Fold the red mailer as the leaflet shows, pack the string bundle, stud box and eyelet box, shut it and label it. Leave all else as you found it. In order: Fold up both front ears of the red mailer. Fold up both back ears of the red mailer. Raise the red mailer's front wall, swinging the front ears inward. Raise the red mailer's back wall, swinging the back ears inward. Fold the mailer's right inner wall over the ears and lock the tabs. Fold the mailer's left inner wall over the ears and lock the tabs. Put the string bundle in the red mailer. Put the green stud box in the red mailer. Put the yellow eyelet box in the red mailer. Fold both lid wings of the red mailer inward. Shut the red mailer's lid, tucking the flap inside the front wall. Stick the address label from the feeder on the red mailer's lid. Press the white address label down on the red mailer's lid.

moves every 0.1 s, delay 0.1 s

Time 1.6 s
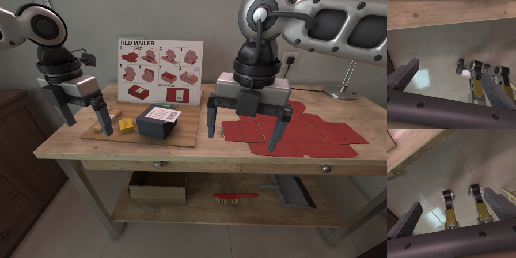C537 R523557318500600500594500465110e583512278 L435562336500600500594500465110e385507284 E520537

hold
R500498500 L500498500
R500491500e500491500 L500491500e500491500
R500483500e500482500 L500483500e500482500
R500476500e500477500 L500476500e500477500
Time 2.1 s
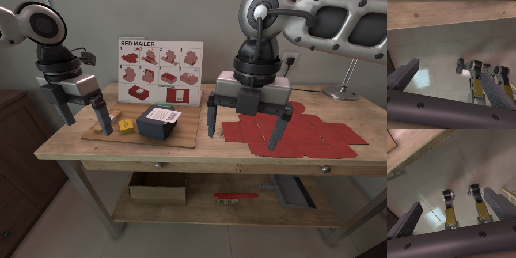C537 R523557318500600500594500465110e583512278 L435562336500600500594500465110e385507284 E520537

R500473500e499476500 L500473500e501476500
R500475500e499477500 L500475500e501477500
R500478500e500479500 L500478500e500478500
R500480500e500479500 L500480500e500479500
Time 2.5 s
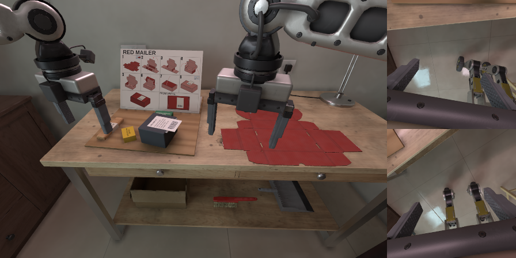C537 R523556318500600500594500465110e582511278 L435560336500600500594500465110e386507284 E520537

R500480500e500479500 L500480500e500480500
R500483500e501481500 L500483500e500481500
R500489500e501485501 L500489500e499485501
R500496500
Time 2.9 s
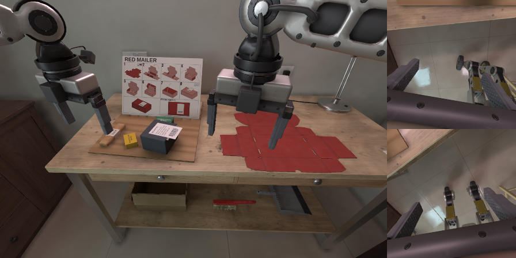C537 R523557318500600500594500465110e583512278 L435562336500600500594500465110e385507284 E520537

L500500500
hold
hold
hold
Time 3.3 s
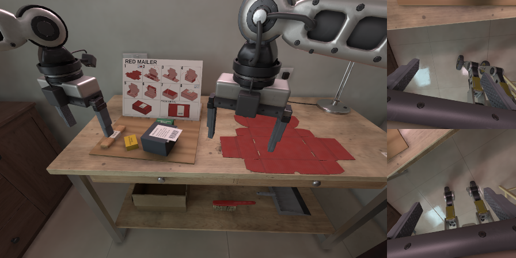C537 R523558318500600500594500465110e583512278 L435562336500600500594500465110e385507284 E520537

B500500497
B500500487
B500500471
R501500500 L501500500 B500500455
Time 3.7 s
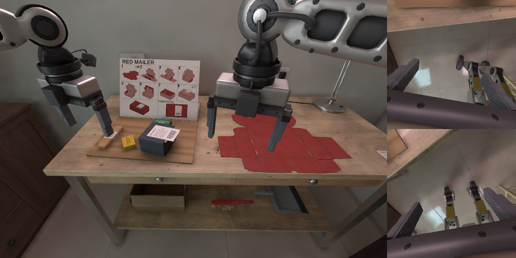C537 R523558318500600500594500465110e583512278 L435562336500600500594500465110e386507284 E520537

R502500500 L502500501 B500500443
B500500434
B500500429
R500500499 B500500429
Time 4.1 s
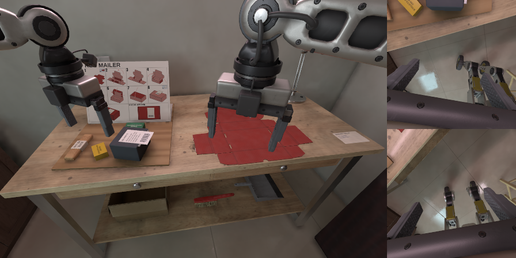C537 R524558318500600500594500465110e583512278 L435563336500600500594500465110e386507284 E520537

B500500433
B500500440
B500500450
B500500464
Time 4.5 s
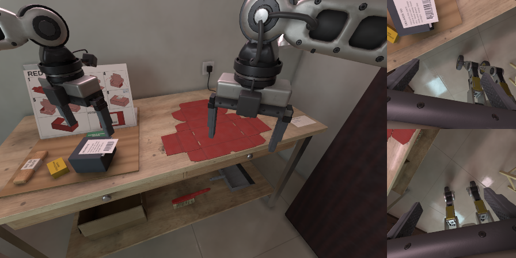C537 R524558318500600500594500465110e583512278 L435562336500600500594500465110e386507284 E520537

R499500500 B500500481
L499500499 B503500495
R498500501 L498500499 B510500501
B521500501
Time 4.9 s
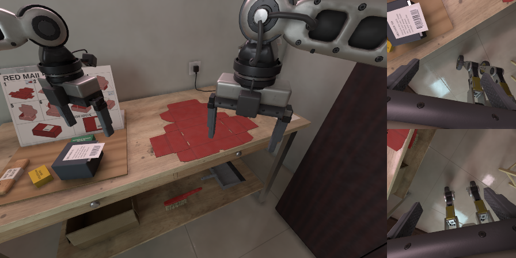C537 R523557318500600500594500465110e583512279 L435562336500600501594500465110e386507284 E520537

R501501502 B533500500
B544500500
B552500500
B559500500
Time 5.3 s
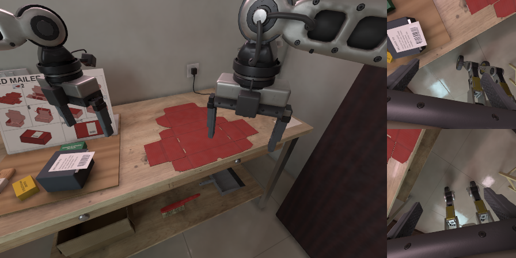C537 R523558318500600500594500465110e583512278 L435562336500600501594500465110e385508284 E520537

B564500500
B567500500
B567500500
B566500500
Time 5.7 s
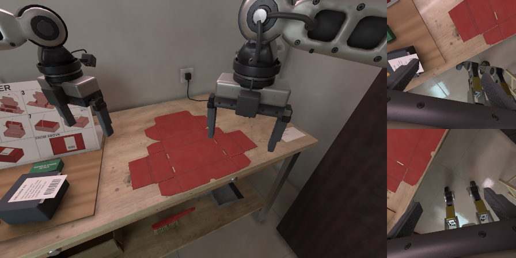C537 R523558318500600500594500465110e583512278 L435562336500600500594500465110e385507284 E520537

B564500500
B559500500
B552500500
B544500500
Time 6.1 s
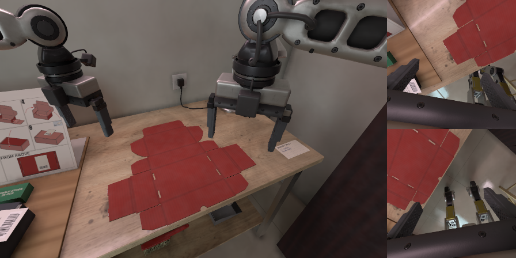C537 R523558318500600500594500465110e583512278 L435563336500600500594500465110e385507283 E520537

B534500500
B523500500
B512500500
B503500504
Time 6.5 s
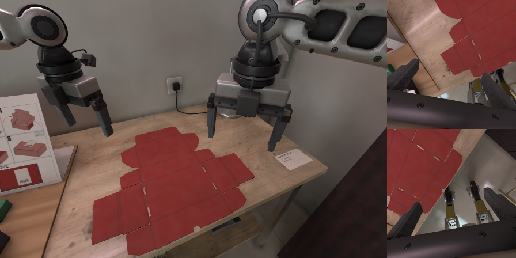C537 R523558318500600500594500465110e583512278 L435563336500600500594500465110e385507283 E520537

B499500514
B499500529
R499500500 L499500500 B500500543
R499500501 B501500554
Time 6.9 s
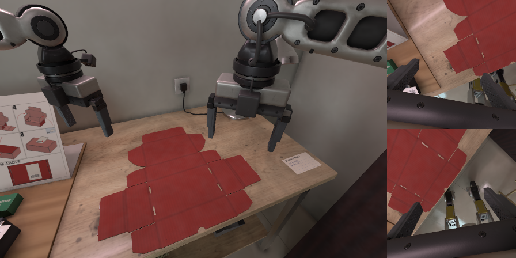C537 R523558318500600500594500465110e583512278 L435562336500600500594500465110e385508284 E520537

L499500499 B501500563
R499500500 L499500499 B500500570
B500500575
B500500576
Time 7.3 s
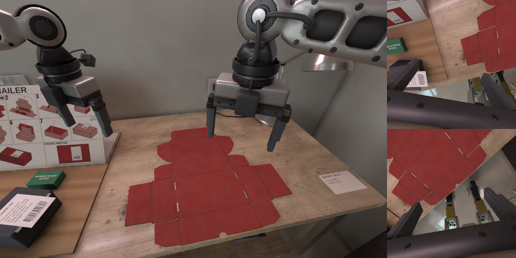C537 R523558318500600500594500465110e582512278 L435562336500600500594500465110e385508283 E520537

B500500573
B500500568
B500500560
B500500550
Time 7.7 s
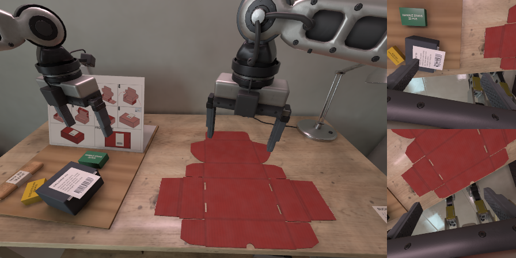C537 R523558318500600500594500465110e582512278 L435562336500600500594500465110e385508284 E520537

B500500538
R501500500 L501500500 B500500524
B500500510
R502500500 L502500501
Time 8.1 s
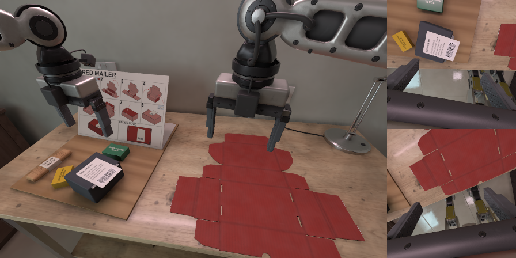C537 R523558318500600500594500465110e583512278 L435562336500600500594500465110e385508284 E520537

hold
hold
hold
E499501
E495511
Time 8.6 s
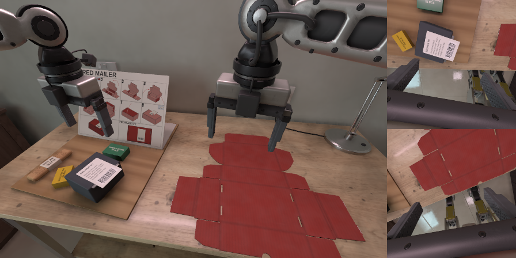C537 R523558318500600500594500465110e583512278 L435562336500600500594500465110e385507284 E520537

E490523
E488528
hold
hold
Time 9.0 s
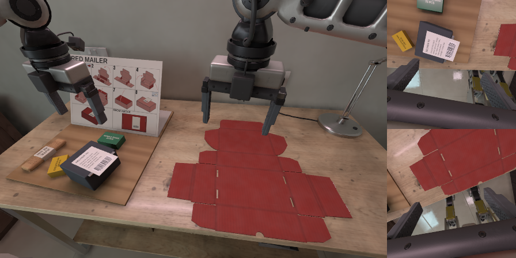C542 R520556320500600500595500469110e581510283 L431561334500600500595500469110e383506280 E518542

hold
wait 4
E497497
E487485
E478474
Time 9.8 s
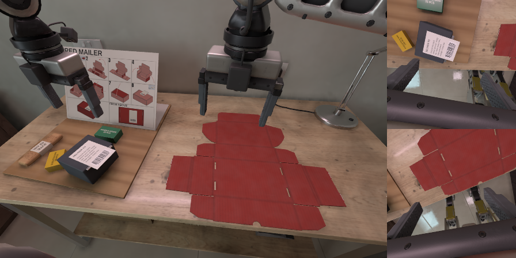C543 R519556321500600500595500470110e580510284 L430561334500600500595500470110e383505279 E517543

E478474
hold
hold
hold
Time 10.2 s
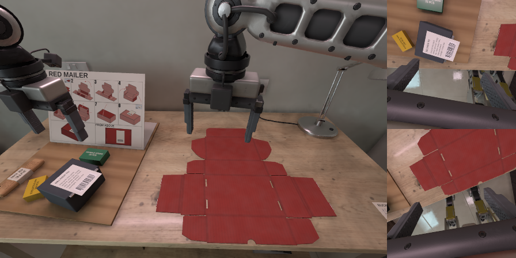C537 R511558321500600500598500478110e576512289 L422562327500600500598500478110e379507268 E512537

hold
hold
hold
R498501499499502502460
R490505491492513514500
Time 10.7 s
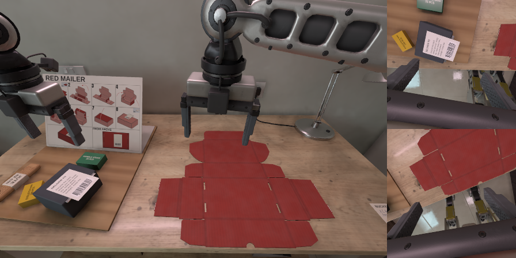C537 R511558321499600500597501478090e576513289 L421562326500600500598500479110e379507268 E512537

R480507483484524527500
R478503482479530531500
R478497485476532530500
R480490490474534528500
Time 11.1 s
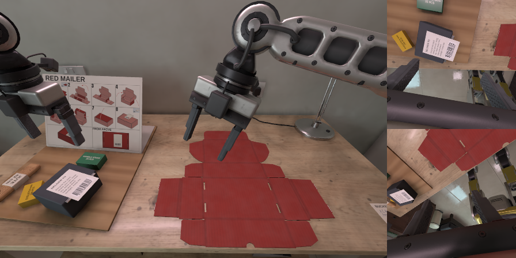C537 R502559314455588483574525438070e587526287 L421562326500600500598500479110e379507268 E512537

R484484495472534526500
R489480502471533525500e525525485
R494480508471533523500e523521484
R500480515469533522500e524520481
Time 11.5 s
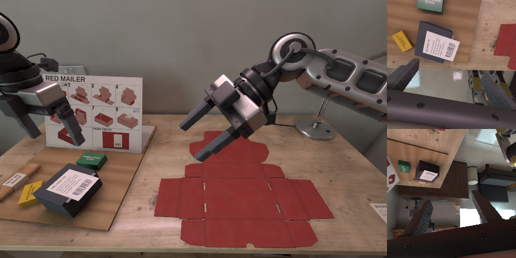C537 R497552315419557484526510404070e598537281 L421563326500600500598500479110e379507268 E512537

R505480519468532521500
R511483523469531520500
R516487526469530519500
R523491530467530520500
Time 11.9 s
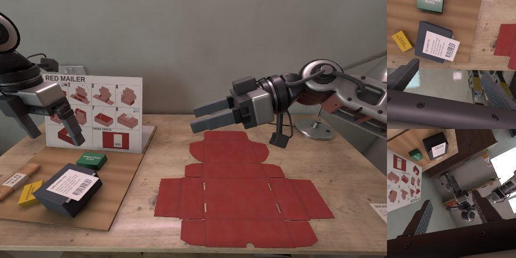C537 R501544324404527507484466408070e607543273 L421563326500600500598500479110e379507268 E512537

R529495533465531520500
R534501533466531520500
R538506531467530519500
R542512530466530520500
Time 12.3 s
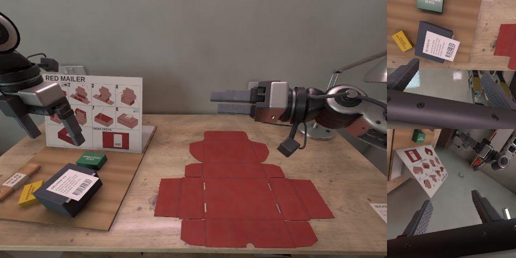C537 R515544337409511541468420449070e615544263 L421562326500600500598500479110e379507268 E512537

R544515531465530521500
R542517530465530521500
R539518528467529521500
R539522523468529521500
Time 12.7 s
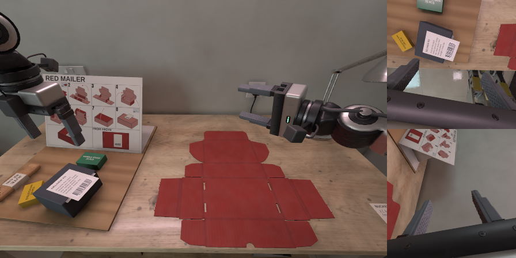C537 R533551350431514571487401507070e619533258 L421562326500600500598500479110e379507268 E512537

R541528518467530520500
R544535511466531520500e496469500
R545541503465532520500e495474500
R542546494466532519500e494476501
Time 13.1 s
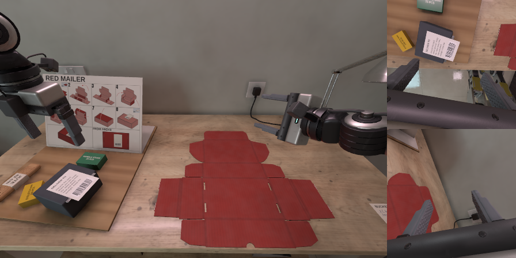C537 R552565355460536584530418549070e618520257 L421563326500600500598500479110e379507268 E512537

R539545486467532518500e496481499
R537547477467532517500e502497495
R535548468465533516500e508514492
R531548457464534514500e511520489
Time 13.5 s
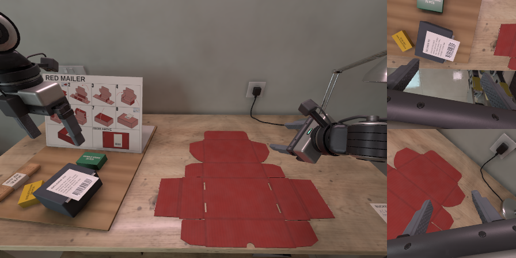C537 R568585345485568572573458555070e618518255 L421562326500600500598500479110e379507268 E512537

R526545448464534513500
R521539440464533510500e505510493
R517532435464532507500e505508493
R514524430464531505500e504506493
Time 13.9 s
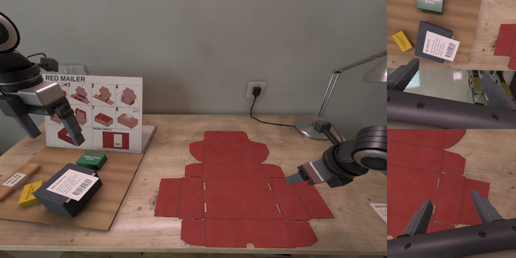C537 R577602321498595532597493524070e621524251 L421563326500600500598500479110e379507268 E512537

R510517432466529503500e503501494
R505508456478518501500
R502502484
hold
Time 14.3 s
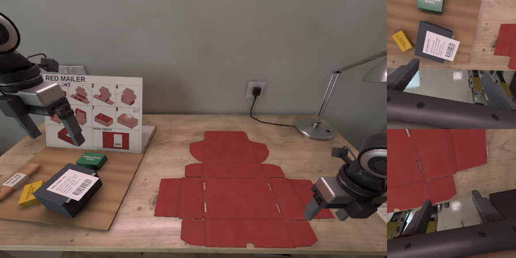C537 R580606302500600500600500498070e622524249 L421563326500600500598500479110e379507268 E512537

hold
R500500501500500500500
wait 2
L500501499500499500500
L499503498500498499500
L498504498500496498500
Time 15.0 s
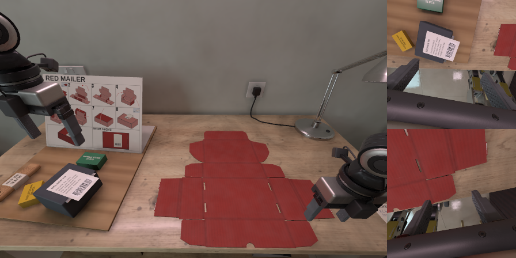C537 R580606302500600500600500498070e622524250 L421563326500600500598500479110e379508267 E512537

L497506497499494497500e495509495
L498508496499493496500e495511495
L499511495499492495500e493516493
L501512494499491494500e494517494
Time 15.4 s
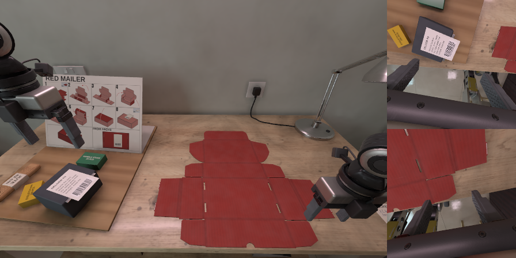C537 R580606302500600500600500498070e622524250 L420566325505600500599495488110e376513265 E512537

L504514494498490493500e493521494
L508516494497490493500e494526498
L512517494496491492500e495529500
L518518495496491492500e496528501
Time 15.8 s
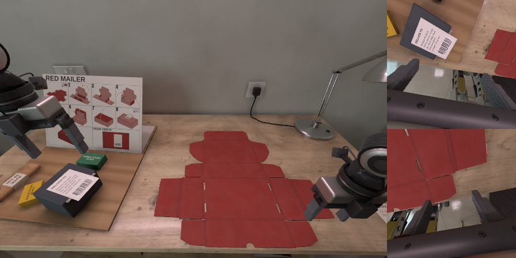C537 R580606302500600500600500498070e622524250 L423572322515599498599485503110e374524264 E512537

L524517495496492491500e499528507
L529517495496494491500e502531510
L534515496495496492500e504532515
L539513496495497493500e508529520
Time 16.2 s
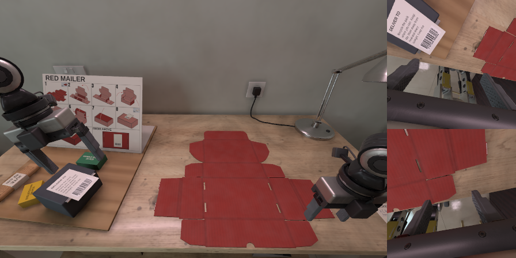C537 R580606302500600500600500498070e622524250 L433579320528596494595473514110e374537268 E512537

L544509496496499494500e511525524
L547507494495500495500e514523527
L547504492496502496500e517519529
L547502491497504498500e520512532
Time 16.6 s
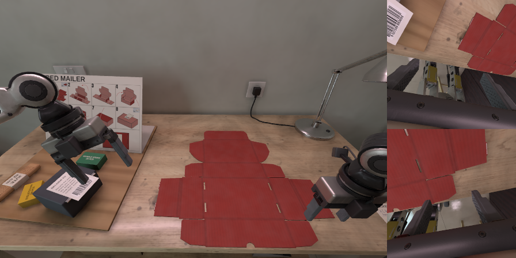C537 R580606302500600500600500498070e622524250 L452583318536592487592466518110e380547279 E512537

L545500489498504501500e522506534
L542499488499505503500e523499534
L538498487500506504500e525496533
L534498486501505505500e526491531
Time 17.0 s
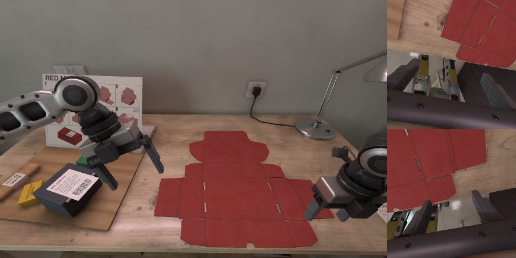C537 R580606302500600500600500498070e622524250 L471583313533593483594469512110e391547294 E512537

L528499486502505507500e527487529
L523499488504505508500e525482526
L518499489505504508500e524481522
L513500490505503509500e522478519
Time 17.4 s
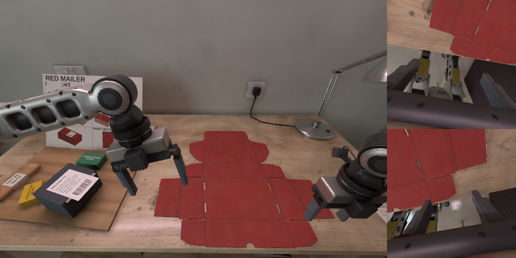C537 R580606302500600500600500498070e622524250 L482583307521596485598479504110e402541305 E512537

L509501492505503509500e521478516
Re500500500 L506501495506502509500e520479513
L503501496506501508500e518481510
L501501497505501507500e514481507
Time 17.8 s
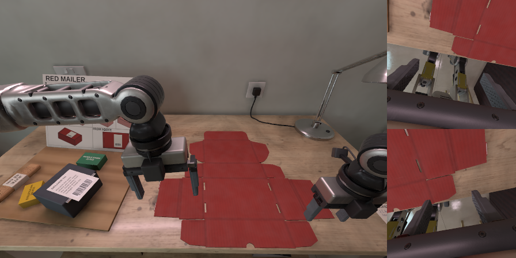C537 R580606302500600500600500498070e622524250 L486583304508599493600492499110e410532311 E512537

L500500499504501506500
L500500499504501505500e510486504
L499500500503500503500
L499500500502500502500
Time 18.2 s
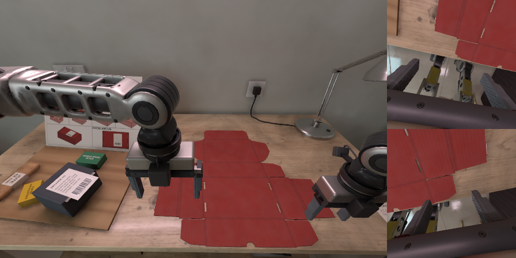C537 R580605302500600500600500498070e622524249 L486583304499600499600501498110e415525312 E512537

hold
hold
L500515500500500500463
L500530500500500500460
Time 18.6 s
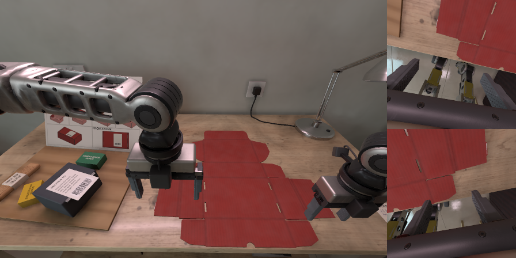C537 R580605302500600500600500498070e622524249 L486583304498600500600502498109e415526313 E512537

L500536500500500500460e502516502
L500535500500500500460e503515502
Re500498500 L500535500500500500460e503517501
L500533500500500500471
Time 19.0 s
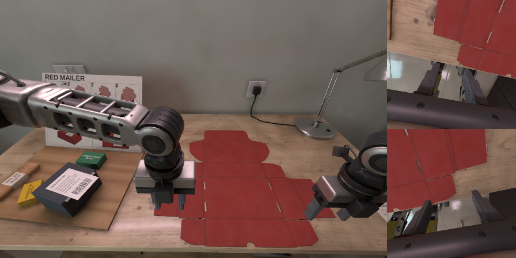C537 R580605302500600500600500498070e622524249 L486599304498600500600502498017e416534314 E512537

L500521500
hold
hold
hold
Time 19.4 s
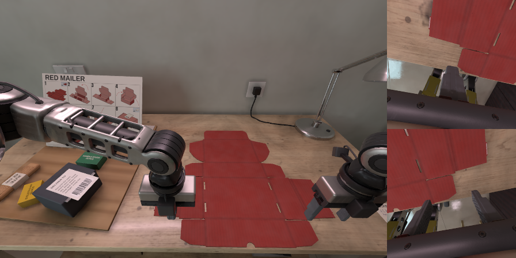C537 R580605302500600500600500498070e622524250 L486606304498600500600502498000e417537314 E512537

hold
R506515500500500499465 L501515500
R512530500500500499460 L501530500
R516538500500500499460 L501537500
R514535501500500499470e501519502 L502535501
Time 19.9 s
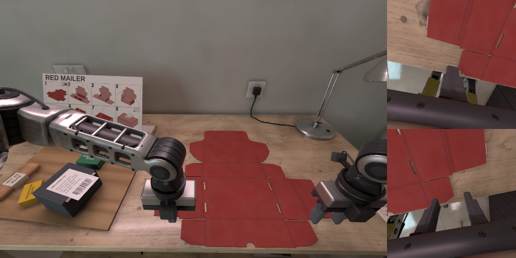C537 R583614302501600500600499498019e622528250 L486614304498600500600502498000e418542314 E512537

R508527500e501520502 L502528500
R502519500e499513503 L502519500
R498512500e499508503 L502512500e501507500
R496507500 L503507500e504502501
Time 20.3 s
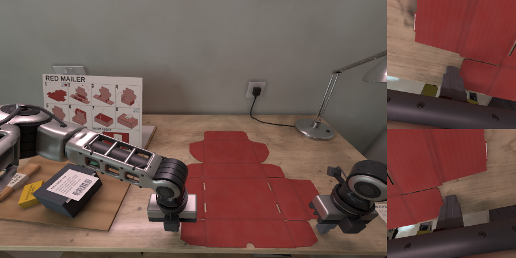C537 R586624302502600500600498498000e622534251 L487624304498600500600502498000e420547314 E512537

R495503500 L506503500
R493501501 L509502499
R493502501 L509503499
R493502500500501501500 L504503502500501499500
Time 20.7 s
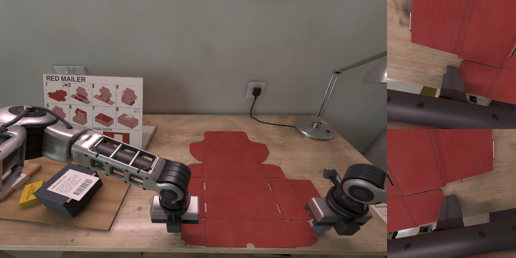C537 R585626302503600500600497498000e621535253 L489626304497600500600503498000e423548315 E512537

R480502499500505501500 L492503516500506498500
R465502498500510501500 L478502532500511498500
R453502497500512502500 L468502544500512499500
R452502498500512503500 L469502542500512499500
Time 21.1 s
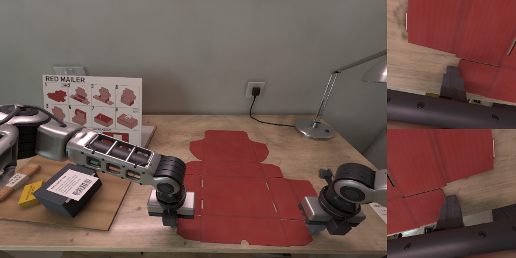C537 R577626302505600500599495488000e618536259 L482626312497600500599503488000e414545312 E512537

R466502499500508504500 L481502527500508499500
R481502500 L494502512
hold
hold
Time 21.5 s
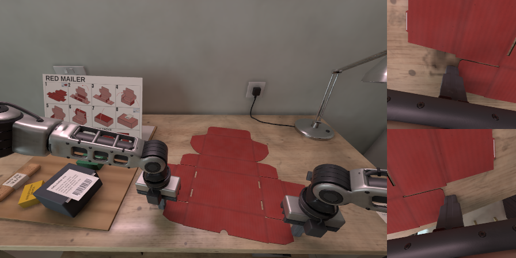C537 R569626301504600499598496479000e616537262 L475626321498600500598502479000e410543311 E512537

R494498501 L504498500
R495493501500499503500e501494499 L507494499500499499500
R495486502501499505500 L510487497500499496500e499491501
R492482502502499507500 L511481497499500493500e494490498
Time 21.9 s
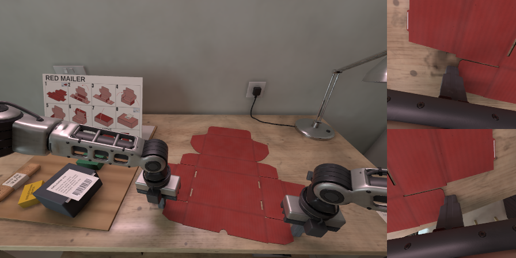C537 R569624301503600499598497479000e617535260 L476624321497600500598503480000e411542310 E512537

R488480502502500508500 L513479497499501492500
R488481502501500507500 L513482497499501493500
R499493500501499503500 L502493499500501496500
R512507497500500499500 L489507502500500500500
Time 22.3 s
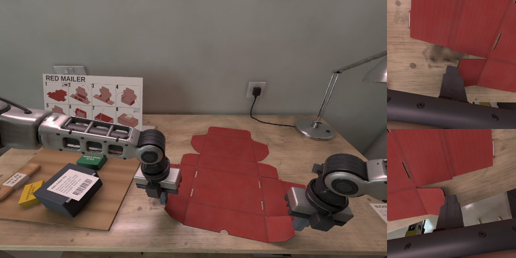C537 R567616302495600501598505480000e619533257 L478617320504600499598496480000e408539309 E512537

R515517497499500497500 L486517503501500503500
R509520498499500496500 L491520501501500504500
R501517500499500495500 L499517500501500505500
R496511501499500495500 L504510499501500504500
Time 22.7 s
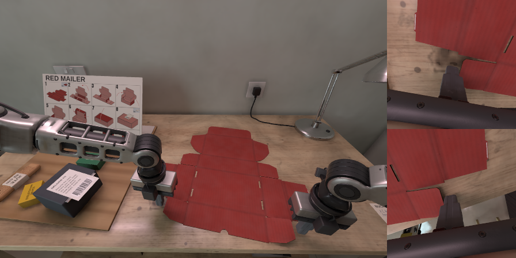C537 R571623301500600500598500480000e618536259 L474623321500600500598500480000e409542309 E512537

R494505501499500496500 L507500499500500501500
R495502501499500496500 L509491498499500497500
R497500501500500497500 L511483498499500496500
L515480497499500495500e499491501
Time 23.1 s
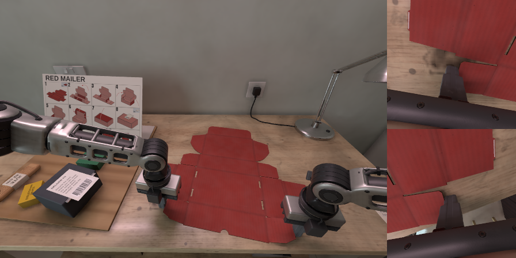C537 R569625301507600498598493480000e616536263 L477622320499600500598501480000e410542310 E512537

L522480496499500493500e504492503
L529483494499500492500e508495505
L536491492498500491500
L538500491498500491500
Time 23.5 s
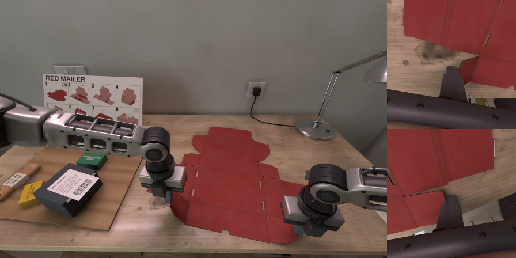C537 R569625301507600499598492480000e616536263 L486614319508600499598492480000e413540312 E512537

L535508493499500494500
L530517494500500498500
L523523495501500504500
R499499500500500501500 L515524497502500508500
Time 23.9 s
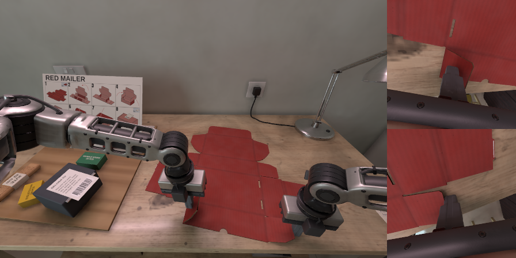C537 R569625301507600499598493480000e615536263 L499619316514599497597486480000e424545316 E512537

R498495500500500504500 L508516498501500507500
R496490501501500507500 L504507499501500504500
R492485502502500507500e506491492 L502506499
R488481502501500506500 Le504498501
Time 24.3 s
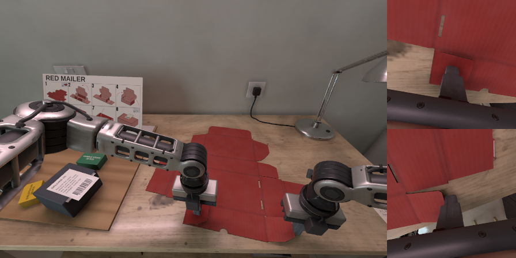C537 R568622302501600500598499479000e618534260 L502624315505600500598495480000e431546317 E512537

R481481504501500506500
R474484505501500507500
R467490507501499509500
R464499508501499509500
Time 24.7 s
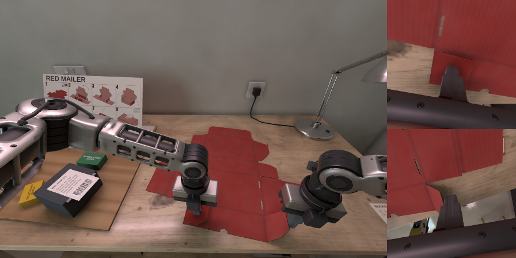C537 R559614303491600502597509480000e616533262 L503624315505600500598495480000e432545318 E512537

R466509508501500506500
R470518506501500501500
R477524505499500495500
R485524503498500492500
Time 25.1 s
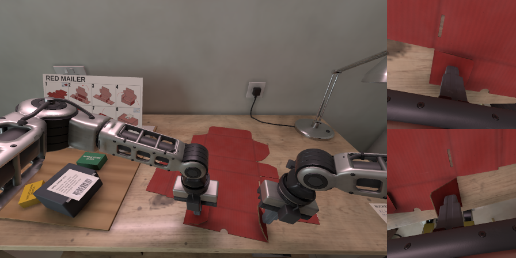C537 R546619306486599503597514480000e609537272 L503624315505600500598495480000e432545318 E512537

R492517502498500493500
R497504502 L501502500
R500481504e500486501 L501482503499500499500
R503460509501500502500 L500461509499500497500
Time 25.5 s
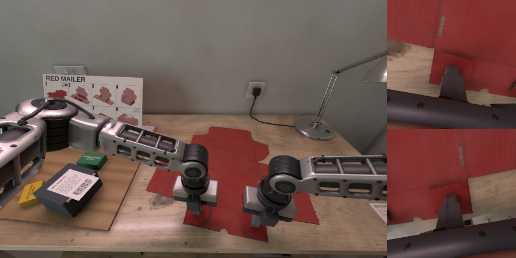C537 R543623307495600500598505480000e604537276 L502623315505600499598495480000e431544318 E512537

R513458518 L494459521500500498500
R523473525500500500500 L489473532
R532490535499500498500 L485490544500500502500
R538502541499500497500 L481501552500500504500
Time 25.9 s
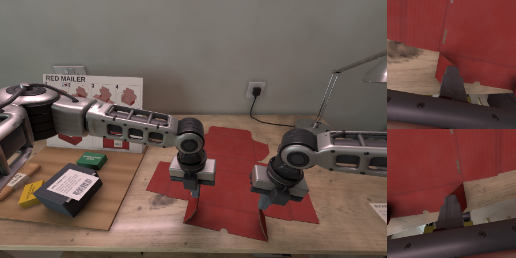C537 R549609315494600501598507480000e607531273 L500609326507600499598493480000e426538317 E512537

R541510542499500496500e494504506 L479510554501500504500
R541514542500500497500 L479514554501501503500
R541516541500500497500 L478516553501501502500
R541518540500500497500 L478517553501500502500e513508502
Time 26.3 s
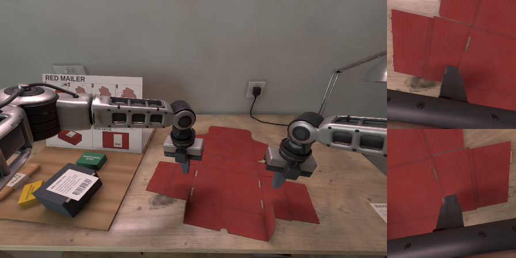C537 R566613333498600500598502480000e604535276 L491613348502600499598498479000e428541317 E512537

R541518540500500497500 L478519553501500503500e520509502
R538517537 L479517550e524511502
R524511523501500498500 L487511531501500501500
hold
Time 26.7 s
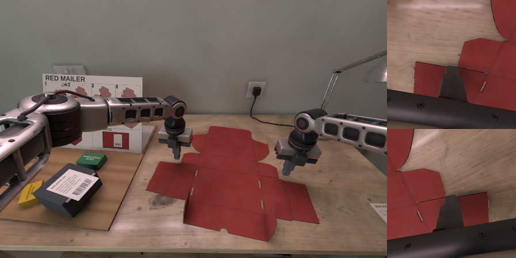C537 R583620348501600499598499480000e596541282 L482620369499600499598501479000e437545318 E512537

R501500501
hold
R500501501500500500500
hold
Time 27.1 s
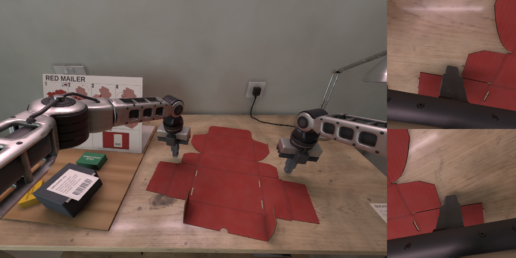C537 R584620349502600500598498480000e595542282 L482620370499600500598501479000e437545318 E512537

hold
R497504502 L504504502
R495508504500501500500 L509508504
R495510503 L509510503
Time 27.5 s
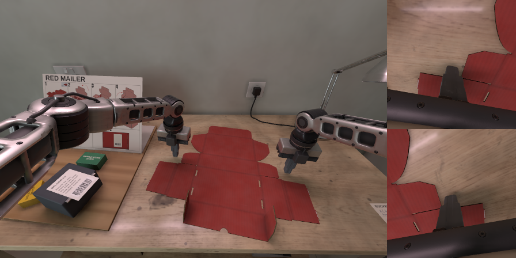C537 R583622350502600500598498480000e594543283 L483621371499600500598501479000e440546318 E512537

R497509501 L505509501
R497508500 L503508499
R497506501 L503507499
R495503502 L506504499
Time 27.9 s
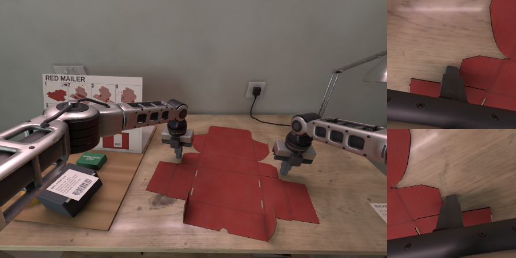C537 R581625350502600500598498479000e592545284 L485625371499600500598501479000e442548318 E512537

R493501502 L508501499
R494501501 L508501498500501500500
R495500501 L506501499
R495497501 L507498499501501499500
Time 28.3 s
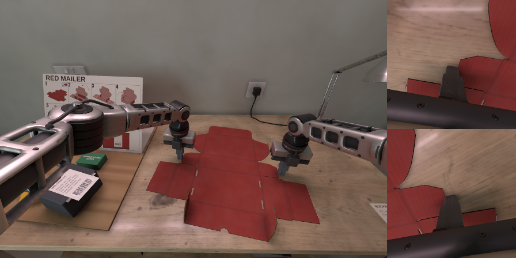C537 R580625351502600500598498479000e591545285 L486625371497600501598503479000e444548318 E512537

R494493501502500501500 L507493498501500498500
R493487501503499504500 L508487498501500495500
R490482501503499506500 L510482498500501492500
R487480502503499507500 L513480497500501492500
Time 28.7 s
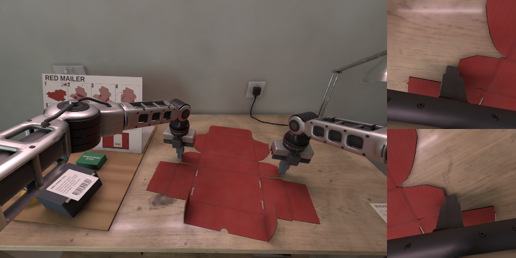C537 R580622351501600502598500479000e594543283 L487622371500600502598501479000e440546318 E512537

R487482503503499506500e507487496 L513481497500501493500
R498493500500499503500e502494500 L502493499499501497500
R511507497497500500500 L489508502497500502500
R515518497496500497500 L485518503497500505500
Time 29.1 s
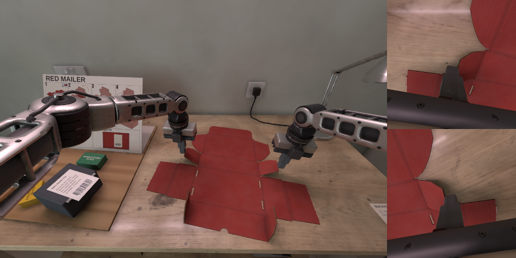C537 R579617351496600503598504479000e596541283 L488617371505600501598495479000e439545318 E512537

R510520499498500496500 L491519502500500505500
R501517500499500495500 L498517500501500504500
R496511501499500495500 L504511499501500503500
R493505501500500495500 L508500499501500501500
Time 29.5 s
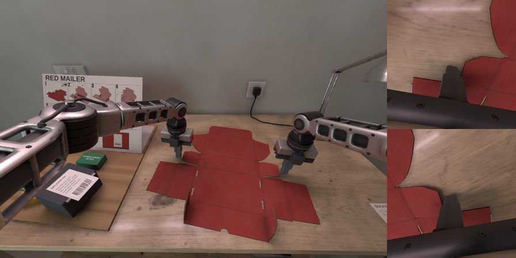C537 R581624350502600500598498479000e592544284 L485624371498600500598502479000e442548318 E512537

R495501501500500496500 L509491498502500497500e496492502
R497499501500500497500 L511483498502500495500
L514480496502500494500
L522480495503501493500
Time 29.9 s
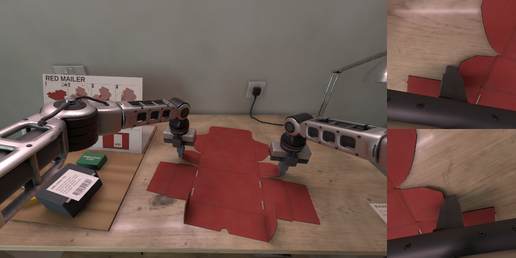C537 R580625351508600499597492479000e590544286 L489620371502600503598499479000e440545318 E512537

L529483493503501492500
L536490492501501490500
L538500492499501491500
L535508493499500494500
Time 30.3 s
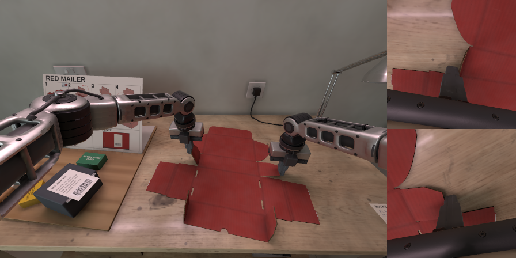C537 R580625351508600499597492479000e590544286 L500614368514599506597488478000e441544319 E512537

L531517492500500498500e524508499
L523523495501500504500
L515524497502499508500
L508515498502499506500
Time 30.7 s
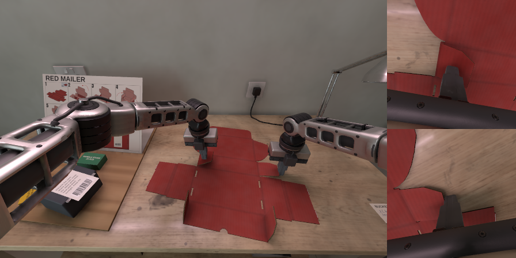C537 R580625351507600499598493479000e590544286 L512622365512599506597489478000e453548318 E512537

hold
L501503500
hold
hold
R498496501501500504500 L501504500500500501500
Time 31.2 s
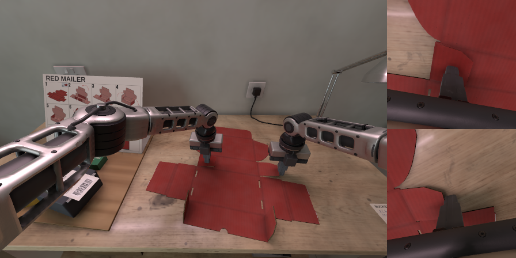C537 R580625351507600499598493479000e590544286 L513624365509599508597493478000e455549317 E512537

R496490501503500508500 L502505500500500502500
R492484502504500508500
R488481503504500505500
R480480505505500505500
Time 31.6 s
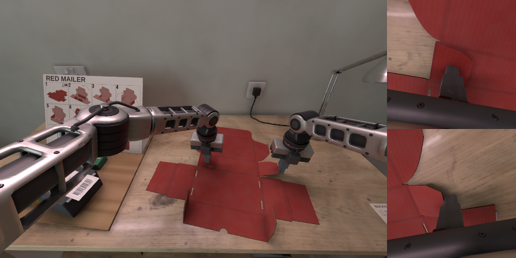C537 R577620351499600504598502479000e595541283 L513624366506600508598495478000e456549317 E512537

R474483506506499506500e505489498
R468491507505499507500
R465499508503499508500
R466510508
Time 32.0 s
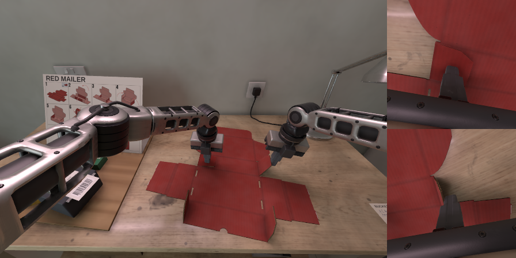C537 R566614354490599511597512480000e595539283 L513623365506600508598495478000e457549317 E512537

R470518507
R477524505499501496500
R485525504498501492500
R492518502498501492500
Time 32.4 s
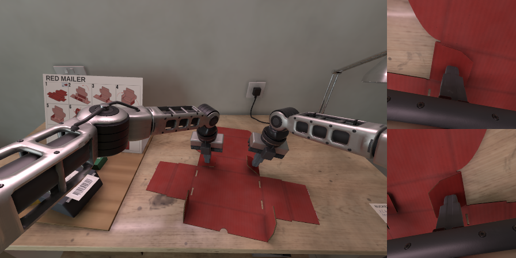C537 R555621356491599511597511480000e585545288 L513623365506600508598495478000e457549317 E512537

R497505501 L501503499
R498488499 L502489497500500499500
R497472498500499502500e511479497 L502473495499500498500
R499460496501500502500 L499461496500500497500
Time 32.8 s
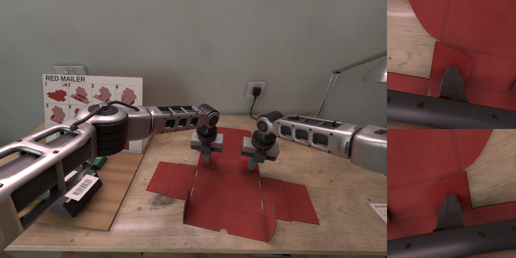C537 R552620356496599509598506479000e584541288 L514620364507599507597495478000e454546318 E512537

R501461491501500502500 L497461495500502497510
R499475473499500501500 L502476489502513498500e483484502
R496489453497500499500 L509492482505525498509e486491501
R494496442497500498500 L513500477507531498500
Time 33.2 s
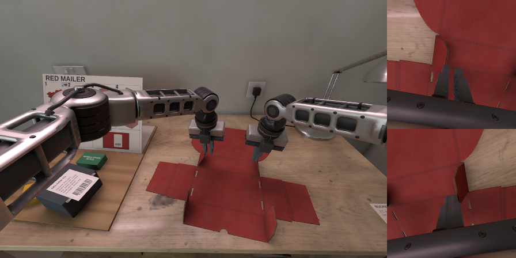C537 R552608348494599509598508480000e595532283 L515608360512599508594492466020e447540319 E512537

R494496441497500498500 L514500477507532498509
R494496442496500499500e520487483 L514499478507532498500
R494497441496500498500 L515501477507531497510
R493496441496500498500 L517503478506531495500
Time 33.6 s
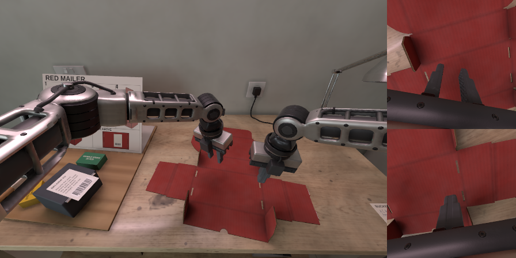C537 R549605323497600505598504479000e604526276 L520607351520597511568495426039e443540319 E512537

R494497441496500498500 L520505479506530493511e497506499
R496502443497501498500 L524509480505529491500e501509499
R497508447497501499500 L528512480504529489510
R500519458 L532515481503528486500
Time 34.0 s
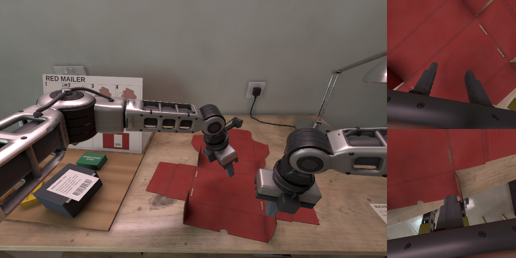C537 R547605299500600502598501479000e610526270 L530611342535594507529497404060e443545319 E512537

R503528472 L535516482503527483511
R503532489 L535518483502527482500
R502530502 L533516483502525483500
R501519506 L521510490502516489500
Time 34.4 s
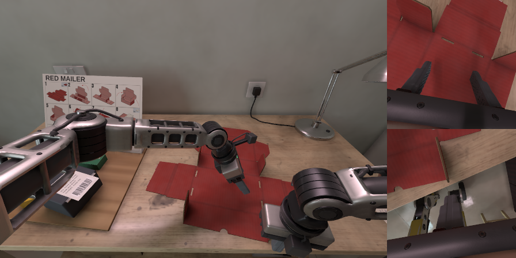C537 R548616289500600500598500478000e610533270 L544617334556582492489498401070e447558315 E512537

Re497500504
hold
L499500499500500500500
L500502499
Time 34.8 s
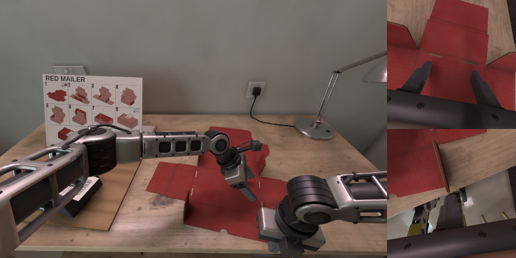C537 R548620291500600500598500479000e610533271 L548619332560579488479500402070e449560314 E512537

R501500502 L500509499
R501500504 L500516499
R501500505 L500519499
R501500504 L500516500
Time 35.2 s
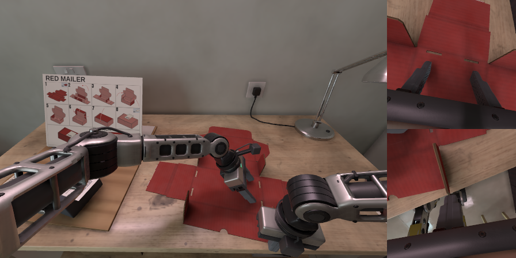C537 R548620292500600500598500479000e610533271 L548623332560579487479500402070e449563313 E512537

R501502506 L499514500
R502503510 Le503502500
R503498510
R503491509500500502500
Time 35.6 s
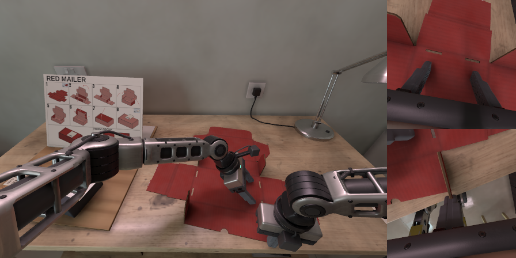C537 R549620294500600500598500479000e610533272 L548623332562578487479500402070e450562314 E512537

R504486512501500503500
R504484516502500503500 L499515499
R505484520502500503500
R505485524502500503500
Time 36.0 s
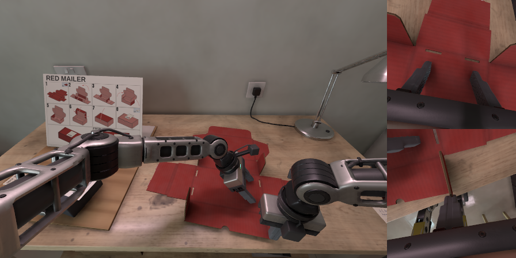C537 R549614297496600499598504479000e612530269 L548623333562577488480501402070e450563314 E512537

R507486528503500503500
R507488533503501504500
R508495534503501504500e499498501
R508503534502500504500e497501504
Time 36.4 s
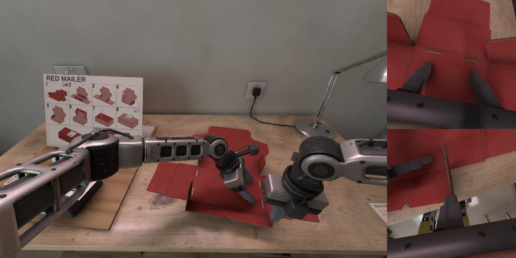C537 R551608307491600501597509479000e612528268 L548623333562578488480501402070e450563314 E512537

R507510529502500503500
R506514523501500503500
R504513515 L499514497500501503500
R503511508
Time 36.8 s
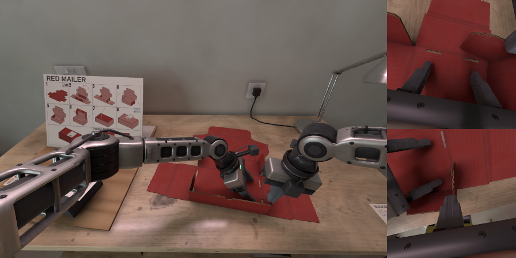C537 R554609318486599504597515479000e611530270 L548624333562577488480501402070e450563314 E512537

R503496506
R504481510
R507477527503500499500
R509486541506500497500e488492512
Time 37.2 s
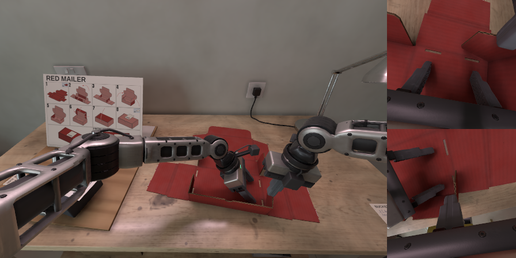C537 R555603322486599504597514479000e610528271 L548624333562578488480501402070e450562314 E512537

R511495552507501496500e481496519
R512499557507501495500
R513501559507500495500
R513502559507500495500
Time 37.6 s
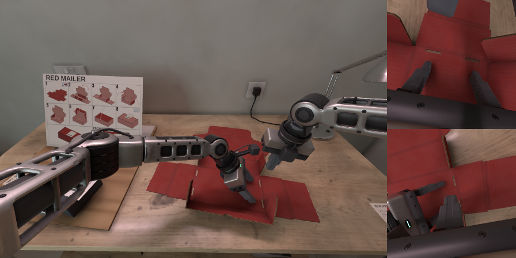C537 R559601343492599513597510480000e601528280 L548623333562578488480501402070e450562314 E512537

R512507556507500496500
R511515551506500497500
R509526539503501497500e464520519
R506534525501501497500
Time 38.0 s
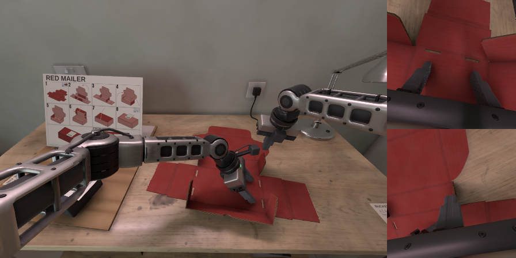C537 R564604366497598521598507480000e586536289 L548623333562578488480501402070e450562314 E512537

R503537511500501496500
R501534500499501495500
R500521494
R499508491
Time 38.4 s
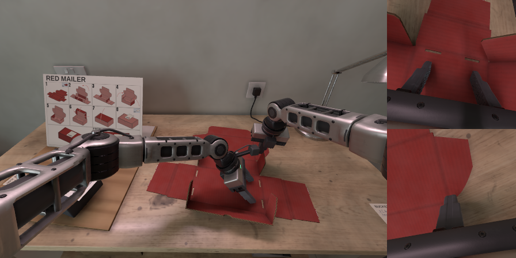C537 R565618369504598520598501479000e580543291 L548624333562578488480500402070e450562314 E512537

R499497490502500500500
R498492487502500501500
R497490485502499502500
R496488484502499503500
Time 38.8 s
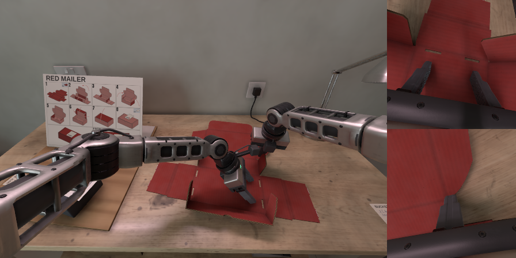C537 R564615365504597524598502479000e588538288 L548623332561578487479500402070e450562314 E512537

R496488480503499503500e524482488
R495489477503499503500
R494493473502499503500
R494497470502499503500
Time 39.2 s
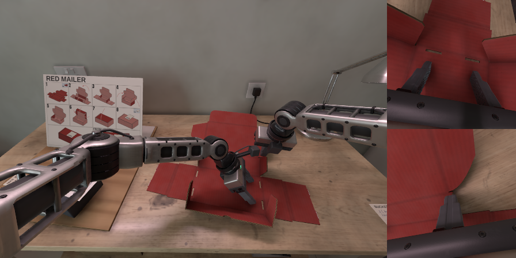C537 R563608359500595532598507481000e598532282 L548624332561578487479500402070e450563314 E512537

R494502468502498503500
R494506468502498503500
R494511470502499503500
R495515475501499503500
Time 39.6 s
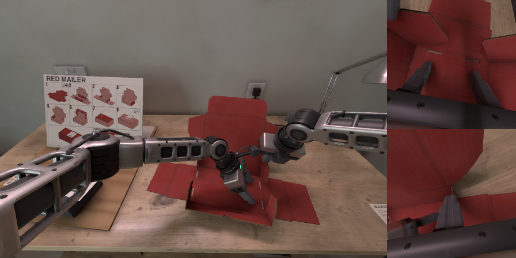C537 R560607347496592539598511483000e607530275 L548624333561578487479500402070e450563314 E512537

R498516484500499502500
R500514492
R501511497
Re498501502
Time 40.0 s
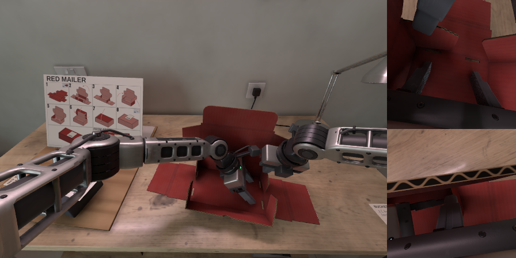C537 R559609342494591541598514485000e609531272 L548624333561578487479501402070e450563314 E512537

hold
hold
L483495499502500510505
L466476498503500518511
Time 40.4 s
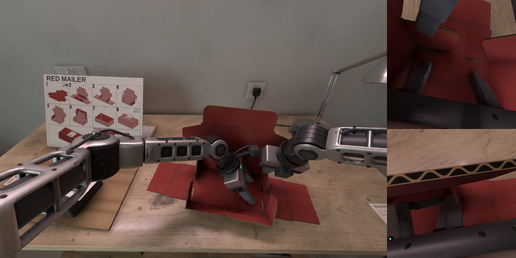C537 R559609342494591541598514485000e609530273 L548624332561579487479500402070e449561315 E512537

L456462499505500521500
L452464496505500522504
L446471493505500523500e479457506
L441478490504500523504e480462503
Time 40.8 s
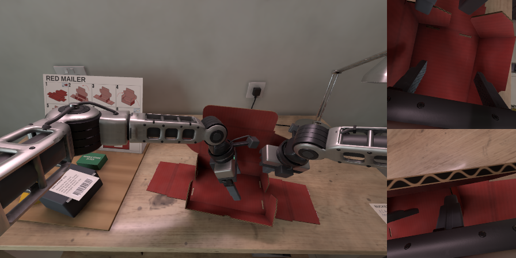C537 R559609342493591541598514485000e608530272 L529610330534594493479501402085e440542319 E512537

L438483488504500523500e479467500
L440488489504500521500
L451502495503500515500
L463517501501500509500
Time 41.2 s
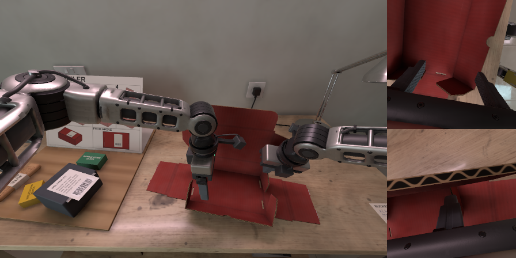C537 R559609342493591541598514485000e608530272 L504603326505600500478501402089e431532318 E512537

L480518506
L494511510
L502504513
L504499515
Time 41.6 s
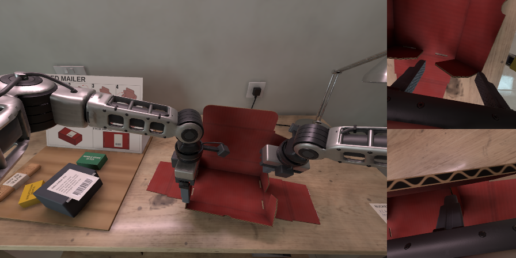C537 R559609342493591541598514485000e609530272 L497609328500600500478500402090e429535318 E512537

L505498519
L505500522501500500497
L505504522
L504508521e510500502
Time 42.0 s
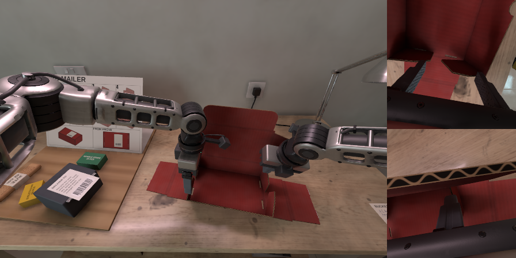C537 R559609342493591541598514485000e609530272 L499608336500600499478499402087e432535319 E512537

L504512518e508503501
L503516515
L501515508
R502508499 L500514504
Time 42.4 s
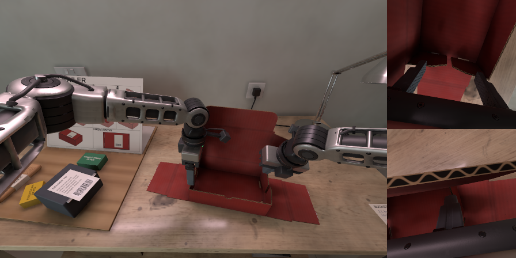C537 R559609342493591541598514485000e609531273 L500609342500600499478499402085e435536320 E512537

R504496499
R509484497496501499500
R523484492492502498500
R537494484487502496500
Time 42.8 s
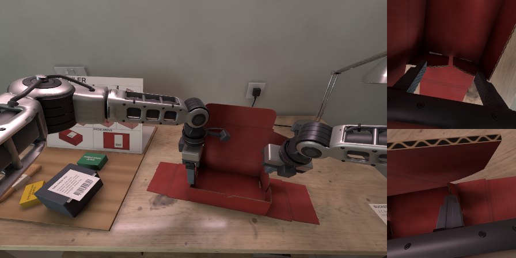C537 R561605340495593538598512484000e611527270 L500609343500600501478501402086e435536319 E512537

R546505479484502495500
R547512478483502496500e508498489
R546521478485501497500
R545528479487501498500
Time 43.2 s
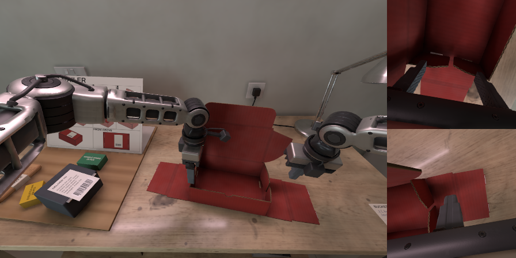C537 R580607331501599516598502479000e615527264 L500609343500600502478502402086e435535319 E512537

R544535479488500499500
R539537481490500500500
R525525489494500500500
hold
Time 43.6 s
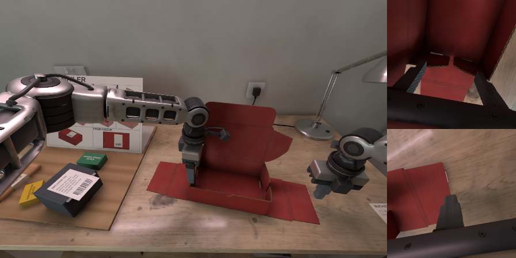C537 R597620321502600501598498479000e617533261 L500609343500600502478502402086e435535319 E512537

hold
hold
R500501501
hold
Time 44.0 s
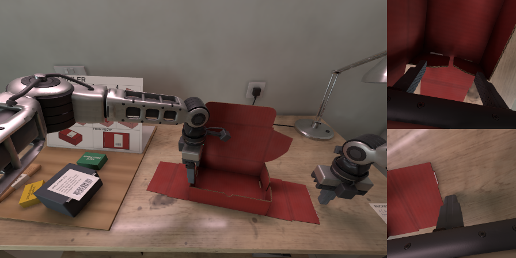C537 R598621321502600500598498479000e617533261 L500609343500600502478502402086e435535319 E512537

R500505502
R498511503
R497514502
R497512502e497502505
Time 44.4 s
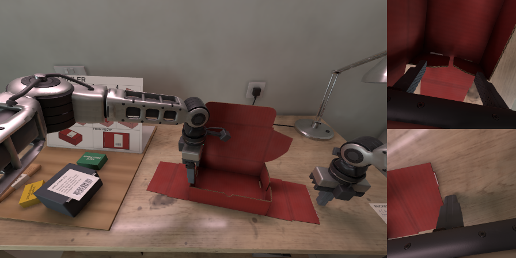C537 R597624321502600500598498479000e617535262 L500609343500600502478502402086e435535319 E512537

R496507503
R494503503
R493501502
R495502502
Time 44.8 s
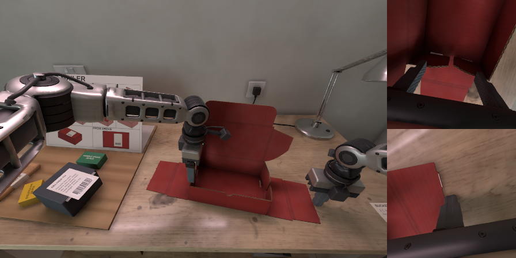C537 R595625322502600500598498479000e616534264 L500608343500600502478502402086e435535319 E512537

R496499502500500501500
R496495502500500503500
R494488502500500505500
R492482503501500508500
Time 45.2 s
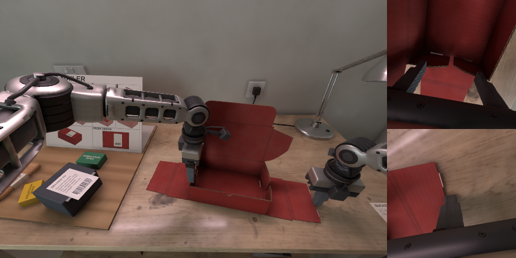C537 R595622322500600500598500478000e616533263 L500608343500600502478502402086e434535319 E512537

R488478504502500510500
R483476505502499510500
R490484504501499508500
R508499500e504499493
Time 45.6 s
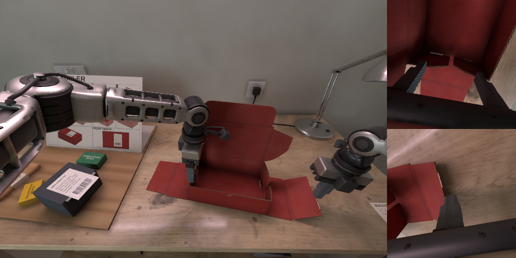C537 R591613323488599503597512479000e619531259 L500608343500600502478502402086e435535319 E512537

R520515497500500499500
R518526498499500495500
R509528499498500495500
R499520502
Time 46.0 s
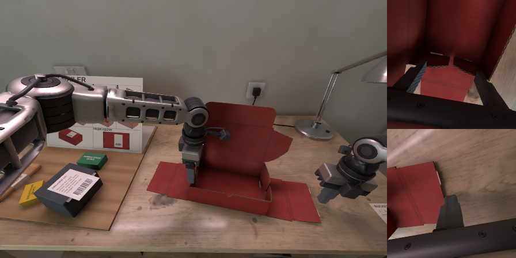C537 R597622321492600501597508479000e618535259 L501608343500600502478502402086e435535319 E512537

R494511503501500505500
R491504503504500517500
R491498503506500526500
R490493503508500530500
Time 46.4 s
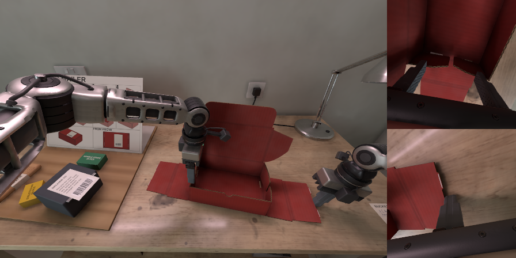C537 R594624322472596506594528480000e620540255 L500608343500600502478502402086e434535319 E512537

R487489504509500531500
R484486505509499530500
R482485505508498526500e500514495
R483485505508498522500e500510496
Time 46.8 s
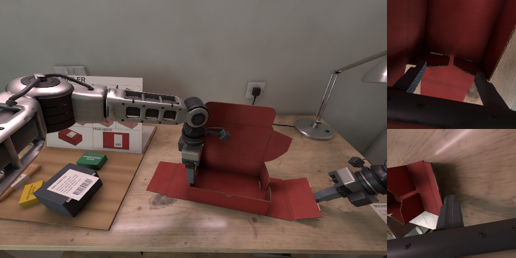C537 R589619323436575517574566487000e622547249 L500609343500600502478502402087e435535319 E512537

R486487505508499519522e499512495
R488491504508499516500e498517494 L499514500
R487492504507499513540e498515496
R481493504503498509526e497513498 L499514501499499500497
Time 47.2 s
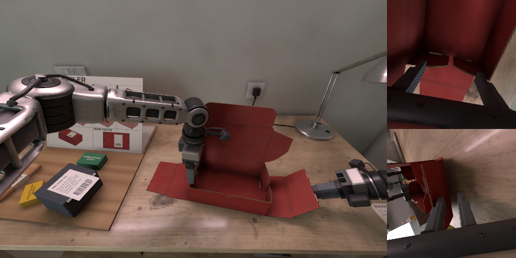C537 R584613325420555524556583497040e621552247 L500608342500600500478500402087e435536319 E512537

R482494504501498505500e498508500
R489497503e499503500
hold
hold
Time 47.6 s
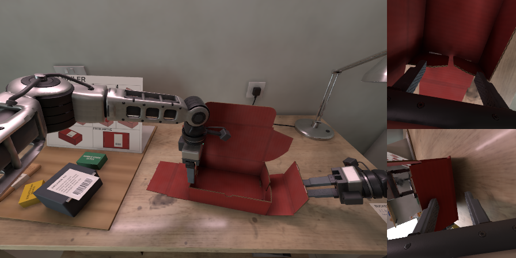C537 R580611326417551524552585498048e621554247 L500608343500600500479500402087e435535319 E512537

hold
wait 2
R485501504499500501514e498505500
R471499506499500501512e497507502
R466496507499499498500
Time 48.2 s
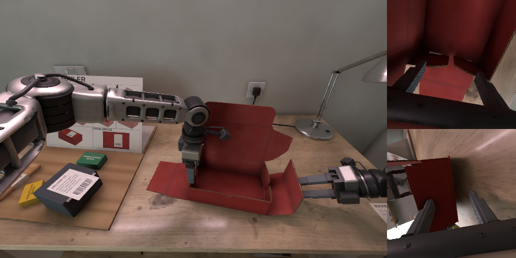C537 R574611327417550524551586498059e620556247 L500608343500600500479500402087e435535319 E512537

R469494508499500494496
R470493508498501490500
R470492508497501486497
R473492507495501482500
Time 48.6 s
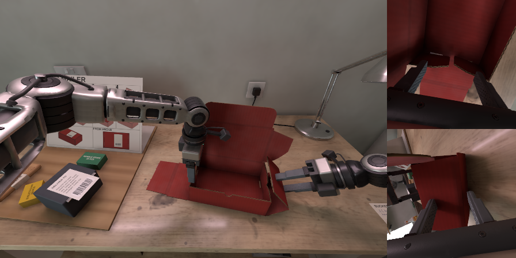C537 R561607329425562524562578495052e620552250 L501608343500600501479502402084e435535319 E512537

R476494506495502480500
R481498505495502480500
R485502505496503480505e489477526 L498514499498500501497
R491508507500504476500e487476526
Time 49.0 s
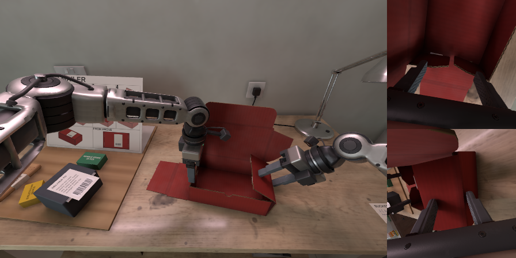C537 R553606331447582521582556489057e617542260 L501609343500600501479501402081e435536319 E512537

R495512509505505471500e484476527 L499513500499500501495
R499516509509506472500
R501517509513506475494 L499513501500500500500
R503517508514506479500
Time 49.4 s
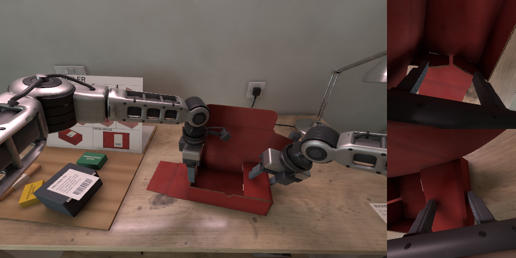C537 R552610334484592535597522486054e611535270 L501608343500600500479500402080e435536320 E512537

R505516507513506482488
R506517507513507485500
R505518506513506487490
R508516504509506488490
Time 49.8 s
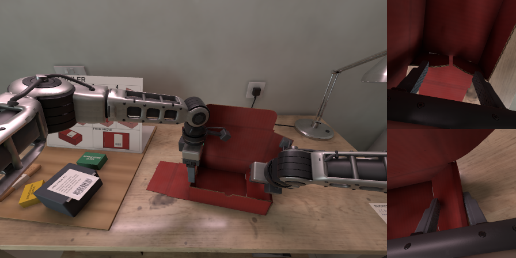C537 R554615336510584553598501479034e606539275 L501609343500600500479500402079e435536320 E512537

R506514503504506490497
R506511502501505494500
R504508501499503497490
R504507500498502499490
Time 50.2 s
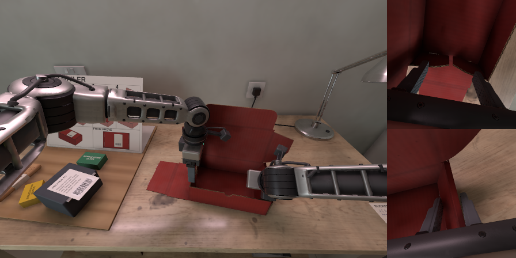C537 R557617336522580556596492474024e602541278 L500609343500600500479500402078e435536320 E512537

R503507500499501500490
R503507500499499502490
R501506501500497504492
R501505501500497505492e509499492
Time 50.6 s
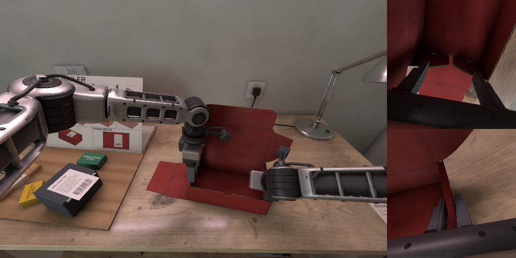C537 R557618336518580557597496476011e605541275 L501609343500600500479500402078e435536319 E512537

R501505500500498505494e506499494
R501510500499499502495
R501516500
R501517500
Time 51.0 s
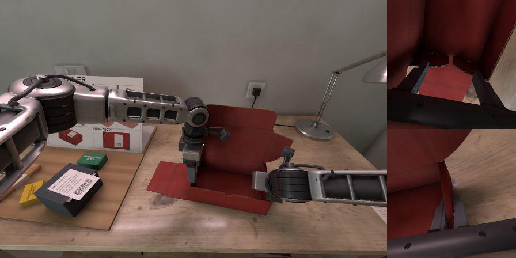C537 R557618336513580558598500479009e607541274 L501609343500600500479500402078e435536320 E512537

hold
hold
R501520500499500501507 L499510501500500500505
R501523500 L499507501500500500508
R501522500498500501507 L499506500
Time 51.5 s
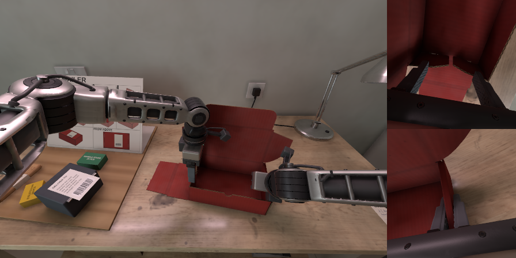C537 R557620336513580559598500479009e606543274 L501608343501600501479501402086e435536320 E512537

R501519500498500500510 L499505500
R503519500498500498504
R505518500499501495497
R506519500499501492500
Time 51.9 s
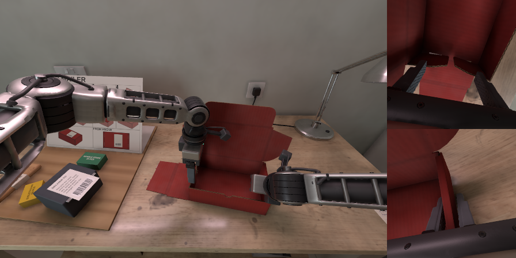C537 R557622336513581556598498480014e605543275 L501608343501600501479501402086e435536319 E512537

R506520500500501492500
R506521501500501493500
R505521501501501495500
R505521501502502496497
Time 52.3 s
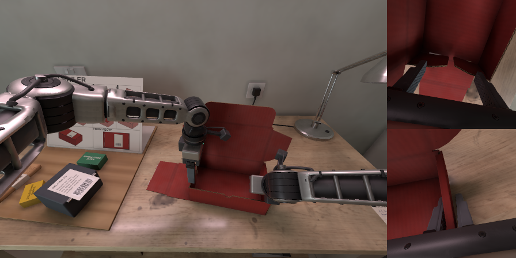C537 R558622336519582554598490481017e604542277 L501608343501600501479501402086e435536320 E512537

hold
hold
hold
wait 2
R503514502503503501511 L497491501500497501497
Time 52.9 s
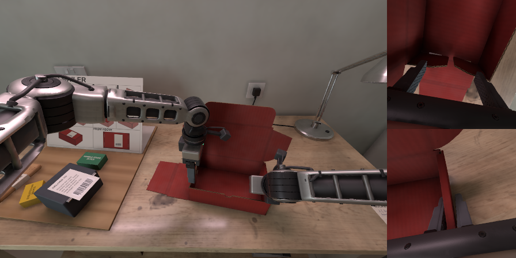C537 R558622336518582555598491481015e604542277 L501608343501600501479501402086e435536320 E512537

R501508502504503505507 L495480501500492501483
R501505502504503506500 L491482503500481499500e489487498
R501503502504502504500 L486494503500472499486
L482500504501467499500
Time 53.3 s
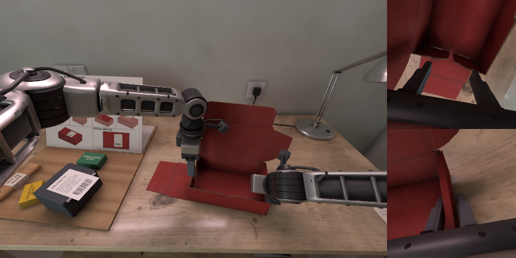C537 R557622335512582556598499480022e606543274 L497603343501600500498500400056e430532318 E512537

R502505502502501500478 L482502503501466499486
R502505501 L483502503501465499500
L483502504500465499486e485497495
Re499502501 L483502504500465499500
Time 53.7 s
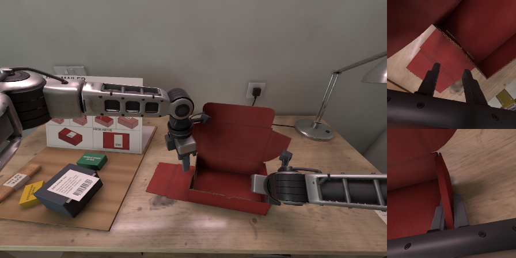C537 R557622335512581557598500479009e606543273 L490603344501600503547502412028e423532316 E512537

L482502504500466499486
L482502503501466499500
L481504503501466499494
L480507504500469500500
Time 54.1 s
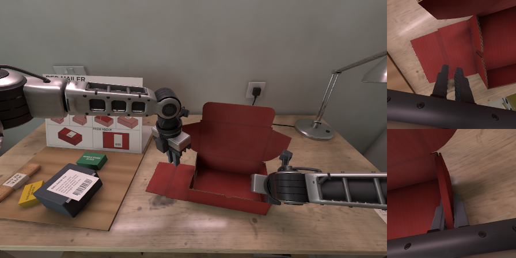C537 R557621335512581557598500479009e606542274 L482603345502600504584501446003e417531314 E512537

L477512506499474500495
L471520508499482501500
L466528509498489501500
L463535510497495501500
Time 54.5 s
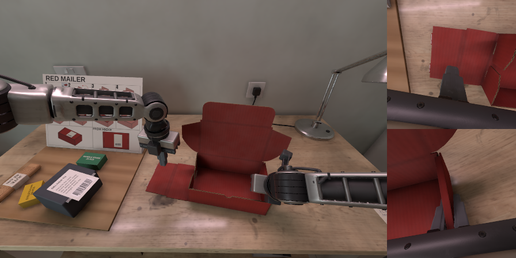C537 R557621335512581557598500479009e606542274 L471610348500600504597501476000e411535311 E512537

L463536511497499501500
L476524507e495506497
L492509503
hold
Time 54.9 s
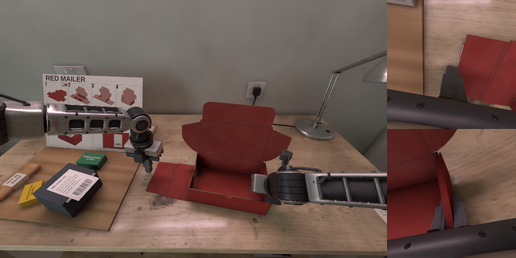C537 R557621335512581557598500479009e606542274 L459621351499600500598501479000e408538309 E512537

L500500500500500501500
hold
L500501500
L500507499500499500500
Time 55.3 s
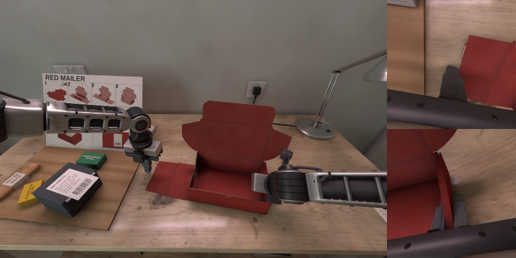C537 R557621336512581557598500479009e606542274 L459620351498600500598502479000e408538310 E512537

L499513497
L500513497
L502508499
L505504500
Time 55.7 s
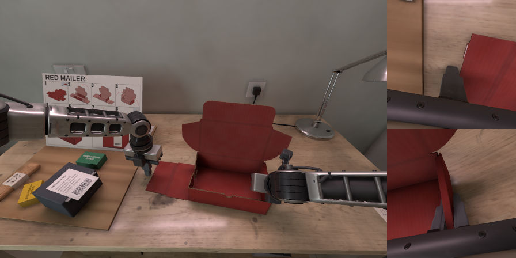C537 R557621336512581557598500479009e606542274 L459625350498600500598502480000e409540310 E512537

L507502499
L508502499
L506501499
L505497499500500498500
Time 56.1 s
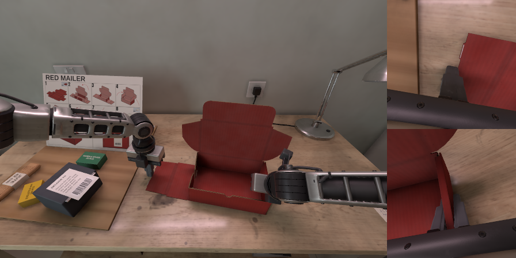C537 R557621336512581557598500479009e606542274 L460625350497600501598503480000e410540310 E512537

L505492499499500497500
L507484499499500494500
L510478498498500491500
L515475497498501489500
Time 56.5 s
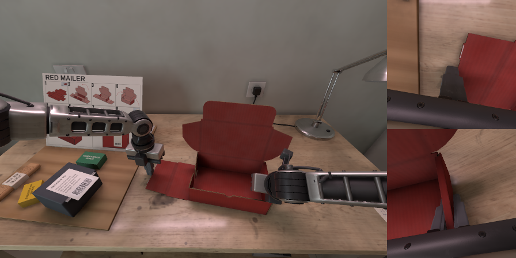C537 R557621336512581557598500479009e606542274 L461621350502600500598498480000e407538309 E512537

L516478497498501490500
L502491499
L485506503500500499500
L480520504500500503500
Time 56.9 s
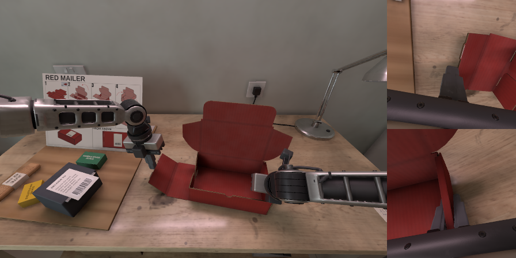C537 R557621336512581557598500479009e606542274 L463614350512599498597488480000e403538307 E512537

L485527503501500505500e504506502
L497523501501500504500
L505515499500500500500
L509507498497500489500
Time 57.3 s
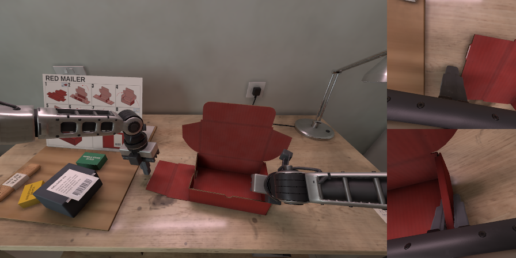C537 R557621336512581557598500479009e606542274 L459624351507600499598493480000e405541308 E512537

L509500498495500478500
L509493499495500471500
L511489499496500468500
L514486498497500468500
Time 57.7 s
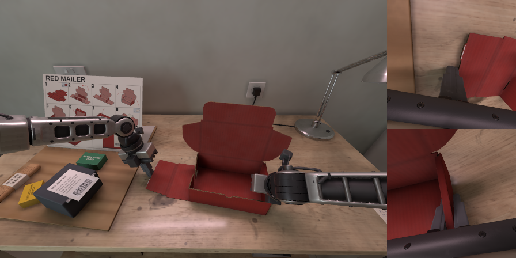C537 R558621336512581557598500479009e606542274 L462624350538592492590461481000e398547301 E512537

L516485497497501470500
L517485497499502475500
L515485498500501479522
L513487498501501481500e498509495
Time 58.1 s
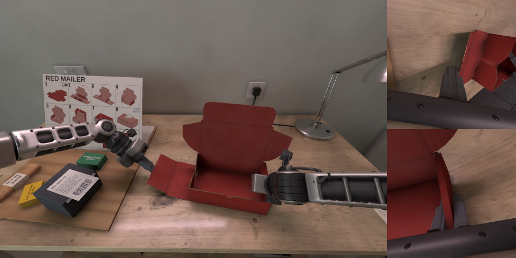C537 R557621336512581557598500479009e606542274 L468617349571569489567428482000e395553296 E512537

L512491497501501483536
L516492497500501488500
L520492496499501493500
L515495497
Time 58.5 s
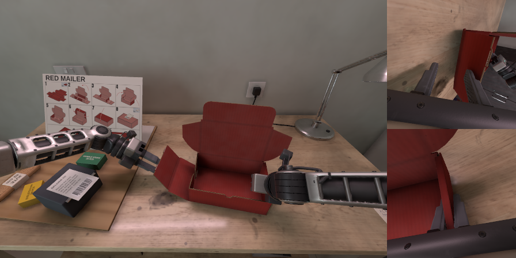C537 R557621336512581557598500480009e606542274 L474612348584553489550416481047e395556296 E512537

hold
hold
hold
L515499497500501499515
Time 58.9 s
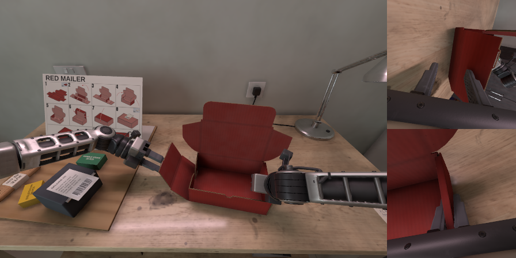C537 R557621336512581557598500479009e606542274 L476612347585551488549415481048e396556296 E512537

L528497495500501499513
L533495493500500501500
L530494494501499506494e507491510
L530493494502499511500e508482514
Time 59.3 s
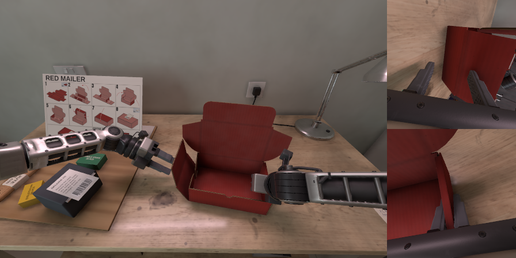C537 R557621336512581557598500479009e606542274 L486610345585552488549415481055e398555299 E512537

L530491495503499515497
L527491495503498518500
L524492496504498519500
L521496496504498519500
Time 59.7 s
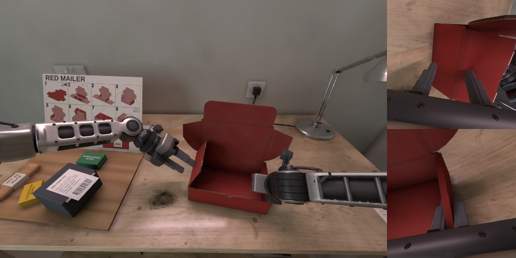C537 R558621336511581557598501479009e607542273 L498606343571570493568430479051e405544307 E512537

L518501496504498520506
L513508500510496523500
L508512505516495525504
L504515507520494523500
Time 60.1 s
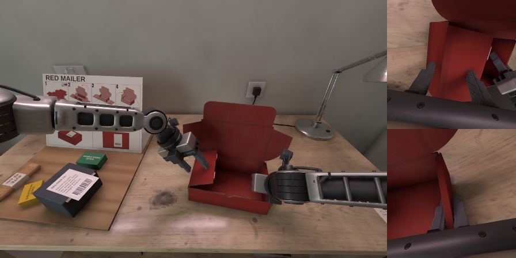C537 R557621336512581557598500479009e606542274 L504607342546589505587457475057e418532315 E512537

L501517508522494519495
L500516508521494514500e531493508
L499513508520493511491
L497513508519493509500
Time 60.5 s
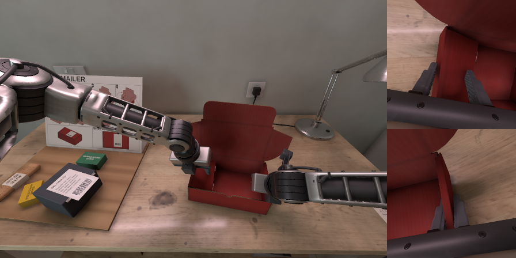C537 R557621336512581557598500479009e606542274 L505613345521591536596488474043e432528318 E512537

L496515507517494507490
L493513506513494507500
L494511505509494507500
L494507503504495506500
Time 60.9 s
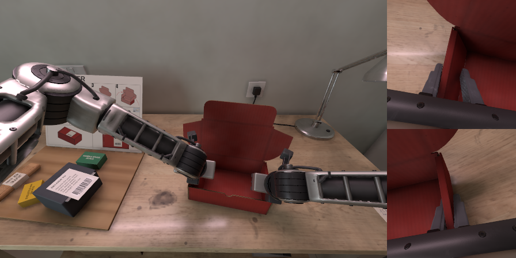C537 R557621336513581557598500479009e606542274 L503617347507582557598504482033e440533320 E512537

L495504502501497503490
L495503502500498501490
L494505502499499502490
L494504502499500500490
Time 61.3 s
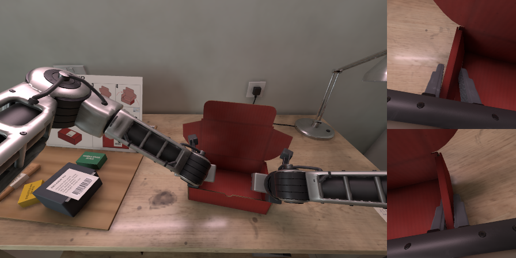C537 R557621336512581557598500479009e606542274 L502617347504580560599506485027e440533320 E512537

L494504502498501498490
L495504502498502498490
L496505501498502498491
L497511501498501500493
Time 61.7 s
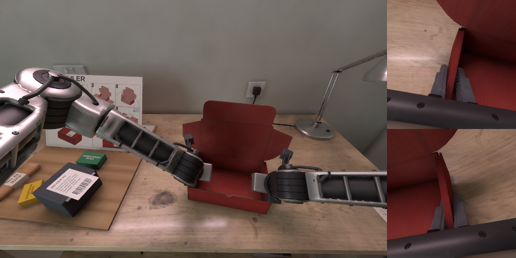C537 R557621336512581557598500479009e606542274 L501617347512580559598500480013e434533319 E512537

L498516501498500501494e503507500
L498517501498499501495e507505501
L498517501498499501495e506506501
L498517501498499502495e502511500
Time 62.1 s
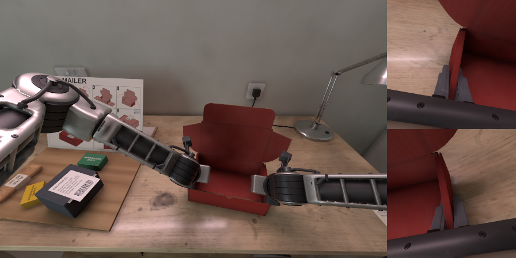C537 R557621336512581557598500478009e606543275 L501618348513579559598499479009e435533320 E512537

Le501511500
hold
R501505501501500500507 L498518501497499501507
L499519501
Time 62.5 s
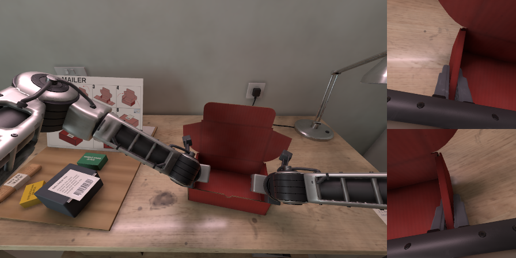C537 R557622336512581557598500479009e606543275 L501619348512579560598500479009e435535320 E512537

L499520501498499500507
L499516501
R501505501501500500521 L499518501499499500510
L497519502500499503504
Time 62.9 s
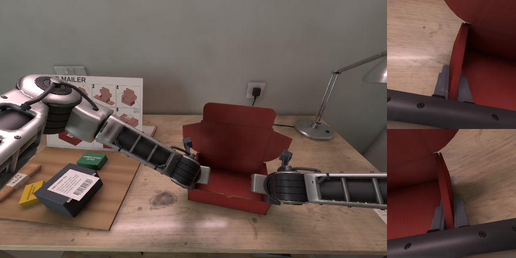C537 R557622336512581557598500479023e606543274 L501622348512581557598500479020e435536320 E512537

L496518503502499506497
R502506500 L495519503504499507500
L495520503504500507500
L496521503504499506497e509518500
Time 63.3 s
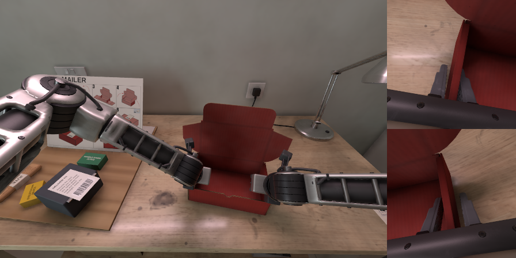C537 R557622336512581558598501479030e606543275 L500622348507582557598507479018e438536320 E512537

L495522503504498505500e506523499
hold
hold
hold
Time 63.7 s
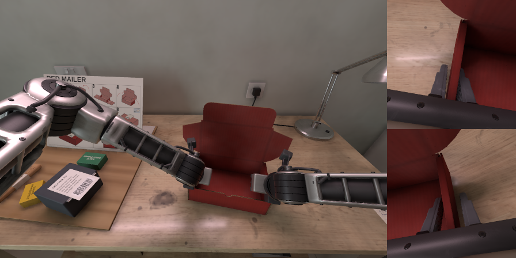C537 R557621336512581558598501479030e606543275 L500622348506582557597509477016e437537320 E512537

hold
hold
R502482500 L498505503502497497514
R502458500500500499500 L501486502501497491500
R503446501501497499500e512468490 L501462503503497492500e483481498
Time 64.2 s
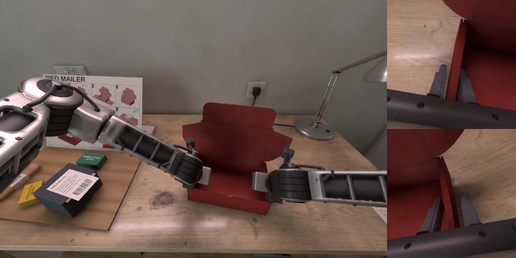C537 R557613335512581558598500479030e608538272 L500620347510583555598502479030e433536318 E512537

R504451498500492500500e514468486 L499445500503499497500e485467496
R508465498501483501500 L487448494500500500500e479466493
R511479497501474501500 L472461487498500501505
R513486496501469500500 L456474484496500501500
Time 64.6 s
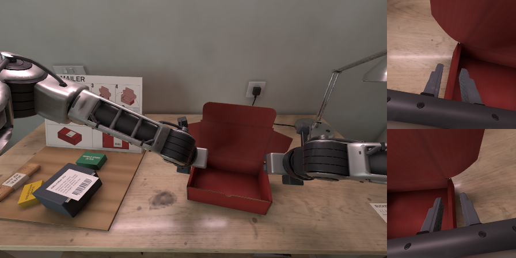C537 R560597334498580559600501503030e616527262 L494599345512582556598500479035e422524315 E512537

R513488495501467501500 L445485483494500502504
R512490495501471501500e512485473 L446494489493500502500e448493470
R511491496502475500500e507486481 L452499495494501502500e456497470
R510492497502477500503e505494485 L455501499494501501505e459505469
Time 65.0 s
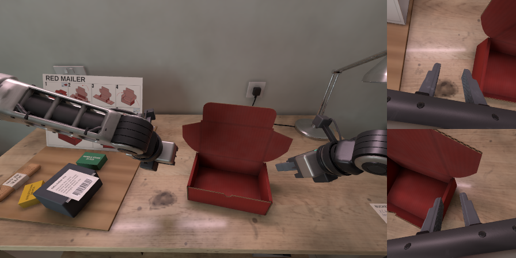C537 R565592332472579554590501544030e622522250 L473595340510587549598500479039e401520304 E512537

R510492497501477500500e507507486 L454502501494500501500e461512466
R509492497501476500500e507517488 L454502501494500502500e464517465
R510492498501475500500e505522493 L452501501495500502504e467515462
R513490504501471501500e501522503 L443501501494501502500e470512457
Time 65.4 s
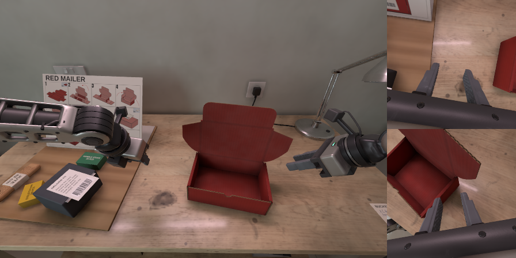C537 R570588331455578543570501571033e624527245 L453595340509591541598500478048e385526288 E512537

R516488510501468501500 L436501502493501502504
R516486517501466501500 L433502502492501502500
R513487522502468501500 L433502501491501502504
R500494527502478501500 L432501501492501503500
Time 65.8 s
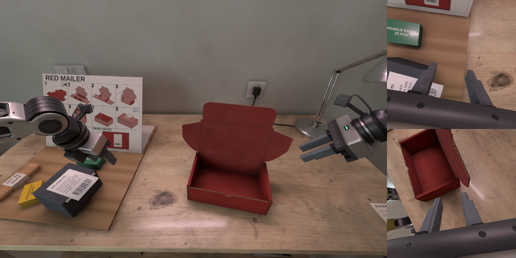C537 R576583338439577519530501595033e619532256 L425596341507595530597500477056e375532270 E512537

R490501527501488500500 L432501501492501503504
R491502517 L432501501492501503500
R497501506 L433500502492501502504
L433500501492501502500
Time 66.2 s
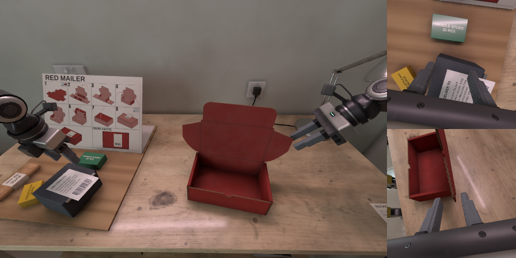C537 R573583345437576512520500598033e613533266 L396596341505598519597500476064e373535262 E512537

L433502501492501503504
L433505500492501503500
L434507499492501503504
L434509499493501503500
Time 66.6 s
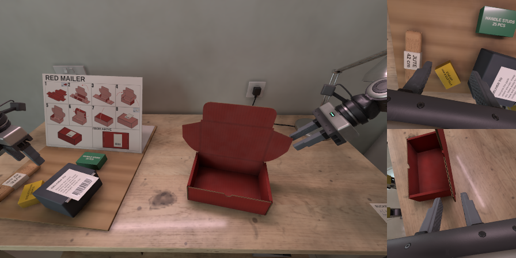C537 R573583345437577513520500598033e613533266 L368597341502600507597499475072e374534266 E512537

L440511498493501503500
L463508499
L487503501
L498500501
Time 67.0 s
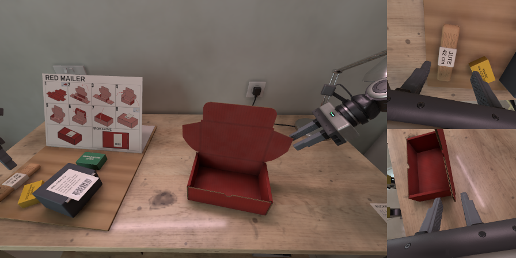C537 R573583345437577513520500598033e613533266 L351600341501600500597499474072e377533274 E512537

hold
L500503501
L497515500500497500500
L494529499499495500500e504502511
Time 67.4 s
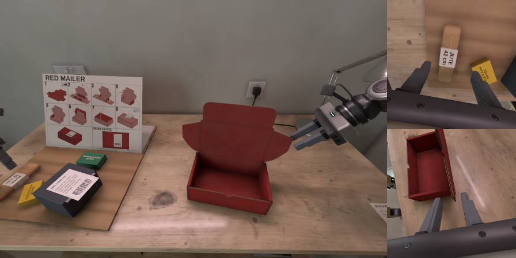C537 R573583345437577513520500598033e613533266 L351603341500600500597500475072e377533275 E512537

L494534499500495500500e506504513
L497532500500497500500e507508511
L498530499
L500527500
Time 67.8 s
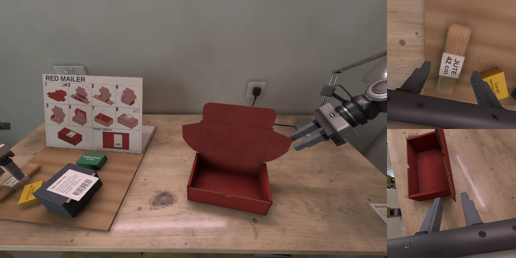C537 R573583345437577513520500598033e613534266 L349617340500600500598500480072e380536280 E512537

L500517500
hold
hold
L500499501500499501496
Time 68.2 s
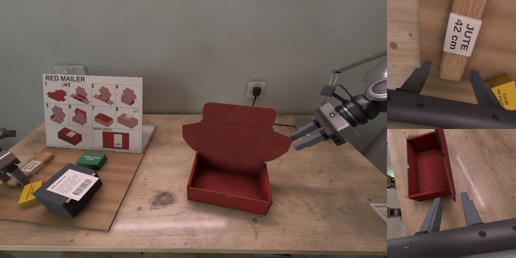C537 R573583345437577513520500598033e613534266 L349621340500600500598500480072e381538282 E512537

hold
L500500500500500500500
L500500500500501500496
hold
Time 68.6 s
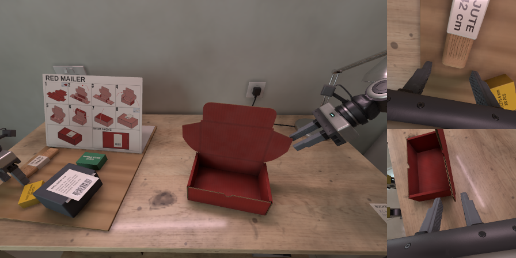C537 R573583345437577513520500598033e613534266 L349621340500600500598500480064e381538282 E512537

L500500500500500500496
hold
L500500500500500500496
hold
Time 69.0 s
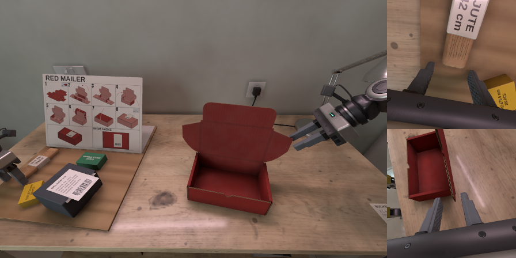C537 R573583345437577513520500598033e613534266 L349621340499600500598500480056e381538282 E512537

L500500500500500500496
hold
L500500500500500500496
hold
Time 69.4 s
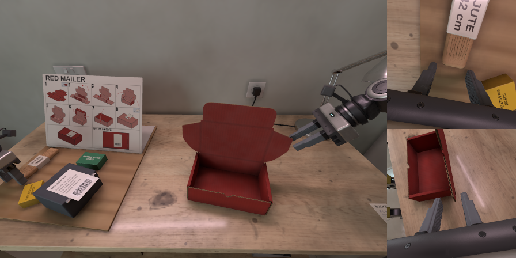C537 R573583345437577513520500598033e613534266 L349621340499600500598500480048e381538282 E512537

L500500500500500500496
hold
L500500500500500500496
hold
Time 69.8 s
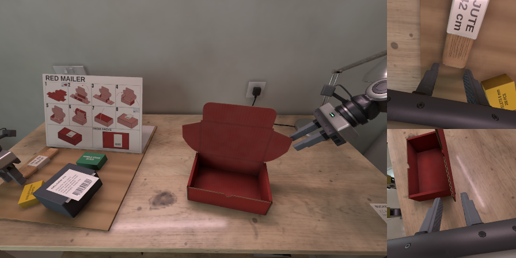C537 R573583345437577513520500598033e613534266 L349621340499600500598500480040e381538282 E512537

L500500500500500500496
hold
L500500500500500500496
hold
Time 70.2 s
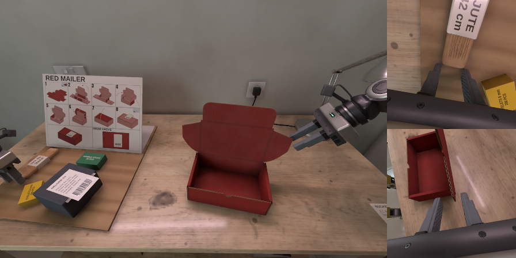C537 R573583345437577513520500598033e613534266 L349621340499600500598500480032e381538282 E512537

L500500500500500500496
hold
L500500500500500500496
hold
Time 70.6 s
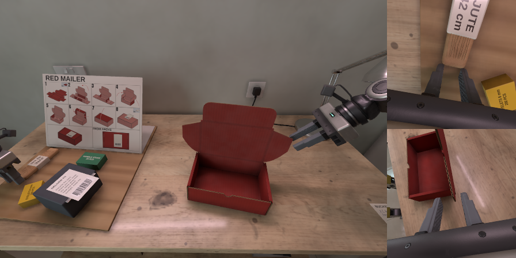C537 R573583345437577513520500598033e613534266 L349621340499600500598501480024e381538282 E512537

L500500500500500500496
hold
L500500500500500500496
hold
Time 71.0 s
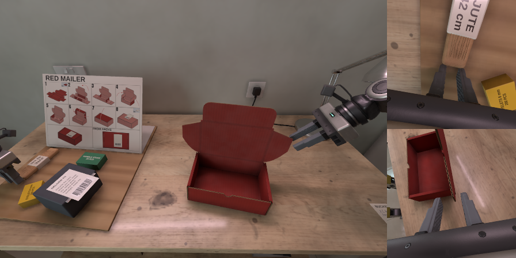C537 R573583345437577513520500598033e613534266 L349621340499600500598501480016e381538282 E512537

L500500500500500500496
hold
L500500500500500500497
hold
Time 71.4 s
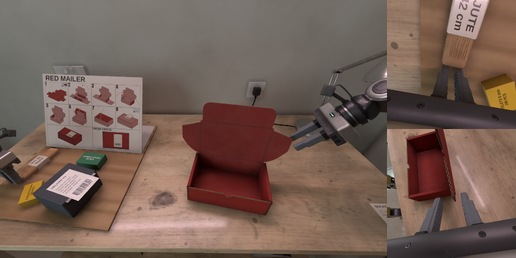C537 R573583345437577513520500598033e613534266 L349621340499600500598501480008e381538282 E512537

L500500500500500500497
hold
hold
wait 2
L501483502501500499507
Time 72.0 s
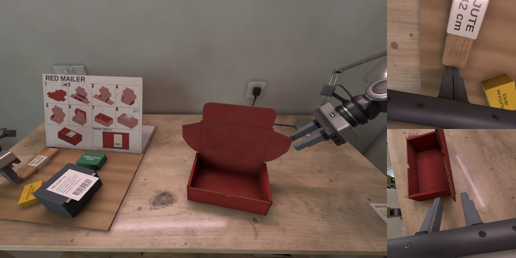C537 R573583345437577513520500598033e613534266 L349621340499600500598501480000e381538282 E512537

L503466506503500499536
L505462520509501498500
L509469536514502497539
L511474547516502497500
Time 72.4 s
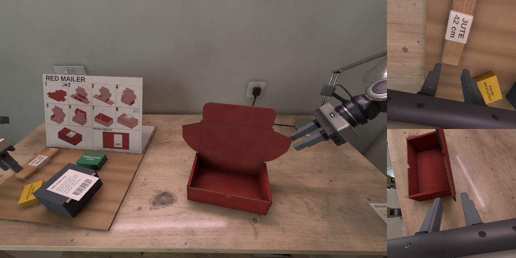C537 R573583345437577513520500598033e613534266 L351607349503599512598500479065e379534279 E512537

L511476548516502497500
L507485530511501498500
L502495511
hold
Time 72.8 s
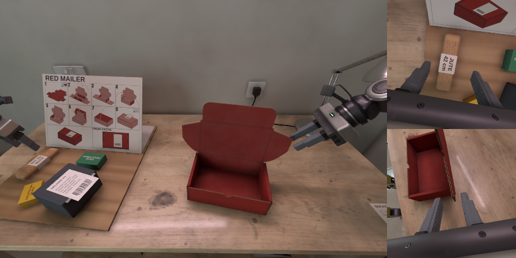C537 R573583345437577513520500598033e613534266 L354600362506596527597501477072e381534283 E512537

hold
L499516500500499500500
L497530500500497500500
L497535500e507511513
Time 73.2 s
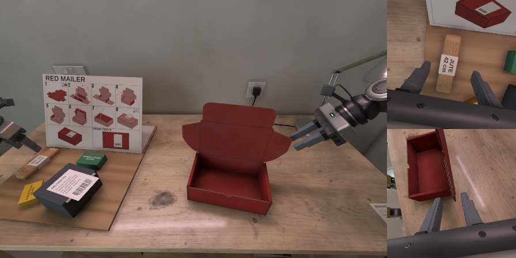C537 R573583345437577513520500598033e613534266 L353607362505596527598500479072e382536284 E512537

L498532500
L499529500500499500500
L499527500
L500517500
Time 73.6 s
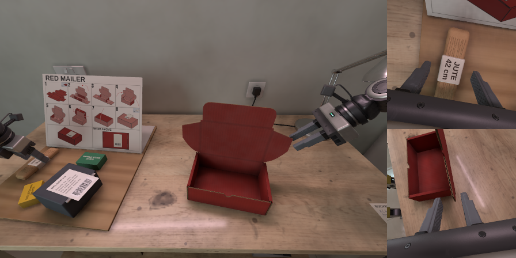C537 R573583345437577513520500598033e613534266 L353619362505596527598500481072e386542289 E512537

hold
hold
L499499500500500500496
hold
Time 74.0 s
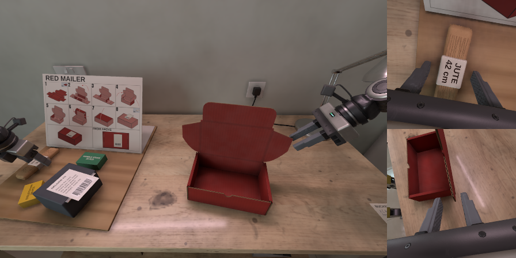C537 R573583345437577513520500598033e613534266 L353621362505596527598500481069e386543290 E512537

L500500500500500500496
hold
L500500500500500500496
hold
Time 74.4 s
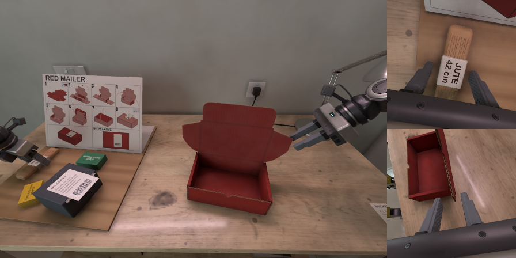C537 R573583345437577513520500598033e613534266 L353621362505596527598500481061e386543290 E512537

L500500500500500500496
L500500500
L500500500500500500496
hold
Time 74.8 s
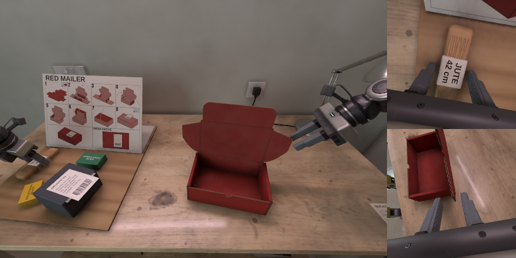C537 R573583345437577513520500598033e613534266 L353621362505596527598500481053e386543290 E512537

L500500500500500500496
hold
L500500500500500500496
hold
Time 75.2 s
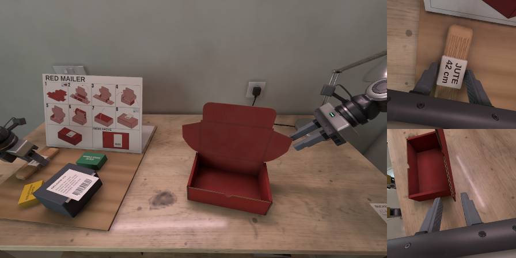C537 R573583345437577513520500598033e613534266 L353621362505596527598500481045e386543290 E512537

L500500500500500500496
hold
L500500500500500500496
hold
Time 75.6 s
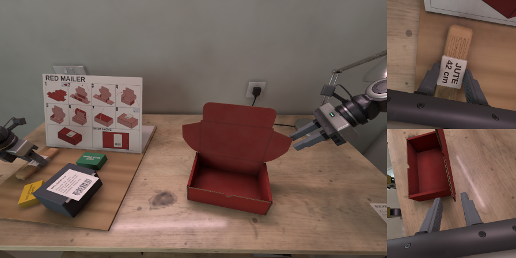C537 R573583345437577513520500598033e613534266 L353621362505596527598500481040e386543290 E512537

hold
L500500500500500500496
hold
L500500500500500500506
hold
L500496500500500500506
L500477500
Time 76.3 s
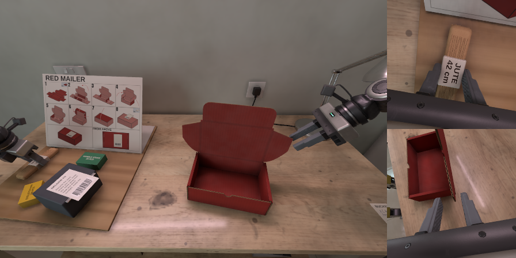C537 R573583345437577513520500598033e613534266 L353620362505596527598500480037e386543289 E512537

L501458500
L506451499500502500500
L514456498500506500506
L530468496500512500500
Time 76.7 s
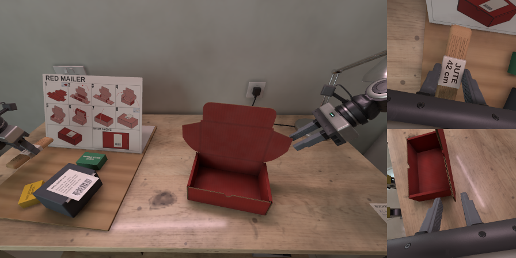C537 R573583345437577513520500598033e613534266 L356602361506596527597501477037e380534282 E512537

L546481493500517499500
L557489492500521499500
L562494491500523500500
L564496491500524500500
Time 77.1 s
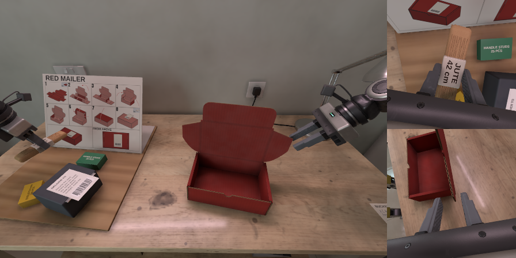C537 R573583345437577513520500598033e613534266 L378596358513596525587501450037e376533274 E512537

L565497491499524499500e500496500
Re501498500 L564499490499524499500e502495505
Re501499500 L564501490499524499500e504496509
Re501500500 L564502490500524499500e506497513
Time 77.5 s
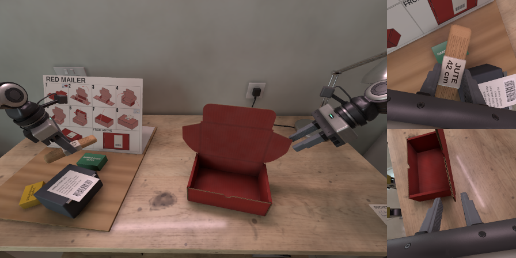C537 R573584345437577513520500598033e613534266 L405597354521596518564500423037e377533275 E512537

L564501491500524500500e509496517
L563502490500524500500e511494520
L563501490500523499500
L563501490500523499500
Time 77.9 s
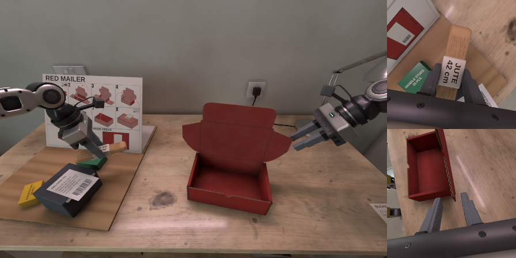C537 R573583345437577513520500598033e613533266 L432596350526596510534501406037e382529284 E512537

L562502490500524500500
L562502490500524500500
L562502490500523500500e530496534
L562502490500523500500e536495535
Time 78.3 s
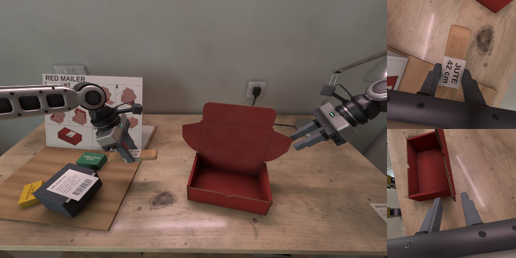C537 R573583345437577513520500598033e613534266 L458598345527596500499500400037e392528297 E512537

L558501491500522499500e536497531
L536501494500514499500e523499518
hold
L500500500
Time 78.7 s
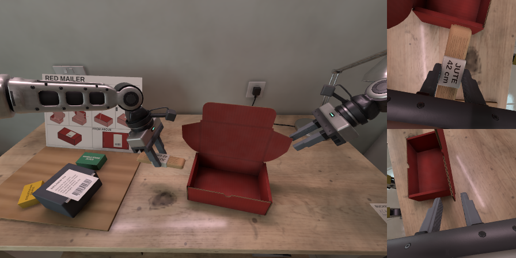C537 R573583345437577513520500598033e613533266 L475598343527596494478500402037e402527306 E512537

hold
L504500499
L524500495
L547500490
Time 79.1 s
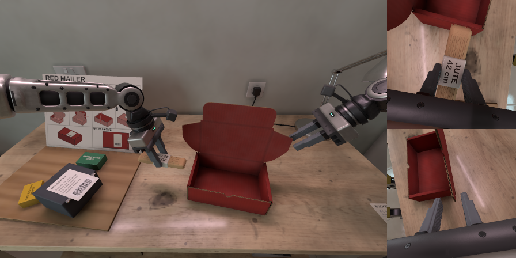C537 R573583345437577513520500598033e613533266 L479598342527596494479500402037e405527307 E512537

L560501487500500501500e542498523
L561501486e546496521
L560501486e549497518
L560501487e548500514
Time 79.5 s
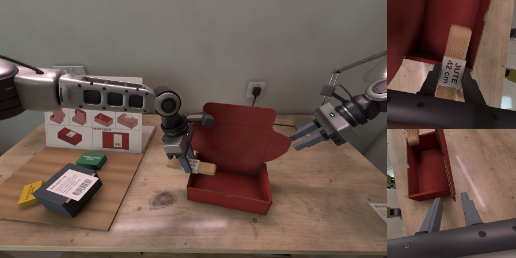C537 R573583345437577513520500598033e613533266 L504598336526596494479500402037e424526316 E512537

L557504487e550503511
L550509488e545506507
L535519492e534512504
L520530496e522518502
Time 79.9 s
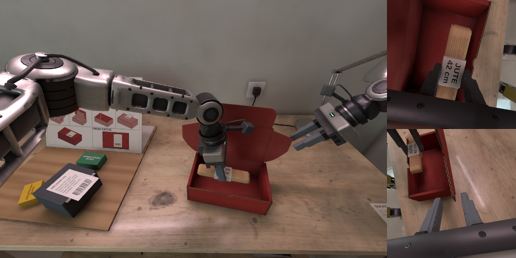C537 R573583345437577513520500598033e613533266 L525603331526596494479500402037e443529319 E512537

L507539499e513520501
L501541500
L499535500
L499527500500500500511
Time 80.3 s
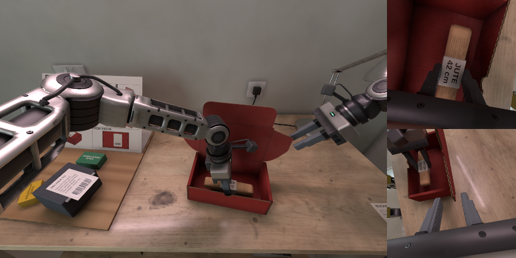C537 R573582345437577513520500598033e613533266 L527618330527596494479500402037e447537319 E512537

L500515500
L500505500
hold
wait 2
L500476500
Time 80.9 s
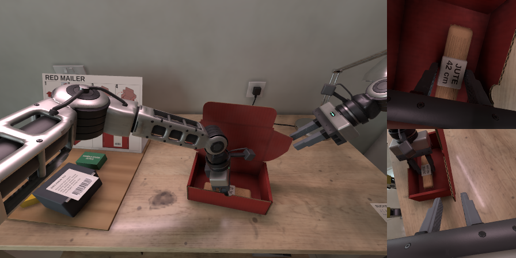C537 R573582345437577513520500598033e613533266 L527622331527596494479500402048e448540319 E512537

L499453500e491472502
L494445502500498500500e485465500
L486454503500495500508
L469468508499488501500
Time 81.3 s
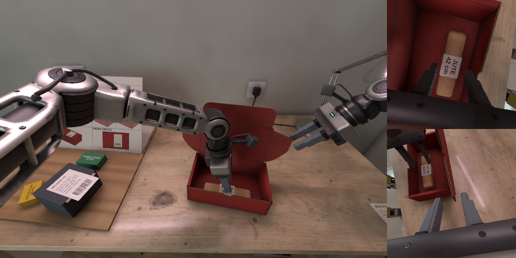C537 R573583345437577513520500598033e613534266 L525605331527596495481501402048e442528319 E512537

L451481512499482501510
L441490514499478501500e448486488
L438493515498476501507e449488484
L438494516498476502500e451492481
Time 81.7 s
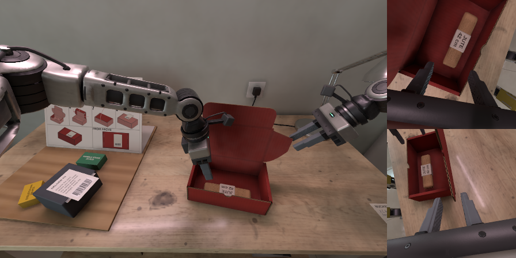C537 R573583345437577513520500598033e613533266 L504597336526596501508499400069e421522315 E512537

L437496516499476502507e453496478
L437498516499476502500e456500476
L437500517499476502507e461501475
L437501517499476502500e466502475
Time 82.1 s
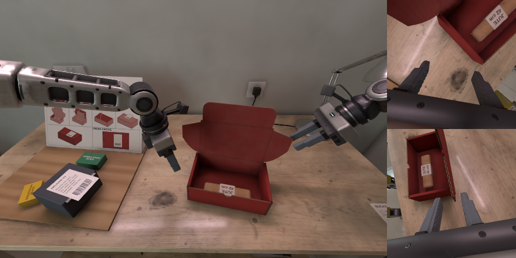C537 R573583345437577513520500598033e613534266 L477595343523597508543498410083e402522305 E512537

L437501517499476502507e468504474
L436501517499476502500e472506475
L436501517499476502507e476507476
L437501517499476502500e481506479
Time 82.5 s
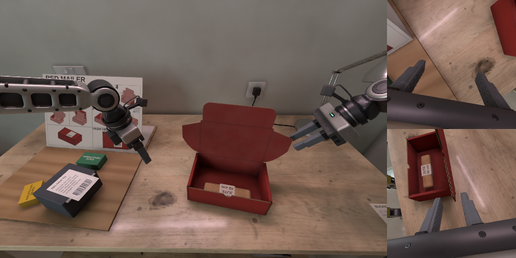C537 R573583345437577513520500598033e613534266 L450596351516598514572498430097e390524294 E512537

L437501517499476502506e485505482
L437503517499477502500e488505485
L437506516499476502507e491505488
L437510516499476502500e494506492
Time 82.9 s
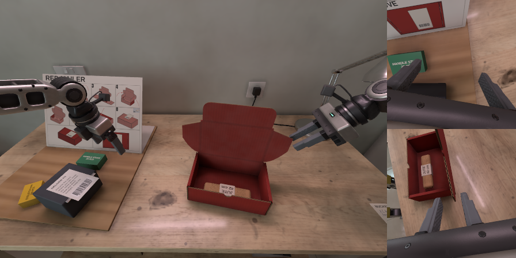C537 R573583345437577513520500598033e613534266 L423597358509598517591499459110e384526287 E512537

L442512514499478502500e498505498
L464509508500487501500
L488503503
hold
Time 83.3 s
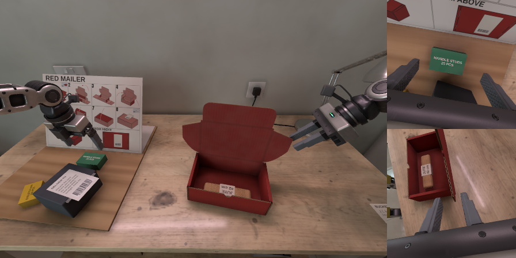C537 R573583345437577513520500598033e613534266 L404601362503598517599500484110e383528286 E512537

L501499501500500501500
hold
L500500500500500500500
L500503499
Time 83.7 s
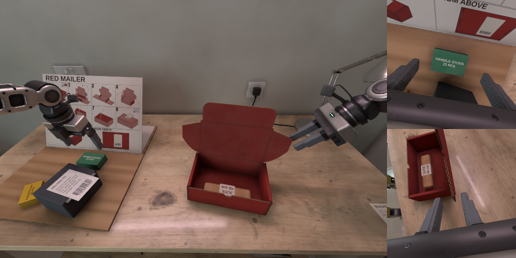C537 R573583345437577513520500598033e613534266 L404601363502598517599501484110e383528286 E512537

L500515499
L499528499
L498533499
L499532500
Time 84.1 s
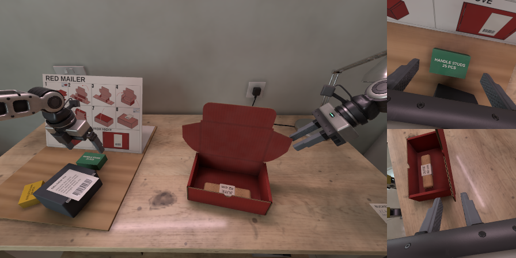C537 R573583345437577513520500598033e613534266 L403609362503598517599500484110e384530288 E512537

L500529500
L500526500
L499516500
hold
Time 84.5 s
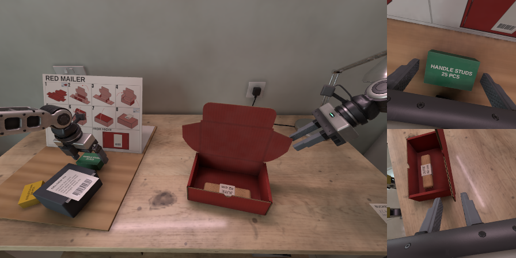C537 R573583345437577513520500598033e613534266 L403620362503599517599500484110e386533291 E512537

hold
L500500500500500500496
L500500500
L500500500500500500496
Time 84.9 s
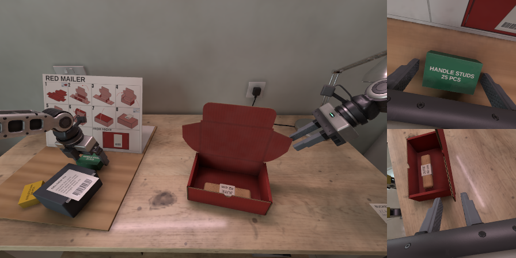C537 R573583345437577513520500598033e613534266 L403621362503598517599500484106e386534291 E512537

hold
L500500500500500500496
hold
L500500500500500500496
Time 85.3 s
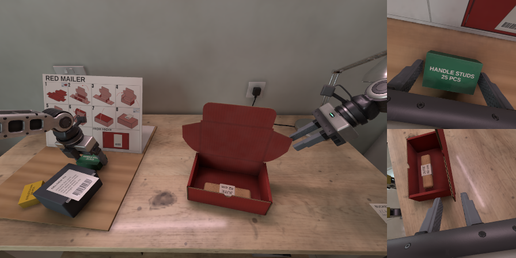C537 R573583345437577513520500598033e613534266 L403621362503598517599500483098e386534291 E512537

hold
L500500499500500500496
hold
L500500500500500500496
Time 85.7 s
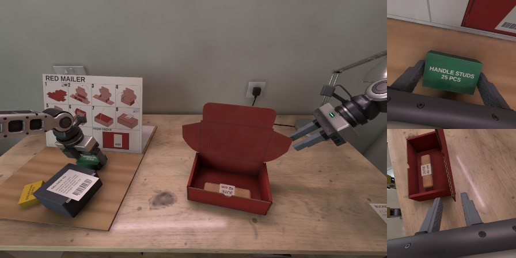C537 R573583345437577513520500598033e613534266 L403621362503598517599500483090e386534290 E512537

hold
L500500500500500500496
L500500500
hold
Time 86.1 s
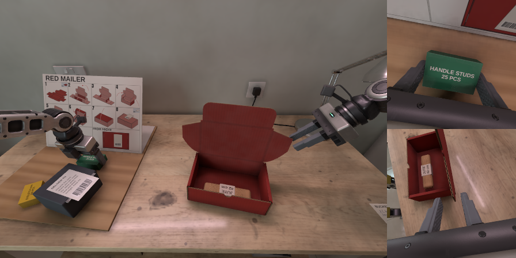C537 R573583345437577513520500598033e613534266 L403621362503598517599500483084e386534290 E512537

L500500500500500500496
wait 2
L500477500
L501456500
L506448499
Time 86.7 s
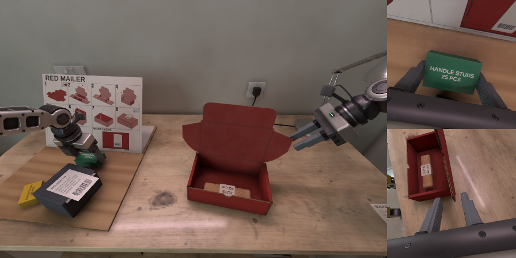C537 R573583345437577513520500598033e613534266 L403612362503598518599500484084e384531288 E512537

L514455496
L530468492
L545480488500501500500
L555489486
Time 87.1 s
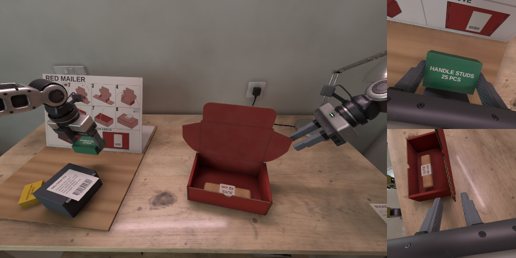C537 R573583345437577513520500598033e613534266 L415597359503598518599500483084e383528286 E512537

L560493485499501500500e512491516
L561498484499502500500e516490520
L561500484e519490522
L561502484500501499500e522494524
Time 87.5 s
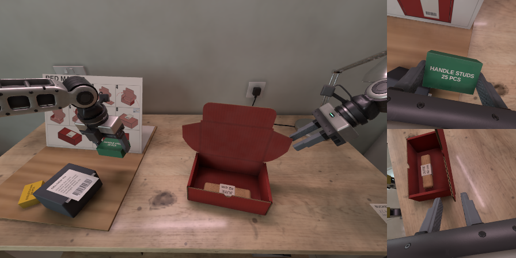C537 R573583345437577513520500598033e613533266 L441596352502598517598501481084e389524294 E512537

L561502484500501499500e528493527
L561503483e532494528
L561503483500501500500e536495528
L561503484500502500500e540495527
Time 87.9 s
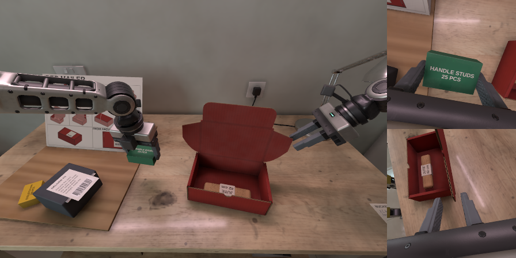C537 R573583345437577513520500598033e613533266 L467597345503598517598501480084e403522305 E512537

L557502485e542497524
L536501490e527499514
Le508500504
hold
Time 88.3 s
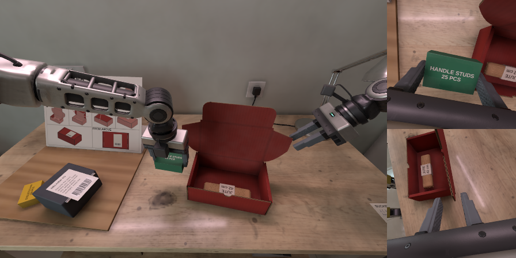C537 R573583345437577513520500598033e613533266 L482598341503598517598501479084e415521312 E512537

hold
L500500500
hold
L513500502
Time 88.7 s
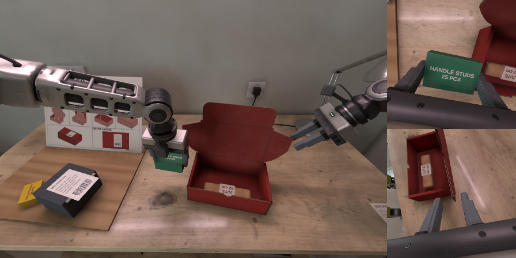C537 R573583345437577513520500598033e613533266 L482598341503598517598500479084e415521312 E512537

L535501507
L553501510
L559501510e554503514
L556503509e555505510
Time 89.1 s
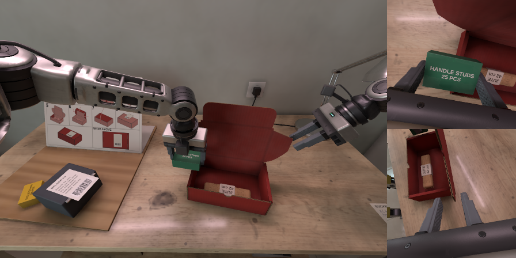C537 R573583345437577513520500598033e613533266 L501598344503599517598501479084e433523318 E512537

L550506508e548507505
L539515507e538512502
L524526505
L511535502
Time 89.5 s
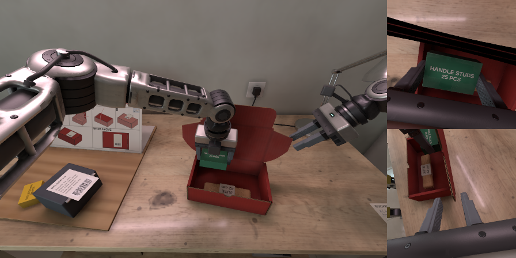C537 R573583345437577513520500598033e613533266 L518605347503599517598501479084e450528319 E512537

L502539501
L500537500
L499531500
L499520500500500500510e504508499
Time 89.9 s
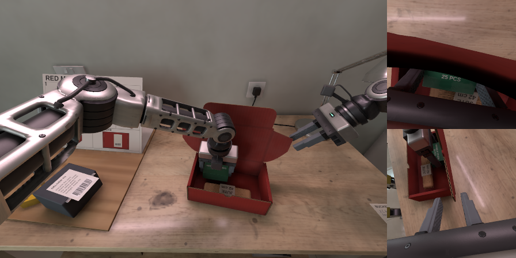C537 R573583345437577513520500598033e613533266 L519620347503598517598501479084e453537319 E512537

L500509500500500500507e501502499
hold
hold
hold
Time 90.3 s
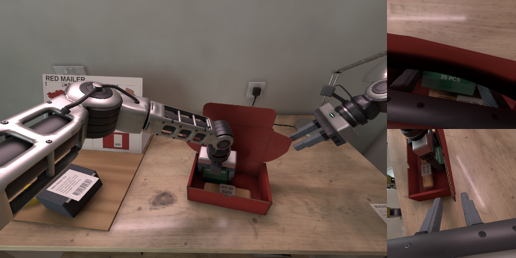C537 R573583345437577513520500598033e613534266 L519623347503598517598500479091e454538319 E512537

hold
L500475500
L499451500
L492444498500502500500e482466501
L481453494500504500500e473468499
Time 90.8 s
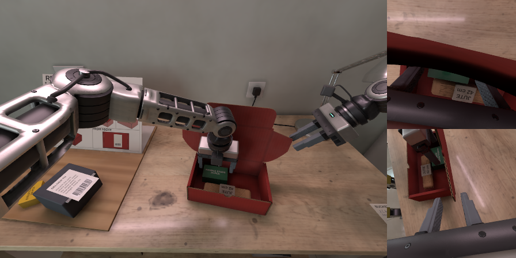C537 R573583345437577513520500598033e613534266 L518607347504598517597500478091e450530319 E512537

L463468491500506500500e457476497
L446482487499509500503e443485493
L437489486499511500500e434489487
L434493486500511500500e432494480
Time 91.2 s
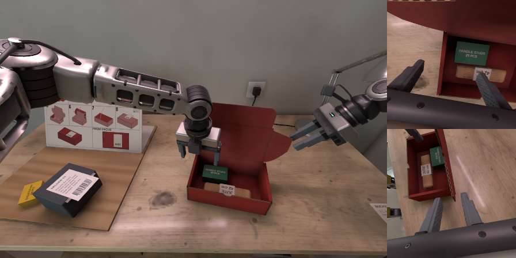C537 R573583345437577513520500598033e613534266 L498596342506598517594500466094e427521316 E512537

L433497489500512500500e435499474
L433500491499512501500e436504468
L432501493499512501500e440506462
L432501493500512501503e445509457
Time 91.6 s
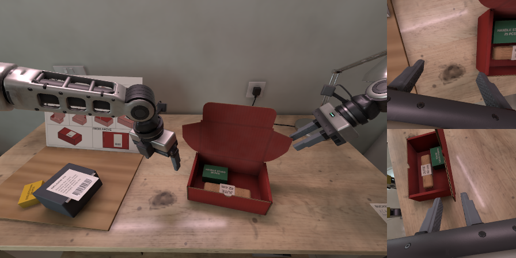C537 R573583345437577513520500598033e613533266 L469595338509598515587500450094e400522303 E512537

L432501494500512500500e450513452
L432501494500512500500e457513449
L432501494500512500500
L433501494500513501504
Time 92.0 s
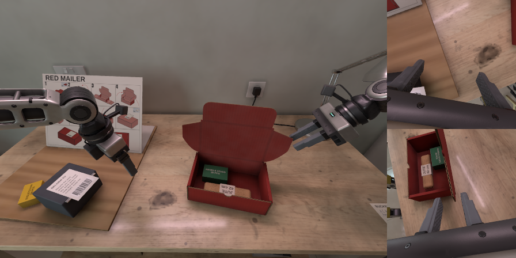C537 R573583345437577513520500598033e613533266 L440595335512598514577500436097e380527281 E512537

L432501495500513501500
L432501495499512501500
L432501495500512501500
L433502494500512501500
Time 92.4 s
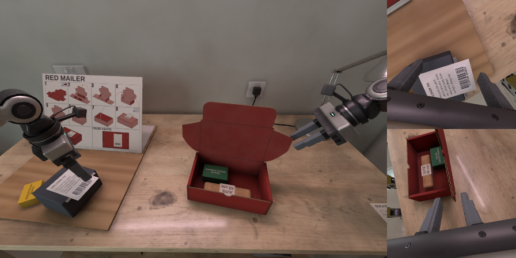C537 R573582345437577513520500598033e613533266 L412595333514598511564500423098e373535262 E512537

L433504493500512501500
L433507493500512501503
L433510493500513500500
L439511493500512500500
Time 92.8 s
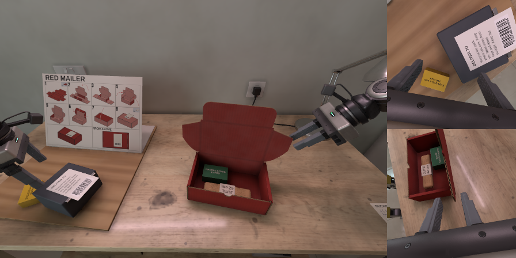C537 R573583345437577513520500598033e613533266 L383598330516598508549500413101e371538254 E512537

L461508495500507501500
hold
hold
hold
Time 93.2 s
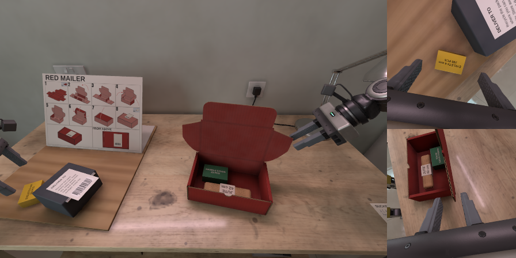C537 R573583345437577513520500598033e613533266 L373600329516598507543500410101e371538253 E512537

L500500501
hold
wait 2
L499515499e501503500
L499530498e501504501
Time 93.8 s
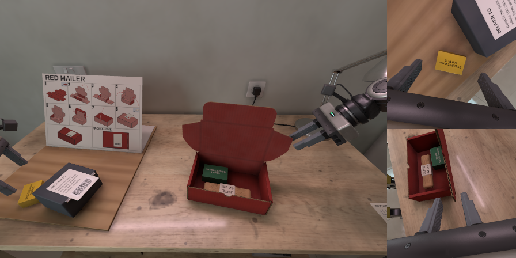C537 R573583345437577513520500598033e613533266 L373601329516598508544500410101e371538254 E512537

L498535498e501500503
L499532498e500495508
L499529499e501492510
L500526500e501494511
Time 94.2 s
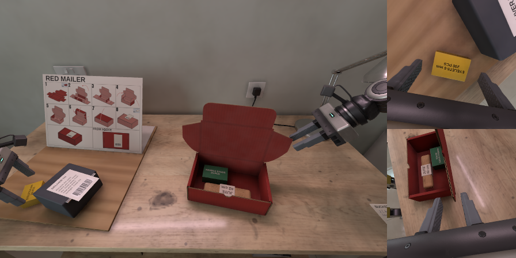C537 R573583345437577513520500598033e613534266 L373615328516599507543500410101e372537257 E512537

L500516501
hold
hold
L500499499500500500496
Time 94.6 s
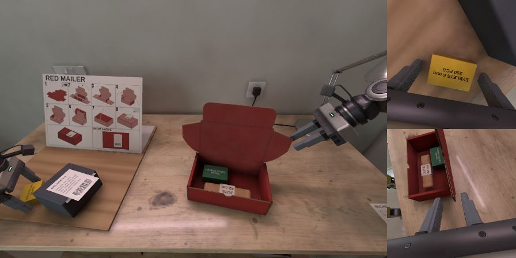C537 R573583345437577513520500598033e613533266 L372621328516599507543500410101e372537259 E512537

hold
L500500500500500500496
hold
L500500500500500500496
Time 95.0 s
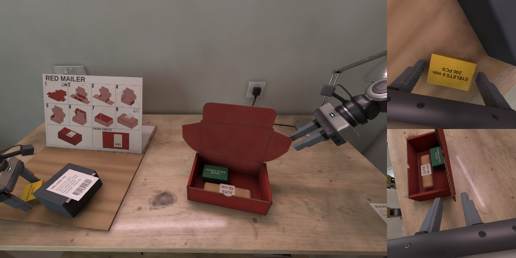C537 R573583345437577513520500598033e613533266 L372621328516599507543500410092e372537259 E512537

hold
L500500500500500500496
hold
L500500500500500500496
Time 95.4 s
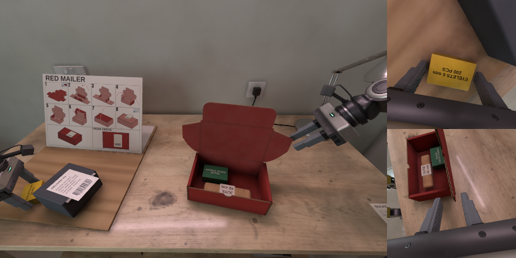C537 R573583345437577513520500598033e613533266 L372621328516598507543500410084e372537259 E512537

hold
L500500500500500500496
hold
L500500500500500500496
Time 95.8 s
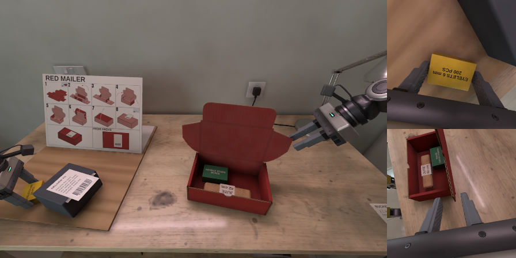C537 R573583345437577513520500598033e613534266 L372621328516598507543500410076e372537259 E512537

hold
L500500500500500500496
hold
L500500500500500500496
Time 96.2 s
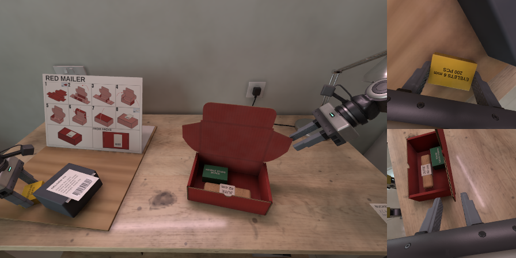C537 R573583345437577513520500598033e613534266 L372621328516599507543500410069e372537259 E512537

hold
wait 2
L500477500500500500506
L501455501
L507447501500499500500
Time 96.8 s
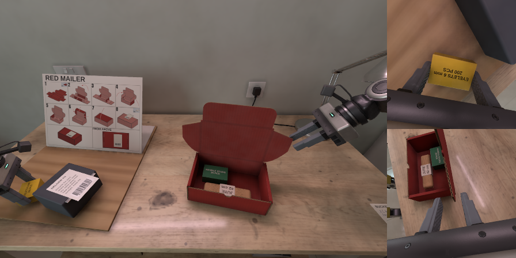C537 R573583345437577513520500598033e613534266 L373612328515599508544500410069e372537255 E512537

L517455502500497500500
L533469504500492500500
L549481506500488500500
L560490507500487500500
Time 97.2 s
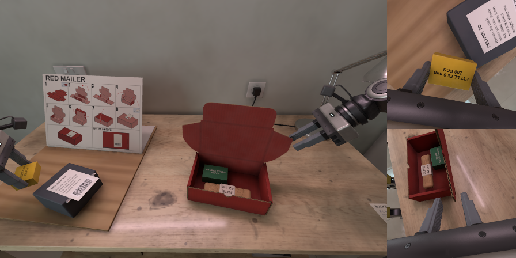C537 R573583345437577513520500598033e613534266 L386598330514599510553501415069e371537253 E512537

L563494507500486499500
L564497507500485499500
L565498507500484499500
L565499508500484499500
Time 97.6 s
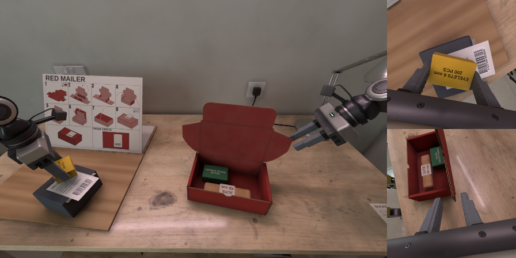C537 R573583345437577513520500598033e613534266 L413596333512598513570501428069e373534262 E512537

L564501508499485499500
Re501500500 L564502507499485499500e519489548
L564502507500484500500e525486550
Re500499501 L564501508501484500500
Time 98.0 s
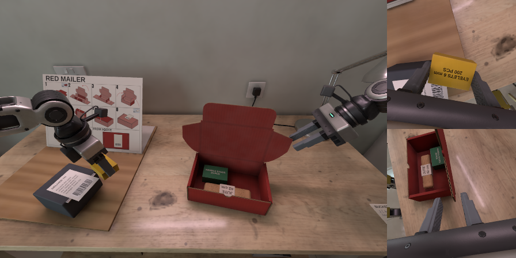C537 R573583345437577513520500598033e613534266 L440597336509599515584500445069e381530282 E512537

L564501507500484500500
L564501507500485499500
L564502507500485499500
L564502508500485499500
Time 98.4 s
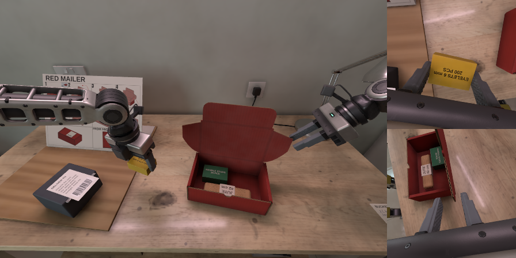C537 R573583345437577513520500598033e613533266 L468597339506599516594500465069e399526303 E512537

L560502507500486500500
L538501503500491500500
L514500501
L500500500501499499500
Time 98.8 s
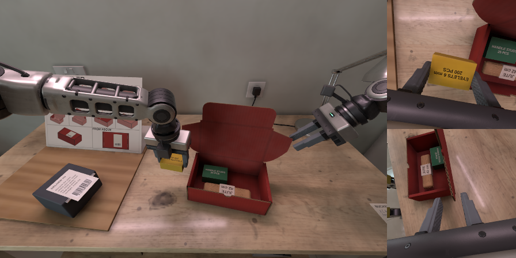C537 R573583345437577513520500598033e613533266 L484598340503599517598501478069e415527313 E512537

hold
L500499500500500500500
hold
hold
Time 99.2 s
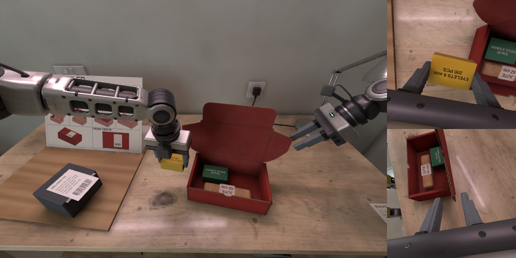C537 R573583345437577513520500598033e613533266 L484598340504598517598500479069e415527313 E512537

L522501501
L546501502e544500516
L558501501e554498516
L557500501
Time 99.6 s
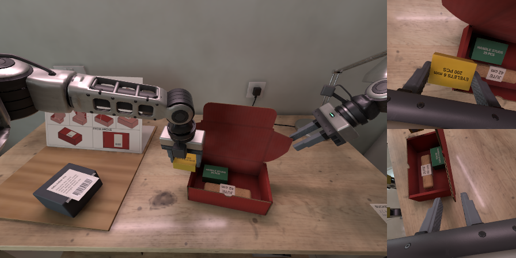C537 R573583345437577513520500598033e613533266 L500598341503599517598501479069e429526317 E512537

L556500502
L556501502
L557501502
L556502501e554505494
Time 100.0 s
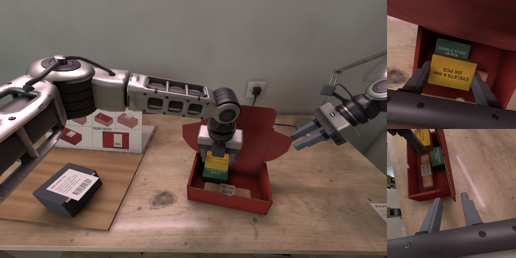C537 R573583345437577513520500598033e613533266 L524598341503599517598500479069e453529319 E512537

L549506501
L540512502
L525523501
L512532501
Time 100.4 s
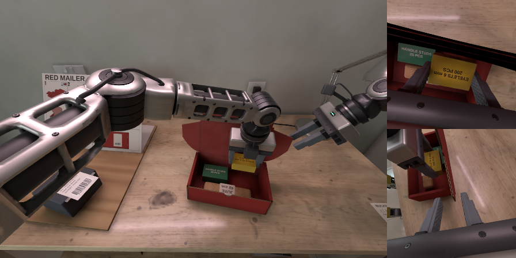C537 R573582345437577513520500598033e613533266 L541603342503599517598500479069e471534315 E512537

L504537501
L500537501
L500532500e506516496
L499525500500500500510
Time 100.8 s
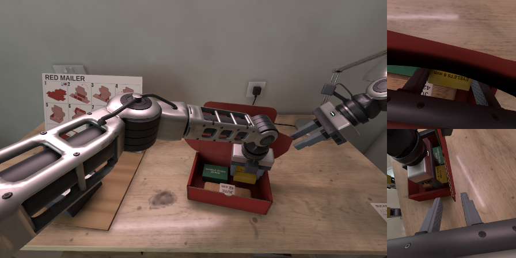C537 R573582345437577513520500598033e613533266 L542618342503598517598500479069e474543313 E512537

L500513500500500500507
L500505500
hold
hold
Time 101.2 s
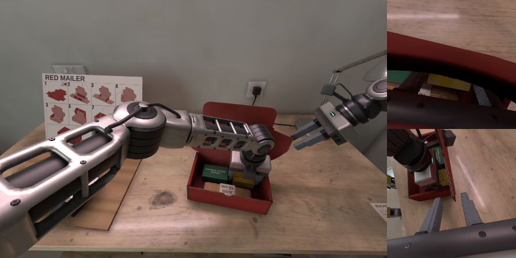C537 R573582345437577513520500598033e613533266 L542622342503598517598500479076e475545312 E512537

hold
L499475500
L498451500
L493444502501504499497e482464510
L485453502502509497489e470468511
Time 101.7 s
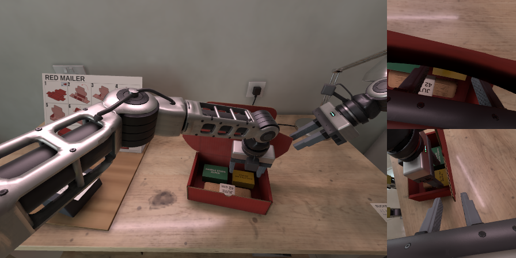C537 R573582345437577513520500598033e613533266 L541606342505598518597500477073e470535315 E512537

L468466505503517494500
L453478507505525492490
L443487508506531491500
L442487507506532490491e414499494
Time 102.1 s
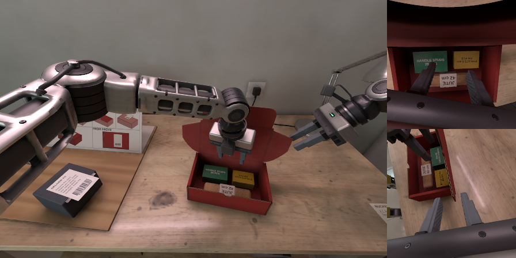C537 R573583345437577513520500598033e613533266 L523596345522596520583493445055e442530319 E512537

L442488506506532490500e417501484
L442487506506532490491e423506476
Re501498500 L445488507506532490500e435509472
L448488508507532490496
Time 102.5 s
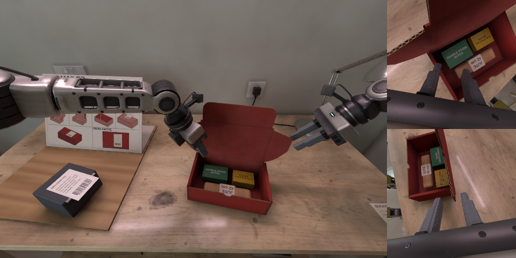C537 R573583345437577513520500598033e613533266 L499590347544589513548489413037e410532311 E512537

L458488512507532490500
L468486518507532490500
L480487523507533491500
L490487526507532491500
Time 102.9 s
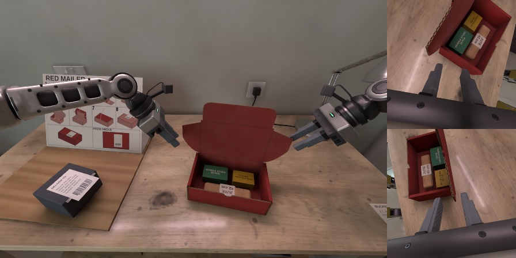C537 R573583345437577513520500598033e613533266 L484585355559581497503494400033e401537305 E512537

L507493526505523493500
L520499523503513496500
L518502514502506498500
L508501505501502500500
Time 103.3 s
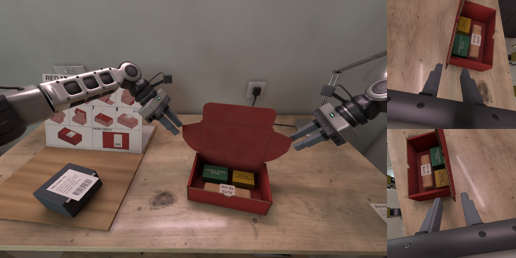C537 R573583345437577513520500598033e613533266 L489583363563576486479500402033e413540312 E512537

hold
hold
R495508502500500500494 L506508499500500500495e502499501
R489516503 L512516498
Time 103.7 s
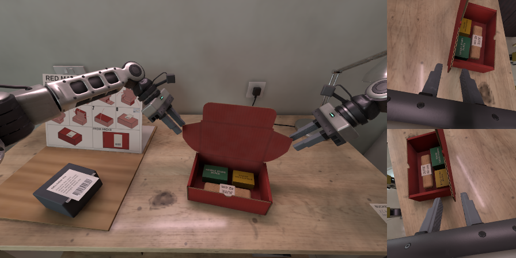C537 R573584345437577513520500598029e613533267 L490584363563577486478500402028e414539313 E512537

R486520503500501500493 L515520497500500500494
R487517503500501500492 L514518497
R492511501500501500492 L509511497500500500492
R498504501500501500492
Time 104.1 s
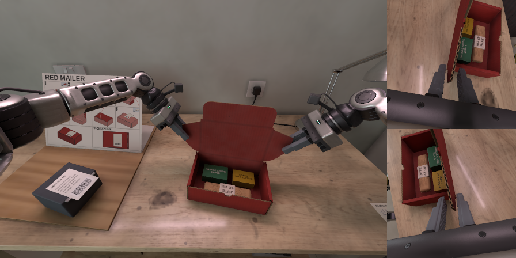C537 R568590346437577514521500598014e611536268 L496590362563577486478500402014e417542313 E512537

R501500500500500500494 L500500500500500500494
R500499500500500500495
R500500500500500500497 L500500500500500500497
hold
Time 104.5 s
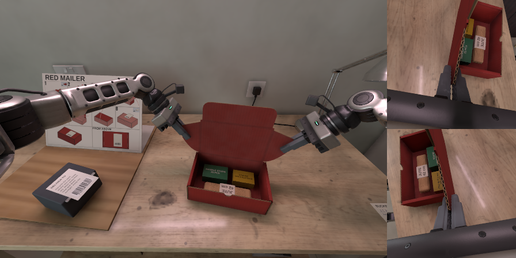C537 R568590346437577514521500598003e611536268 L496590362563577486478500402002e417542313 E512537

hold
R500500500500501500497 L500500500500499500500
R500500499500504500500 L500500499500496500500
R499500497500509500500 L500500497500491500500
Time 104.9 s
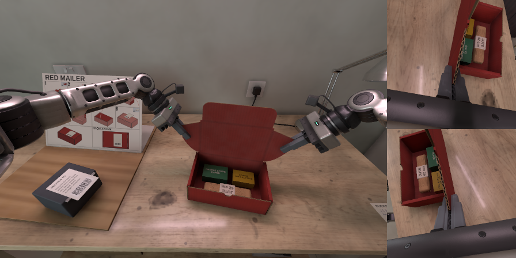C537 R568590346438577515524500597002e612536267 L496590362563577488481500402002e416542313 E512537

R498500494500518500500e515491481 L499500494500482500500
R497500492500526500500e519487474 L500501491500474501500
R495500491500530500500e517484473 L501501489500470501500e484493493
R494500491500531500500e511479480 L501501488500469501500e480485489
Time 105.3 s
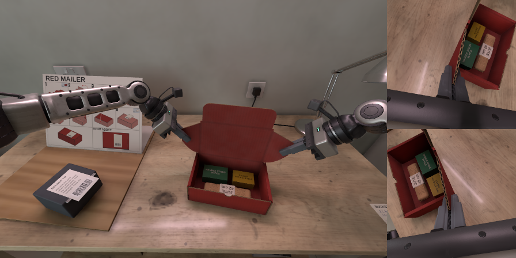C537 R567591343446577536555500584002e619533258 L496591359564577510514501401002e406540308 E512537

R494500493499528500500e504475489 L502501490499472500500e489483493
R494500494499524500500e499476497 L503501491499476500500
R494501495499521500500e496478502 L504501493498479501500e500497501
R493501495499521500500e497488503 L504501493499479501500e502508502
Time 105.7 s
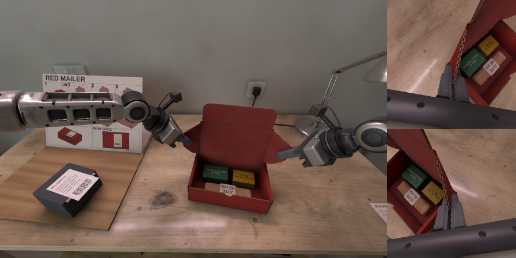C537 R564591341463576553581499558002e620522254 L497591355556576532549501413002e403535306 E512537

R492501495499521500500e499503503 L505502494499478500500e505516503
R492502496500521500500e500515504 L505502494500478500500e510515505
R492502497500523500500e499520507 L506502494501477500500
R491502497501527500500 L508503493501473500500
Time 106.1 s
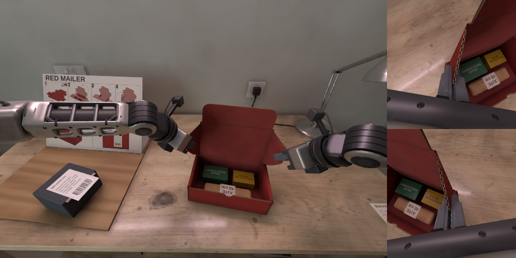C537 R561591339482575563596499529002e620526256 L499591352543575550575502434002e406540308 E512537

R489503498501531501500 L509503493501470499500
R489503499503531501500 L510503494503470498500
R490504498506527501500 L509505494506473497500
R492507495511520500500 L506507492511480495500
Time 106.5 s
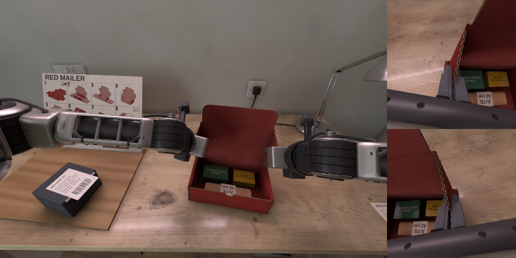C537 R557591337510570570599499486002e613532267 L503591349520570568596501471002e420546314 E512537

R494510493516512498500e487521515 L502510491516488495500e517521500
R496512491520506496500e490526508 L500513490520495495500e509521497
R497514490523502495500e492530504 L498515490523498495500e506524494
R498516490524500495500e490534503 L498517490524500494500e506528492
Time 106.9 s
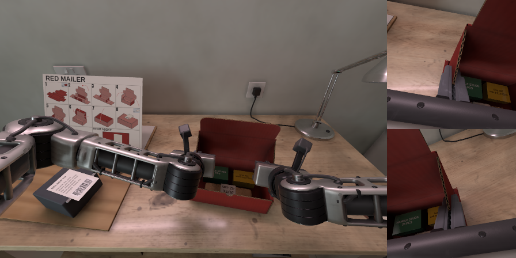C537 R555596334521546586597502475002e608544271 L503596345516545588598499482002e425556313 E512537

R498516492523500495500e488533503 L498517492523500495500e508527492
R499514494520500495500 L499516494520500495500e509524492
R499511496516500496500e489527499 L499514495516500496500e508519493
R499506498509500498500e495517497 L499509497508500498500
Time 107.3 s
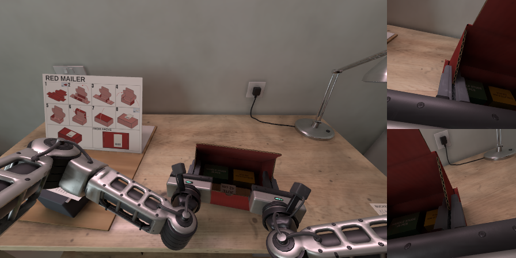C537 R554602331523515596597503476002e603557272 L502601342519515597598498481002e428566310 E512537

R499502500
L500503500499500500500
hold
hold
R500500501499500500510
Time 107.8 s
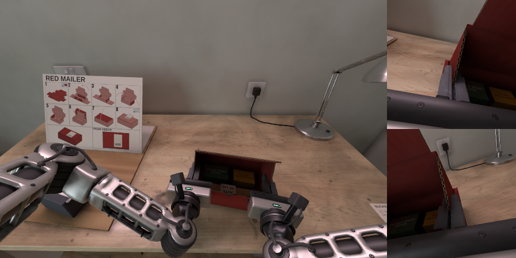C537 R554602330523512596597503476002e603559271 L502602342519512597598498481002e429567310 E512537

R500500501499500500509
hold
hold
R499499498
R497498487e504510491
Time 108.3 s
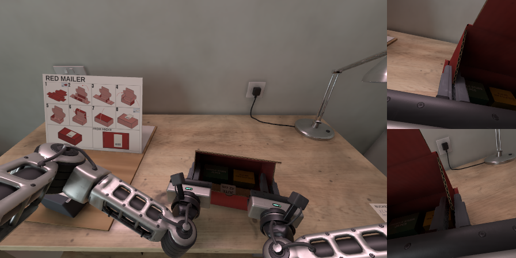C537 R554602330523513596597503476011e603559271 L502602342519512597598498481002e429567310 E512537

R494496475499500500506e508518482
R494494467498497499500e512518475
R498490468496493498508e521506470
R508486481490484498500e538473464
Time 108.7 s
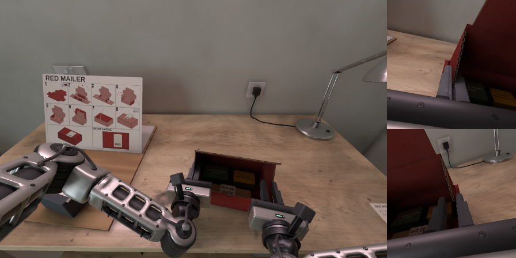C537 R552600320520515597598501479026e609564261 L502602342520512597598497481002e429567309 E512537

R516482495485476497508e549444453
R520481501484474496500e545435443
R519482500484475497508e531445437
R515484500486478497500e518459446
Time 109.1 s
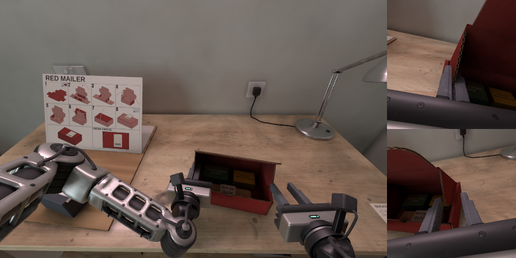C537 R558593317491535593599495512042e626541239 L502602342520512597598497481002e429567310 E512537

R509485500488482496500
R507487501489484494500
R506487502490485494506
R504486503491486492500
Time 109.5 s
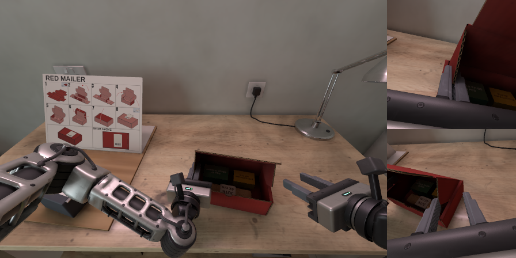C537 R563586317471552580592493538048e628530227 L502602342520512597598497481002e429567310 E512537

R501486504491487489500
R501486504491488487505
R499483506490487482500e488461521
R495479508489485476505e484463529
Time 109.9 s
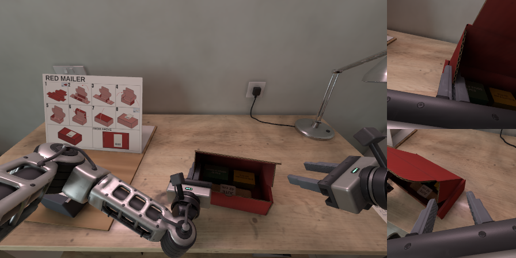C537 R564580318467567567582485556052e625514233 L502602342520512597598497481002e429567310 E512537

R491477509488484472500e479465537
R489477510489485470504e475471541
R485479511490485471500e472478544
R481481512490486474500e466478544
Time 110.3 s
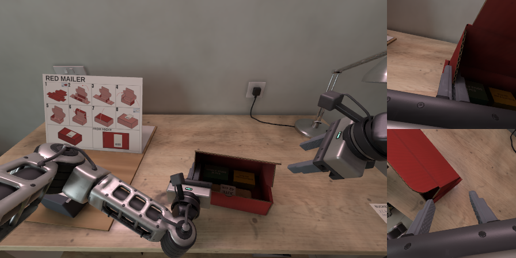C537 R560570323486586548557467576061e615501250 L502602342520511597598497481002e429567310 E512537

R473486514492487479500
R465493516494487483500
R458499518494488487500
R455503519495489491500
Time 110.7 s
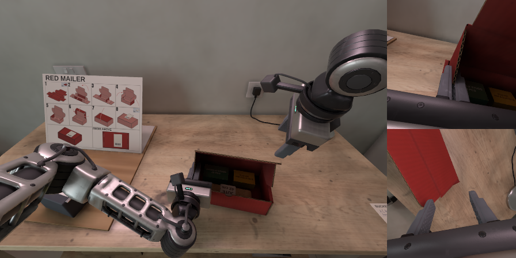C537 R547565329504593537530464588061e596494268 L502602342520511597598497481002e429567310 E512537

R466509508495493496500e467500525
R484516493494497500500
R496521487492500502500
R498526487490500503500
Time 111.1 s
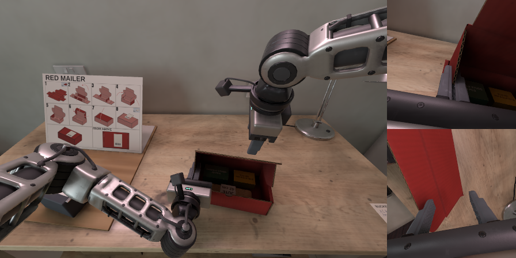C537 R535570330506596529520471594061e588495276 L502601342520511597598497481002e429567310 E512537

R499529492489500503500
R500532496489500502495
R501530501491500502500e496517512
R502525505494501501492
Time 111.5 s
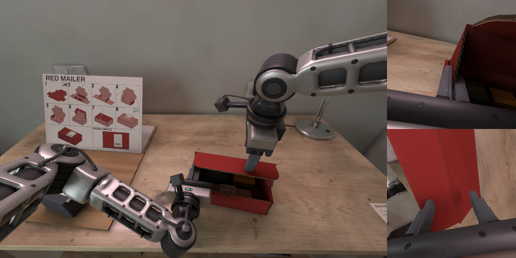C537 R535581327503599512521488597056e588503281 L502602342519511597598498481002e429567310 E512537

R502519508499501500500
R502516509504500499493 L500501500
R502513510509500499500
R502511510512500498489
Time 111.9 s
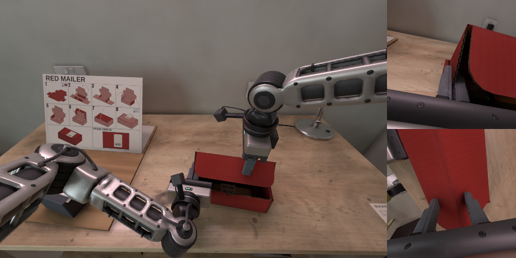C537 R535588329503599511521488597045e587506282 L502602342518511598598498482002e429567310 E512537

R503509510514501497500
R503508507515501497495
R502505506513500498500
R502504504508500499500
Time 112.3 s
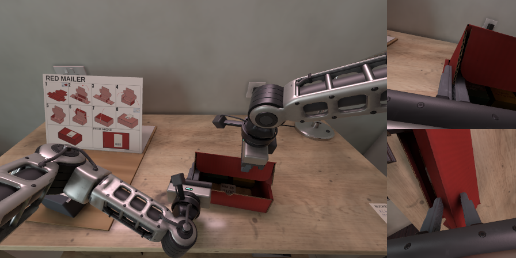C537 R536589332507595531520468593031e586503281 L502602342519512598598499482002e429567310 E512537

hold
hold
L501500499499501499510
L501500499499501499509
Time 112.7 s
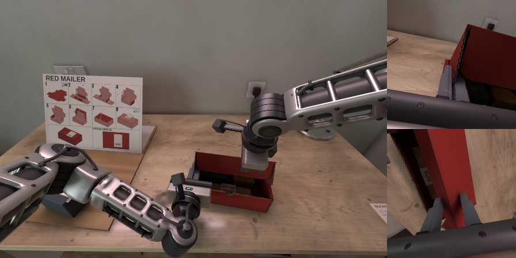C537 R536590332507593535520464591031e586502281 L502602342518512598598499482002e429567310 E512537

L500500500
hold
L500500500
L498499491
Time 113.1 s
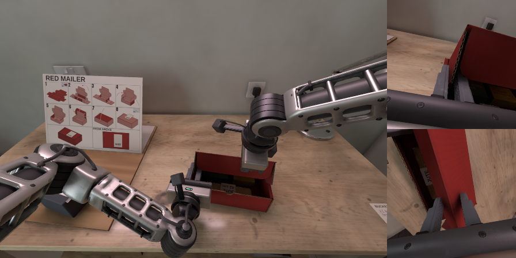C537 R536590332507593535520464591031e586503281 L502602342519513597598498481011e429567309 E512537

L496497479500500500505
L493495469499501501500e492509493
L490493467497504502508e482511488
R501502502 L487488481493512505500e462489492
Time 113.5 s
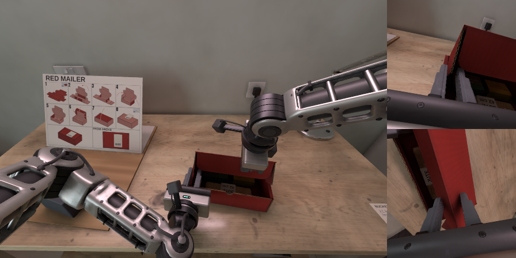C537 R536590332507593535520464591032e586503281 L500601332521514597598498479025e425571306 E512537

R501503502501500500500 L484483498489522508509e442456496
R502505501504499499500 L482480508487527510500
R503508500508498498500e504507501 L481481509486527510507
R503511498510499497500e506510502 L482482508486525509500
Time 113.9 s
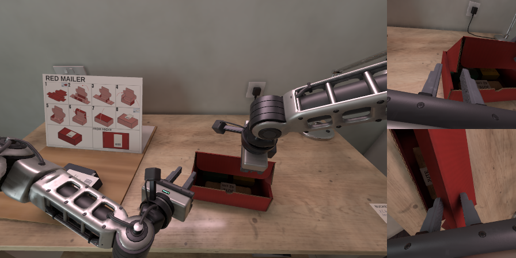C537 R536591332508592539518460590032e586503281 L493593331546533583586504450041e399548301 E512537

R502513495511500498500e500509504 L483484506486522509500
R501514493511500498503 L482485505487519509503
R501514493511500498500 L479486503488512509500
R501514494511500498500 L475488501488505510500
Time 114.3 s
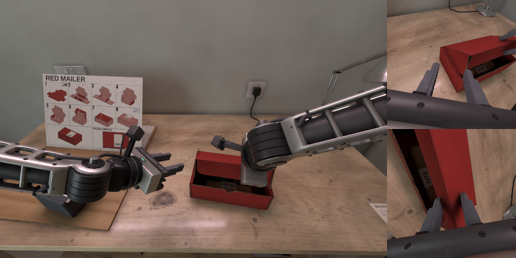C537 R536595330510584553515446583036e586507283 L485587333561554558567503426043e384530288 E512537

R501513495511500498500e499520508 L471490499487500512500
R500514495512500498500e502529509 L461491497485492516500e492483481
R500515495510500498508e503532507 L451493493482485521500e491495484
R500511495496500501500e506514500 L445497489482482524500e495503490
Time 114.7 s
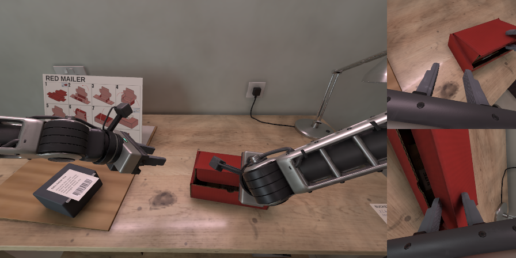C537 R536601328513573567513432572045e586518287 L470582332546575548571502430043e380523279 E512537

R501506496480501504513 L442499489483481526497e499503498
R500503494470501505500 L441503490484480527500e502502505
R498503489467500506511 L442507489485479527500
R497502489468500507500 L442511489487478527500
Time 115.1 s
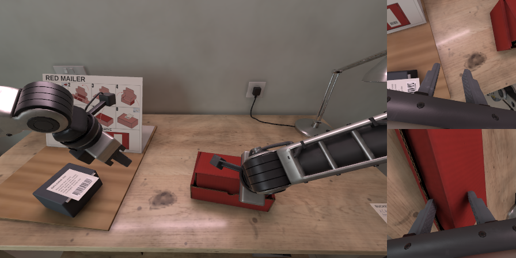C537 R536603326509590543517456588068e588513284 L446582328504594534585515450040e380524279 E512537

R497504490470500507500 L444515490489479527500
R498509492475500505500 L454523492492483523500
R499512494482500503500 L466526494494488517500
R499514497491500502500 L481518496497494510500
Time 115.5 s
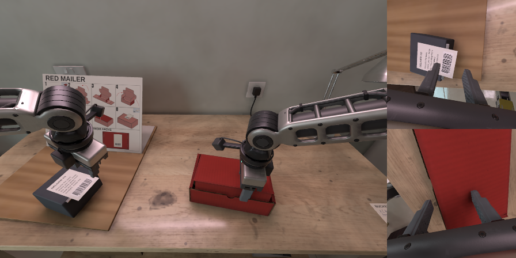C537 R535604323501600505519495598069e589518285 L426590324465592516587538469040e382524284 E512537

R500514498
R500510498
R501503499499500499497
R503491500499500500500
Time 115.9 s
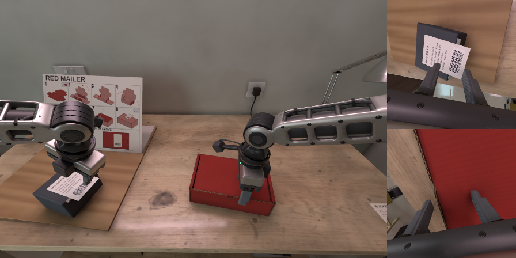C537 R534608322500600501519499598068e588521286 L423593323460591514586543471040e383525285 E512537

R507479503500500502489
R518475511502500506500
R529482518502499510486
R536487522503500512500
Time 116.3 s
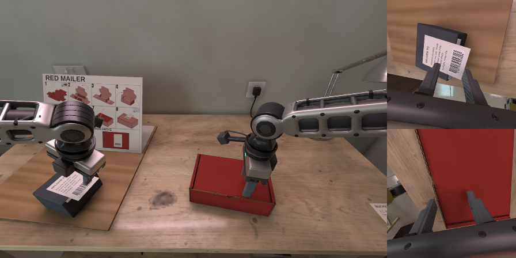C537 R540600325494600502519499598042e597519280 L423593323460590514586543471040e383525285 E512537

R538489523504500513487e530508477
R537489524504500513500
R535489522504500512500
R523494514503500508500
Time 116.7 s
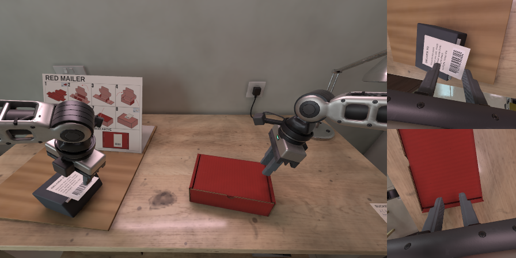C537 R555595335475597507519498598028e608524272 L423593323460590514586543471040e383525285 E512537

hold
hold
hold
hold
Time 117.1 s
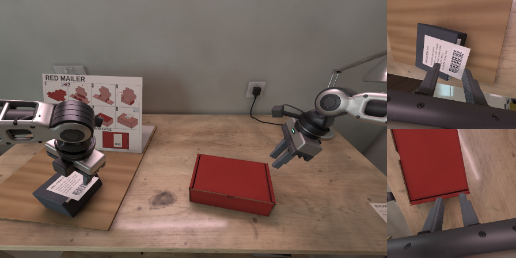C537 R559594337470595509519496598028e609525270 L423593323460590514586543471040e383525285 E512537

hold
R500499500 L499513500500498500500
L498526500e502511505
L498530500e502516505
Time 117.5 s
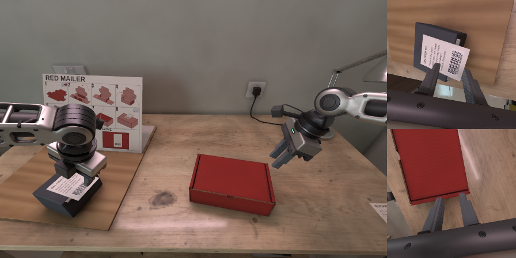C537 R559594337470595509519496598028e609525271 L422598323459590513586543473040e383527286 E512537

L498525500
L497514501
R500501500 L495505502
L494500502
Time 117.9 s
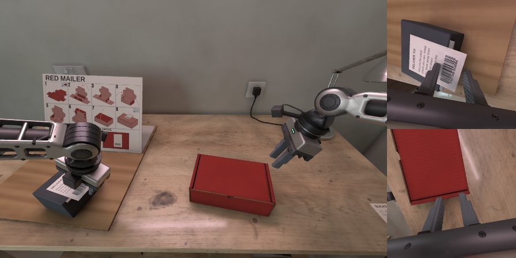C537 R559594337470595509519496598028e609525270 L421605324459590513586543473040e383530286 E512537

L493498502
L494494502
L494490502500499500500
L495488502
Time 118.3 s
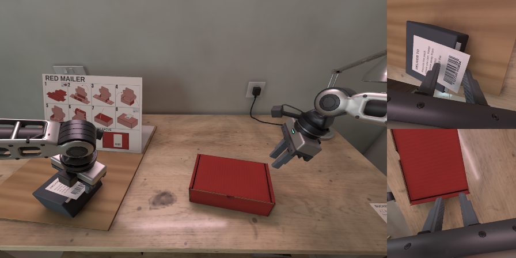C537 R559594337470595509519496598028e609525271 L419603325460591513587542473040e381530283 E512537

L495487502
L495490501
L496493501
L498496501
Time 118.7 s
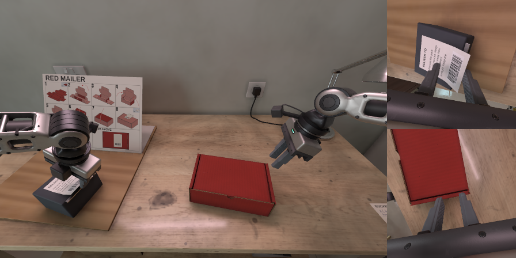C537 R559594337470595509519496598028e609525271 L417598325460591513587542473040e380530281 E512537

L499498500
hold
L500500500500500500495
hold
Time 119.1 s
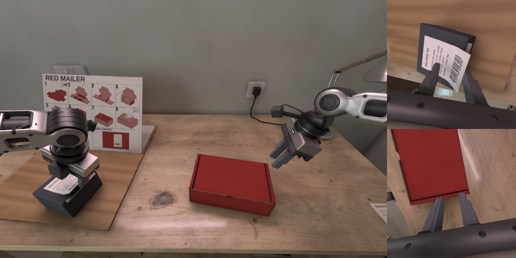C537 R559594337470595509519496598028e609525271 L416598325460591513587542473035e380530281 E512537

L500500500500500500495
hold
L500500500500500500495
hold
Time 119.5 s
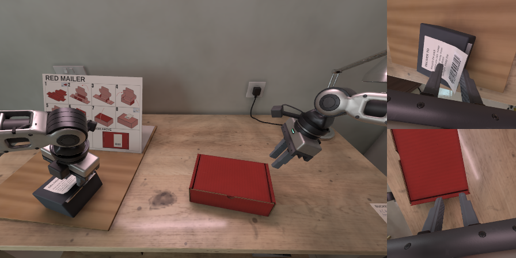C537 R559594337470595509519496598028e609525271 L416598325460591513587542473025e380530281 E512537

L500501500500500500495
hold
L501501500500500500495
L504503499
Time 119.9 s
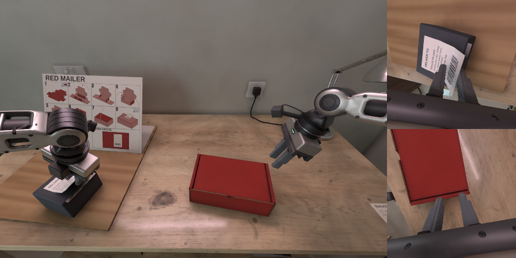C537 R559594337470595509519496598028e609525271 L417598325460591513587542473015e380530281 E512537

L507506498
L505505498
L502502499
hold
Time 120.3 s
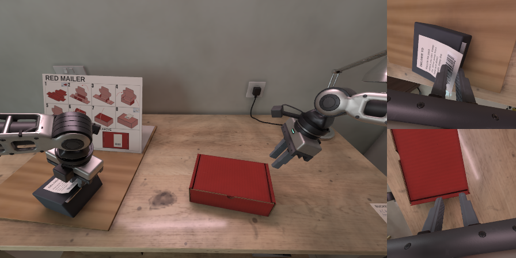C537 R559594337470595509519496598028e609525271 L418600325460591513587542473015e381530282 E512537

L500500500500500500495
hold
L500500500500500500497
hold
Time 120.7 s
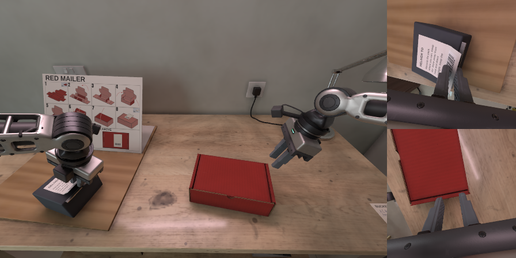C537 R559594337470595509519496598028e609525271 L418600325460591513587542473005e381530282 E512537

L501500500500500500497
L500500500
hold
hold
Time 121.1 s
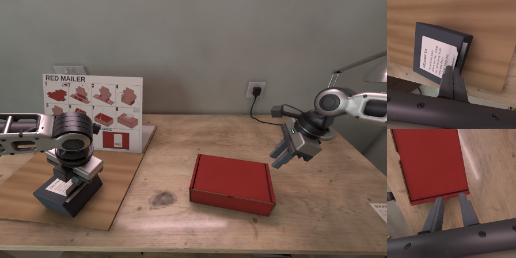C537 R559594337470595509519496598028e609525271 L418600325459590513586543473000e381530283 E512537

L501495500
L500489500
L497480501
L493476502
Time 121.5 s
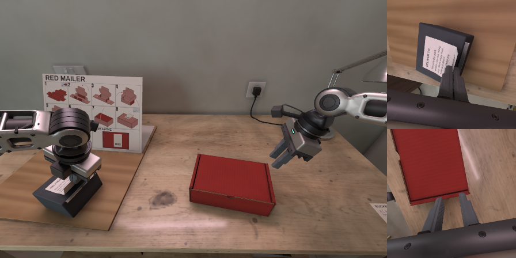C537 R559594337470595509519496598028e609525271 L417595325459590513586543473000e380529281 E512537

L488473504
L486471505
L491468505500502500500
L501469505500505499500
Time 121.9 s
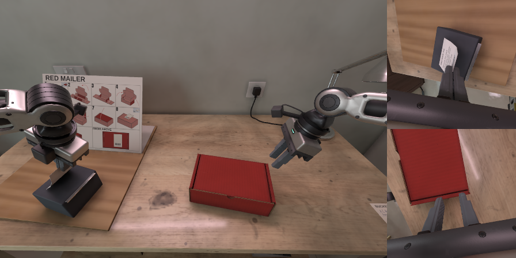C537 R559594337470595509519496598028e609525271 L413583327460591513586542472000e378529276 E512537

L525479506501511497500e506487510
L548491508501518495500
L561498507501522494500
L565501506501523494500
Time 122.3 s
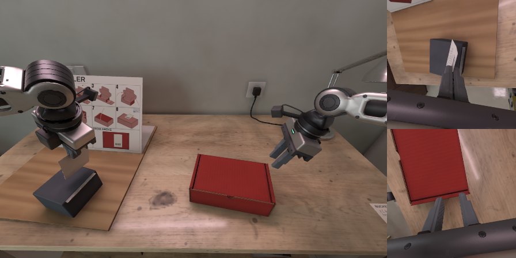C537 R559594337470595509519496598028e609525271 L430577329470593522580537453000e382523284 E512537

L565501505502522495500
L565501505503522496500e531484534
L565502503504522497500e537485534
L565502502505522499500e542487534
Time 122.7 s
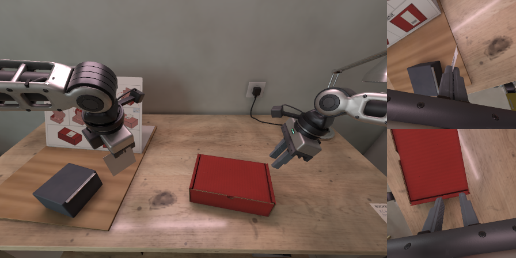C537 R559594337470595509519496598028e609525271 L457577331484593534563536431000e396517298 E512537

L564503501507522501500e548490533
L564504501509522503500e553492531
L563506500512521504500e558495528
L562508499514520504500e562498523
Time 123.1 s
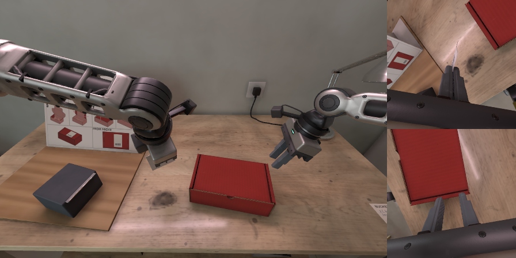C537 R559594337471595509519496598028e609525271 L484579331493587549537548420000e419513312 E512537

L562510497517520505500e567501518
L561511497521519506500e574503512
L561512495524518506500
L561512494526518506500
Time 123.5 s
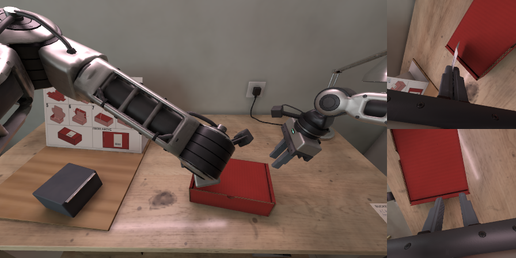C537 R559594337470595509519496598028e609525271 L511584330503569572511572431000e450514317 E512537

L561513493526518506500
L557511494525517505500
L536507496516511503500e542510486
L513502498507505501500
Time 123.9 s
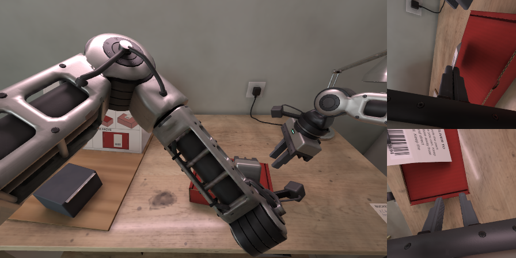C537 R559594337470595509519496598028e609525271 L533588327517543589492590458000e476521312 E512537

L501500501501501500500
hold
L499500501
R498501500 L499501501
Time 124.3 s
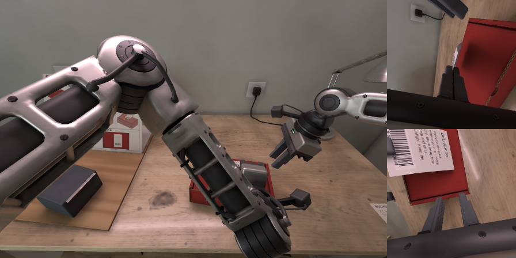C537 R559594337470595509519496598028e609525271 L533588327518542589492591459000e477521311 E512537

R488504501499500498500 L500508506500499500500
R476507502499500495500 L501517510
R471509503499500494500 L500519504497499501500
R471509503499500494500e476494520 L499518495494500501500
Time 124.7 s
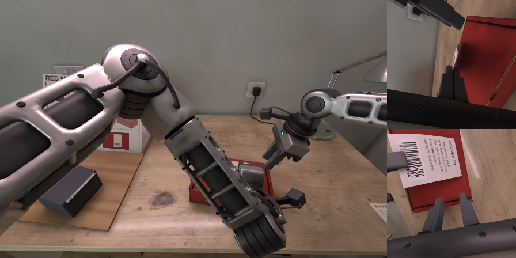C537 R551597338476597508519497598028e604524276 L533594329517544588492590457000e477525312 E512537

R472510503499500494500 L499518491492500501500
R471510503499500493500 L498519492492500502500
R473513502498500492500 L499520494492500502500e494513504
R476514501498500492500 L499519496493500501500e491519505
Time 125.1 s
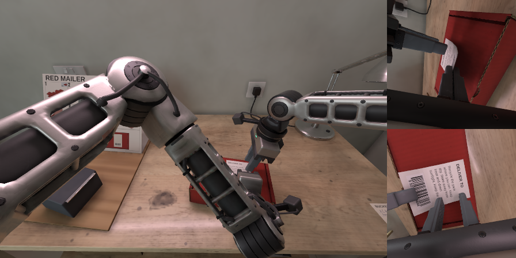C537 R539601339486599506518497598028e592523285 L533602326516554583489584447000e476529313 E512537

R485515500499501495500 L500512498495500500500e492515504
R495514498 L500505499
R500511499
R501509500
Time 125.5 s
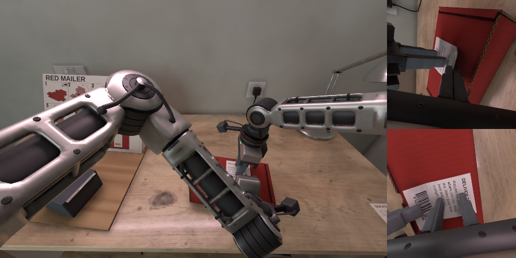C537 R535607339490599505519497598028e587525288 L533604326515557581489582444000e474533314 E512537

hold
hold
hold
L501500501499500501512
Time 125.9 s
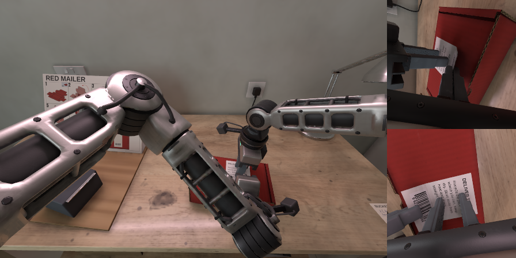C537 R535607339490599505519497598028e587526288 L533604326516556581490583445000e474533314 E512537

L500498501
L499492494
L495486486499501500513
L484481484497505501500
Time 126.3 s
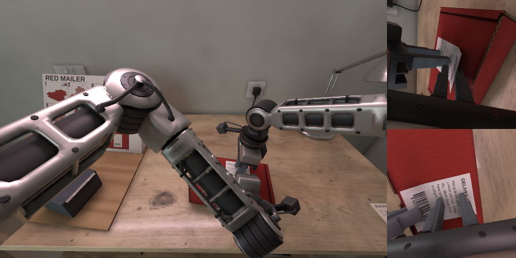C537 R535607339490599505519497598027e587525288 L532601323516557580489582444025e473531314 E512537

R501503500 L471480494495510503521
R500496499 L460479502493515503500e443461510
R500488495 L453477505492518504521
R497487485 L449475505491519505500
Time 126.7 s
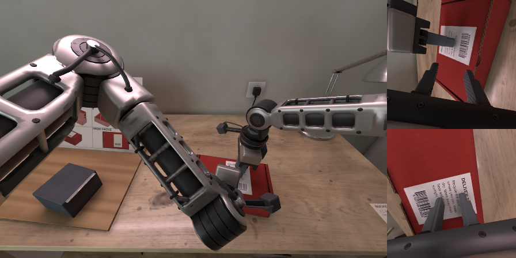C537 R535605338490599505519497598028e587524287 L516593322528565570473576440068e451517317 E512537

R495494475 L448475505491519505520
R496504478 L447476505491519504500e404465463
R498511487 L451478504491517503500
R499513495e499504501 L471485502494511502500
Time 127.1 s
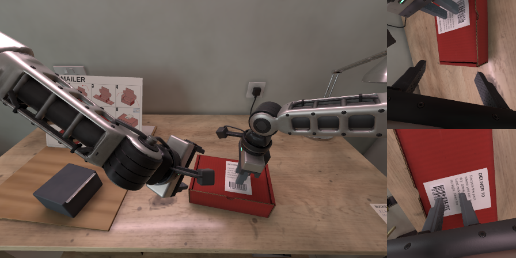C537 R534606330490599505519497598028e590523285 L494582324540575552452566441088e412502304 E512537

R500511498e497502502 L491494501
R501506501
hold
L500501501
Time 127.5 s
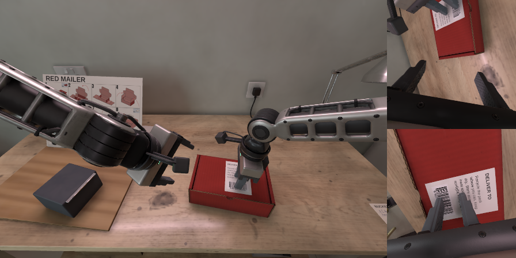C537 R533608330490599505519497598028e590523286 L492581325542577549450564442088e408500301 E512537

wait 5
L501501502
hold
hold
L500500500
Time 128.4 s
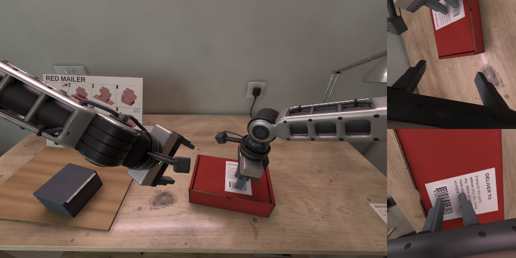C537 R533608330490599505519497598028e590523286 L492581325542577549450564442088e408500301 E512537

R502502500500500500503
R504488500
R508473499500500501518
R518464496501499503500
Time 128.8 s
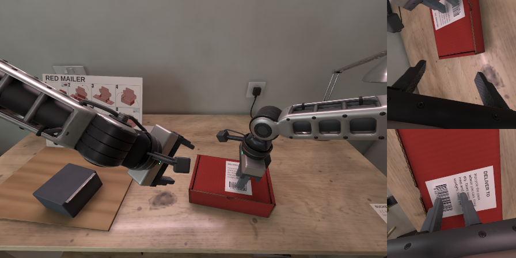C537 R535602329490599505519497598049e592520284 L492581325542577549450564442088e408500300 E512537

R529466493501499505519
R537468491501500507500e537489467
R539469490501500507520
R539469490501500506500
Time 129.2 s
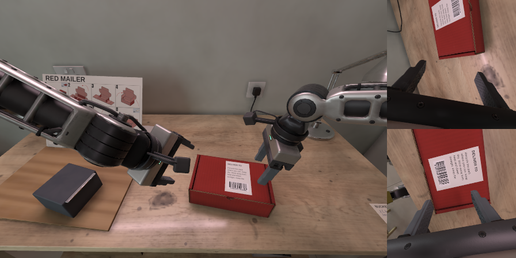C537 R549588326481598507519496598088e607515270 L492581325542577549450564442088e408500301 E512537

R536471491501499506500
R523481495
R508494498
hold
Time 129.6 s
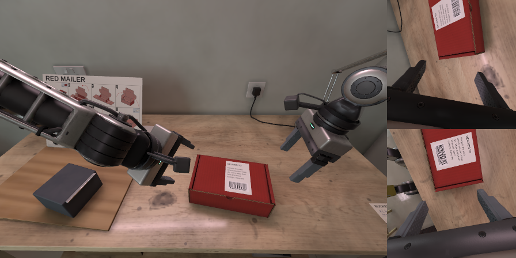C537 R559580323475597508518496598088e614516261 L492581325542577549450564442088e408500301 E512537

hold
hold
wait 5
R500500500500500501500
hold
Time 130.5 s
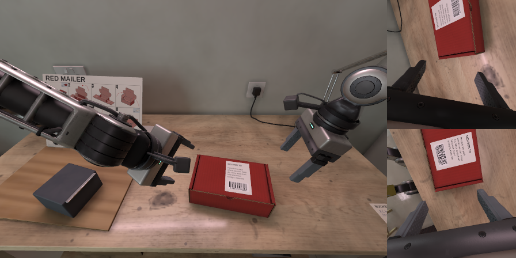C537 R559580323476597508518497598088e614516261 L492581325541577549450564442088e408500301 E512537

hold
hold
hold
hold
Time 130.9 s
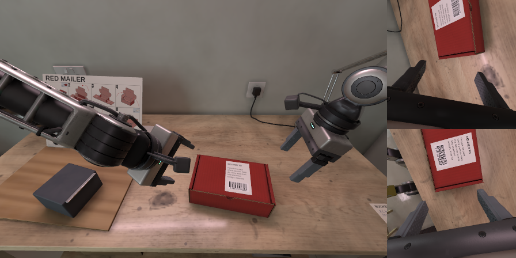C537 R559580323475596508518497598088e614516261 L492581325542577549450564442088e408500301 E512537

hold
hold
hold
hold
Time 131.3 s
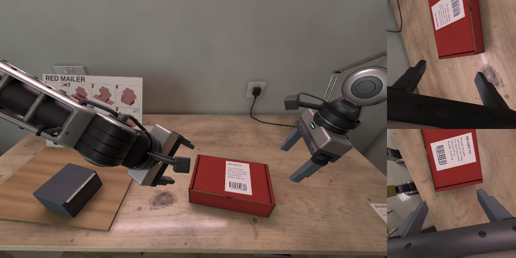C537 R559580323475596508518497598088e614516261 L492581325542577549450564442088e408500301 E512537

done
